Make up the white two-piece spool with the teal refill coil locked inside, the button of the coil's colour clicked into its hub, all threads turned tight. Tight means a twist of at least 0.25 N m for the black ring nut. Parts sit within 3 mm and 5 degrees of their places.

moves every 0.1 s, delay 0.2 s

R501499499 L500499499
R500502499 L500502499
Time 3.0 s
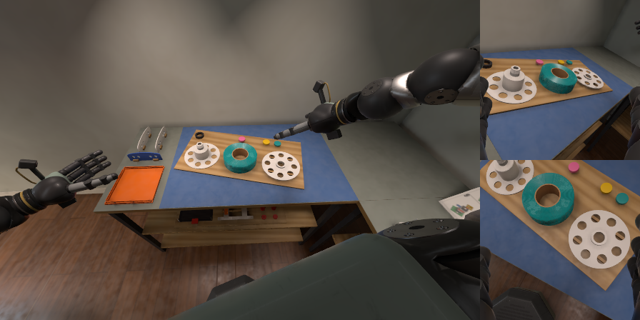C547 R547581360460574555583504555126t500425645i523574647m500574647r477574647e628503271 L402593330570506572571475434126t500576645i523426647m500426647r477426647e381610213

R500508499e500509502 L501508499e500508501
R501515499e500517500 L501515499e500517501
R501521499e500522501 L501522499e500522500
R500526499e501524504 L500526499e501522500
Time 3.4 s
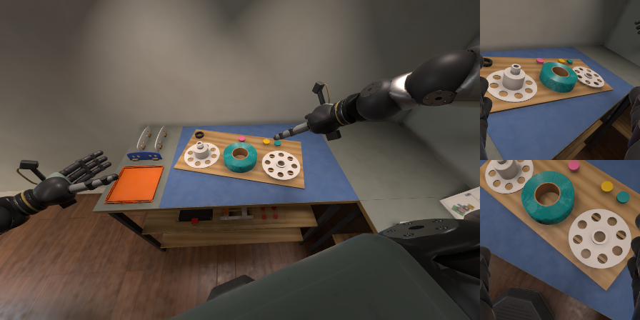C547 R546582360460574555583504555126t500425645i523574647m500574647r477574647e628502272 L402594330570507572571475434126t500576645i523426647m500426647r477426647e381609213

R500524499e500522503 L500523499e501521500
R501520499e500520501 L501520499e500520501
R501518498e500520500 L501518498e500519501
R500518498e500520501 L500518498e500519501
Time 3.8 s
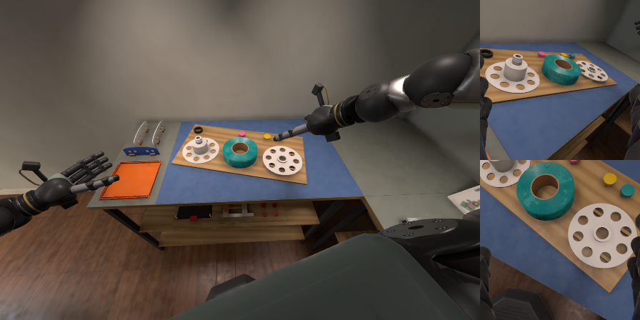C547 R547583360460574555583504555126t500425645i523574647m500574647r477574647e628503273 L402595330570506572571475434126t500576645i523426647m500426647r477426647e382609212

R500518499e499519501 L500518499e499519501
R501516499e499518499 L500516500e499519502
R501509499e499514497 L500509499e498515502
hold
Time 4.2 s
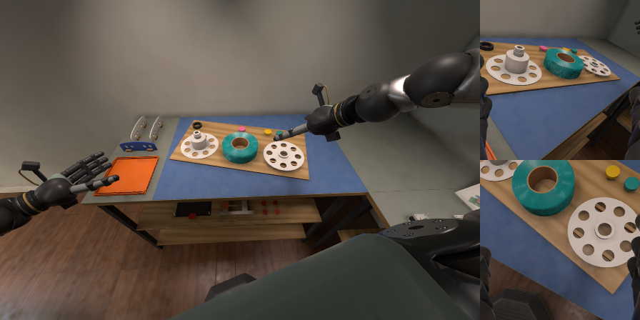C547 R546583360460574555583504555126t500425645i523574647m500574647r477574647e628503273 L402595330570507572571475434126t500576645i523426647m500426647r477426647e382609212

hold
L501499499
hold
hold
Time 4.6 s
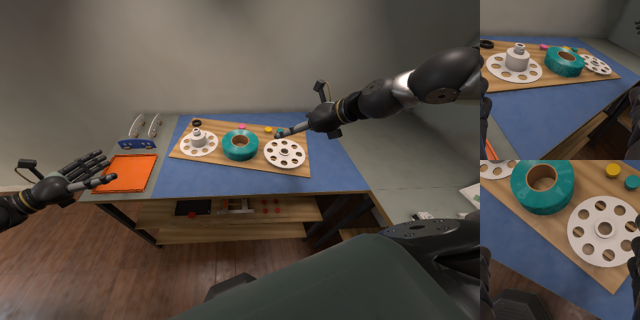C547 R547581360461574555583504555126t500425645i523574647m500574647r477574647e628503271 L402593330570506572571475434126t500576645i523426647m500426647r477426647e381610213

hold
R501499500500501501500
R503498502499502503500
R506498505498503504500
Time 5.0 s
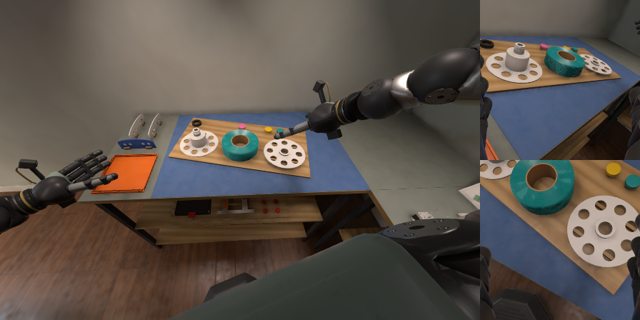C547 R547581360460574555584504555126t500425645i523574647m500574647r477574647e628503271 L402593330570507572571475434126t500576645i523426647m500426647r477426647e381610213

R509498508498504506500e508512500
R510497510497505508500e511518500
R512498511496505509500e511520500
R513499512495506511500e511521500
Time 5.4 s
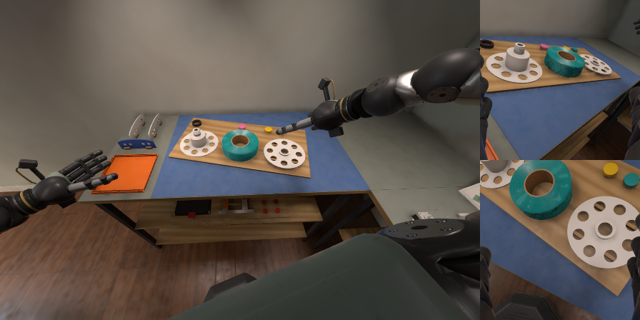C547 R549581363458572555586512550126t500425645i523574647m500574647r477574647e630506271 L402593330570506572571475434126t500576645i523426647m500426647r477426647e382610213

R513499514494507513500e511524502
R513501515493507514500e511527504
R513504516492506515500e511531506
R511506516491505516500e510533509
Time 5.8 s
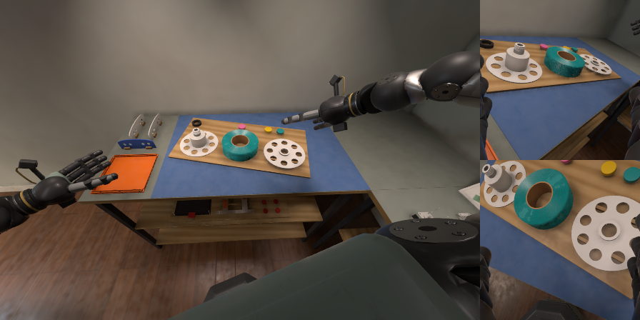C547 R554580370450569553586531540126t500425645i523574647m500574647r477574647e634515271 L402593330570506572571475434126t500576645i523426647m500426647r477426647e381610213

R508508516491505516500e508533511
R505510516490504517500e506534514
R501511517489503517500e503533518
R497513517488501517500e500532522
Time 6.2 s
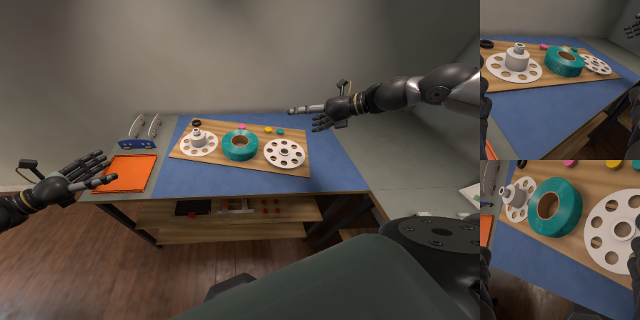C547 R558583377438562548578557527126t500425645i523574647m500574647r477574647e639529274 L402593330570507572571475434126t500576645i523426647m500426647r477426647e381610213

R493514516487500516500e498532525
R488513517488499515500e494529529
R484512517488497514500e490524532
R481511516488496512500e487519534
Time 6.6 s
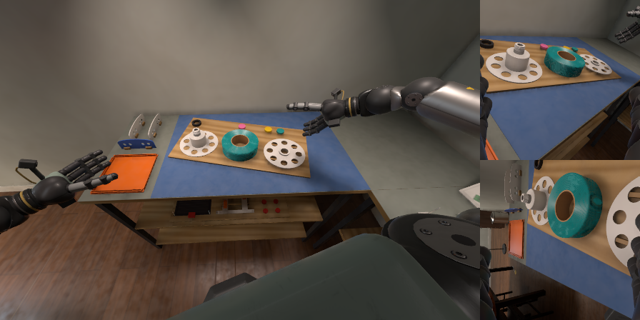C547 R556589385424553538561578513126t500425645i523574647m500574647r477574647e639543283 L402593330570507572571475434126t500576645i523426647m500426647r477426647e381610212

R476510515489494510500e485516536
R469507514492492507500e480509538
R461503512496489504500e475503541
R455501510501486502500e471498542
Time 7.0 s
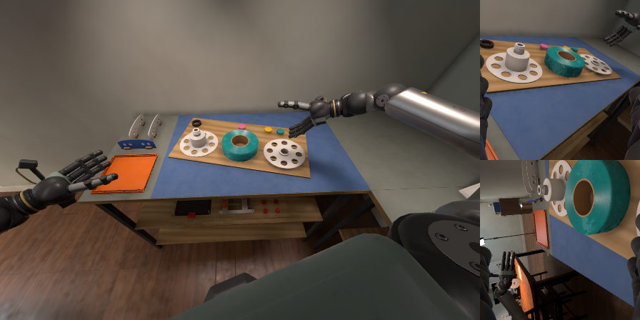C547 R546594392413544523545589502126t500425645i523574647m500574647r477574647e633552297 L402593330569507572571475434126t500576645i523426647m500426647r477426647e381610212

R452500507505484499500e468491542
R455496507508484497500e465486538
R465495509509485495500e465482535
R481497513509487492500e465477530
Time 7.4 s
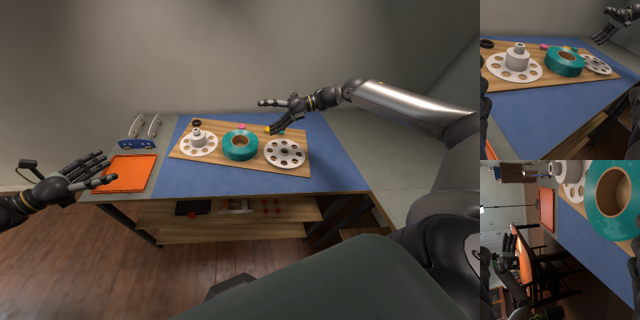C547 R526594396410542504542589514126t500425645i523574647m500574647r477574647e621551315 L402593330569507572571475434126t500576645i523426647m500426647r477426647e381610212

R496498518510490490500e468475524
R509497522510493490500e471475518
R517493524510495490500
R520487524510496490500
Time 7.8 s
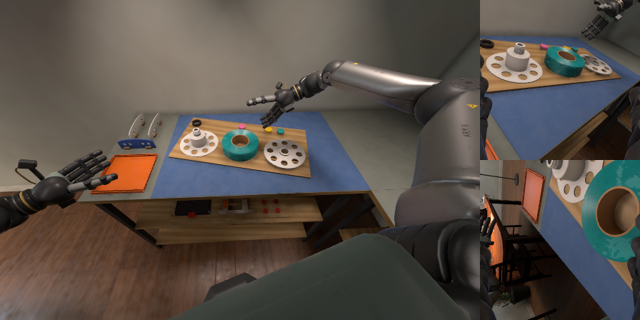C548 R520594403415553494548580535126t500425645i523574647m500574647r477574647e607542327 L403593330570507572571475434126t500576645i523426647m500426647r477426647e382610212

R520484521510497490500
R519480519510497491500
R518478516508498492500
R517478514507498492500
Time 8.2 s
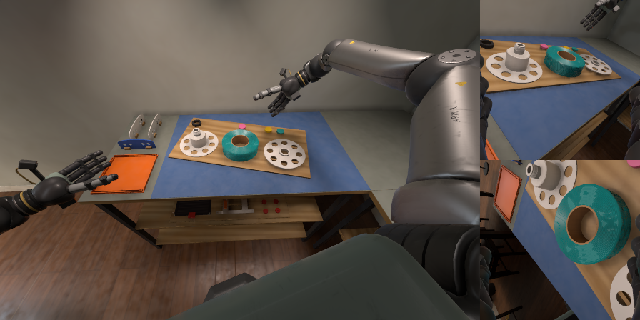C548 R529589413424565499556567549126t500425645i523574647m500574647r477574647e597532331 L402593330570507572571475434126t500576645i523426647m500426647r477426647e382610212

R514480511507499494500
R511483508506499495500
R509487505504499496500
R505491503
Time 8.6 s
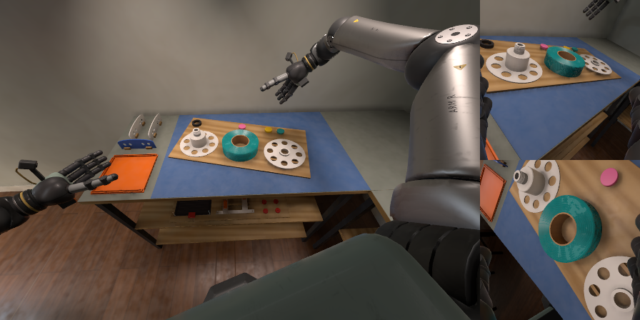C547 R536580420431572505561555557126t500425645i523574647m500574647r477574647e591523332 L403593330570506572571475434126t500576645i523426647m500426647r477426647e382610212

R502496500501500499500
hold
hold
hold
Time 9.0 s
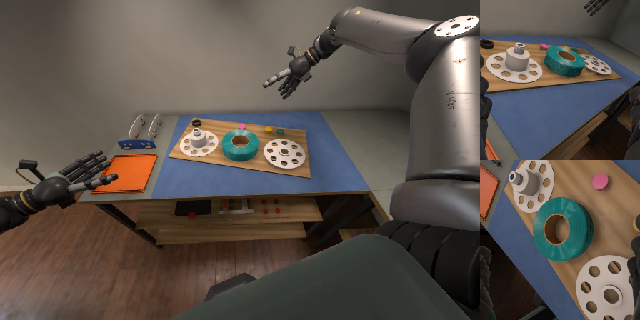C548 R538577421433574506562551559126t500425645i523574647m500574647r477574647e589521332 L403593330570506572571475434126t500576645i523426647m500426647r477426647e382610212

hold
hold
R500498497
hold
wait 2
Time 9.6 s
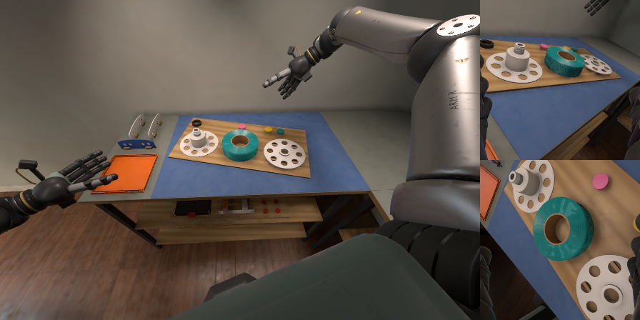C548 R538577421433574506562551559126t500425645i523574647m500574647r477574647e589520332 L402593330570507572571475434126t500576645i523426647m500426647r477426647e382610212

R500503499 L503501514508501511500t500499500i500501500m500501500r500501500
R499506498t500504500i500496500m500496500r500496500 L506504530517502523500t500496500i500504500m500504500r500504500
R499508498t500507500i500493500m500493500r500493500 L508506541523503531500t500492500i500508500m500508500r500508500
R498508498t500510500i500490500m500490500r500490500 L510507547527504536500t500490500i500510500m500510500r500510500
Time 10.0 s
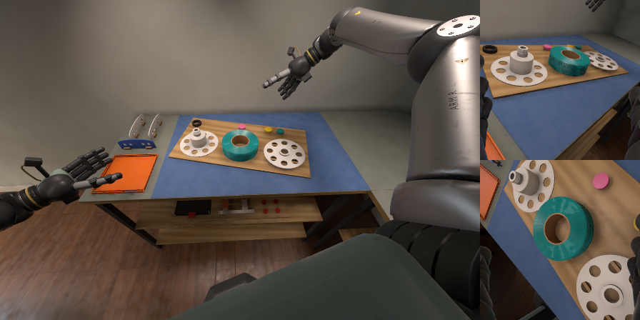C547 R538578421433574506562551559126t500425645i523574647m500574647r477574647e589521332 L403594334570508571572489431126t500575645i523427647m500427647r477427647e381609214

R498508498t500510500i500489500m500489500r500489500 L511507548528505539500t500489500i500511500m500511500r500511500
R498510497t500509500i500489500m500489500r500489500 L513507545528506539500t500491500i500511500m500511500r500511500
R497512496t500508500i500489500m500489500r500489500 L515506540527507539500t500492500i500511500m500511500r500511500
R497513496t500506500i500489500m500489500r500489500 L517507537527508540500t500494500i500511500m500511500r500511500
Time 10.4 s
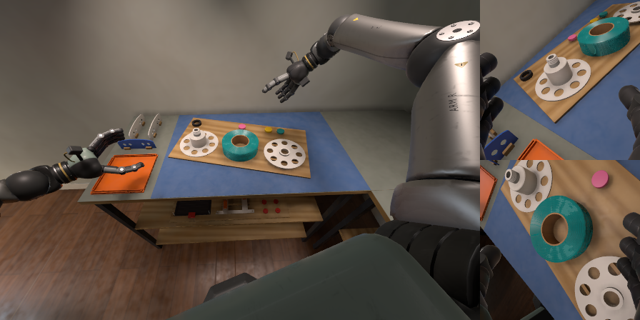C548 R537582420433574506562551559109t500435646i523562647m500562647r477562647e590522332 L408597354568517572555553435107t500564645i523439647m500439647r477439647e376603229

R497513497t500506499i500489499m500489499r500489499 L518507534527510540500t500494500i500511500m500511500r500511500
R497513497t500507499i500489499m500489499r500489499 L519507531527511540500t500493500i500511500m500511500r500511500
R496514497t500508499i500489500m500489500r500489500 L519506529527512539500t500492499i500511500m500511500r500511500
R496514496t500509499i500489500m500489500r500489500 L519506529526514539500t500491499i500512500m500512500r500512500
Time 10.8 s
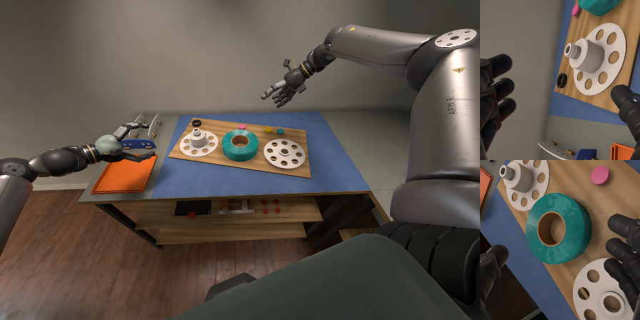C548 R535588419433574506562551559088t500443646i523549647m500549647r477549647e592525332 L415601371564528571501593463088t500557646i523451647m500451647r477451647e375596243

R496514496t500509499i500488500m500488500r500488500 L520506528525515540500t500491500i500512500m500512500r500512500
R497514497t500510500i500495500m500495500r500495500 L521506526525516539500t500490500i500505500m500505500r500505500
R497514497t500510500i500495500m500495500r500495500 L522506523524518538500t500490500i500505500m500505500r500505500
R496514496t500510500i500497500m500497500r500497500 L523505520523518538500t500490500
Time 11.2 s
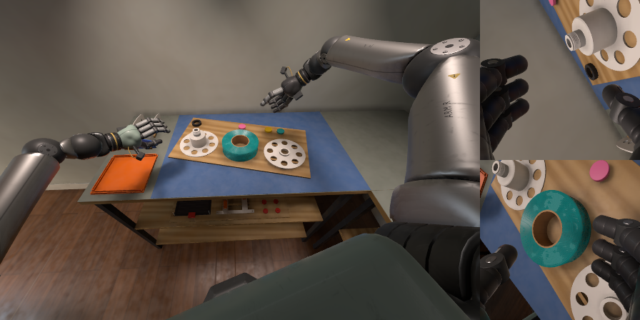C548 R533595418433574506562551559067t500452645i523536646m500536646r477536646e593528332 L424604384560537570443582505066t500548645i523465647m500465647r477465647e377589256

R496514496t500511500 L525504516523519538500t500490500
R496513497t500506500i500496500m500496500r500496500 L526504512523520538500t500497499i500503499m500503499r500503499
R496514496t500501500i500499500m500499500r500499500 L527504508523521538500t500490498i500507499m500507499r500507499
R496514496t500501500 L529503505522522538500t500498500i500501500m500501500r500501500
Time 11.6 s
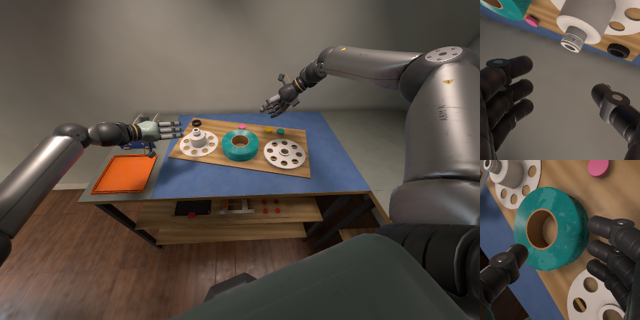C548 R532602418433574506562551559053t500462645i523533646m500533646r477533646e594531333 L434607393556547568417530548052t500538645i523467647m500467647r477467647e380581267

R496513497t500504500i500499500m500499500r500499500 L529503503520523537500t500496500i500501500m500501500r500501500
R496513497t500512498i500495499m500495499r500495499 L530503503520525536500t500500501i500497500m500497500r500497500
R496513496t500502500i500501500m500501500r500501500 L530503503519526536500
R496513496 L530503502518526536500i500498500m500498500r500498500
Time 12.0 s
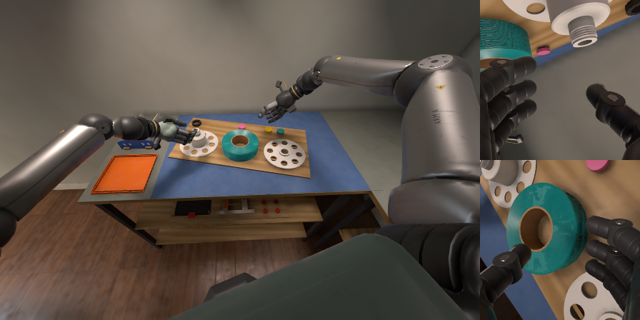C548 R530608417433574506562551559049t500465645i523531646m500531646r477531646e594534333 L447610396550555567441466573045t500534645i523470646m500470646r477470646e384573275

R496511497500501501500 L531503501518528535500
R497511497 L531504499517530535500
R497509497 L531507497516530535500
R497508497 L533509494516530534500
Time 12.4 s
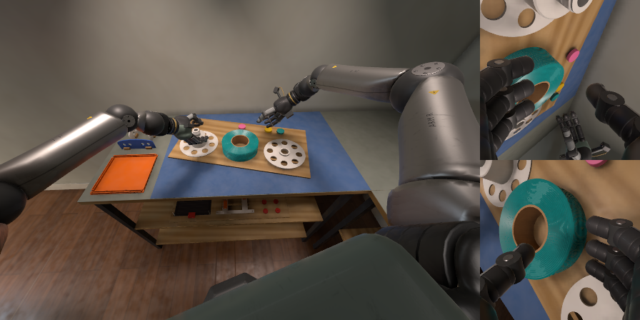C548 R529614416433574506562552558047t500467645i523532646m500532646r477532646e594537334 L460612397545563563502429570047t500534645i523469646m500469646r477469646e390564284

R498507497 L534510492515530533500
R498505497 L533511490513530531500
R498504498 L526509491510525524500
R498503498 L519507493507518517500
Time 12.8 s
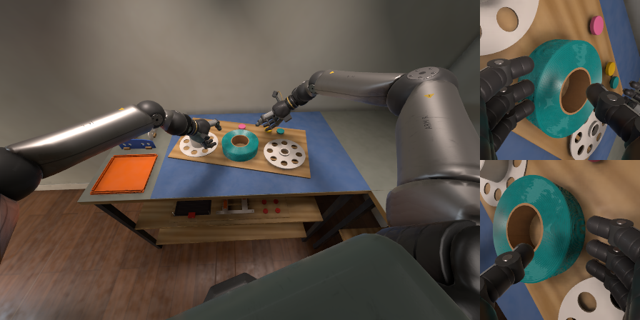C548 R528618415432573506562552558048t500466645i523532646m500532646r477532646e594540334 L475617395538571560565434537047t500534645i523468646m500468646r477468646e400554292

R498501498 L509503496504509509500
L502500498501503503500
hold
hold
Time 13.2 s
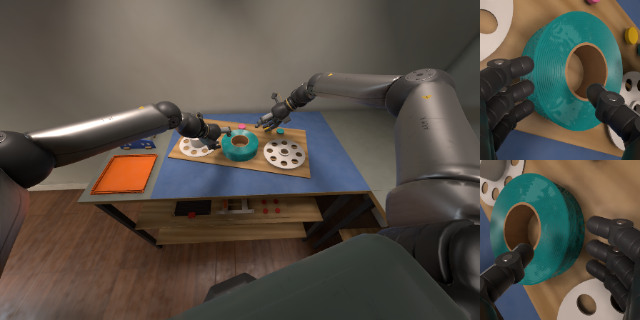C548 R527620415432573506562552558048t500466645i523532646m500532646r477532646e593540334 L482620393535574558584448514047t500534645i523468646m500468646r477468646e407549295

L500499498
hold
L500498497
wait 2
L499499498
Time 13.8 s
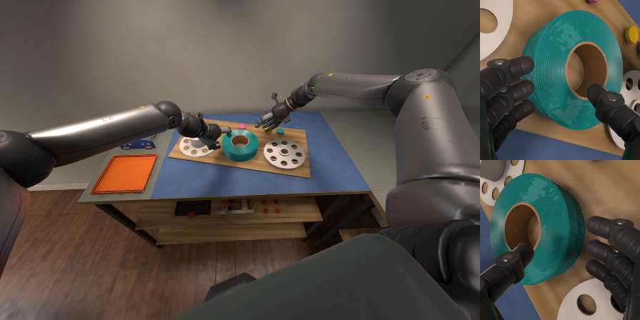C548 R527620415432573506562552558048t500466645i523532646m500532646r477532646e594540334 L482620392535574557584448514047t500534645i523468646m500468646r477468646e407549296

hold
hold
R493509493 L500511497
R486519488501499499500 L501522496
R485524489 L504526499
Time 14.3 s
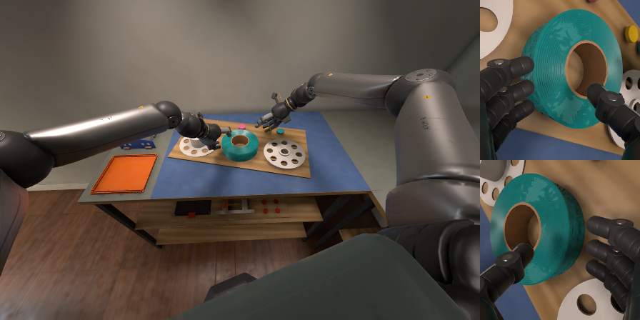C548 R527620415432573507562552559048t500466645i523532646m500532646r477532646e594540334 L482620392535574558584448514047t500534645i523469646m500468646r477468646e407549296

R487524491 L507523502
R487518491 L511515504
R486509491 L513506505
R486501492 L512500504
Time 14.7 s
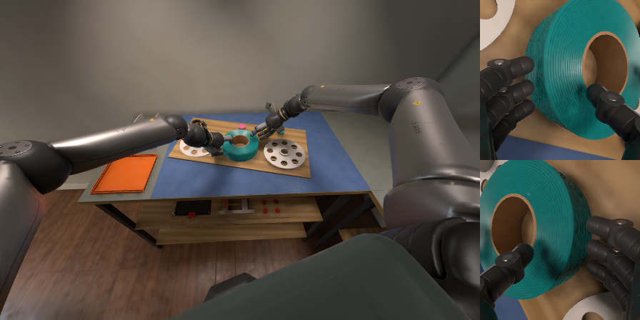C548 R521631411433574506562551559048t500466645i523532646m500532646r477532646e593545335 L484631393535574557584448515047t500534645i523468646m500468646r477468646e409555297

R488499492 L511499503
R489499493i500499500m500497500r500499500 L510499502
Rm500494500r500496500 L508500502m500506501
R492501496i500494500m500491500r500494500 Li500503500m500508501r500504500
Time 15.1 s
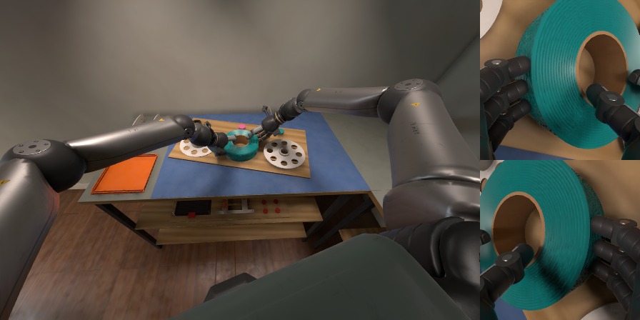C547 R517632409434575508563550559054t500466645i523536647m500538646r477536647e593546336 L488632395534574557585450515053t500534645i523466646m500463646r477465646e414556299

Rm500490500r500493500 Li500504500m500509501r500505500
R493499496i500493500m500488500r500492500 L507498501i500505500m500510501r500506500
R492487496i500492499m500487500r500491499 L507487502m500512500
R492473495i500492499m500487499r500491499 L507473502i500506500m500513500r500507500
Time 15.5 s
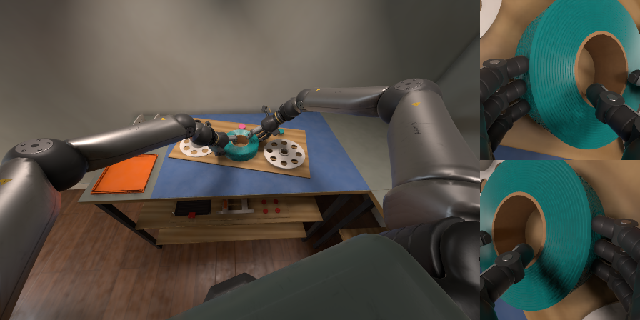C547 R517632410434575508564550559054t500466645i523536647m500538646r477536647e593545336 L488632395533575557585450516054t500534645i523465647m500462647r477465646e415556300

R492460495i500491499m500485499r500490499 L507460500i500507500m500516499r500509500
R492454494500498502500i500490499m500483498r500489499 L507453498i500508499m500517498r500511499
R489453494i500489499m500482498 L505452498i500509499m500519498r500512499
R484457496i500489498m500482497r500488498 L500455501i500510499m500520497r500512498
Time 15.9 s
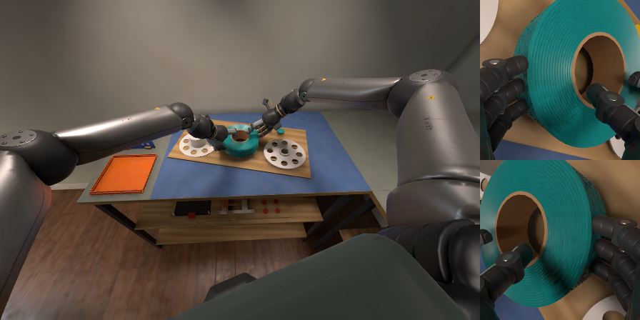C548 R517622408434575508564550558054t500466645i523536647m500538647r477536647e595541333 L488621394533575557585450516056t500534645i523464647m500460648r477463647e414551298

R471467499499499502500m500481497 L487466505501503498500m500521497r500513498
R457477501499500502500i500489498m500481497r500488498 L474476509i500510499m500522496r500513498
R448488501500500502500m500480496 L465487510502504498500m500522496r500513498
R444493501501500502500m500480496r500488498 L462492510502505498500i500510498m500523495
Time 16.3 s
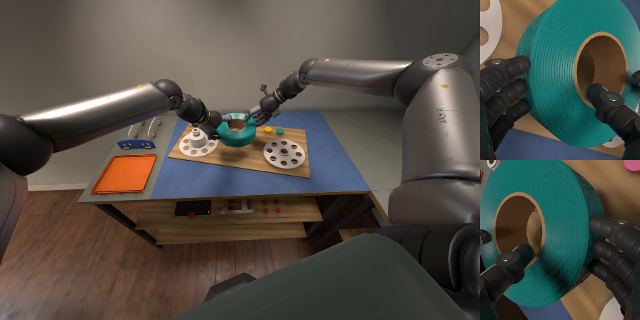C548 R511607410434575508565551557052t500466645i523533647m500536647r477534647e593534333 L481607396534575557585450515053t500534645i523466647m500462648r477465647e410542297

R444496500500500502500i500490498m500479496r500488498 L463494509502505498500m500523495r500513498
R445495501500501502500i500490498r500488498 L464493509502504498500m500523494r500512497
R445495500m500479496 L465494509502504498500m500523494r500512497
R444495500501500503500 L464494510502505498500
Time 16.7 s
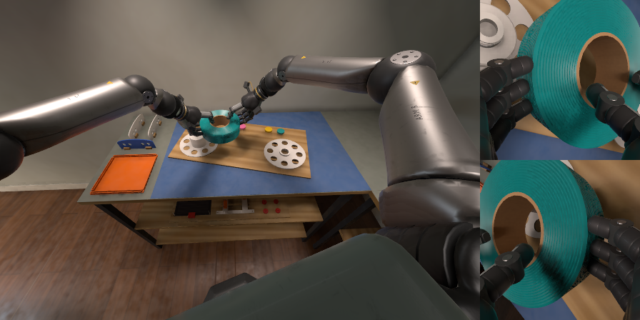C548 R493607413435575510567550555051t500466645i523532646m500535647r477533647e582534338 L461606400535575555586451512051t500534645i523469647m500465647r477467647e403541292

R443496500500501503500m500479495 L465495510502505497500i500506499m500522495
R444496500 L466495510502504497500m500522495
R451495498501500502500m500478495 L474495508501504498500i500505499
R461494496i500492499r500489498 L484494506502504498500m500522495
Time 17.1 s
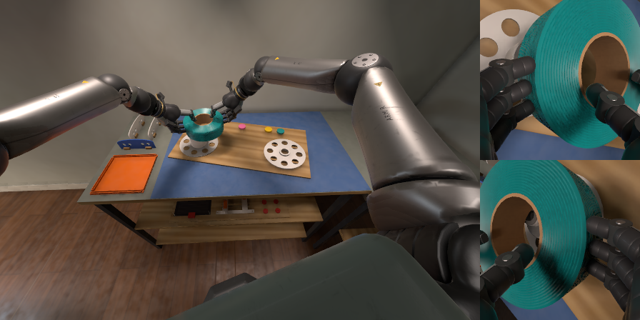C548 R474607416435575513569550552050t500466645i523531646m500534647r477532647e566536341 L441607404538575554586450509049t500534645i523470646m500467646r477469646e399542290

R475494494500499503500 L498493503i500504500r500509499
Ri500493499 Li500503500m500523495
R489494493
Ri500494499m500478495 Li500502500r500509499
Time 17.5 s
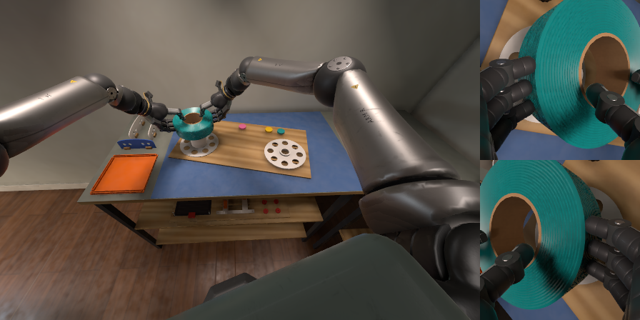C548 R464608418436575514570550551049t500466645i523530646m500533647r477531646e556538342 L431607406539575554586450507049t500534645i523470646m500467646r477469646e399542290

Rr500490499
R488496492t500498500i500497499m500480495r500492499 L513496500t500501500i500501500m500522495r500507499
R490504490i500498499m500481495r500493499 L514505498t500502500i500499500m500521496r500506499
R491513488t500498500i500499500r500494499 L515514496i500498500r500505499
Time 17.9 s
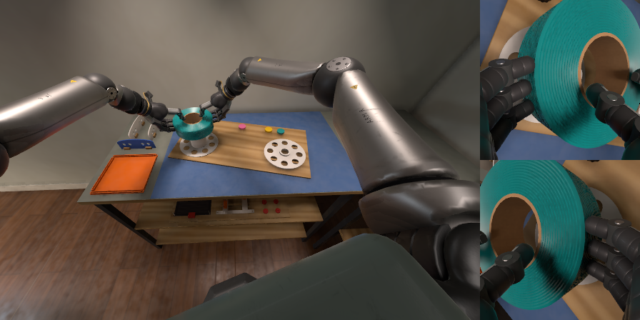C548 R464608418436575515570550551049t500466645i523530646m500533647r477531646e555538342 L431607406539575554586450507049t500534645i523470646m500467646r477469646e399542290

R491517489i500499500r500494499 L515517497t500502500i500498500r500505499
R491516492i500499500m500481495r500494499 L514516498i500498500r500505499
R490516493i500499500r500494499 L512516499501502498500m500522495r500505499
R490519493 L511519500i500499500
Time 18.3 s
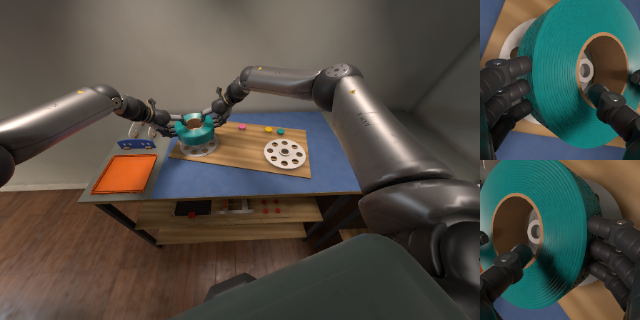C548 R465615416436575514570550551052t500465645i523532646m500534647r477533646e556541343 L432615405539575554586450507052t500535645i523467646m500465647r477467646e398546289

R491522493i500499500r500494499 L511522500
R491523493m500480496 L512523500r500505500
R490518493i500499500 L511518500r500504500
R491511494i500499500r500494500 L510511499m500523494
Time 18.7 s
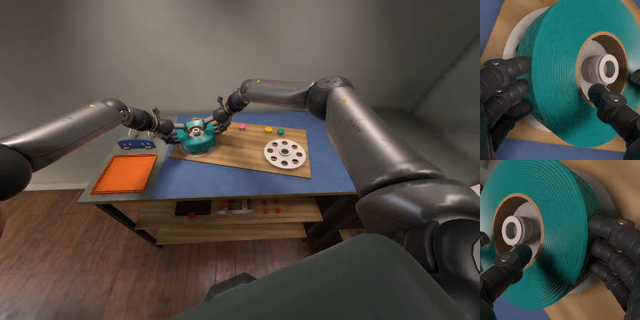C548 R465626416435575514570550551053t500465645i523533646m500535646r477534646e555547343 L432626405539575553586450507053t500536645i523466646m500464647r477467646e399551290

R498502496i500499500r500494500 L503502497m500524494
R506500498r500495500 L496500494
R513499503i500501500m500481496r500497500 L489499493r500502500
R516498505r500501500 L485497492m500514496r500497500
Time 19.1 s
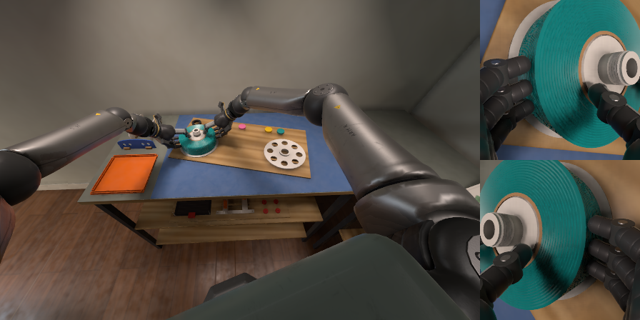C548 R465631417435575514569551552050t500465645i523533647m500532646r477531646e554551344 L431631404540575553586450506048t500536645i523466646m500469646r477469646e399555291

R512498502m500495498r500505500 L489498494m500505499r500496500
Rm500512503 Lm500487504r500496500
Rm500517504 L500499498m500481505
Rm500516503 Lm500482504
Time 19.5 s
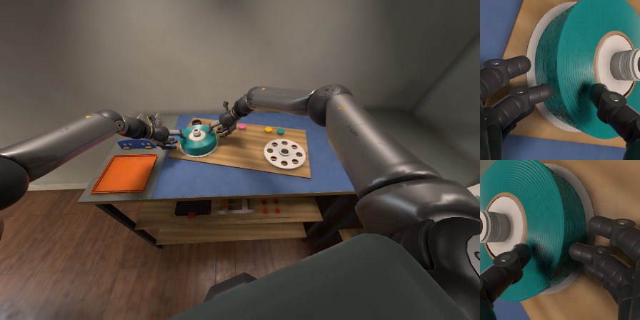C548 R470631418434574513568552552034t500465645i523534647m500516643r477531646e557552344 L427631403541574554586449505032t500536645i523466646m500486642r477468646e396556289

R501499499 Lr500499500
R502496499m500505500 L500497498
R504485499 L497486497
R507472500 L495472495m500499500
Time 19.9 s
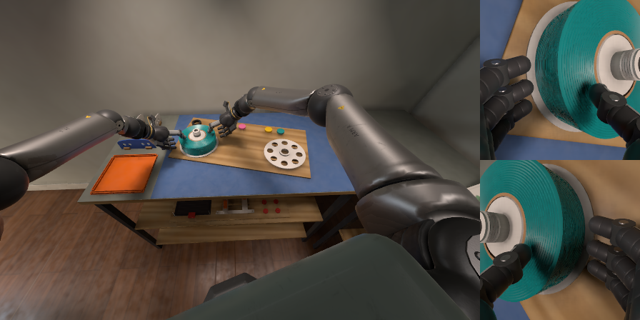C548 R470631419434574513568552552051t500464645i523534647m500533646r477534646e557552344 L427631402541574553586448505051t500536645i523466646m500467647r477466646e395556288

R509460499 L492461494
R511456499 L491457493
R509462500 L492463494
R506473500 L495474496
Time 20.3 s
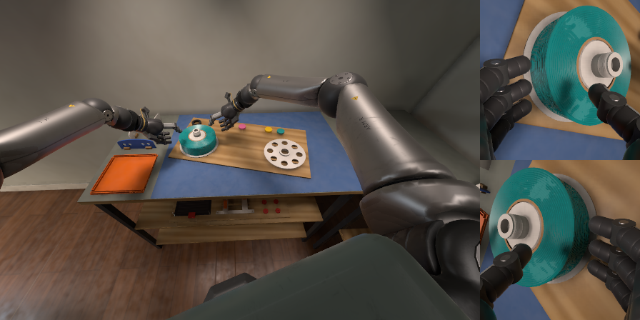C548 R473618419434574513568552552052t500464645i523534647m500534646r477534646e561545343 L424618401541574554586449505052t500536645i523466646m500466647r477466646e392550286

R503486500 L497487498
hold
hold
hold
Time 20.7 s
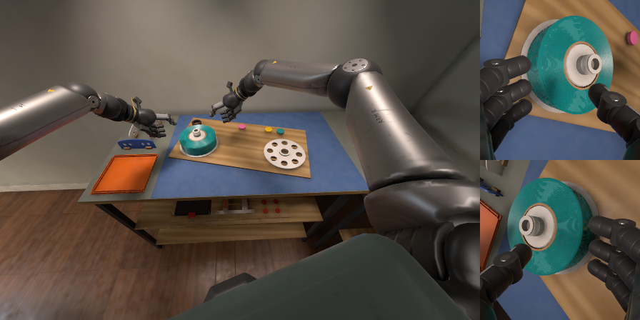C548 R476609420434574513568552552052t500464645i523534647m500535646r477534646e564538343 L422609400541574554586448505052t500536645i523466646m500466647r477466646e390543284

B500499499
B502492494
B505480485
L504499500 B509466475
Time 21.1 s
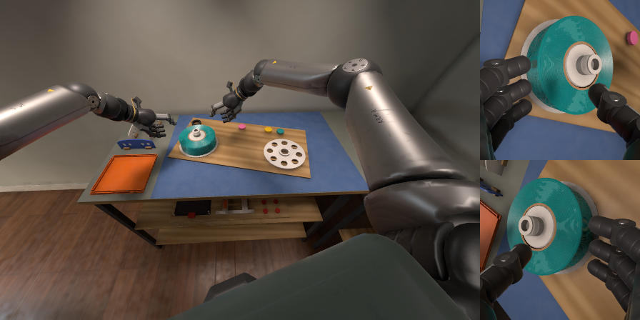C548 R476609420434574513568552552052t500464645i523534647m500535646r477534646e564538343 L422609400541574554585448505052t500536645i523466646m500466647r477466646e390543284

B511454466
R507501502 B512446460
B513443457
B513444458
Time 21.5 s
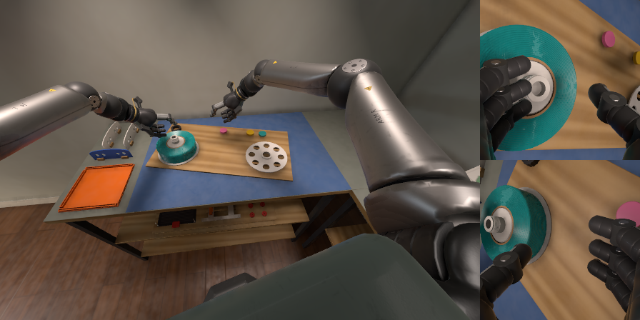C548 R477609420434574513568551552052t500464645i523534647m500535646r477534646e560539342 L423609400541574553585448505052t500536645i523466646m500466647r477466646e388543281

B511449462
B509458468
B507471478
B504486488
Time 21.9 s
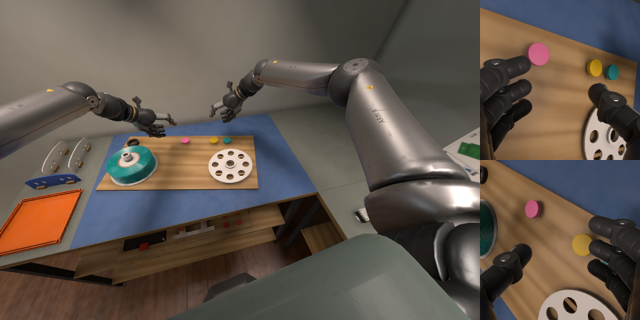C548 R476609419434574513568552552052t500464645i523534647m500535646r477534646e560538341 L422609399541574553586449506052t500536645i523466646m500466647r477466646e386543280

hold
hold
hold
hold
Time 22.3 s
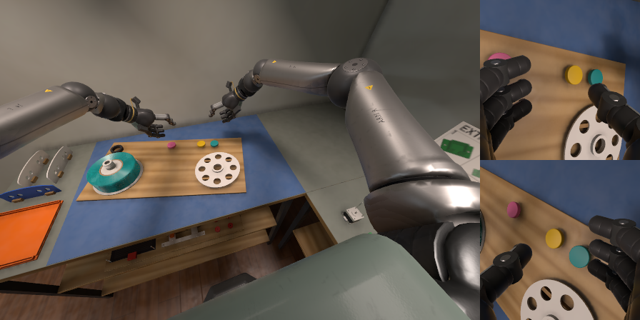C548 R475609419434574513568552552052t500464645i523534647m500535646r477534646e563538342 L421609399541574554586449506052t500536645i523466646m500466647r477466646e389543283

hold
hold
hold
hold
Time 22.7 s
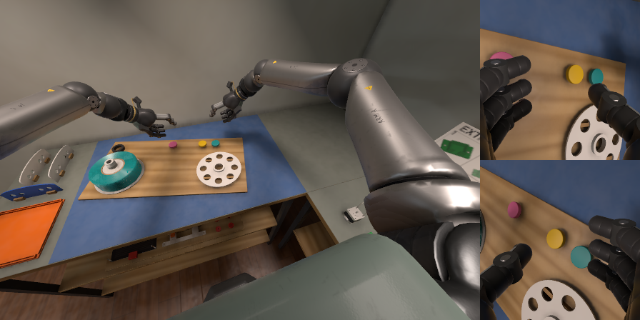C548 R476609420434574513568552552052t500464645i523534647m500535646r477534646e563538342 L422609400541574553586449505052t500536645i523466646m500466647r477466646e389543284

R505501487497502497500t500502500i500498500m500498500r500498500 L506501492497501502500t500498500i500502500m500502500r500502500
R512505477494505495500i500499500m500499500r500499500 L515504486494503504500t500497499i500501500r500501500
R518506468492507493500t500507499i500496500m500497500r500497500 L522505481492505505500t500492499i500504500m500504500r500504500
R520506462491508491500t500501500i500499500m500498500r500499500 L525506478490506506500t500499500i500500501m500501500r500500501
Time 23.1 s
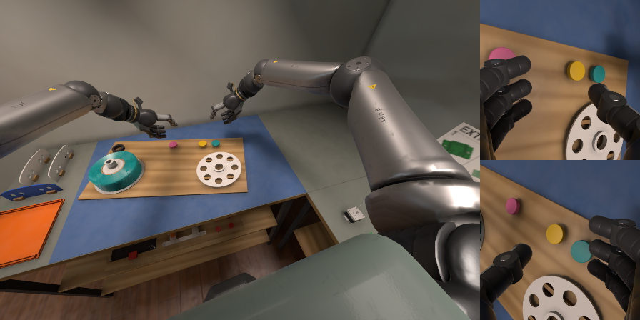C548 R478610416436576512571551549052t500465645i523534647m500534646r477533646e565538342 L424610398540576551587450506051t500535645i523466646m500466647r477466646e391542284

R519504460490509490500t500505500i500497500m500497500r500497500 L527505476488506507500i500501500r500501500
R519504460490509490500t500498500i500501500m500499500r500500501 L527504476488506507500
R520503460491509490500 L526503476488506507500
R520502459491510489500t500497500i500501500r500501500 L526502475488507506500
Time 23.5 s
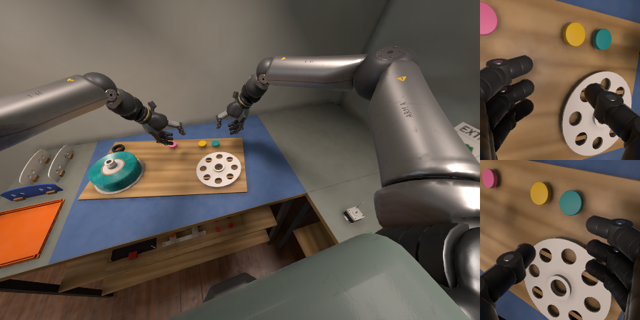C548 R486613401448585509582547532045t500469644i523531647m500532646r477531646e574532340 L434613389536587535591460505046t500533645i523468647m500468647r477468647e395537288

R519501459491510489500 L526501476488507506500
R519503459492510489500 L526503476488506506500
R517512463493509490500 L524511478489506506500
R515521469494508491500 L519520481491505505500
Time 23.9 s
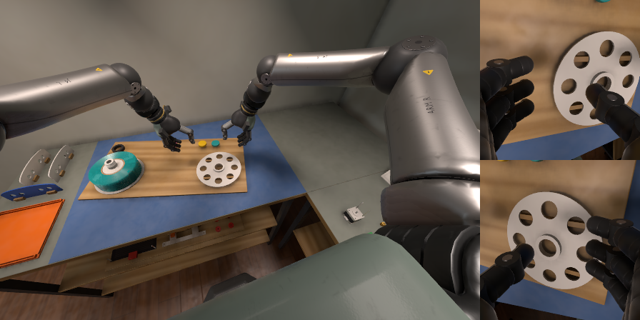C548 R495614383463593505592536513047t500466644i523532647m500532646r477532647e581528337 L446614378530594515595469503047t500533645i523468646m500468647r477468646e406532293

R511522477495506493500 L514521486493503503500
R506517485497504496500e496503502 L508516491495502501500
R502509491499502498500 L504508494
hold
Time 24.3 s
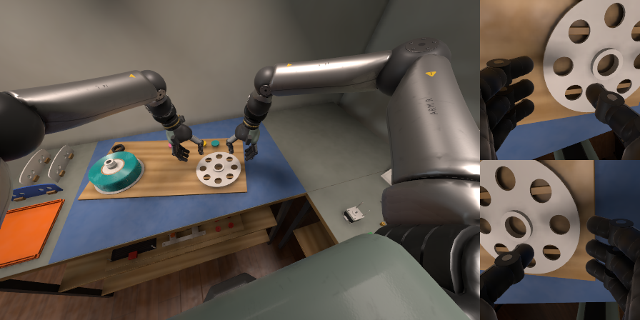C548 R501623371475597501597525500048t500466644i523532647m500532646r477532646e582529337 L453622371525597501597475500047t500533645i523468646m500468647r477468646e416533297

hold
hold
R498511497 L501511499500501501500
R497523496 L501523498
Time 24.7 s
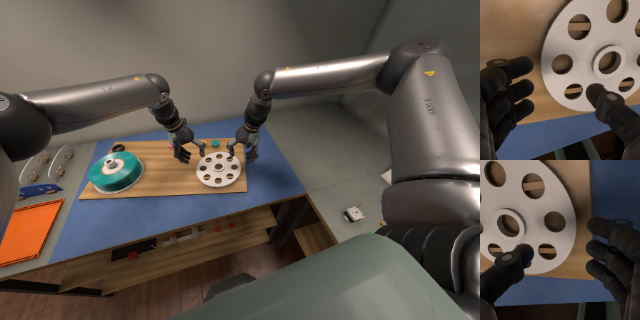C548 R502624370476597501597524499048t500466644i523532647m500532646r477532646e582528337 L454623371525597500597475500047t500533645i523468646m500468647r477468646e417534298

R496529496499500500500 L502530498
R495529497 L502530499
R496524497 L502525497
R497518497 L501518498
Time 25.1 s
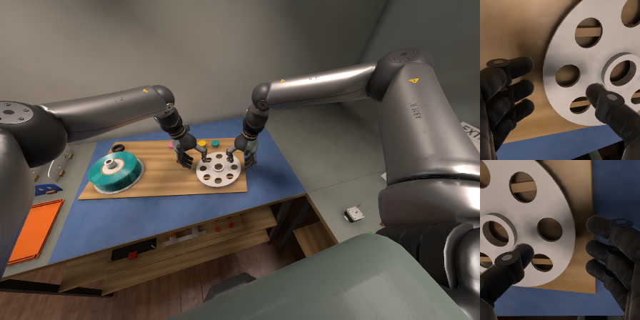C548 R500634369476597500597524499048t500466644i523532647m500532646r477532646e580533338 L455634371524597499597476499047t500533645i523468646m500468647r477468646e419539299

R498512498 L501512498
R499508499 L501508498
L500505498
R499504499m500501501
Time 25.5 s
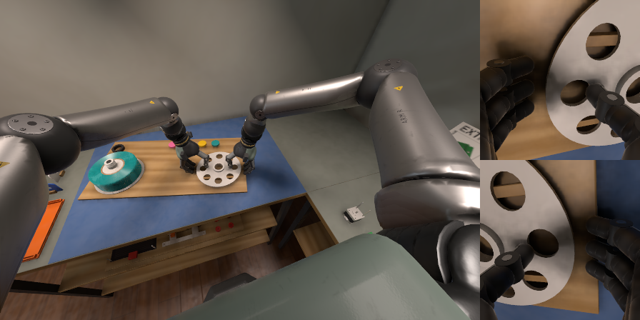C548 R500641369476597500597524499047t500466644i523532646m500531646r477532646e578538340 L455641371524597500597476499047t500533645i523468646m500468646r477468646e420544301

Rr500501501 Li500499501
Lr500499501
R499503499m500502501 L501503498
R499499499i500502501r500502501 L501499498m500498501
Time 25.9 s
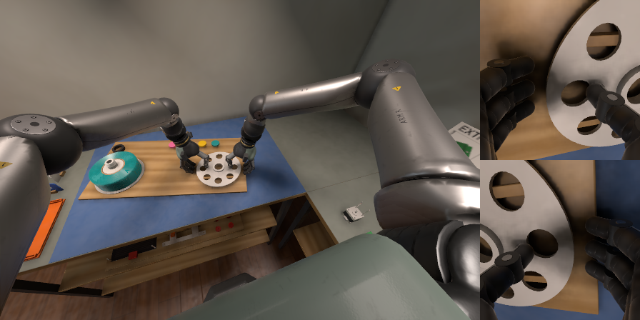C547 R499641369476597500597524499047t500466644i523531646m500531646r477531646e577538341 L455641371523597500597477499047t500534645i523469646m500469646r477469646e420545301

R498494499 L502494498i500498501
R495494499m500502501 L505494498
R492495498 L507495498m500501500
R491497498i500499500m500499500r500499500 L508497497i500501500m500501500
R492498499 L506498498
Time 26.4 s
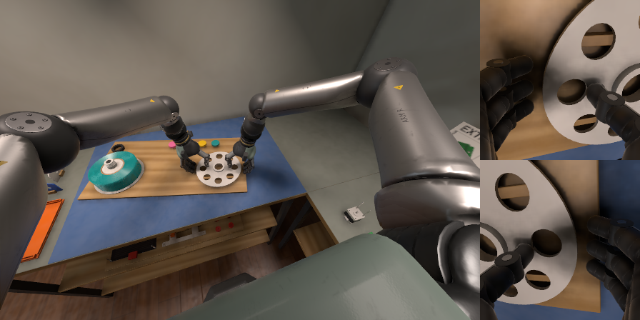C548 R499640369476597500597524499049t500466644i523533647m500533647r477533647e577537340 L457640371524597500597476499049t500534645i523467647m500467647r477468647e420543300

R494499499 L504499499
R495498499m500498499 L504499498m500502499
R496492499m500497499 L504493498i500501499
R497485499m500495499 L503486498m500505499r500502499
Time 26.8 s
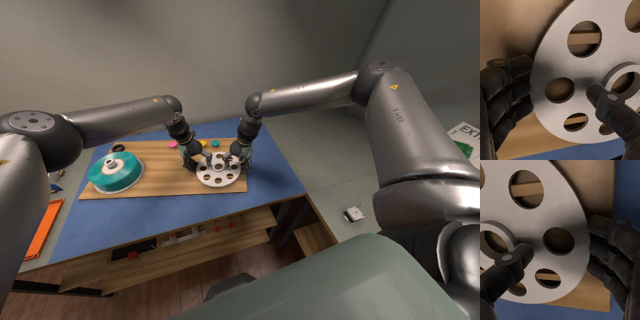C548 R496640369476597500597524499051t500466644i523533647m500535647r477533647e575537341 L459639371524597500597476499050t500534645i523467647m500465647r477467647e421543301

R497477498i500498499r500497499 L502478498m500506499
R497471498m500493499e499484497 L502471498i500503499m500507499r500503499
R497464499i500497499 L503464498m500507499r500504499
R497460499m500492498r500496499 L503460497m500508499
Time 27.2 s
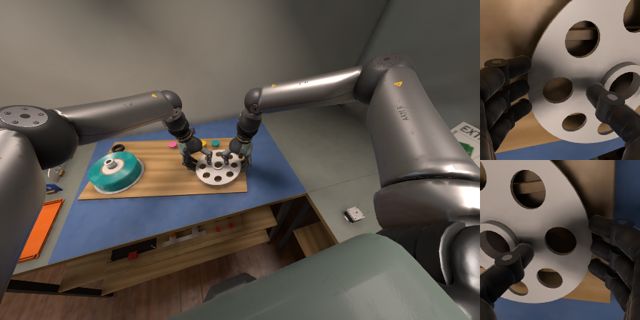C548 R496635368476597500597524499052t500466644i523534647m500536647r477534647e576535340 L459634371523597500597477499052t500534645i523466647m500464647r477466647e421540300

R497458499 L502459498i500504500m500509499
R497460499i500496499m500491498 L503461498r500504500
R496466499m500491499r500496499 L504468498m500510499r500504500
R496475498 L503476498r500505500
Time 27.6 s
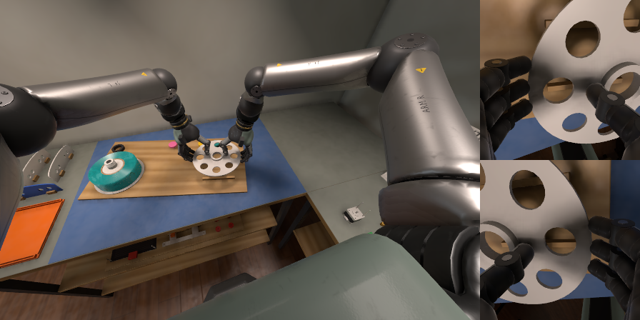C548 R496619369476597500597524499051t500466644i523533646m500535646r477533646e577526337 L459618371523597500597477499051t500534645i523467646m500465647r477467646e421530298

R496485498i500497500m500490500r500495500 L503486498i500504500m500510499
Rm500489499 Lm500511499
Lm500511499
Ri500496500m500488499 Li500504499r500505499
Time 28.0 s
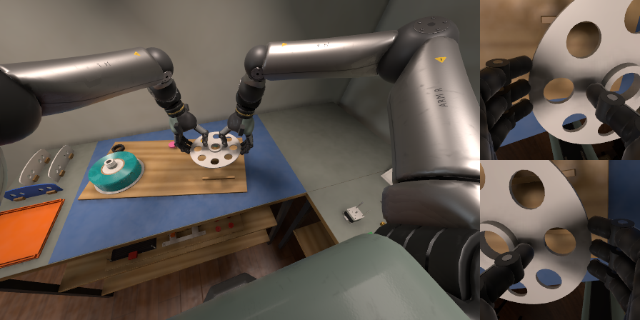C548 R496609369476597500597524499051t500466644i523533646m500535646r477533646e578521336 L459608371523597500597477499050t500534645i523467647m500465647r477467647e422525297

Lm500512498
B501503500
Rm500488498 Lm500512498 B502510501
Rm500487498 Lm500512498 B504520502
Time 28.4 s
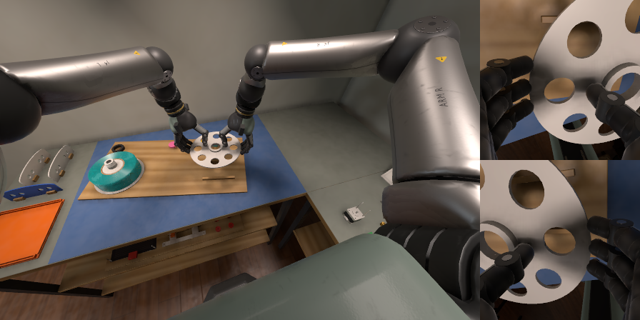C548 R496609369477597500597523499050t500466644i523532647m500534647r477533647e578521336 L459608371523597500597477500050t500534645i523468647m500466647r477468647e422525297

Rm500487497r500495499 B506529504
Lm500513498 B507537505
Rm500486497 B508544506
Rr500495499 B510550506
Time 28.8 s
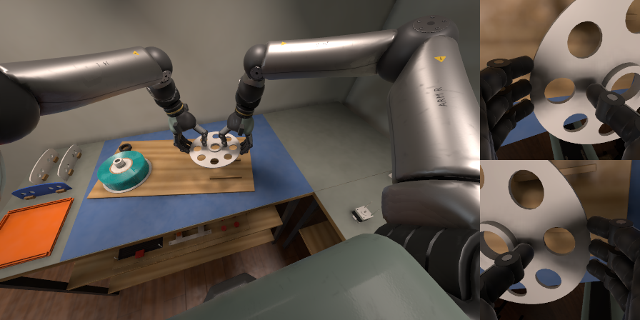C548 R495609369477597500597523499050t500466644i523532647m500534647r477532647e579521336 L458608371523597500597477500049t500534645i523468646m500466647r477468646e423525297

Lm500513498 B512556507
Rm500486497 Lm500514498 B512561508
Li500503500 B512564508
Lm500514497 B513566509
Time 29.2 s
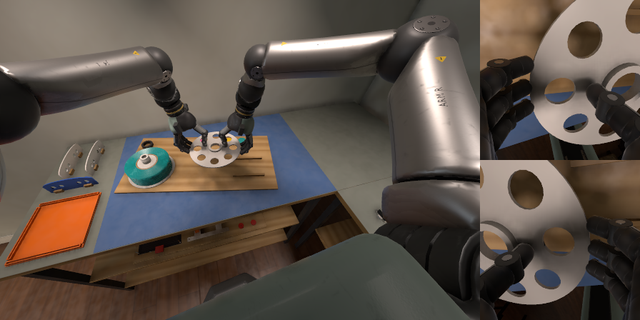C548 R496609369477597500597523499049t500466644i523532647m500533647r477532646e581521336 L458608371523597500597477500049t500534645i523468646m500467647r477468646e425525298

B513567509
Rm500486497 B513567509
Rr500496500 Lm500514497r500504500 B513565508
Li500502499 B513563508
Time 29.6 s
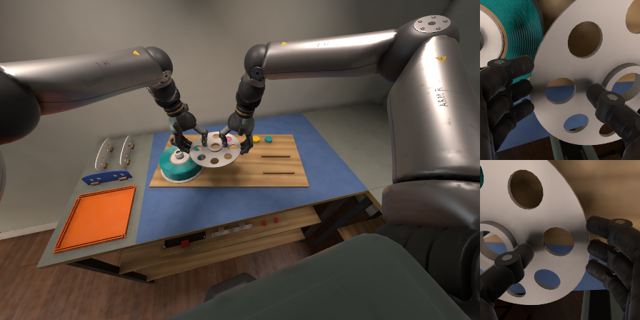C548 R496609369477597500597523499049t500466644i523532647m500533647r477532646e582521336 L459608371523597500597477500049t500534645i523468647m500467647r477468646e426524298

Ri500498499 Lm500515497 B511560508
Rm500485497 B510555507
B510549506
R497497499 B509542506
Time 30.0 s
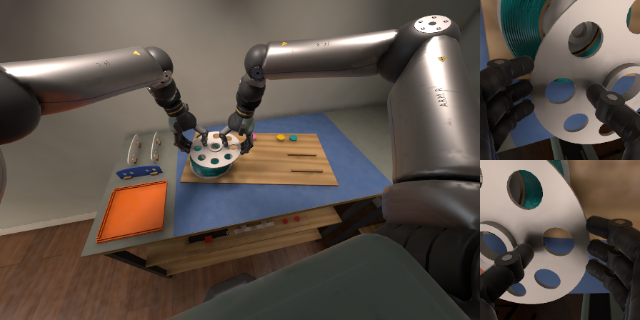C548 R496609369477597499597523499049t500466644i523531646m500533646r477532647e582521336 L459608371523597500597477500049t500534645i523469646m500467647r477468647e426524298

Rr500497500 B507535505
Li500501500 B505527503
Ri500499500 B504519502
B502510501
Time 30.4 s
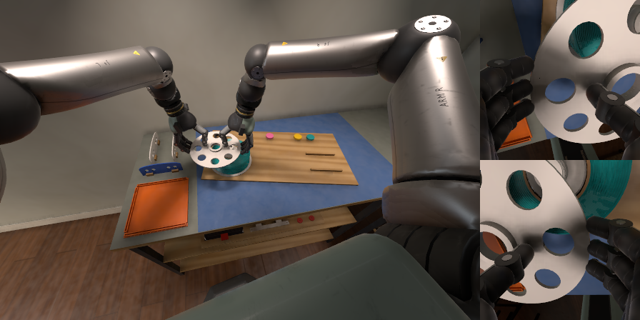C548 R497609369477597500597523499049t500466644i523531646m500533646r477532647e581521336 L459608371523597500597477500049t500534645i523469646m500467647r477468647e425524297

Rr500497499 Lm500516497
Rm500484497 Lr500503499
Li500501501
hold
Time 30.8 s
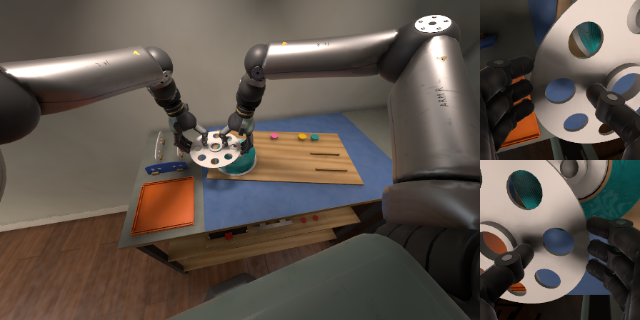C548 R496609369477597500597523499049t500466644i523532646m500533646r477532647e578521336 L459608371523597500597477500049t500534645i523468646m500467647r477468647e422524297

Ri500499500
Ri500499501
hold
Li500501499m500516496
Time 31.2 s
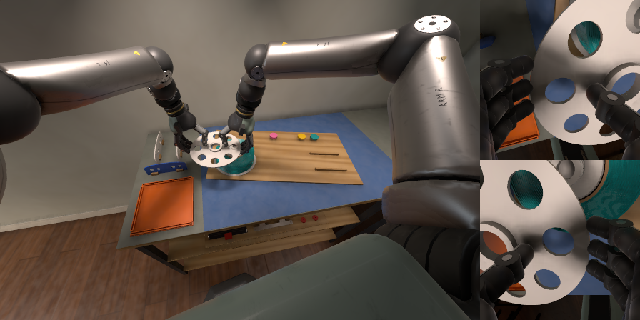C548 R496609369477597500597523499049t500466644i523532646m500533647r477532646e578521336 L459608371523597500597477500049t500534645i523468647m500467647r477468646e422524297

Rm500483497 Lm500517496
hold
R495498499501499501500 L505499498500500499500
R497499504501495501500 L508500498500497499500r500502500
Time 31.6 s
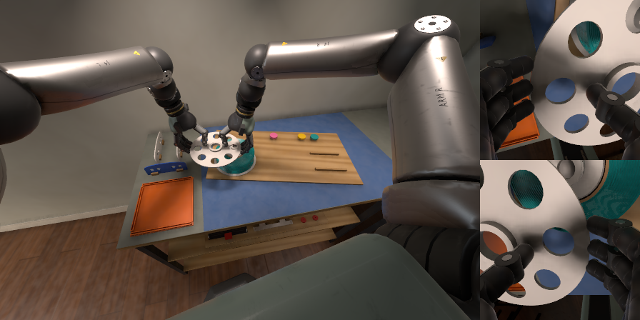C548 R496609369477597500597523499049t500466644i523532647m500533647r477532646e578521336 L459608371523597500597477500048t500534645i523468647m500468646r477469646e422524297

R500499509500492501500 L511501498500493499500
R502500513500489501500i500499499 L513502498500490499500
R504501515500487501500 L514503499500489499500
R504502515500487501500 L515503499501488499500
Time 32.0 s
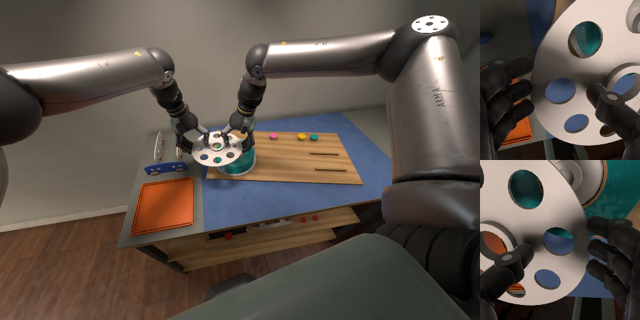C548 R498609372477597498597523506049t500466644i523532647m500533647r477532646e577521336 L461609371522597501597477507048t500534645i523468646m500467646r477468646e422525297

R503502515501487501500m500482496r500498500 L515503499501488499500
R502501515501487501500 L515502499500488499500
R503501515500487501500 L516502500500488498500
R503502514500487501500 L517502500501488499500
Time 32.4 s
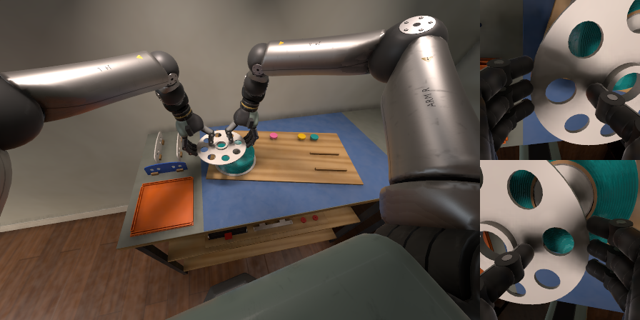C548 R501611379478597494594523525049t500466644i523532646m500532647r477532646e574522337 L465611371522597506594478525048t500534645i523468646m500468646r477468646e420527297

R503503514500487501500 L517503501501488499500
R505506516500488501500 L519506505501489499500m500517497r500501500
R508509517501490501500i500501500 L521509509501491499500
R510511515 L521511512
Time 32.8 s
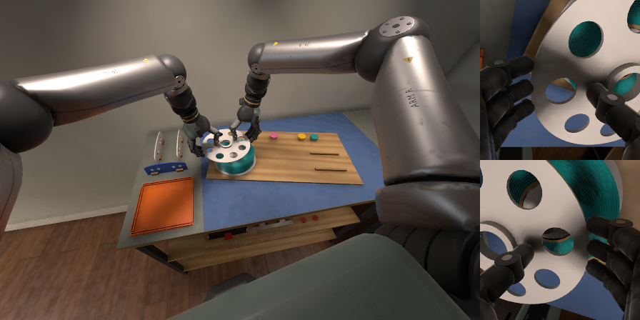C548 R504613387479597489588524542048t500466644i523532646m500532647r477532647e569522338 L470612372521597510588477542048t500534645i523468646m500468646r477469646e421530298

R510511512 L519511512
R505506505 L513506507
R498500499500499500500r500499500 Li500499500
L503497499501500499500
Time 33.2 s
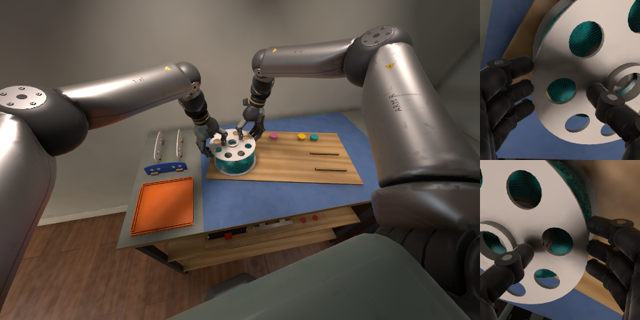C548 R510618394479597488585524547048t500466644i523532646m500532647r477531647e565525339 L477618377520597511585477547048t500534645i523468646m500468647r477469647e430534301

Rm500483496
hold
Lr500500501
R497499496 L505499499
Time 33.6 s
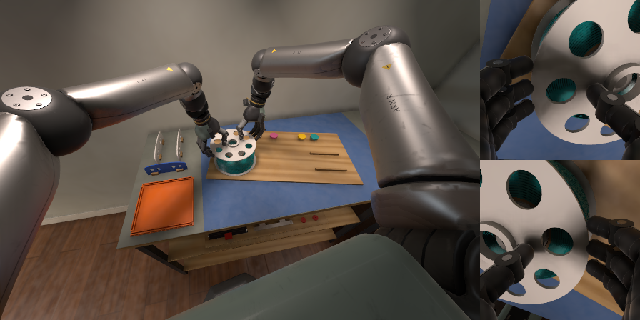C548 R510618394480597488585523547048t500466644i523532646m500532647r477532647e565525339 L477618377520597512585477548048t500534645i523468646m500468647r477469647e431534302

R500500495 L508499498
R502501494 L510501497r500501500
R500503495 L509504497r500501499
R497506496m500484496r500499500 L506507498
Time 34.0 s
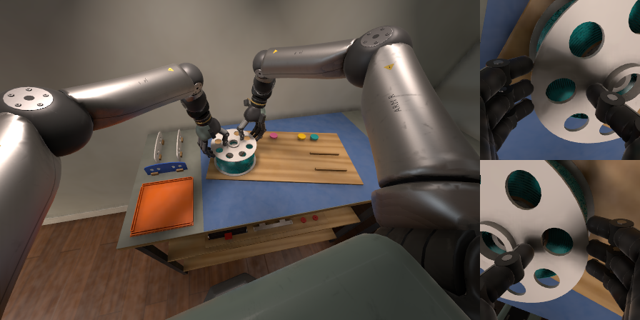C548 R511619394480597488585523547048t500466644i523532646m500532647r477532647e565525339 L478618377520597512585477548048t500534645i523468646m500468647r477468647e431535301

R496509497 L503509499m500517496
R495509497r500500499 L503508500
R496505496 L503504500
L504500499
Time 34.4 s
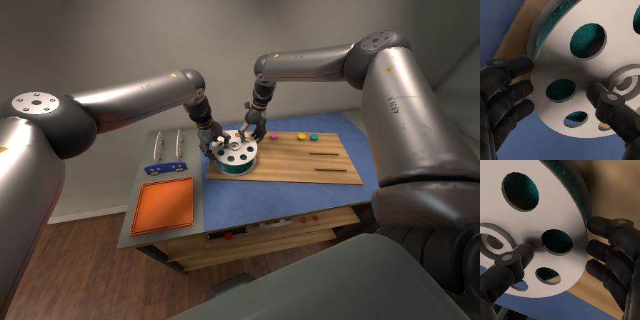C548 R512622394480597488585523548048t500466644i523532646m500531646r477532647e566526340 L479622377520597512585477548048t500534645i523468646m500468647r477468647e431537302

hold
Rr500500501
hold
R496499497t500498501i500501501m500486497r500502501 L503499500t500501500i500499500m500515496r500499500
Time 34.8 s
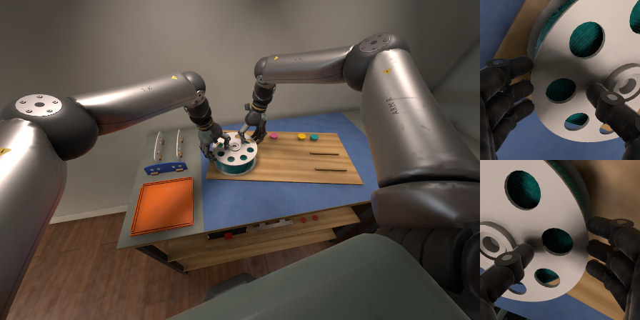C548 R512623394480597488585523547048t500466644i523532646m500532646r477532646e566527340 L479623377520597512585477548048t500534645i523468646m500468647r477468647e431537302

R496504497i500501500 L504504500r500498500
R496510497i500501500m500487497 L504509499m500514496
R496511497 L503510499t500501500
R496508497m500487497 L503508499m500514497
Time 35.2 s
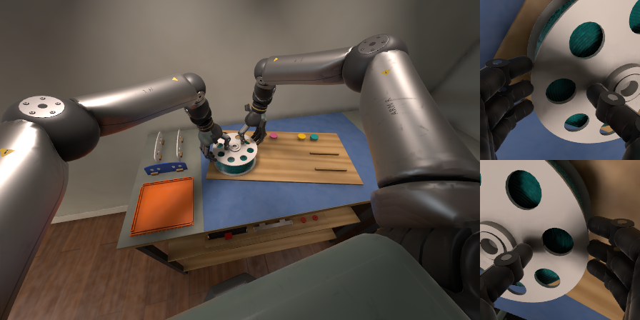C548 R512625394480597488585523547050t500465645i523533647m500532646r477533647e566528340 L479624377520597512585477548049t500534645i523467646m500468646r477467647e431538302

R499504498 L500504497
R503500499 L497500495
R506498501m500488498 L493498494m500511498
R508496503m500492499 L491496494
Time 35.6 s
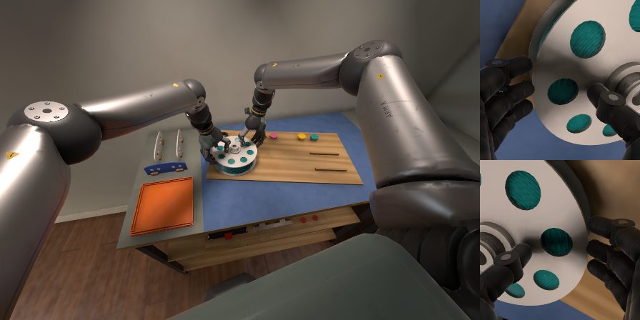C548 R512628394480597488585524548049t500464645i523533647m500530646r477534647e566530340 L479628376520597512585477547046t500535645i523467646m500470646r477467646e431540302

R510488504m500496500 L489488493m500504499
R512478505m500504501 L488479492m500495501
R511470504m500510502 L489470492m500489502
R510466504m500511502 L489466492m500489502
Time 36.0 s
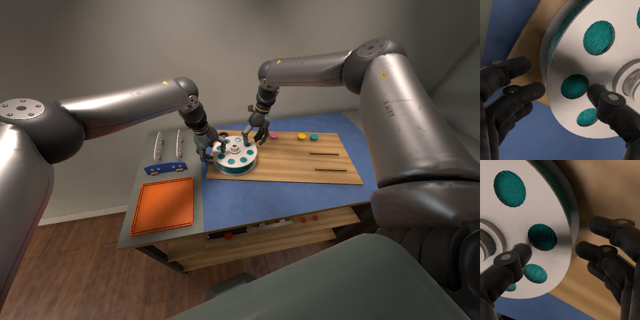C548 R516625396479597488584524548040t500464645i523533647m500522645r477534647e567529340 L475624374521597512585476547038t500535645i523467646m500479644r477467646e425538301

R508468503 L491468493m500492502
R506474502 L493475495
R503485501m500502500 L495485497
R501494499 Lm500499500
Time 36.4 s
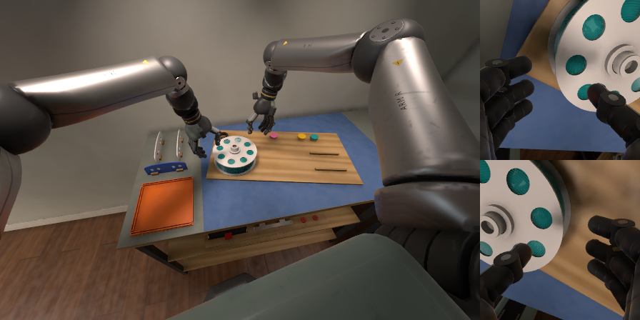C548 R520612399479597488585524548050t500464645i523533647m500532647r477534647e568522338 L471611372521597512585476547049t500535645i523467646m500468646r477467646e420531298

hold
hold
L500499498
R499499498
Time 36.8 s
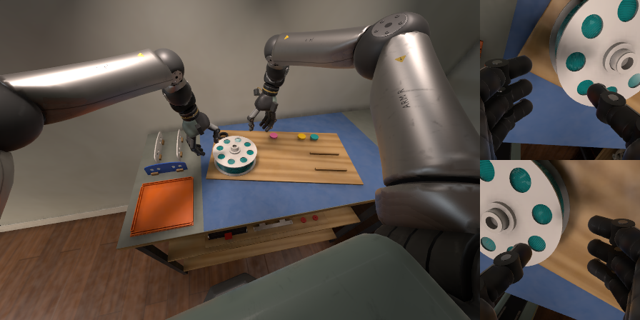C548 R521609399479597488585524548052t500464645i523533647m500533647r477534647e567520337 L470609371521597512585476547050t500535645i523467646m500466647r477467646e419528297

Lt500498501i500500501m500501500r500500501
Lt500483504i500505504m500509502r500505504
Lt500461502i500512507m500512507r500512507
Lt500442493i500519508m500517509r500519507
Lt500438482i500521505m500518506r500521505
Lm500516502
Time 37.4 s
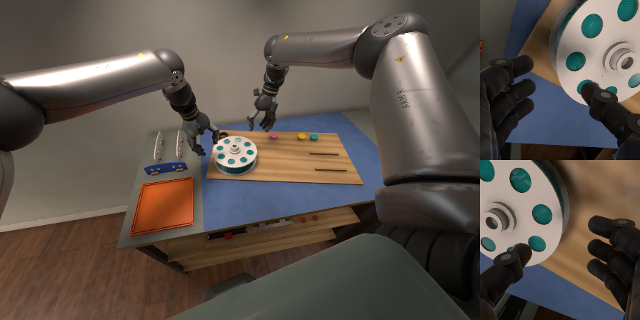C548 R521609399479597488585524548052t500464645i523533647m500533647r477534647e567520338 L470609371521597512585476547034t500524648i523469650m500471649r477469650e419528297

Li500510500
hold
Lt500493495i500508494m500523493r500508494
Lt500504498i500506480m500525479r500506480
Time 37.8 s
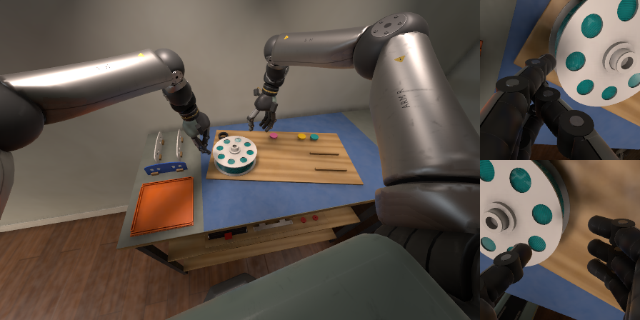C548 R521609399479597488585524548052t500464645i523533647m500533647r477534647e567521338 L470609371521597512585476547000t500480643i523488656m500470658r477488656e419528297

Lt500517501i500504462m500520460r500502463
Lt500518500i500493462m500516457r500494459
Lt500518501m500516463r500489472
Lt500510501m500509476
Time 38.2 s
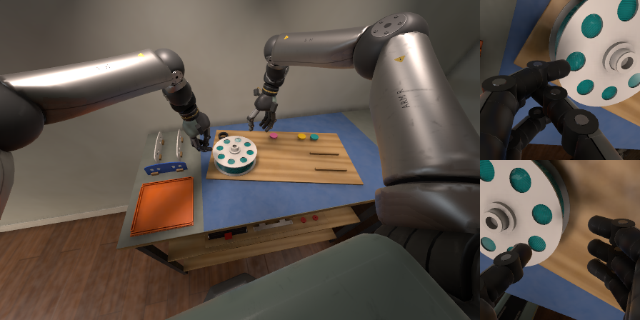C548 R521609399479597488585524548052t500464645i523533647m500533647r477534647e567521338 L470609371521597512585476547000t500482642i523500637m500473648r477500637e419528297

Lt500508501i500495497m500499492r500495496
Lt500505501i500497497m500498497
Rt500499500i500502500m500501500r500502500 Lt500503501i500498497m500500498
Rt500491502i500515502m500509502r500516502 Lt500501501m500501498
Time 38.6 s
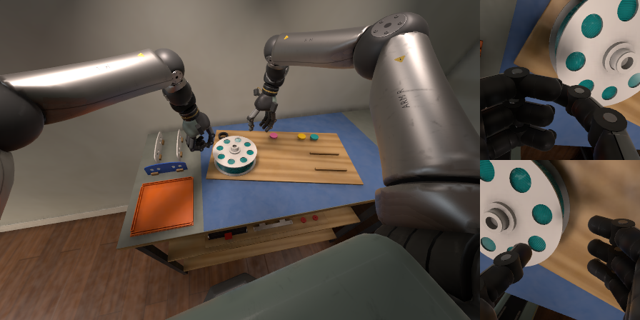C548 R521609399479597488585524548052t500464645i523533647m500533647r477534647e567520338 L470609371521597512585476547000t500498643i523491612m500487611r477490609e419528297

Rt500477503i500542498m500523503r500542498
Rt500467501i500557489m500530501r500556489 Lm500501499
Rt500468498i500554481m500530498r500553481 Lt500499501
Rt500479498m500522497 Lm500501500
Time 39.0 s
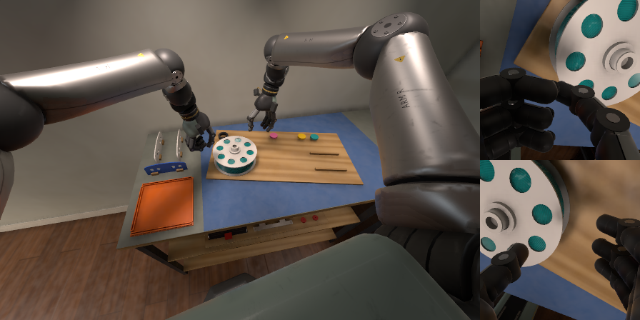C548 R521609399479597488585524548067t500457647i523548649m500542649r477548649e567520338 L470609371521597512585476547000t500501644i523489609m500487609r477489608e419528297

Rt500489498r500516489
Rt500492498i500506495r500506495 Lt500499500
Rt500496498
R496500500501500500500t500500499m500497500 L500500497502502500500
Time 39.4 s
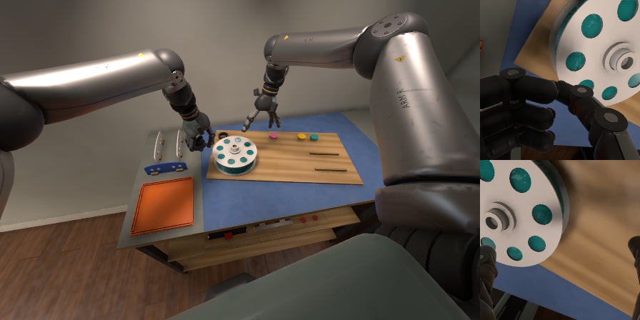C548 R521609399479597488585524548126t500428647i523600631m500573647r477600631e567520338 L470609371521597512585476547000t500501645i523489609m500488609r477489608e419528297

R487504505505499501500t500506500m500493500 L502502493507509500500
R477508510509499502500t500509500m500490500 L503504489512515500500
R468508514512499502500t500511499m500490499 L505505486517520500500
R462506516514498501500t500510499m500490499 L506506484519523501500
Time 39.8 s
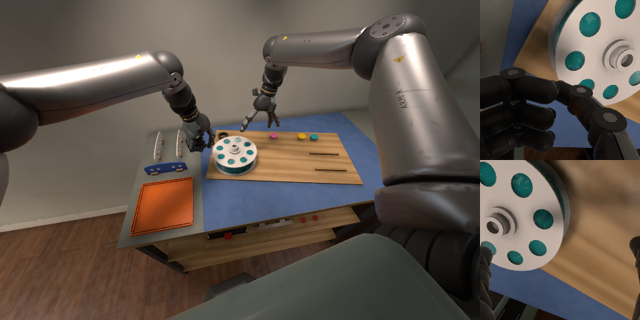C548 R518610400479597491584523549126t500427646i523603629m500571647r477602629e566521338 L471609370521597515588475541000t500500645i523489609m500488609r477489608e416528296

R459503518516498501500t500508499m500490499 L507507484520523503500
R459503519516498502500t500506500m500489500 L507508484521522504500
R461505519516498501500t500506500m500489500 L507508484522522505500
R465510517515498501500t500506500m500494501 L507507484522521506500
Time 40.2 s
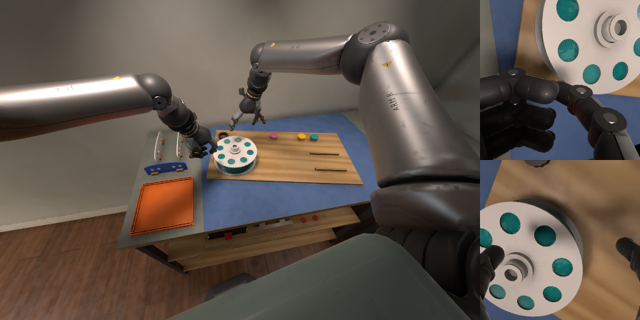C548 R503613409477597510582514555102t500439645i523603629m500558646r477602629e562524339 L474612365526591533596471503000t500500645i523489609m500488609r477489608e403529290

R470520513512499501500t500507499m500495500 L507507485521520507500
R478526510509500501500t500508500 L507507486519517508500
R487524506506500500500t500501501i500499501m500491500r500499501 L505506489515513507500
R493517503504499500500t500497500i500500499m500499500r500501500 L504503492511509505500
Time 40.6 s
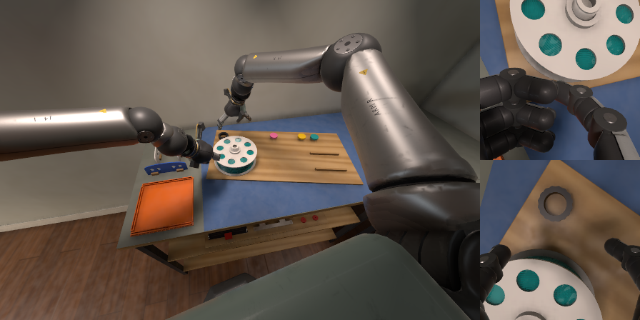C548 R488619417475593528581504559086t500445645i523603629m500549647r477602629e554529341 L477616359532579552592486464000t500500645i523489609m500488609r477489608e394532285

R497507500t500500499i500500499
Rt500505499i500501499
hold
Rt500504500 L500500499
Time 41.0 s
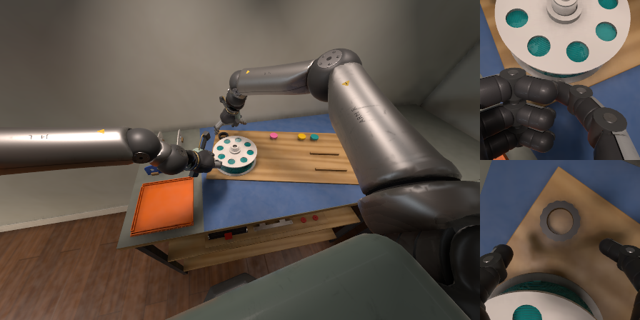C548 R483627419474591533580500560082t500446645i523602630m500545647r477603629e551534342 L479617356534573560587500451000t500500645i523489609m500488609r477489608e392534284

hold
Ri500499501
L500499500
L500500500
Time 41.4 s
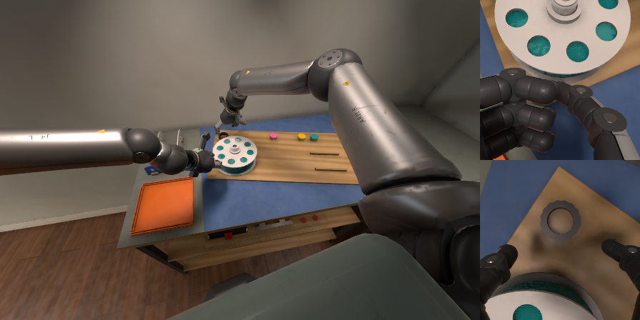C548 R483627419474591534580501560078t500451645i523603628m500546647r477601630e551534342 L479618356534573560587500451000t500500645i523489609m500488609r477489608e391534284

hold
hold
hold
R497510504t500502500m500497500
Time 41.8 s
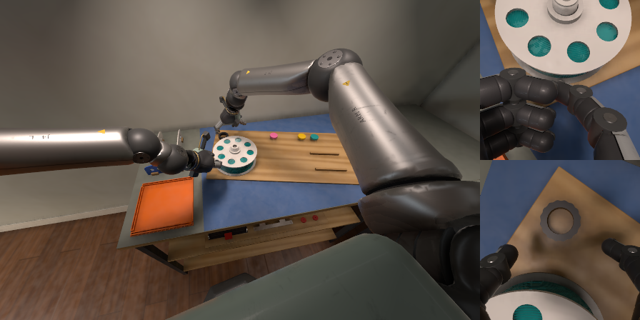C548 R483627419474591534580501560078t500451645i523603629m500546647r477601630e551534342 L479618357534573560587500451000t500500645i523489609m500488609r477489608e391534284

R494520509501501500500t500505500m500495500
R493526510
R493525510m500495500
R494521508m500495500
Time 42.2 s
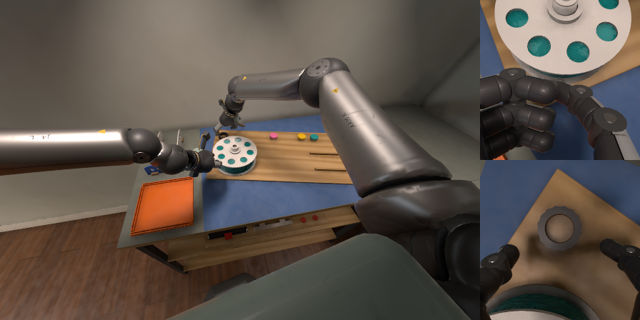C548 R482633422475590534580500559073t500453645i523602629m500544647r477601630e547538343 L479618357534573560587500451000t500500645i523489609m500488609r477489608e391534284

R495516505t500504500m500495500
R498508501t500505500m500495500
Rm500495500
Rt500505500m500495500
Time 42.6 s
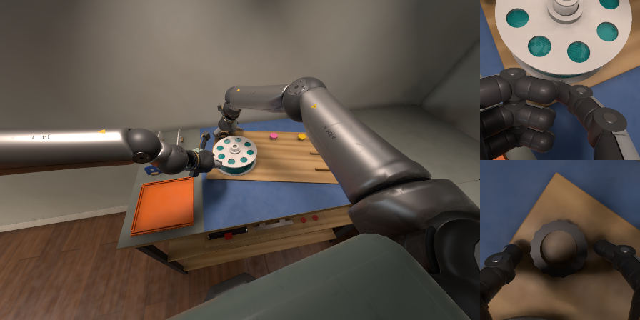C548 R479642425475591534581500559064t500457645i523602629m500538647r477601630e540547342 L479618356534573560587500451000t500500645i523489609m500488609r477489608e392534284

Rt500505500m500495500
R500499499t500505500m500495500 L500499499
Rt500505500m500495500
Rt500505500m500495500
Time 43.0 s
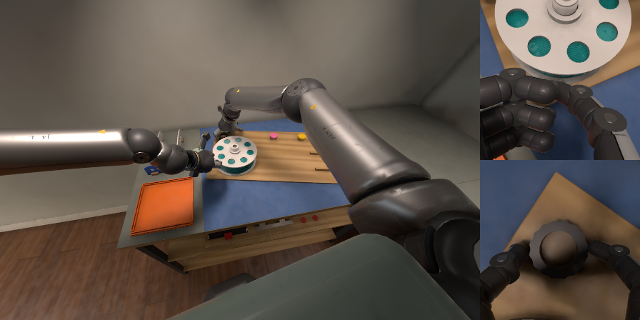C548 R479642425475590534581500559054t500462645i523602629m500533647r477601630e539548342 L479618357534573560587500451000t500500645i523489609m500488609r477489608e391534284

Rt500503500m500495499r500501499
R501497498t500509498i500495504m500485496r500498501 L500501499
R501485498t500515497i500494505m500476493r500495504 L501510500501500500500
R500471499t500517496i500494505m500475492r500493506 L502520500
R500460499t500518496i500494505m500475492r500494504 L502526500
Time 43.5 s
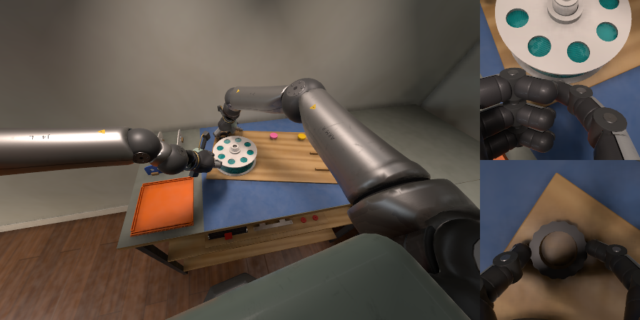C548 R479642425475590534581500559049t500464645i523602630m500531647r477600631e539548342 L479618357534573560587500451000t500500645i523489609m500488609r477489608e392534284

R501456496i500494505r500496503 L502527501
R505456488500502500500i500493505r500497502 L502527503
R509463477499504500500i500493504r500495503 L504524504
R514477465499507500500i500495503r500497502 L505518506
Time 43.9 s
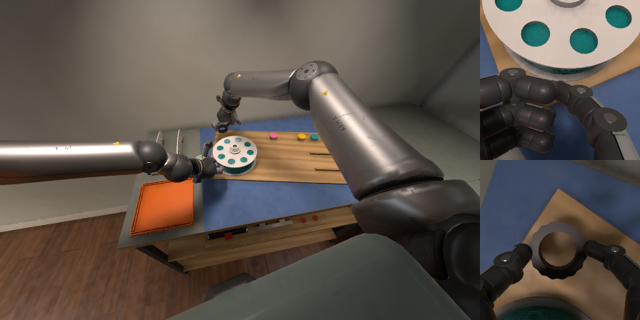C548 R479626425474590535581500559047t500465645i523595636m500529646r477592638e542537342 L480629357534572560587500451000t500500645i523489609m500488609r477489608e393542286

R518491456499508499500i500494504r500497502 L506514508
R519500452499509499500i500493504r500496502 L506512508
R519502451500509500500i500494503r500497501 L505511507
R518502452500509500500i500498501r500498501 L502509505
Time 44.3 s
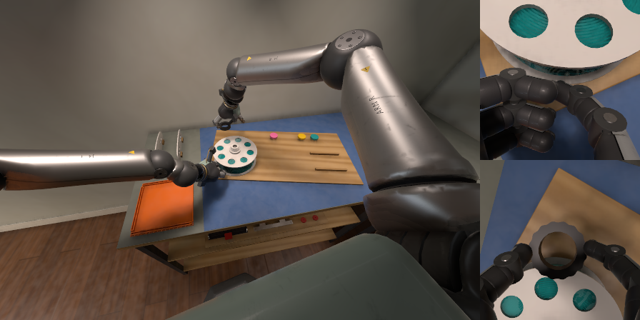C548 R485616412478590537586500552047t500465645i523588640m500529646r477588640e556525340 L481637361534572560587500451000t500500645i523489609m500488609r477489608e396548289

R516501455499508500500i500498501r500497502e518492495 L501508502
R513502463499507500500i500497501r500495502 L501507501
R510502474500505500500i500497501r500497502 L500507500
R505501487 L499507500
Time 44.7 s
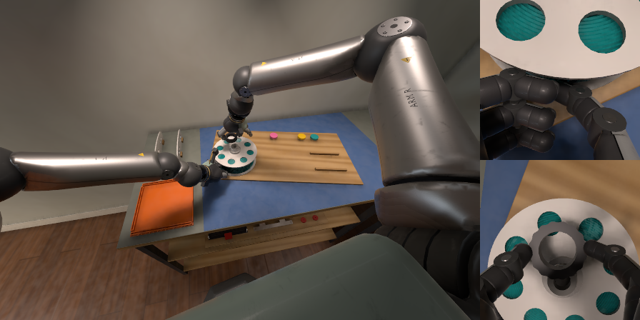C548 R493617391483590540592500540047t500465645i523583643m500529646r477585642e569521338 L483642363534572560587500451000t500499644i523489609m500488609r477489608e398552291

Ri500498501r500498501 Lt500503503
Rr500500499 Lt500504503
hold
R500500499r500499500 Lt500506504
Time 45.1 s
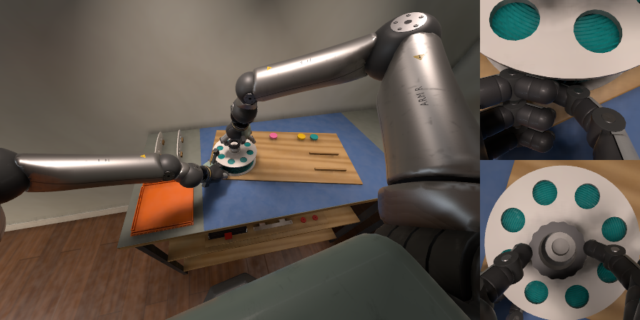C547 R496617385485590541594500535047t500465645i523579644m500529646r477582644e571521338 L483643364534572561587500451000t500497642i523489609m500488609r477489608e398553292

Rr500497501 Lt500507504
R501500500 Lt500507505
R502501501 Lt500508505
R502504501
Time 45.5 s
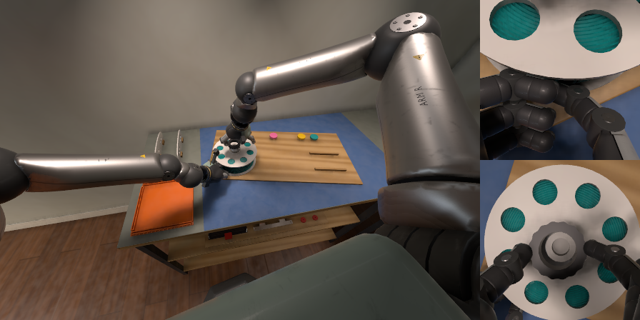C547 R496617385485590540593500536047t500465645i523578645m500529646r477579644e571521338 L483642364534572561587500451000t500497643i523489609m500488609r477489608e398553292

R501507500 Lt500509505
R500508500
R500508500 Lt500509506
R500506500 Lt500510506
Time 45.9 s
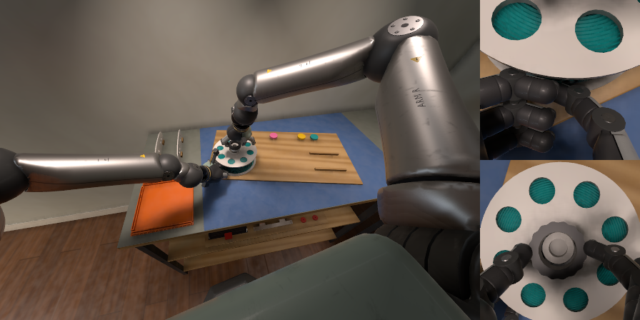C547 R496620385485590540593500536047t500465645i523578645m500529646r477578645e571522338 L483642364534572561587501451000t500498643i523489609m500488609r477489608e398553292

hold
Lt500511506
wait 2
R500501500499500499500t500509498m500487497 Lt500511506
R500501500497500499500t500499500m500499500
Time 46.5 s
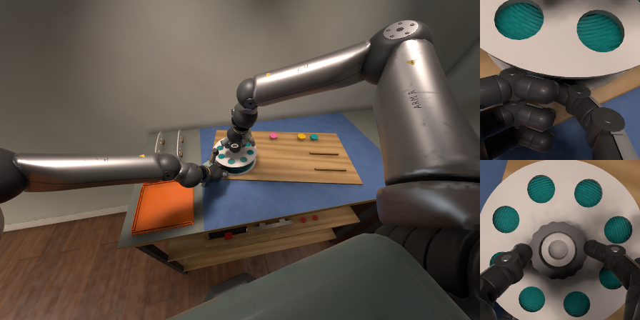C547 R496622385485590540593500535047t500465645i523578645m500530646r477578645e571523339 L483642364534572561587501451000t500498644i523489609m500488609r477489608e398552292

R500501501491500497500m500501500 Lt500512506
R500501502485500494500t500499500
R499502502483500493500
R499502502483500493500t500499500m500501500 Lt500513506
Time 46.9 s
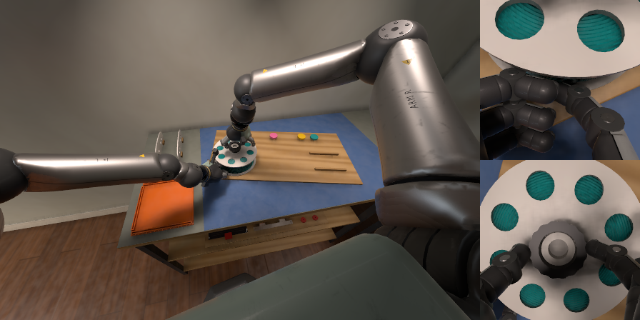C547 R496622386488594531594500535051t500463645i523578645m500532646r477578645e569523339 L483642364534572561587501451000t500499645i523489609m500488609r477489608e398552292

R500501503483500494500t500495500i500502499m500505500r500502499
R500500503484500494500t500492500i500513493m500509500r500512494
R500500501490500496500t500492500i500517490r500517491
R499500500t500497500i500517489m500505500r500514492 Lt500513506
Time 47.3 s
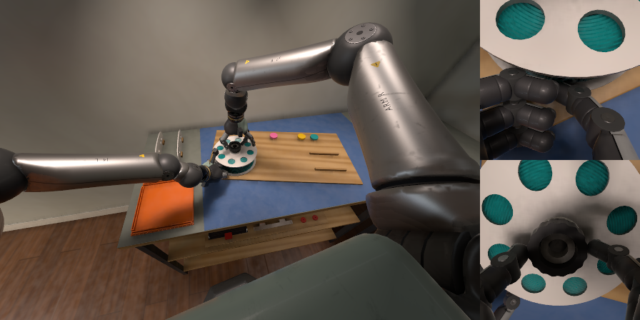C547 R496622386498600506594500535056t500461645i523578645m500534646r477579644e557524341 L483642364534572561587501451000t500499645i523489609m500488609r477489608e398552292

Rt500501500i500513491m500501500r500513491
Ri500510493r500509492 Lt500513505
Rr500508494
Ri500503497
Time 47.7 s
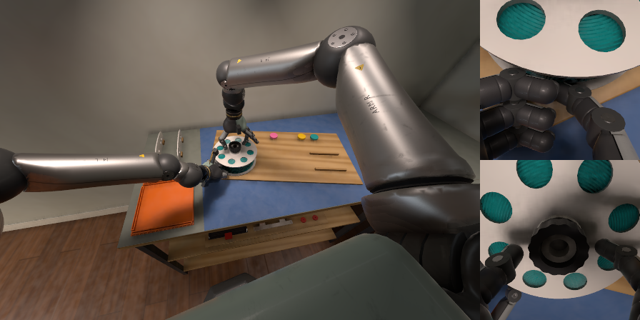C547 R496623386500600500594500535066t500457645i523598633m500540646r477596634e550525341 L483642364534572561587501451000t500499645i523489609m500488609r477489608e398552291

R501500501 Lt500513506
R501500502i500503497r500501499
hold
hold
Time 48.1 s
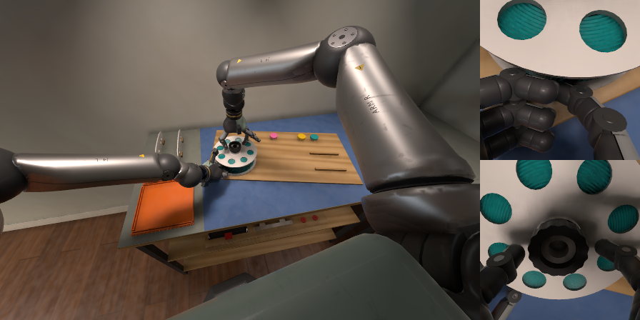C547 R496623386500600500594500535065t500458645i523599632m500540646r477602629e550525341 L483642364534572561587501451000t500500645i523489609m500488609r477489608e398552291

hold
Rt500503500i500502498m500497500
Rt500505500m500495500
hold
Rt500505500i500503497m500495500
Rt500505500m500495500
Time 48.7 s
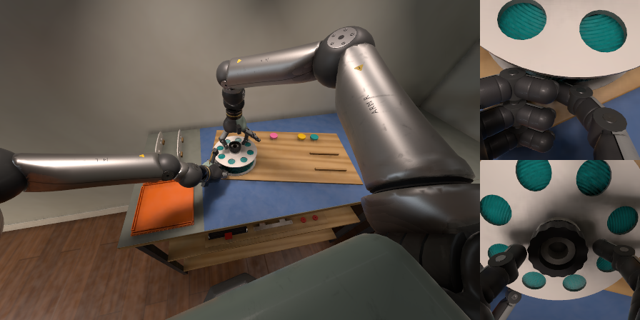C547 R496623386500600500594500535059t500460645i523599632m500537646r477603629e550525341 L483642364534572561587501451000t500500645i523489609m500488609r477489608e398552291

Rt500505500m500495500 Lt500512506
Rt500499500m500495500
Rt500499500m500495500
Rt500506499i500503498m500492498r500499501
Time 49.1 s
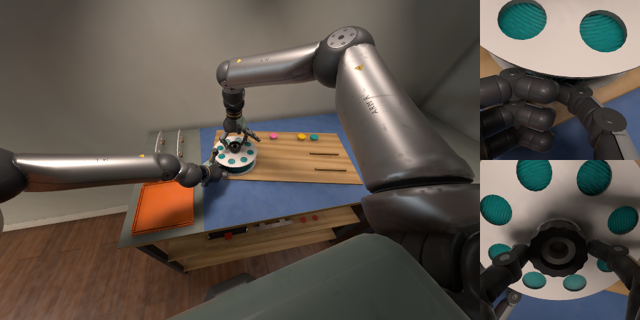C547 R496623386500600500594500535051t500463645i523599632m500532647r477603629e550525341 L483642364534571561587501451000t500500645i523489609m500488609r477489608e398552291

Rt500514498i500499500m500483496r500494505
Rt500519496i500496503m500476493 Lt500512506
Ri500494505m500477493r500494505
R501501500500503500500t500519496i500494505m500476493r500494505
R501502500500508500500i500493505r500494505
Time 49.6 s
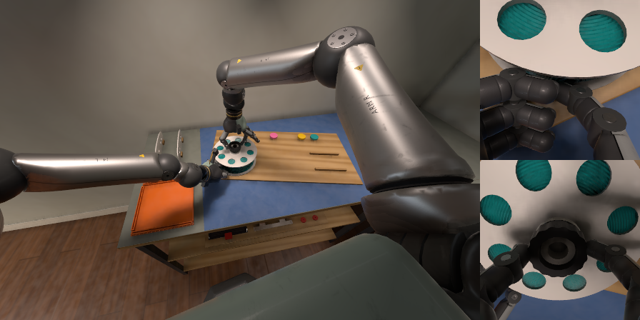C547 R496623386500600500594500535048t500465645i523597633m500530646r477598633e550525341 L483642364534572561587501451000t500500645i523489609m500488609r477489608e398552291

R502502500500519500500i500494505m500475493r500493505 Lt500511505
R502502500500534501500t500518496i500494504r500493504
R501502500500545501500i500494504r500495503
R501502500500550500500r500495503
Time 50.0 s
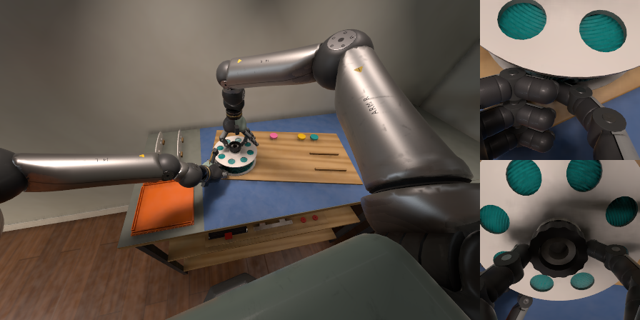C547 R496623386500600501599500515047t500465645i523590639m500530646r477591639e550526341 L483642364534571561587501451000t500500645i523489609m500488609r477489608e398552292

R501502500499551500500r500493504e499510502
R501502500500551501500e498503501
R501502501500551501500e498500500
R501502501500552501500e499501500
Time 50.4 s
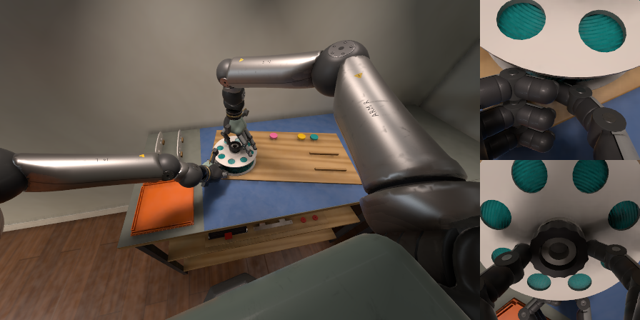C547 R496623386500600500583500444047t500465645i523585642m500531646r477584643e552531342 L483642364534571561587501451000t500500645i523489609m500488609r477489608e398552292

R501502501500551500500e498502500
R501502501500552500500e497504501
R501502502500552501500t500516496m500474492r500498501e499500500
R501502502501552501500
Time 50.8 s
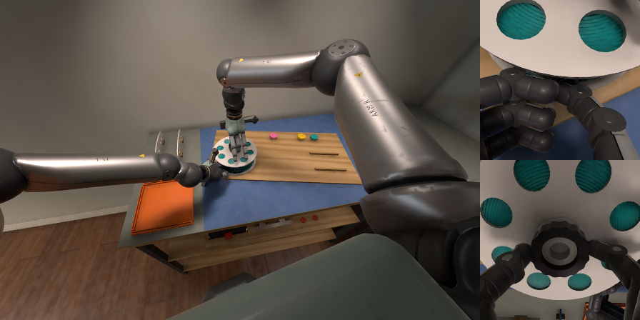C547 R496623386500600500520500402047t500466645i523585642m500531646r477581644e552530342 L483642364534571561587501451000t500500645i523489609m500488609r477489608e398552292

R501502501501552500500e498504501
R501502501500552500500e497502500
R501502502500551500500e498499499
R501502502501552500500
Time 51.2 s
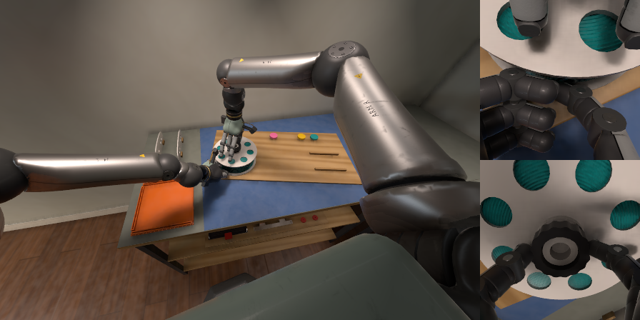C547 R496623386500600500446500416048t500467645i523585642m500532646r477580645e552531342 L483642364534571561587501451000t500500645i523489609m500488609r477489608e398552292

R502502502501552500500e498503501
R502502501500551501500e498499500 Lt500510505
R502502501500551500500e497500500
R502502501500552500500e498501500
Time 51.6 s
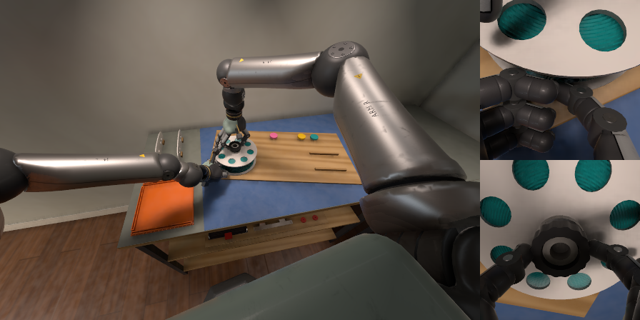C547 R496623386500600500402500478047t500467645i523585642m500532646r477580645e552531342 L483642365534571561587501451000t500501645i523489609m500488609r477489608e398552292

R502502501500552500500e499502500 Lt500509504
R502502501500552500500e498505501
R503502501500552500500e498503501
R503502501500552500500e497500500
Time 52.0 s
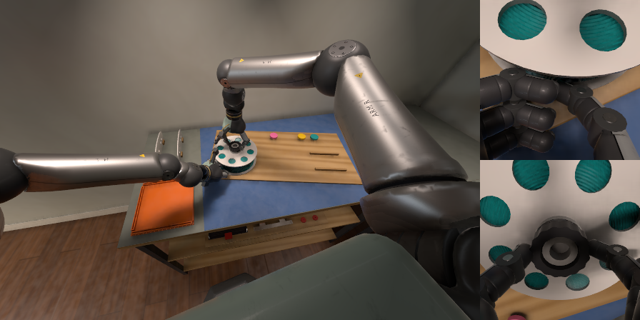C547 R496623386499600500415500553047t500467645i523585643m500532646r477580645e552530342 L483642365534571561587501451000t500501645i523489609m500488609r477489608e398552292

R503502501500552500500
R503502500500551500500e499508502 Lt500508504
R504502500500539500500
R503502500500520500500
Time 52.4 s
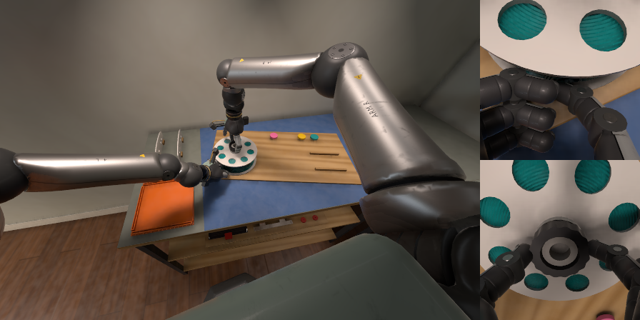C547 R496623386500600500476500597047t500466645i523585642m500532646r477580645e552532342 L483642365534571561587501451000t500501645i523489609m500488609r477489608e398552292

hold
hold
R503502499500498499500t500512498m500479495 Lt500507504
R503502499500496499500t500504499m500493499
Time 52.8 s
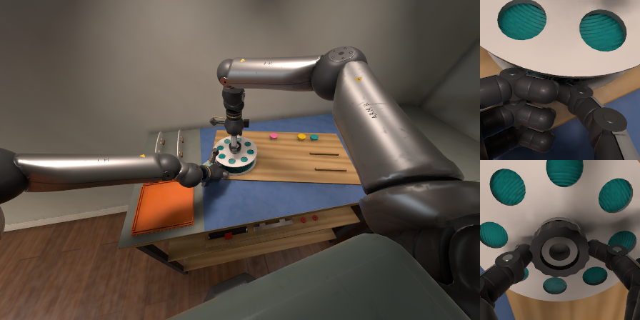C547 R496624386499600501503499600048t500466645i523585643m500531646r477580645e553533343 L483642364534571561587501451000t500501645i523489609m500488609r477489608e398552291

R503502500499495500500t500499500m500500501
R503502500499493500500m500501500
R503502499500487499500t500499500
R502501499500478500500m500501500 Lt500507504
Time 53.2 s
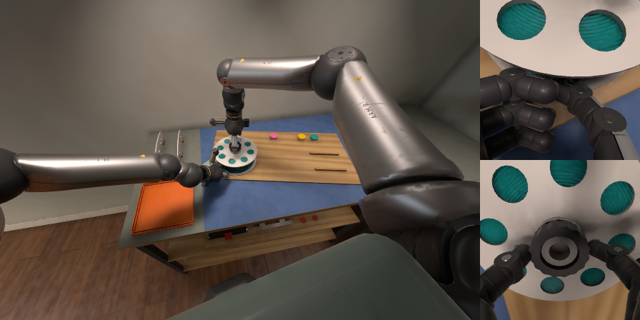C547 R496624386500600500497500600050t500465645i523585642m500533647r477580645e552533343 L483642364534571561587501451000t500500645i523489609m500488609r477489608e398553291

R501500500500465500500t500497500m500502500e496492498
R500499500500454500500t500493500i500506496m500506500r500508496
R499499499500449500500t500494500i500509494m500507499r500513492 Lt500508504
R500500499500448500500t500496500i500509493m500505500r500514492
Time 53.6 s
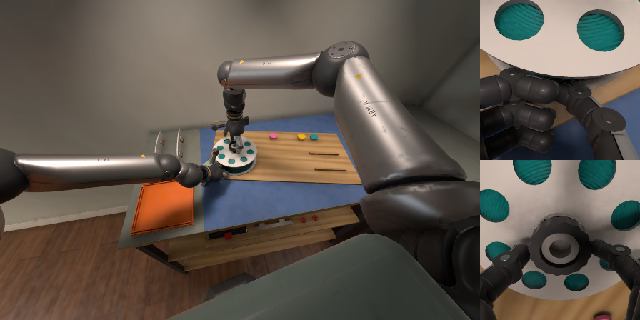C547 R496624386500600500456500590054t500463645i523585642m500535647r477580645e552531342 L483642364534571561587501451000t500499644i523489609m500488609r477489608e398552291

R500499500500449500500i500509493m500502500r500511492
R500499500500448499500i500509493r500511492
R500500500501448499500i500509493m500499500r500509493e495498499
R501500500500447500500 Lt500509504
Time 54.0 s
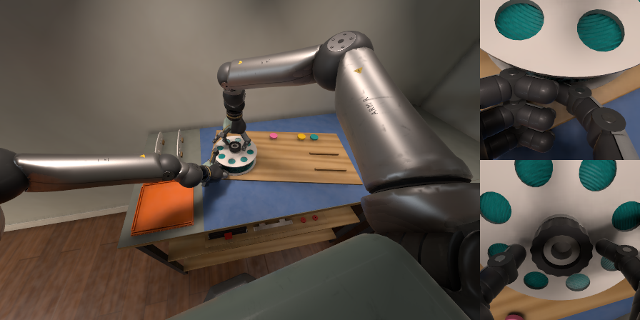C547 R496624386500600500405500533064t500459645i523595635m500541647r477594636e551527341 L483642364534571561587501451000t500499644i523489609m500488609r477489608e398553291

R501500499500448500500r500503497e500501500
R500499499500448500500e499504501
R501500500500448499500e497504501
R500500500500448499500r500503497e496504501
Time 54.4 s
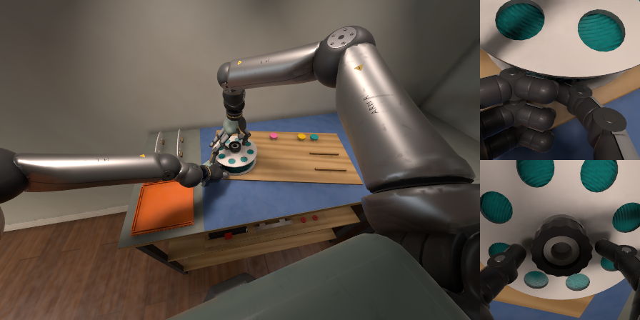C547 R496624386500600500410500455064t500459645i523602630m500540647r477601631e550525340 L483642364534571561587501451000t500500644i523489609m500488609r477489608e398552291

R500500499500448499500r500503498
R501500500500448500500e498500500 Lt500508504
R500499500500447500500r500503497e499501500
R501500499500448500500e498501500
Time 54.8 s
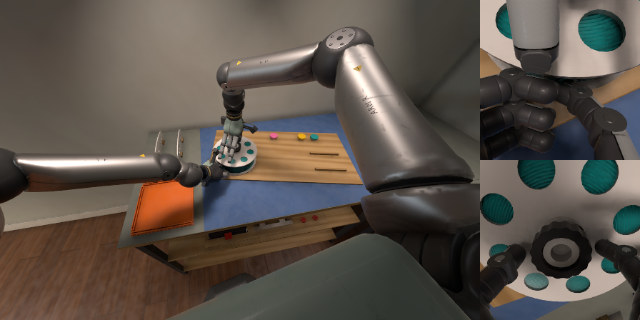C547 R496624386500600500469500405064t500459645i523602630m500540647r477601631e550526340 L483642364534571561587501451000t500500644i523489609m500488609r477489608e398552291

R500500499500448500500r500501499e498501500
R500500500500448500500e498504501 Lt500507504
R500500500500448499500e497502500
R500500499501449499500e497503501
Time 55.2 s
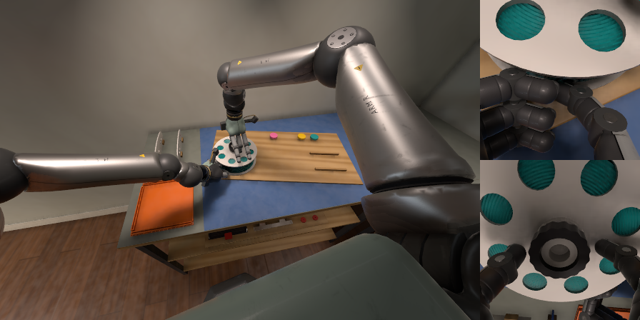C547 R496624386500600500547500411064t500459645i523602630m500540647r477603629e550525340 L483642364534571561587501451000t500500644i523489609m500488609r477489608e398552291

R500499499500448500500
R501500500500448500500e498501500
R500499500500448500500e498503501
R501500499500449499500
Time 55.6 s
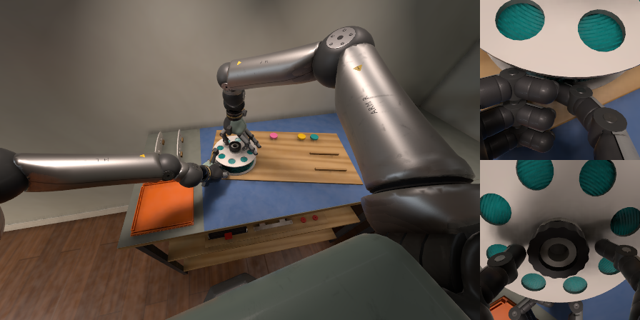C547 R496624386500600500596500471064t500459645i523602630m500540647r477603629e550525340 L483642364534571561587501451000t500500644i523489609m500488609r477489608e398552291

R500500499500448500500e497501500
R500499499500448500500
R501500500500448500500
R500499500500452500500
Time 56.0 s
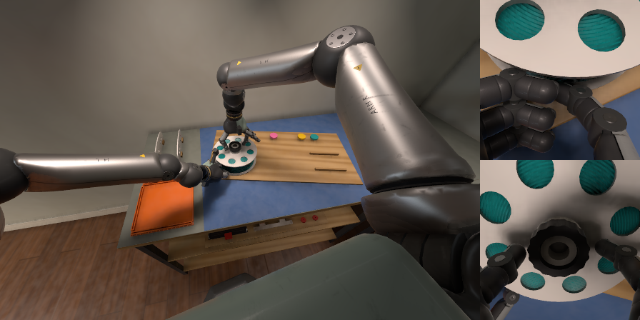C547 R496624386500600500588500548064t500459645i523602630m500540647r477603629e550525340 L483642364534571561587501451000t500500644i523489609m500488609r477489608e398552291

R500499500500470500500
R500499500501490500500
hold
hold
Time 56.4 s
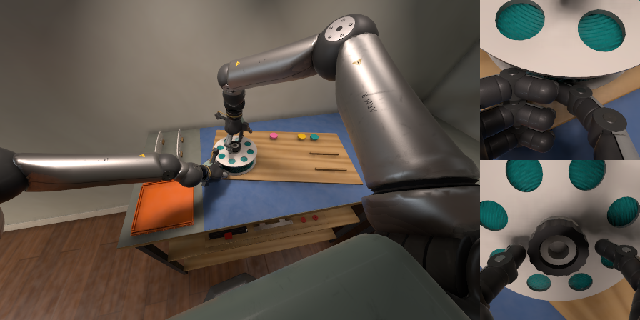C547 R496623386500600500549500587064t500459645i523602630m500540647r477603629e548521339 L483642364534571561587501451000t500500644i523489609m500488609r477489608e398552291

R501500500500502500500t500502500m500498500
R501500499500504500500t500505500m500495500 Lt500507505
R500500499500505500500
R500500500500505500500t500505500m500495500
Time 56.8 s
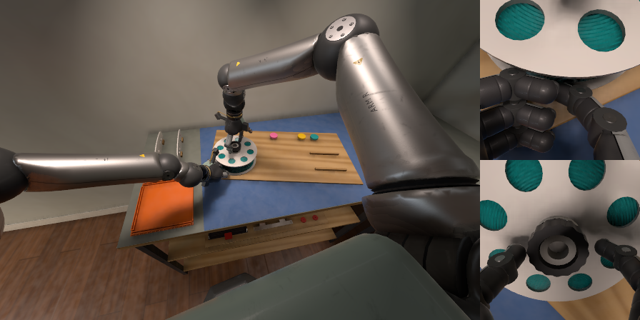C547 R496624386500600501550500586063t500459645i523602630m500539647r477603629e548521339 L483642364534571561587501451000t500500644i523489609m500488609r477489608e398552291

R500500500500506500500t500505500m500495500
R500500500500509500500t500505500m500495500 Lt500508504
R501500500500516500500t500500501m500495500
R501500500500523500500t500501500m500499500 Lt500509504
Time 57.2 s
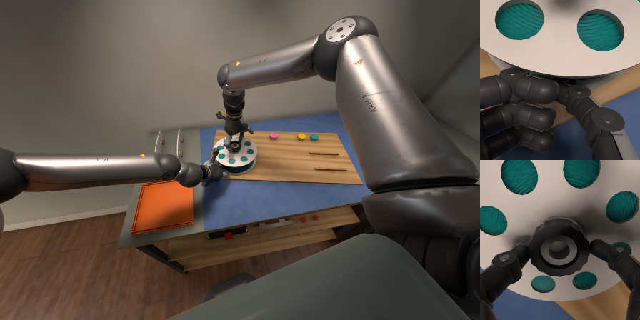C547 R496624386500600501558500581052t500464645i523602630m500534647r477603629e548522339 L483642364534571561587501451000t500499645i523489609m500488609r477489608e398552291

R501500500500535500500t500507499i500499501m500491498r500498502
R500501500500547501500t500514497i500496504m500482496r500494505
R500501500500552501500t500519496i500494505m500475493
R501500500500552500500t500518496i500493506m500476493r500494505
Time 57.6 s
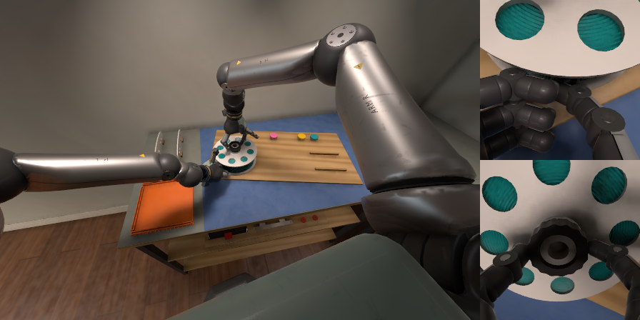C547 R496624386500600501587500549050t500464645i523602630m500532646r477602630e550524340 L483642364534571561587501451000t500499645i523489609m500488609r477489608e398552291

R501500500500551500500t500519496i500494505m500476493r500494505 Lt500509504
R501500500500551501500t500519495i500494505r500494505
R501500500500551501500i500494505r500493505e500504501
R501500501500551500500r500494504e495500500
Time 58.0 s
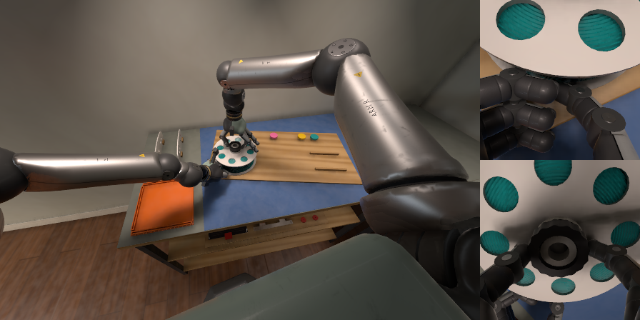C547 R496624386500600500596500473048t500465645i523595636m500531646r477595636e552530342 L483642364534571561587501451000t500500645i523489609m500488609r477489608e398552291

R501500501500552500500e496501500
R502500501500551501500t500518496i500499501m500475493r500496502e499501500
R502500501500551501500e500501500
R502500500500552500500r500496502e498500500
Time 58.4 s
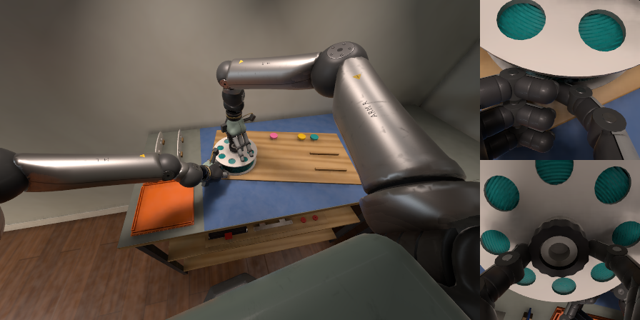C547 R496624386500600500549500413048t500466645i523588640m500531646r477588640e552531342 L483642364534571561587501451000t500500645i523489609m500488609r477489608e398552291

R502500500500551500500r500495502
R502500500500551500500e499501500 Lt500508503
R503500500501552500500r500495502e498500500
R502500500501552500500r500496502e497500500
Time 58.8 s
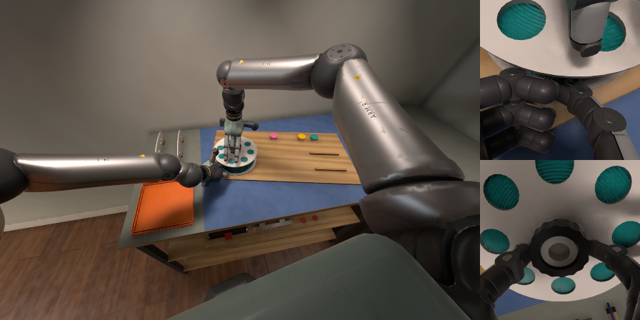C547 R496624386500600500474500403048t500466645i523589640m500531646r477583643e552532342 L483642364534571561587500451000t500500645i523489609m500488609r477489608e398552291

R502500500500552500500e499502500
R503500500500551500500e498501500 Lt500507504
R503500500500551500500e497500500
R502500499500551500500e498500500 Lt500506504
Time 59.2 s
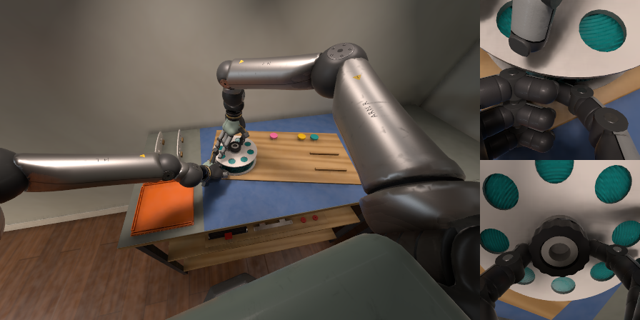C547 R496624386500600500413500450048t500466645i523589640m500532646r477579645e552532342 L483642364534571561587501451000t500500644i523489609m500488609r477489608e398552291

R502500499500552500500e498501500
R502500499500551500500e498502500
R502500499500551500500e497500500
R502500499500551500500
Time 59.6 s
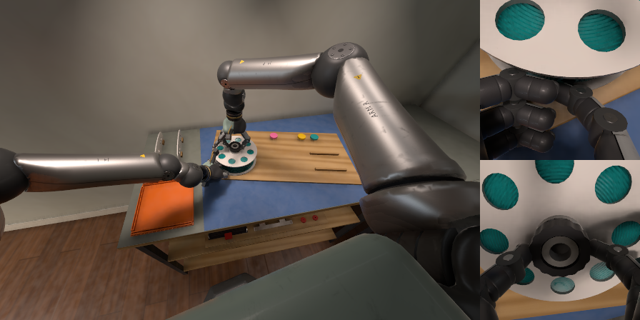C547 R496624386499600500403500526048t500467645i523589640m500532647r477578645e552531342 L483642364534571561587501451000t500500644i523489609m500488609r477489608e398552291

R501500499500552500500e496500500
R501500499500551500500
R501500499500551500500
R501500500500548500500e498510502 Lt500507504
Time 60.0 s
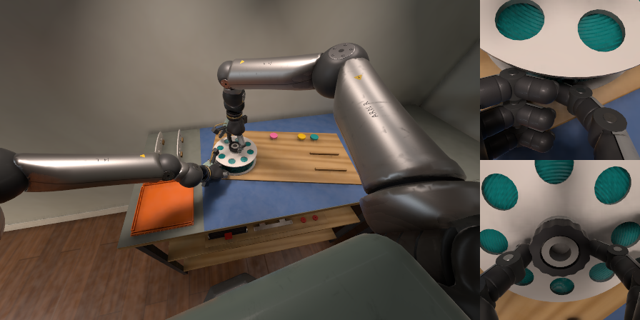C547 R496624386500600500450500586048t500467645i523589640m500532647r477578645e552532342 L483642364534571561587501451000t500500644i523489609m500488609r477489608e398552291

R501500500500530500500
hold
hold
hold
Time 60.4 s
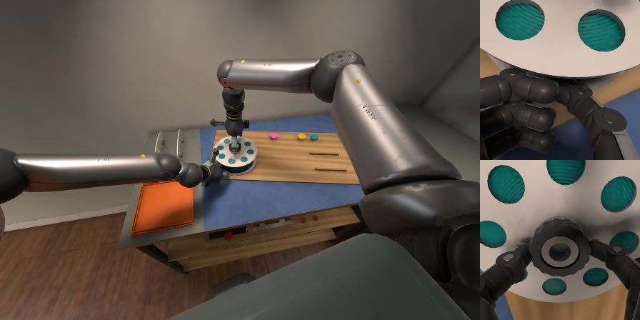C547 R496625386500600500503499600048t500467645i523589640m500532647r477578645e553535343 L483642364534571561587501451000t500500644i523489609m500488609r477489608e398553291

R501500500500498500500t500508498m500486497
R501500500500496500500t500501500m500499500
R501500500500494500500t500499500m500501500
R501500499500492500500
R501500499500487500500t500499500m500501500
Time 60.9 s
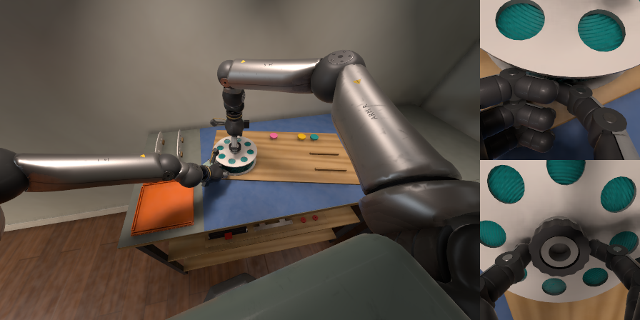C547 R496625386500600501501499600049t500466645i523589640m500532647r477578645e553535343 L483642364534571561587501451000t500500644i523489609m500488609r477489608e398552291

R501500500500479500500m500501500
R500500500500465500500t500495500i500501499m500505500r500502499e494491498
R499499499500453500500t500492500i500507495m500507500r500513493
R499499499500448499500i500508494m500505500r500514492 Lt500507505
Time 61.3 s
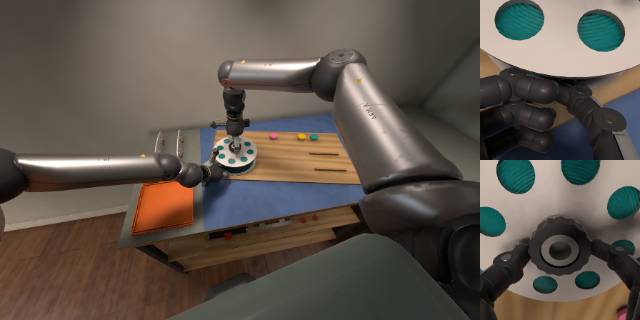C547 R496625386500600501480499598052t500464645i523589640m500534647r477578645e553534343 L483642364534571561587501451000t500499644i523489609m500488609r477489608e398552291

R500499500500448499500t500496500i500509493r500514492
R500499500500447500500t500499500r500513491e493489497
R500499500500447500500i500507494r500511492
R501500500500447499500i500507494r500508494e495496498 Lt500508504
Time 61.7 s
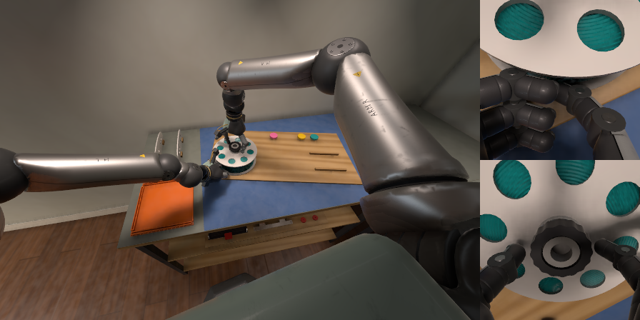C547 R496624386500600500419500558064t500458645i523596635m500540647r477591638e551529342 L483642364534571561587501451000t500499645i523489609m500488609r477489608e398552291

R501500499500448499500e497504501
R500500500500448500500r500502498
R501500500500447500500e497500500 Lt500509504
R501499499500446499500e496503501
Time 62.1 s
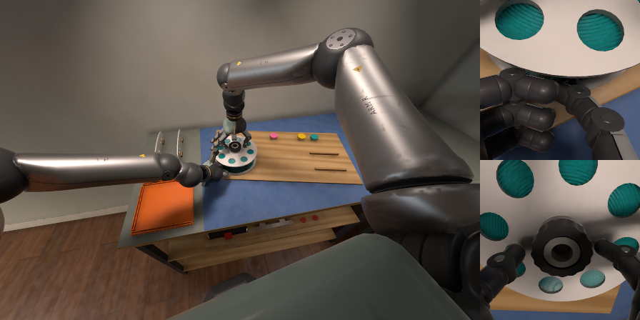C547 R496624386500600500402500482064t500458645i523601630m500540647r477601631e550526341 L483642364534571561587501451000t500499645i523489609m500488609r477489608e398552291

R500499500500447499500r500503497e498504501
R500500500500448500500
R501500500500448500500e498501500 Lt500509504
R500499499500447500500
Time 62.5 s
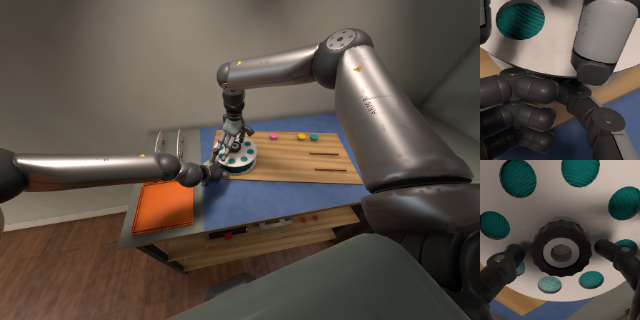C547 R496624386500600500446500416064t500458645i523603629m500540647r477601631e550526341 L483642364534571561587501451000t500499645i523489609m500488609r477489608e398552291

R500500499500447499500e497501500
R500499500500447499500e497503501 Lt500509504
R501500500500447500500e498503501
R500500500500448500500e499502500
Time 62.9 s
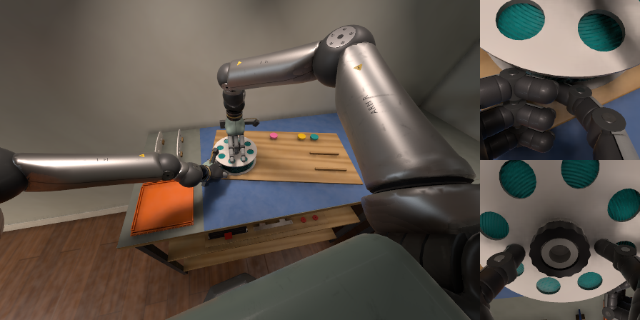C547 R496624386500600500522500402064t500458645i523603629m500540647r477601631e550525340 L483642364534571561587501451000t500500645i523489609m500488609r477489608e398552291

R500500499500447500500e498501500
R500499499500447500500e498500500
R500499500500447499500e498502500
R501499500500447499500e498502500
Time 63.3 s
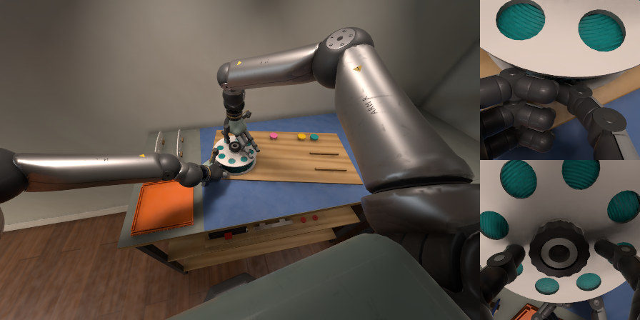C547 R496624386500600500586500448064t500458645i523603629m500540647r477601631e550526341 L483642364534571561587501451000t500500645i523489609m500488609r477489608e398552291

R501500499500447500500e500501500 Lt500508504
R500500499500447500500
R500500500500451500500
R500499500500470500500
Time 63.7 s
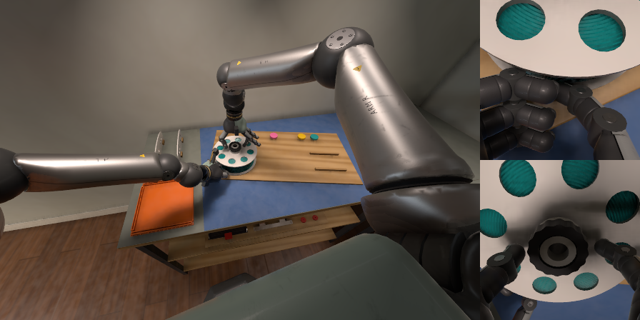C547 R496624386500600500597500526064t500458645i523603629m500540647r477601631e550526341 L483642364534571561587501451000t500500645i523489609m500488609r477489608e398552291

R500499500500489500500
hold
R501500500
Rt500502500m500498500r500502498 Lt500508504
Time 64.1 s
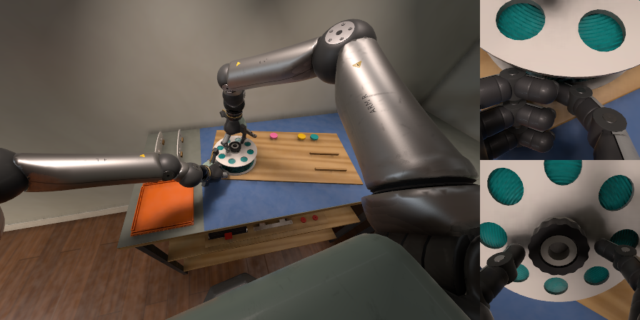C547 R496624386500600500574500567064t500458645i523603629m500540647r477601631e549523340 L483642364534571561587501451000t500500645i523489609m500488609r477489608e398552291

R500500499500502500500t500505500m500495500
R500500499500503500500
R500500500500504500500t500505500m500495500
R501500500500506500500t500505500m500495500
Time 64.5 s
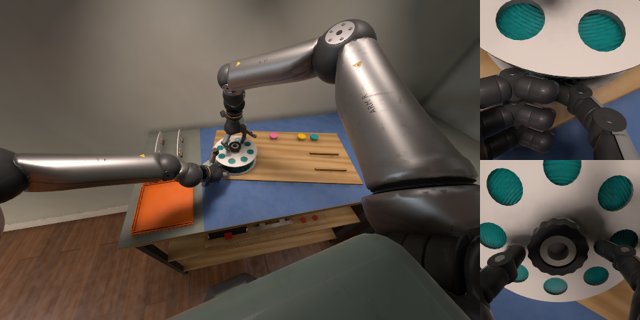C547 R496624386500600500575500567062t500459645i523603629m500538647r477600631e549523340 L483642364534571561587501451000t500500645i523489609m500488609r477489608e398552291

R501500499500507500500t500505500m500495500
R501500499500509500500t500501500m500495500
R500500500500515500500m500495500
R500500500500523500500t500504499m500494499r500502498 Lt500507504
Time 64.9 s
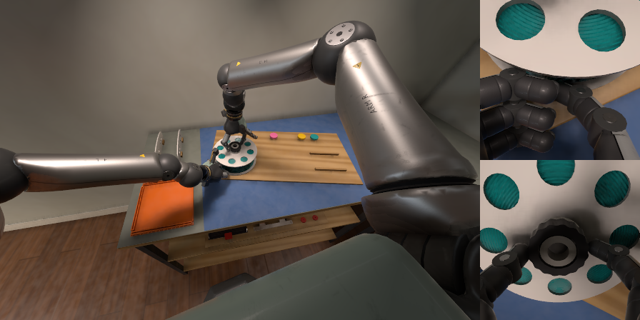C547 R496624386500600500580500560052t500463645i523603629m500533647r477600632e549524340 L483642364534571561587501451000t500500645i523489609m500488609r477489608e398552291

R500500499500536500500t500511498i500497503m500485496r500499500
R500500499500547500500t500518496i500494505m500476493r500496503
R501500500500551501500t500518496i500492506m500475492r500494504
R501500500500552501500t500518496i500493505m500474492r500495504
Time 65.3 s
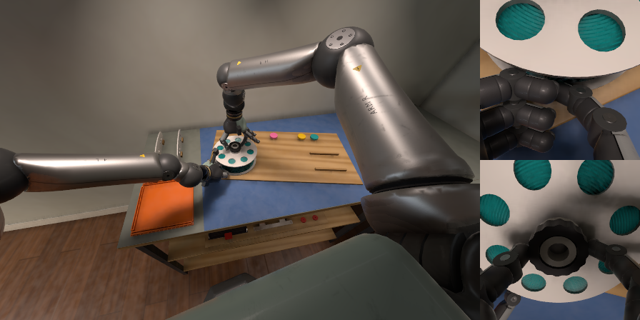C547 R496624386500600500596500528049t500464645i523602629m500531647r477599632e550526341 L483642364534571561587501451000t500500644i523489609m500488609r477489608e398552291

R501500500500553500500i500494505r500497502
R501499500500553500500i500493504e497504501
R501500500500552500500i500493504r500499500e496497499
R501500500500552500500i500496503r500497501
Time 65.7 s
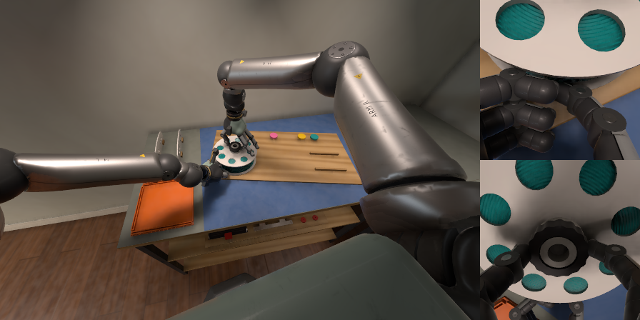C547 R496624386500600500587500451048t500465645i523594636m500530646r477590639e552532342 L483642364534571561587501451000t500500645i523489609m500488609r477489608e398552291

R501499500500552500500r500496503e498501500
R501500501500553500500i500503498r500494504
R501500501501553500500e498501500
R502500501501552501500r500499500e499499500
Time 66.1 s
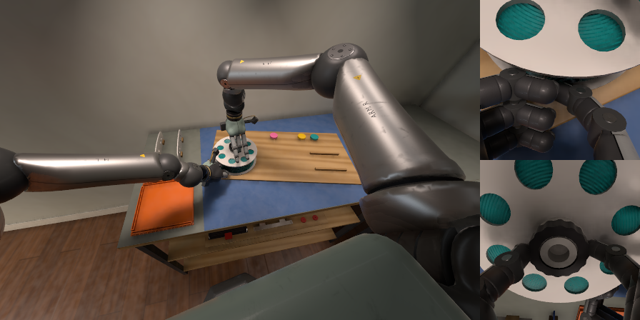C547 R496624386500600500527500404048t500465645i523587642m500531646r477587640e552531342 L483642364534571561587501451000t500500645i523489609m500488609r477489608e398552291

R502500500500553501500e498499500
R502500500500553500500i500498501r500501499e498501500
R502500500500553500500r500498501e497501500
R502500500500552500500r500496502e497501500
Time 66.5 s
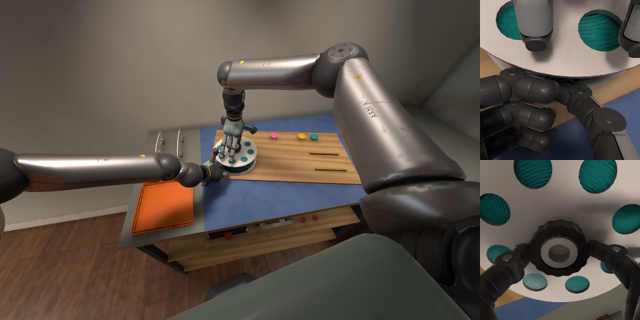C547 R496625386500600500450500414047t500466645i523588640m500531647r477584643e552532342 L483642364534571561587501451000t500500645i523489609m500488609r477489608e398552291

R502500500500552500500i500498501e498501500
R502500500500553500500e497500500
R502500500500552500500i500497501r500497501
R502500500500552500500e498501500
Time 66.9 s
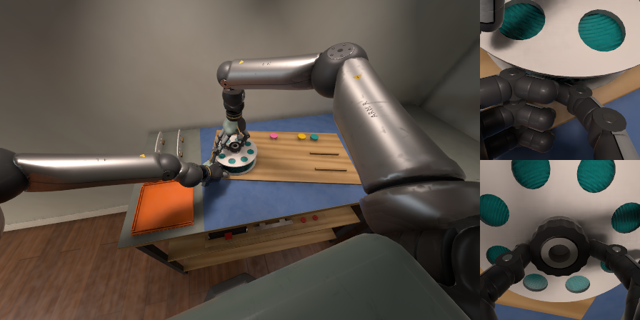C547 R496625386500600500403500476047t500466645i523586642m500531647r477582644e552532342 L483642364534571561587500451000t500500645i523489609m500488609r477489608e398552291

R502500500500553500500i500497501e498498499
R502500499500552500500i500496502r500498501e498498499
R502500499500552500500i500495502
R502500499500553500500e499501500
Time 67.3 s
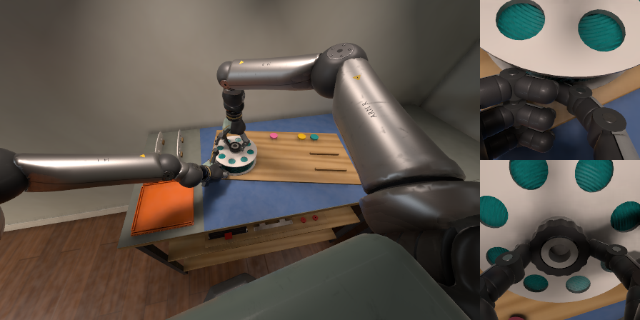C547 R496625386500600500415500553047t500466645i523582643m500531647r477579645e552532342 L483642364534571561587501451000t500500645i523489609m500488609r477489608e398552291

R502500499500552500500
R502500499500548500500
R502500499500530500500
hold
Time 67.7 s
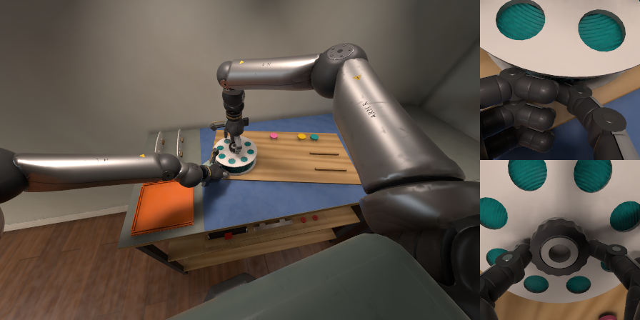C547 R496625386500600500479500598047t500466645i523578645m500531647r477577645e552533342 L483642364534571561587500451000t500500645i523489609m500488609r477489608e398552291

R502500499500501500500
hold
Rt500513497m500480494
R502500499500498500500t500504499m500493499
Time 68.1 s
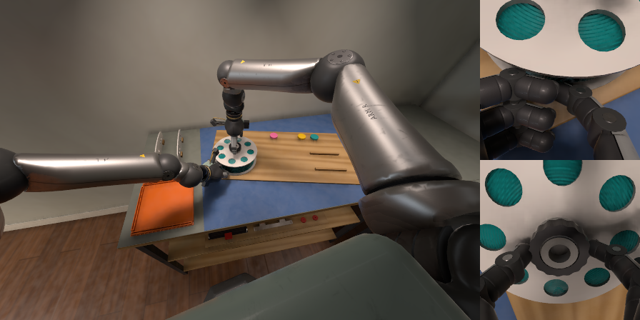C547 R496625386500600500505500600047t500466645i523577645m500531647r477577645e553535343 L483642364534571561587500451000t500500645i523489609m500488609r477489608e398552291

R502500499500496500500t500499500m500501500
R502500499500494500500
R501500499500492499500t500499500
R501500500500486499500t500499500m500501500
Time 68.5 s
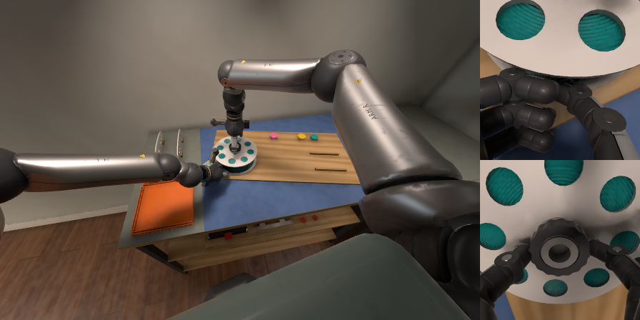C547 R496625386500600500503500600050t500465645i523577645m500532647r477577645e553535343 L483642364534571561587501451000t500500645i523489609m500488609r477489608e398552291

R500499500500478500500t500497500m500502500e496492498
R499499499500465500500t500493500i500508496m500507500r500508496
R500499499500454500500t500492500i500514492m500507500r500514492
R500500500500449500500t500495500i500514492m500505500r500517490
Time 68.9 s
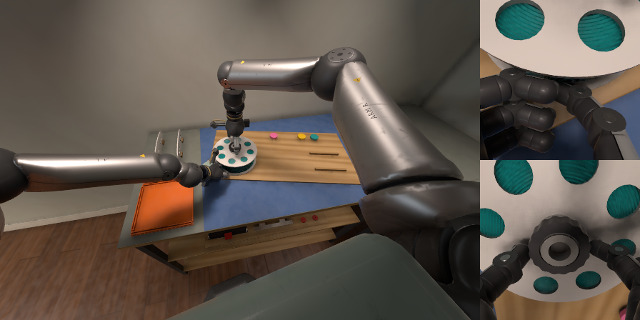C547 R496625386500600500482500598053t500463645i523577645m500534647r477577645e552533342 L483642364534571561587501451000t500499645i523489609m500488609r477489608e398552291

R501500500500449499500t500498500i500516490m500502500r500513491e493490497
R500499500500450499500i500513491r500512492
R500499499500451500500t500501500i500510493r500509493 Lt500508504
R500500499500450500500e497500500
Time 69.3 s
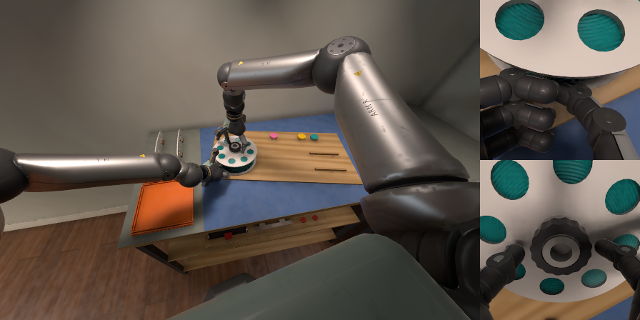C547 R496625386500600500420500560065t500457645i523592637m500540647r477593637e551528341 L483642364534571561587501451000t500499644i523489609m500488609r477489608e398552291

R501500500500450499500i500503498r500503497
R501500500500450499500e497504501
R500499499500450500500r500501499
R501500499500450500500i500501499e498503501
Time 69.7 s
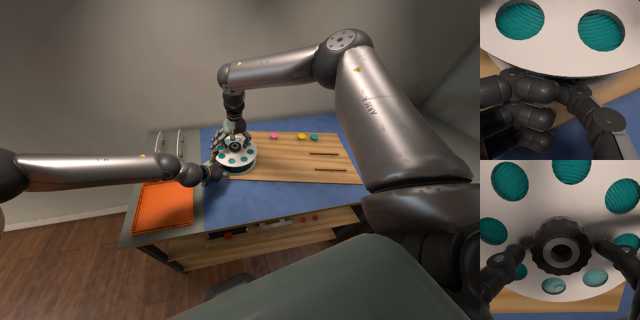C547 R496625386500600500401500489065t500458645i523602630m500540647r477601630e550526341 L483642364534571561587501451000t500499644i523489609m500488609r477489608e398552291

R500499500500450499500i500502498
R500500500500450499500e496501500
R500499500500450500500e500503501
R501500500500450500500
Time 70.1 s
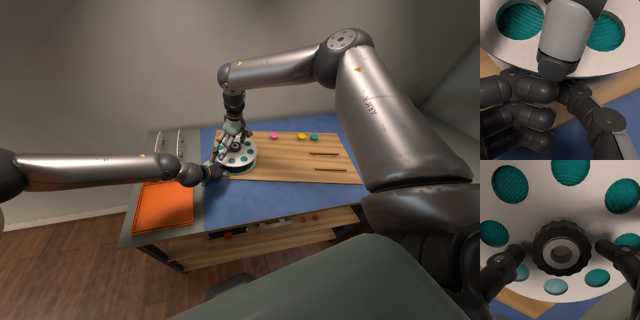C547 R496624386500600500436500423065t500458645i523601631m500540647r477602629e550526341 L483642364534571561587501451000t500500644i523489609m500488609r477489608e398552291

R501500499500450499500e497504501
R499500499500450499500
R500500500500450500500e499501500
R500499500500450500500e499501500
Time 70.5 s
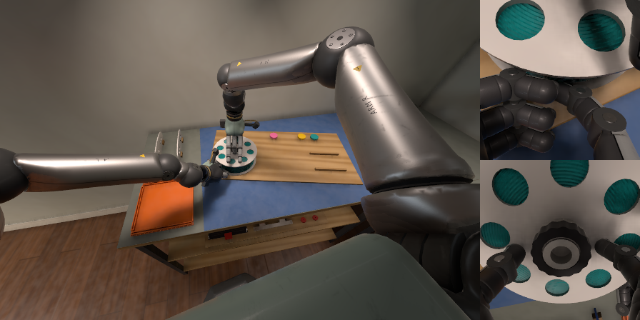C547 R496624386500600500507500400065t500458645i523601631m500540647r477602629e550526341 L483642364534571561587501451000t500500645i523489609m500488609r477489608e398552291

R501500499500450500500e498503501
R500500499500449499500e498502500
R500500499500453499500
R500499500500471500500
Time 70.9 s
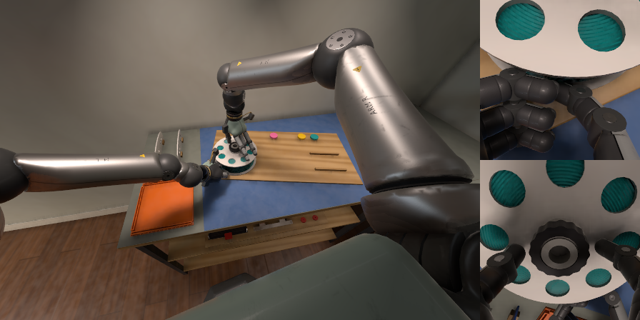C547 R496624386500600500574500432065t500458645i523601631m500540647r477602629e550526341 L483642364534571561587501451000t500500645i523489609m500488609r477489608e398552291

hold
R501500500500499500500
R501500499500500500500
hold
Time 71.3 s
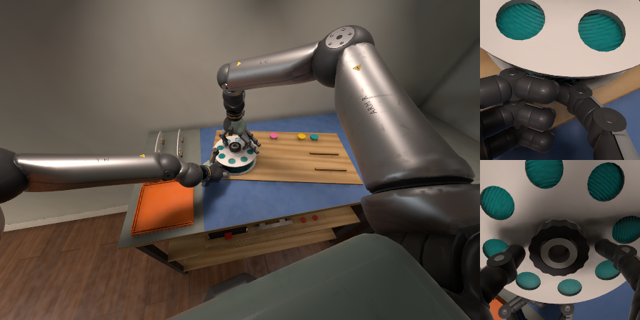C547 R496624386500600500596500472065t500458645i523601631m500540647r477602629e550525340 L483642364534571561587501451000t500500645i523489609m500488609r477489608e398552291

hold
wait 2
R500500500500502500500t500503500i500502498m500497500
R500500500500503500500t500505500m500495500
R500500500500504500500
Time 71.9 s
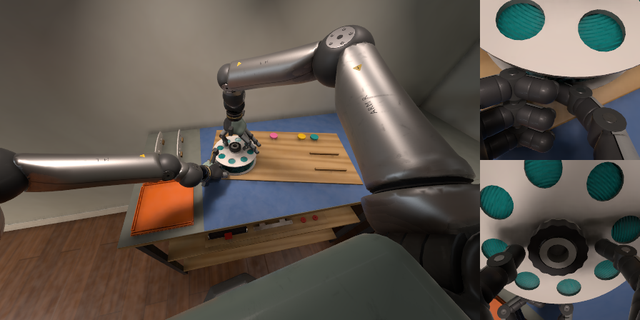C547 R496624386500600500596500472065t500458645i523601631m500540647r477602629e550525340 L483642364534571561587501451000t500500645i523489609m500488609r477489608e398552291

R500500499500506500500t500505500m500495500
R501500499500507500500t500505500m500495500
R501500499500509500500t500505500m500495500
R500500500500515500500t500500499m500494500
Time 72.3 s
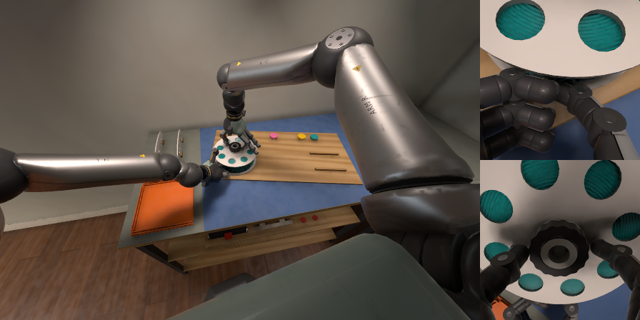C547 R496625386500600500594500465056t500462645i523600631m500536647r477602629e550525340 L483642364534571561587501451000t500500645i523489609m500488609r477489608e398552291

R501500500500523500500t500499500m500494500
R501500500500535500500t500506499i500501499m500491498r500499501
R500500499500547501500t500513498i500498501m500483495r500495504
R499500499500553501500t500519496i500495504m500476492r500494505
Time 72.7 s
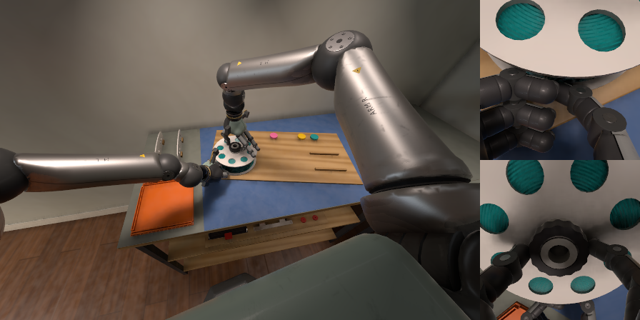C547 R496625386500600500583500445051t500463645i523600631m500532647r477602629e550527341 L483642364534571561587501451000t500500645i523489609m500488609r477489608e398552291

R500500500500554500500i500494505m500476492r500494505e498506501
R500500500500554500500t500518496i500495504m500474492r500494505
R500499500500554500500i500497502r500494505e497501500
R500499500500555501500i500497502r500493505e497499500
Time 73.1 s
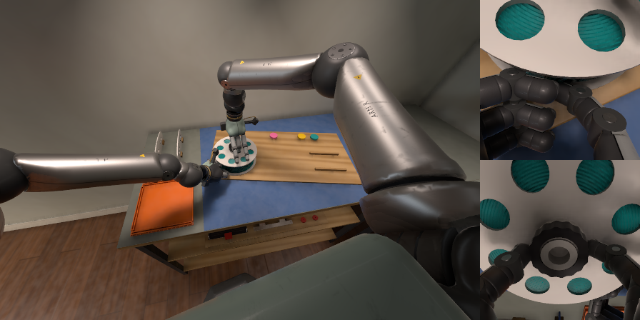C547 R496625386500600500522500402048t500466645i523594637m500531647r477597633e552531342 L483642364534571561587501451000t500500644i523489609m500488609r477489608e398552291

R500500500500555500500r500493504e497501500 Lt500507504
R501500501500555500500i500497502r500493504e497501500
R501499501500555500500r500493504e498502500
R501499501501554500500r500493504e498501500
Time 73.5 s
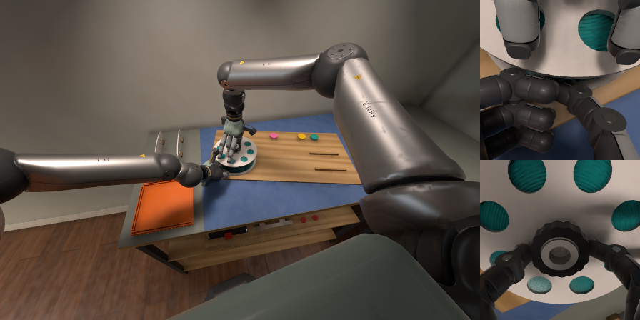C547 R496625386500600500443500418048t500466645i523590639m500531647r477590639e552532342 L483642364534571561587501451000t500500645i523489609m500488609r477489608e398552291

R501500501501554500500r500493504e498501500
R501500501500555501500e498500500
R502499501500553501500e498500500
R502499501500540500500e496500500
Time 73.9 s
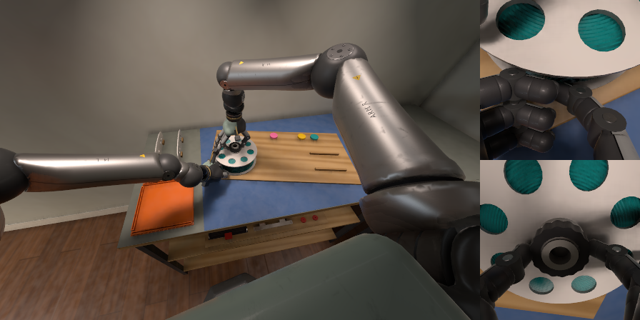C547 R496625386500600500401500487048t500466645i523588641m500531647r477582643e552532342 L483642364534571561587501451000t500500645i523489609m500488609r477489608e398552291

R502500501500525500500
R502500501501512500500
R503499501501504500500
R503499501500501500500
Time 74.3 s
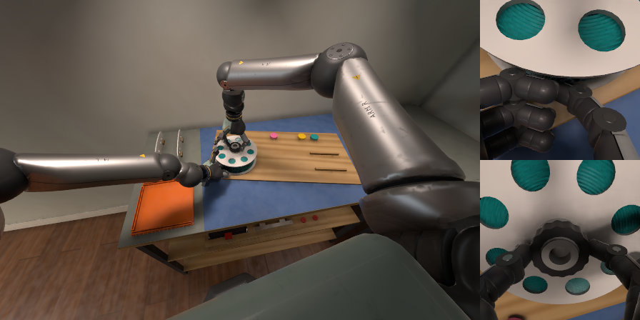C547 R496625386500600500411500546048t500466645i523587641m500531647r477579645e552532342 L483642364534571561587500451000t500500645i523489609m500488609r477489608e398552291

hold
R502500501500501500500t500519495m500469489r500499500
R502500501500510500500t500524493m500462485
R503499501500520500500m500462484e498501500
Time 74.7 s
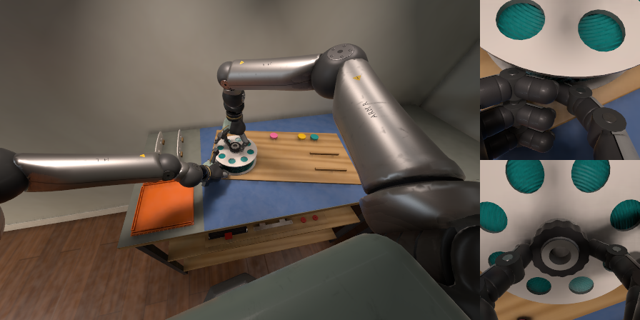C547 R496625386500600500413500549048t500466645i523587641m500532647r477579645e552532342 L483642364534571561587500451000t500500645i523489609m500488609r477489608e398552291

R503499501500525500500t500525492m500461484r500499500e497496499
R502499500501524500500
R502499500501515500500
hold
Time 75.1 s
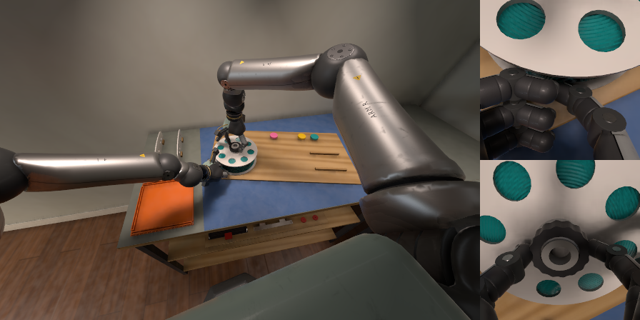C547 R496625386500600500428500569047t500466645i523587641m500531647r477578645e552532342 L483642364534571561587501451000t500500645i523489609m500488609r477489608e398552291

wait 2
R500500501t500513497m500479494
Rt500501500m500499500 Lt500508504
Rt500499500m500501500
R500499500
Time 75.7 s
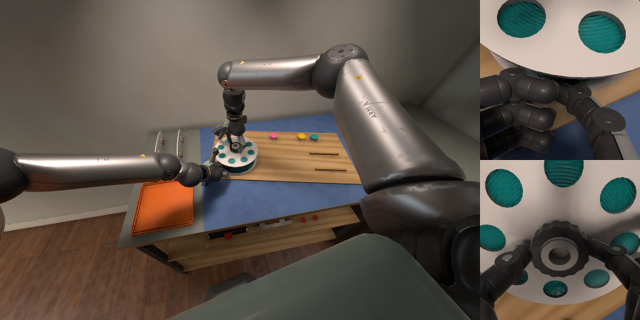C547 R496625386500600500436500577048t500466645i523587641m500531647r477577645e552532342 L483642365534571562587501451000t500499645i523489609m500488609r477489608e398552291

R500498499m500501500
R500495499t500500499m500501500 L499507496t500509504
R500483498t500496500i500501499m500505500r500502499e496487497 L497503493
R502471498500501500500t500492500i500508494m500508500r500512494e498477494 L495498489
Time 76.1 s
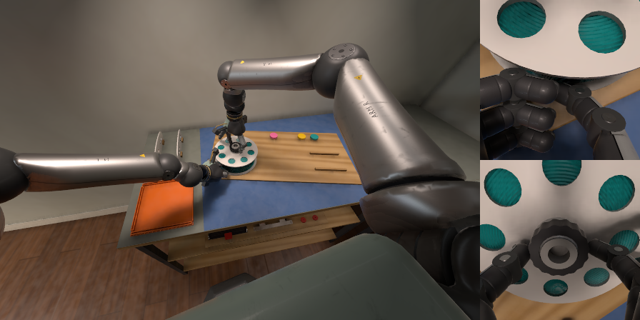C547 R496624386500600500437500578052t500464645i523587641m500533647r477577645e552532342 L483642365534571561587501451000t500499645i523489609m500488609r477489608e398552291

R513466499501505501500t500494501i500511492m500507500r500517491e513476493 L494494485
R527469502503509503500i500510492m500504500 L495487487t500499499
R539484507504513505500t500499500i500509493r500513491 L495486488t500495498
R546500510504516506500r500510492 L496486489t500494497
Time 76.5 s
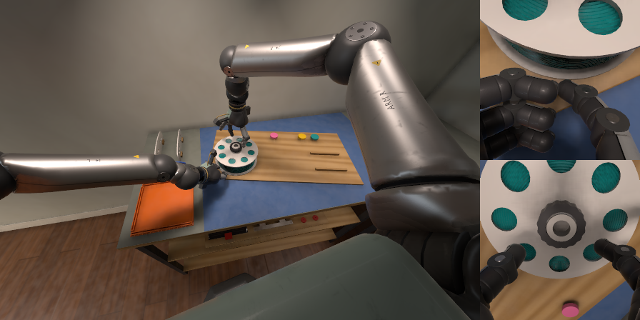C548 R500613386498600502441498581064t500458645i523595636m500540647r477590639e556523339 L481640360534572560587500451001t500507648i523489609m500488609r477489608e397551289

R549506511504517507500i500504496 L495485490t500495498
R548505511504518508500r500505496e551511489 L494481490e492485494
R546503510504517508500i500501499 L495477490e494483494
R547501510504517508500i500504496 L496473491e494482493
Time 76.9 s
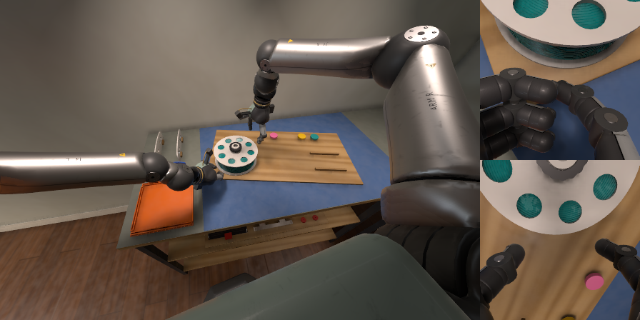C548 R519612391490599510463487592065t500458645i523601630m500540647r477601631e578525337 L479634355534572560587500451000t500501646i523489609m500488609r477489608e392546286

R548501510503517508500i500504496 L496471493e496479493
R548502510502516508500 L497470494e497479493
R547502511502516509500i500504496 L498469495
R547501511502517509500i500504496 L496470495
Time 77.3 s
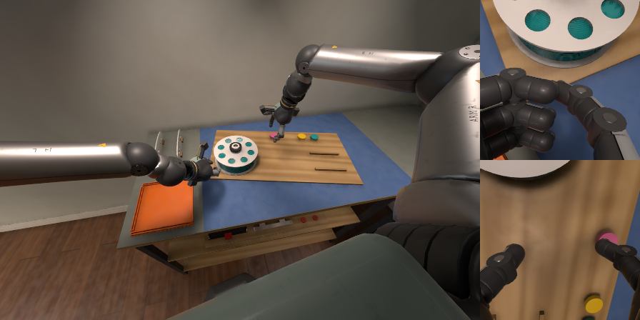C548 R540613397481597518490480597065t500458645i523600632m500540647r477603629e599529329 L477622352534572561587501451000t500500645i523489609m500488609r477489608e389538283

R547501510502517510500i500504496 L491472494499499501500
R546499510502516510500 L486476494499498503500
R547499510501515510500 L481482494498496506500
R548500511501516510500 L475486495497495508500
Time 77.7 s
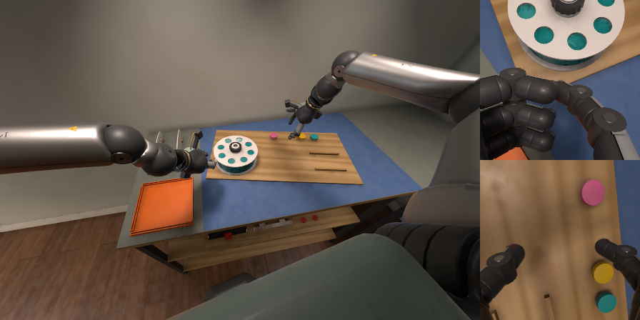C548 R561614402473593526518478596065t500458645i523600632m500540647r477602629e614537320 L474610350532573560588501452000t500500645i523489609m500488609r477489608e387529279

R546501510501515511500 L473489496497495508500
R546501511500515511500 L471489496497495508500
R547505510500515512500 L472489495497495508500
R546511510500515512500 L474490495497495508500e505482495
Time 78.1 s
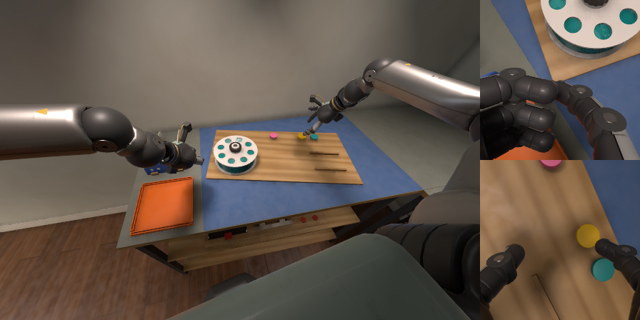C548 R581614408465587534543483589065t500458645i523599632m500540647r477602629e623543311 L463604349520578559590509458000t500500645i523489609m500488609r477489608e386521275

R545520510499514511500 L477491496497495507500
R542525509499512511500 L481492497498496506500
R533523507500510509500 L485495497498497505500
R522516505500507506500 L489495497499498504500
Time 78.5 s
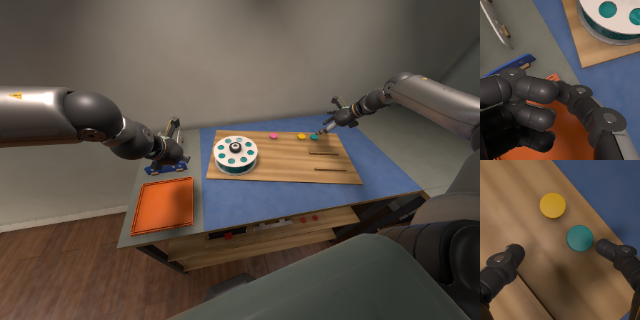C547 R601621414458581541563494577065t500458645i523599632m500540647r477602629e626547309 L452600347507582557592517464000t500500645i523489609m500488609r477489608e387514272

R511507501 L493497497499499502500
R503501499
R499499498501501500500
hold
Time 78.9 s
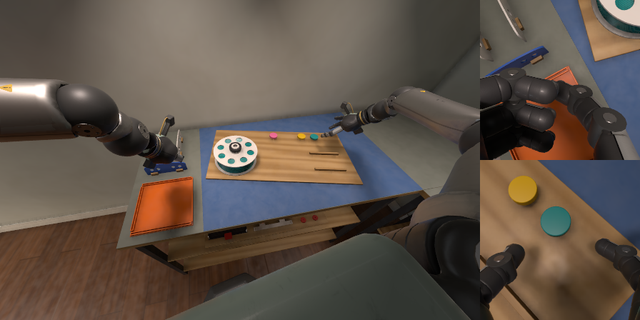C548 R610628416455578544570500572065t500458645i523599632m500540647r477602629e624551310 L448599346502583555592521466000t500500645i523489609m500488609r477489608e387511270

hold
hold
hold
R498498498
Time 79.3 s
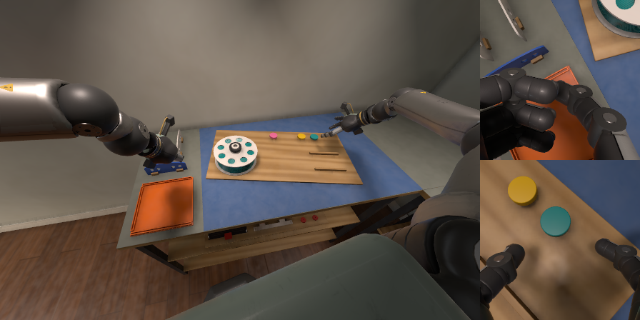C548 R610628416455578544570500571065t500458645i523599632m500540647r477602629e625551309 L448599347502583555592521466000t500500645i523489609m500488609r477489608e388511271

R498497498
hold
R499498498
hold
hold
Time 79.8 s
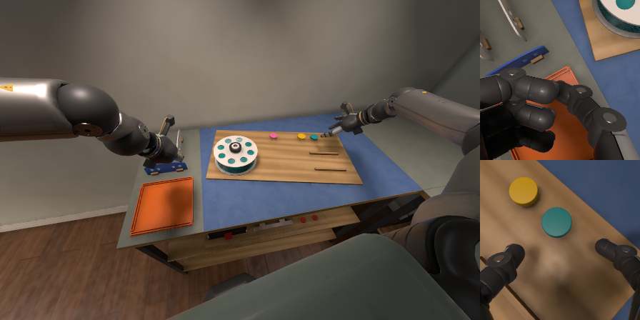C548 R609627415455578544570500571065t500458645i523599632m500540647r477602629e625551309 L448599347502583555592521466000t500500645i523489609m500488609r477489608e388511271

Lt500502501i500500502m500500502r500499503
Lt500517505i500493516m500494516r500493517
Lt500543508i500472535m500473535r500472535
Lt500560504i500448536m500448536r500448536
Lt500557498i500444522m500445522r500444522
Lt500540493
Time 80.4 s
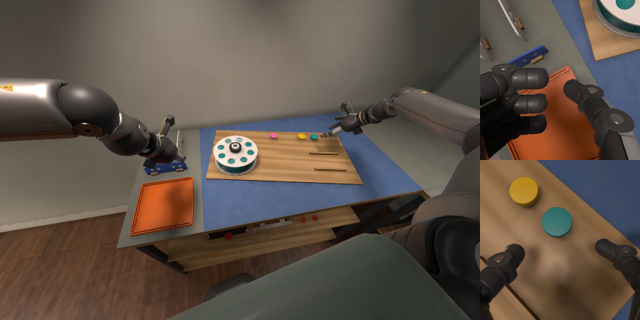C548 R609627415455578544570500571065t500458645i523599632m500540647r477602629e625551309 L448599347502583555592521466028t500521652i523475634m500475634r477475634e388511271

Lt500527491
Lt500515495m500494499
Lr500499499
R497502501t500503500i500503497m500497500 Lt500503499
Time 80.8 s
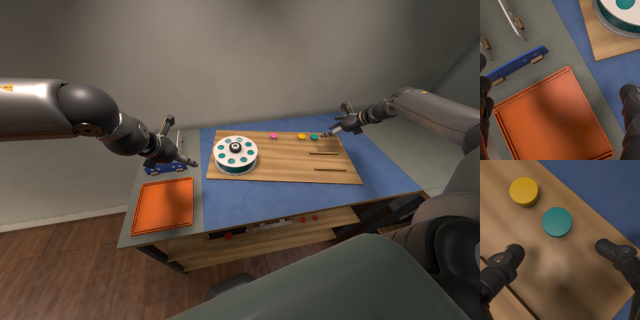C548 R609627415455578544570500571065t500458645i523599632m500540647r477602629e625551309 L448599347502583555592521466124t500570647i523427647m500428647r477427647e388511271

R491511506t500505500m500495500
R485519510499500500500e486504518
R484522512t500505500m500495500e484506520
R485520511t500505500m500495500 Lt500501499
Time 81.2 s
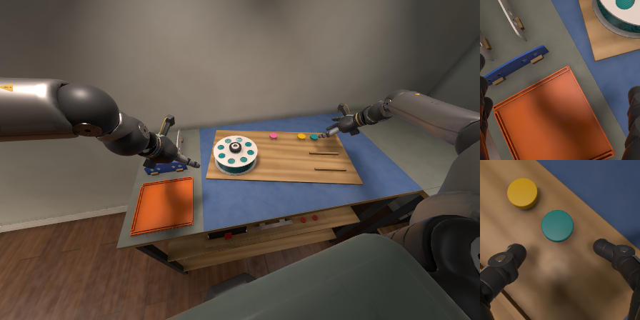C547 R607631418455578544570500571060t500460645i523599633m500538647r477602629e624552311 L448599347502583555592521466126t500575646i523427647m500426647r477427646e388511271

R488518508t500505500i500504496m500495500
R491511506t500505500m500494500
R496504502t500505500m500494500
R499500499t500505500m500494500
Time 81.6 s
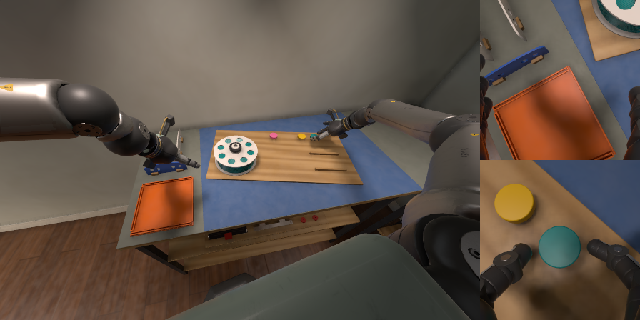C548 R601640422455578543570501571050t500465645i523598633m500532647r477602629e618555317 L448599346502583555592521466126t500575645i523427647m500426647r477426646e388511270

Rt500505500m500494500
Rt500505500m500494500
Rt500505500m500494500
Rt500503499m500495498
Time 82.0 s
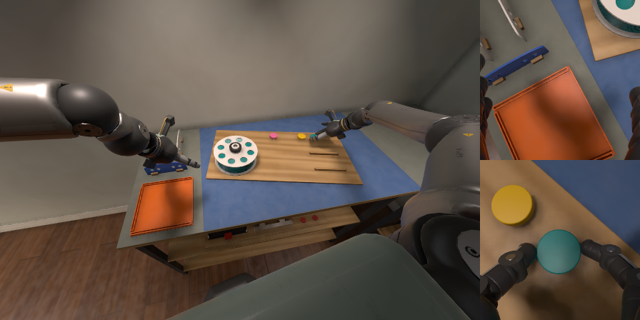C548 R601641423455578544570501571038t500470645i523598633m500526647r477602629e617556318 L448599346502583555592521466126t500576645i523427647m500426647r477426646e388511271

Rt500512496i500502498m500481493r500498502
Rt500521493i500499501m500468486r500495504
Rt500525491i500496503m500464483r500492506
Rt500525491i500495504m500464483r500493506
R499497499i500495504r500494505
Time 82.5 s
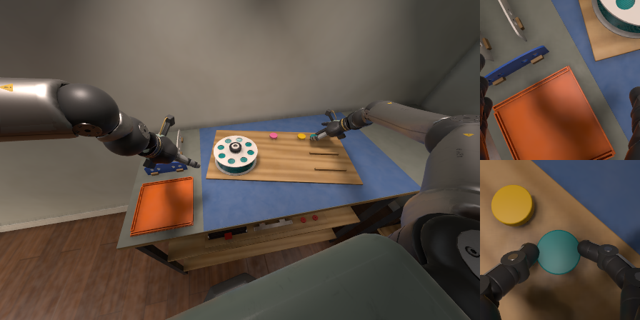C548 R601641423455578544570501571034t500472645i523597634m500523646r477601631e617556318 L448599346502583555592521466126t500576645i523427647m500426647r477426646e388511271

R500497499i500494504r500493505
Ri500496503
hold
Ri500497502r500496503
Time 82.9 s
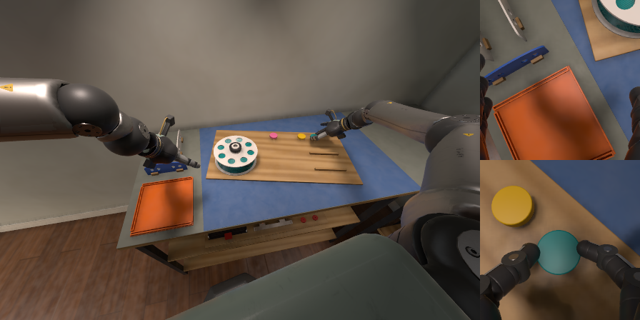C548 R601641423455578544570500571033t500472645i523591638m500523646r477593637e617556318 L448599346502583555592521466126t500576645i523427647m500426647r477426646e388511271

R499497498i500499500r500495503
R498488498
R496475497500499500500i500499500r500500499
R484470492500496500500i500496502r500499500
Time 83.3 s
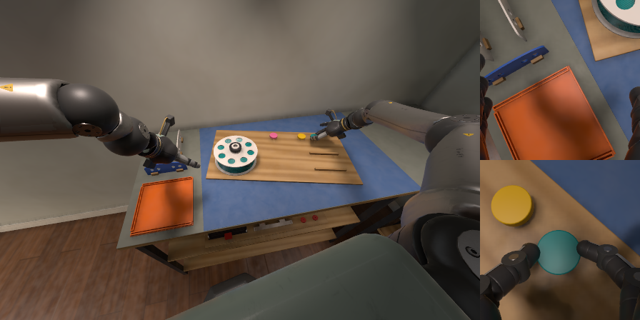C548 R601641423455578544570501571033t500472645i523587641m500523646r477587641e617556318 L448599346502583555592521466126t500576645i523427647m500426647r477426646e388511271

R469471487500493500500i500494503r500498501
R461475484500491500500i500494503r500495503
R457476483500490500500i500495502
R457477483499490500500i500495502r500497501
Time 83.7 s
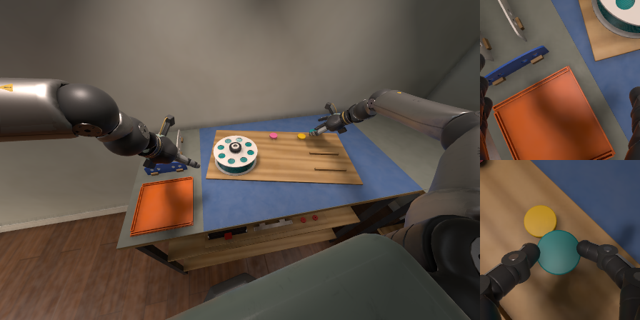C548 R594630420453578541566500575033t500472645i523585642m500523646r477584642e620551315 L448599346502583555592521466126t500576645i523427647m500426647r477426646e388511271

R457478483499490500500
R456479483500490500500
R455482482500489500500r500498501
R453486482500489500500
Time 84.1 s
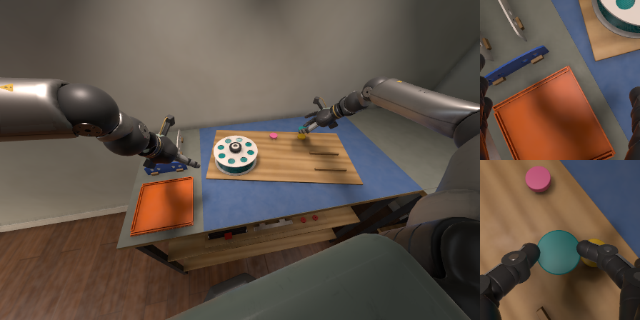C548 R575620413448578534554500584033t500472645i523579644m500523646r477580645e622548313 L448599347502583555592521466126t500576645i523427647m500426647r477426646e388511271

R453491481500489500500e491495509
R452495481499489500500e488494512
R452498481499489500500e488495513
R452500481500488500500
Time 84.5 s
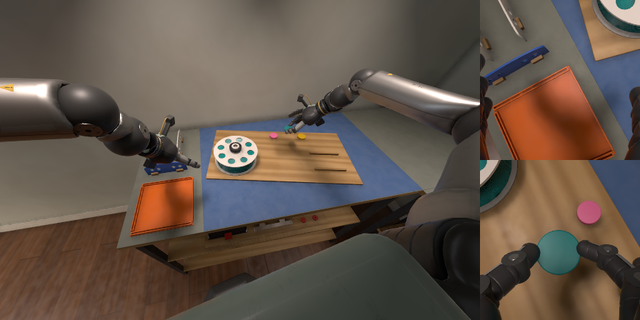C548 R555615405443578525540500592033t500472645i523578645m500523646r477578645e621547315 L448599347502583555592521466126t500576645i523427647m500426647r477426646e388511271

R453499481500488500500
R453500480500489501500
R453500481500489501500
R454501481500489501500e480497517
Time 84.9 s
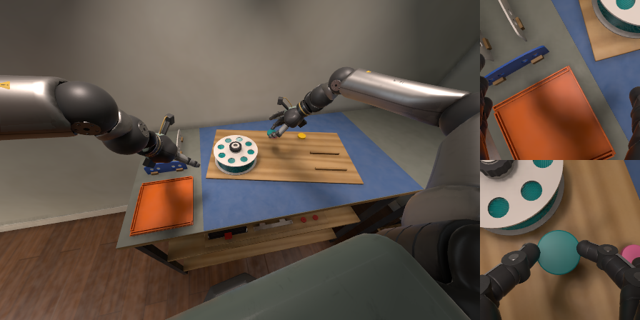C548 R535614397440579514523500597033t500472645i523578645m500523646r477578645e615544320 L448598347502583555592521466126t500576645i523427647m500426647r477426646e388511270

R456500483500490501500
R463500485500492501500
R472500488500494501500
R485499493
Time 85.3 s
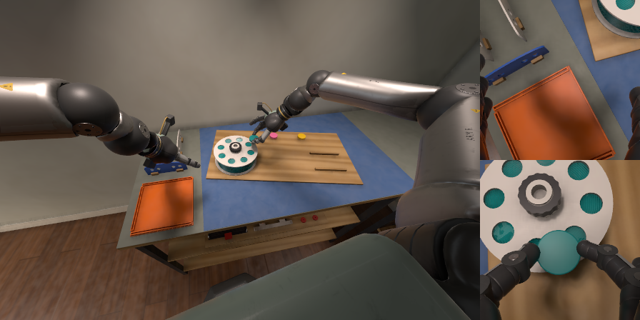C548 R515615389438578504507500600033t500472645i523578645m500523646r477578645e607544327 L448599347502583555592521466126t500576645i523427647m500426647r477426646e388511271

R495499497500499500500
hold
hold
hold
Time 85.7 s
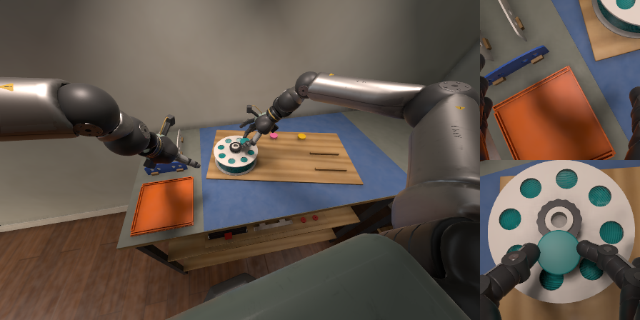C548 R507616386437578501502501600033t500472645i523578645m500523646r477578645e604544329 L448599346502583555592521466126t500576645i523427647m500426647r477426646e388511271

R500499498
R496499498
R485501499
R477502500
R476502500
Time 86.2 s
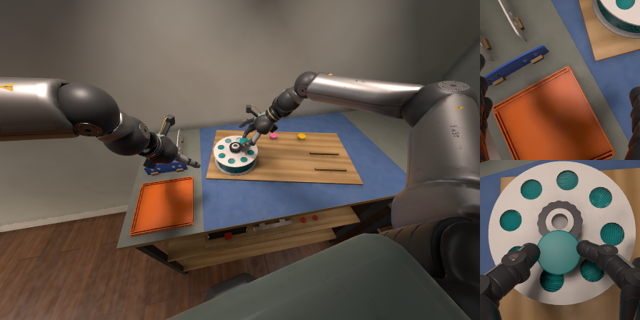C548 R506616386437578501502501600033t500472645i523578645m500523646r477578645e603544330 L448599346502583555592521466126t500576645i523427647m500426647r477426646e388511271

R481502500501500500500
R491502499
R498503499e496498502
R501504499
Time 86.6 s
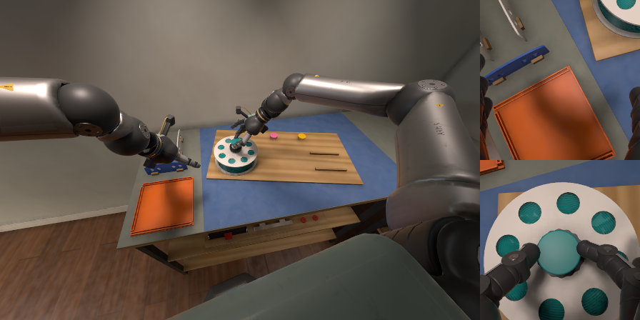C548 R497617386437578501501500600033t500472645i523578645m500523646r477578645e597545333 L448599346502583555592521466126t500576645i523427647m500426647r477426646e389511271

R500505498
R499506499
R500505499
R500502499
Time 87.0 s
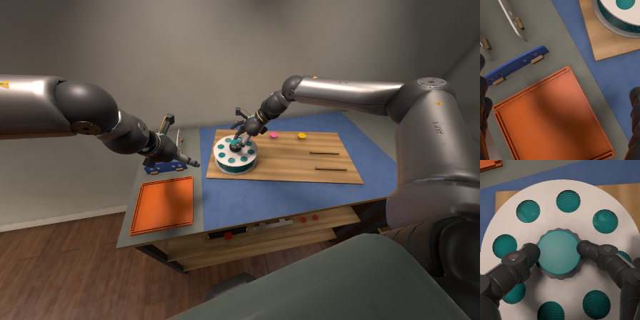C548 R497619386437578501502500600033t500472645i523578645m500523646r477578645e597544334 L448598346502583555592521466126t500576645i523427647m500426647r477426646e388511270

hold
hold
hold
hold
R500500498
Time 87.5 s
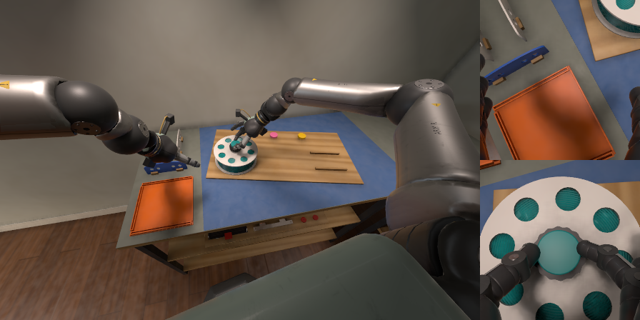C548 R497620386437578501502500600033t500472645i523578645m500523646r477578645e597545334 L448598346502583555592521466126t500576645i523427647m500426647r477426646e388511270

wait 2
R500503499
R500507499
R500509499
R500511499
hold
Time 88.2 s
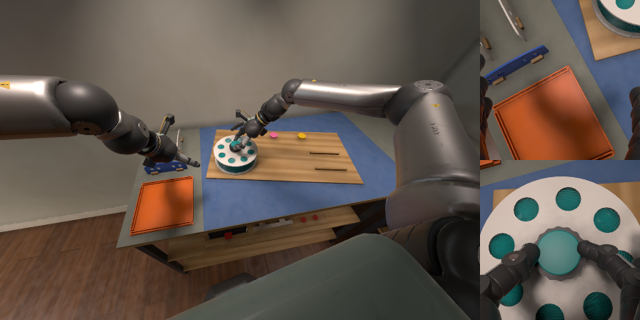C547 R497620387437577501502500600033t500473644i523578645m500523646r477578645e597546334 L448598347502583555592521466126t500576645i523427647m500426647r477426646e388511271

hold
R500506499
R500503498
R500500498
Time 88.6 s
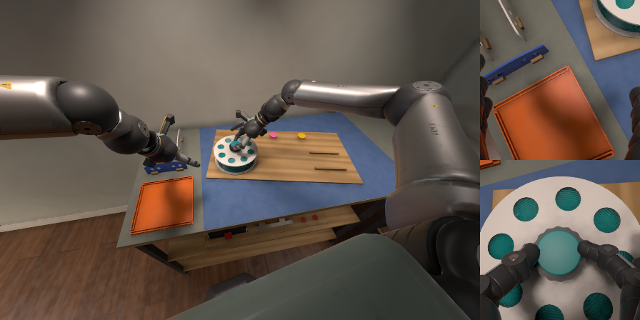C547 R497621387436577501502500600033t500473644i523578645m500523646r477578645e596546335 L448598347502583555592521466126t500576645i523427647m500426647r477426646e388511271

R500497498
R500497498
hold
hold
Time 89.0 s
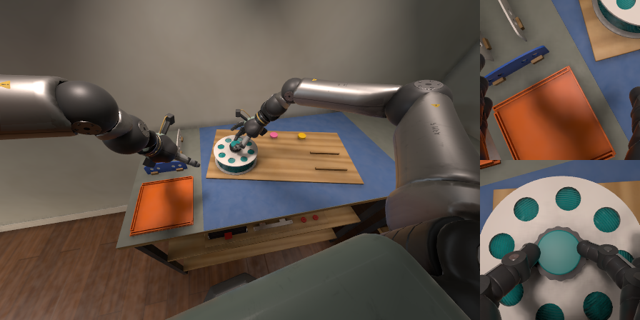C548 R497620386437578501502500600033t500473644i523578645m500523646r477578645e597545334 L448598347502583555592521466126t500576645i523427647m500426647r477426646e388511270

hold
R500499499t500518494m500472488
R500500499t500506498m500490497
Rt500499500m500500501
R500499499m500501500
R500497499
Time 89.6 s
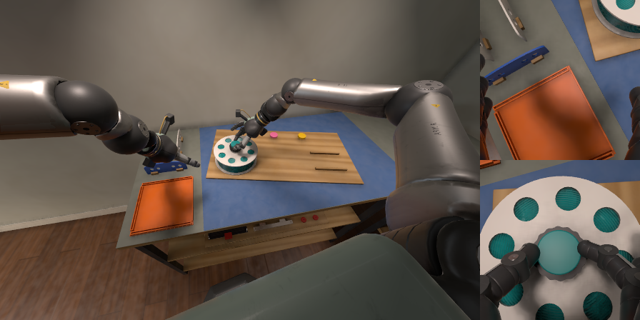C548 R497620386437578501502500600034t500472644i523578645m500524646r477578645e597546334 L448598346502583555592521466126t500576645i523427647m500426647r477426646e388511270

R500494499t500499500m500500499
R500485498t500498500m500502500
R501475498t500493500i500508496m500508500r500508496
R508466498t500491500i500514493m500511500r500514492
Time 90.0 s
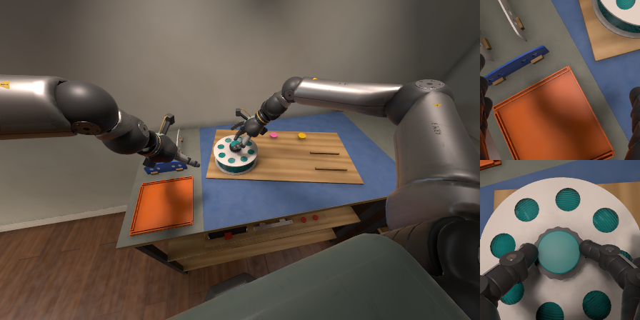C548 R497619386437578501502500600037t500470645i523578645m500525646r477578645e597545333 L448598346502583555592521466126t500576645i523427647m500426647r477426646e388511270

R514460498t500493500i500514492m500509500r500515491e507483494
R518458498t500496500i500513491r500513491e509480492
R519461499i500512491r500512491
R516469499r500509493
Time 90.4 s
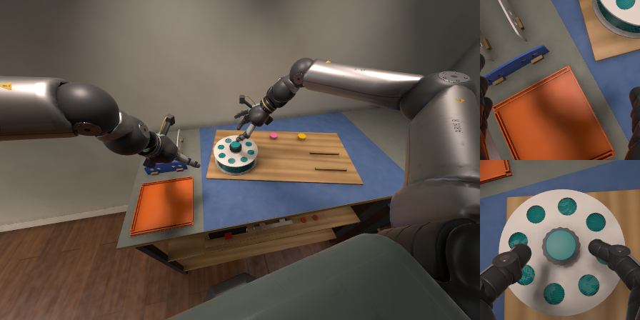C548 R502604386437578501502500600054t500463645i523591638m500535647r477590638e600541331 L448599346502583555592521466126t500576645i523427647m500426647r477426646e388511270

R511476499i500506495r500506495
R505488499i500503497r500504497
R501496499
hold
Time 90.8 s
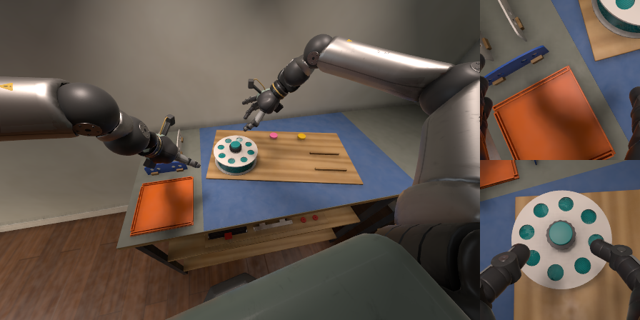C548 R508592386437578501502500600056t500463645i523601631m500536647r477600631e604535328 L448598347502583555592521466126t500576645i523427647m500426647r477426646e388511271

hold
hold
hold
hold
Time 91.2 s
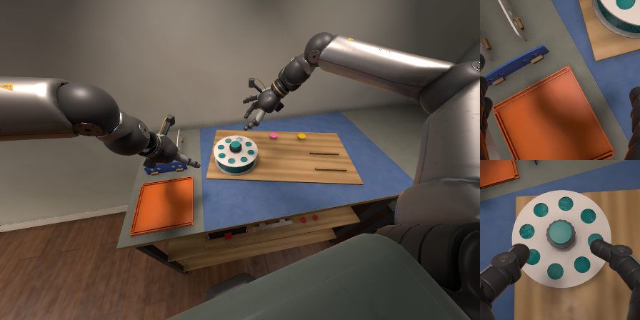C548 R508592386437578501502500600056t500463645i523602629m500536647r477602629e604535327 L448599346502583555592521466126t500576645i523427647m500426647r477426646e388511271

hold
hold
hold
hold
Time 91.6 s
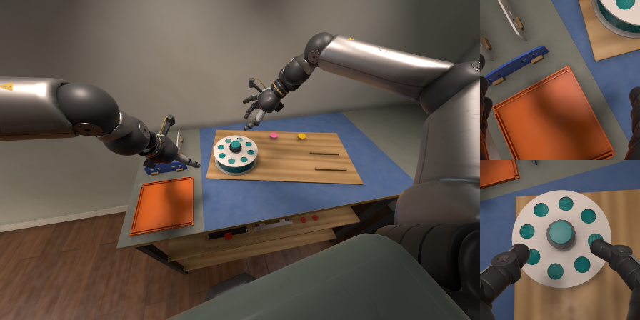C548 R508592386437578501502500600056t500463645i523602629m500536647r477602629e604535328 L448598346502583555592521466126t500576645i523427647m500426647r477426646e388511271

done
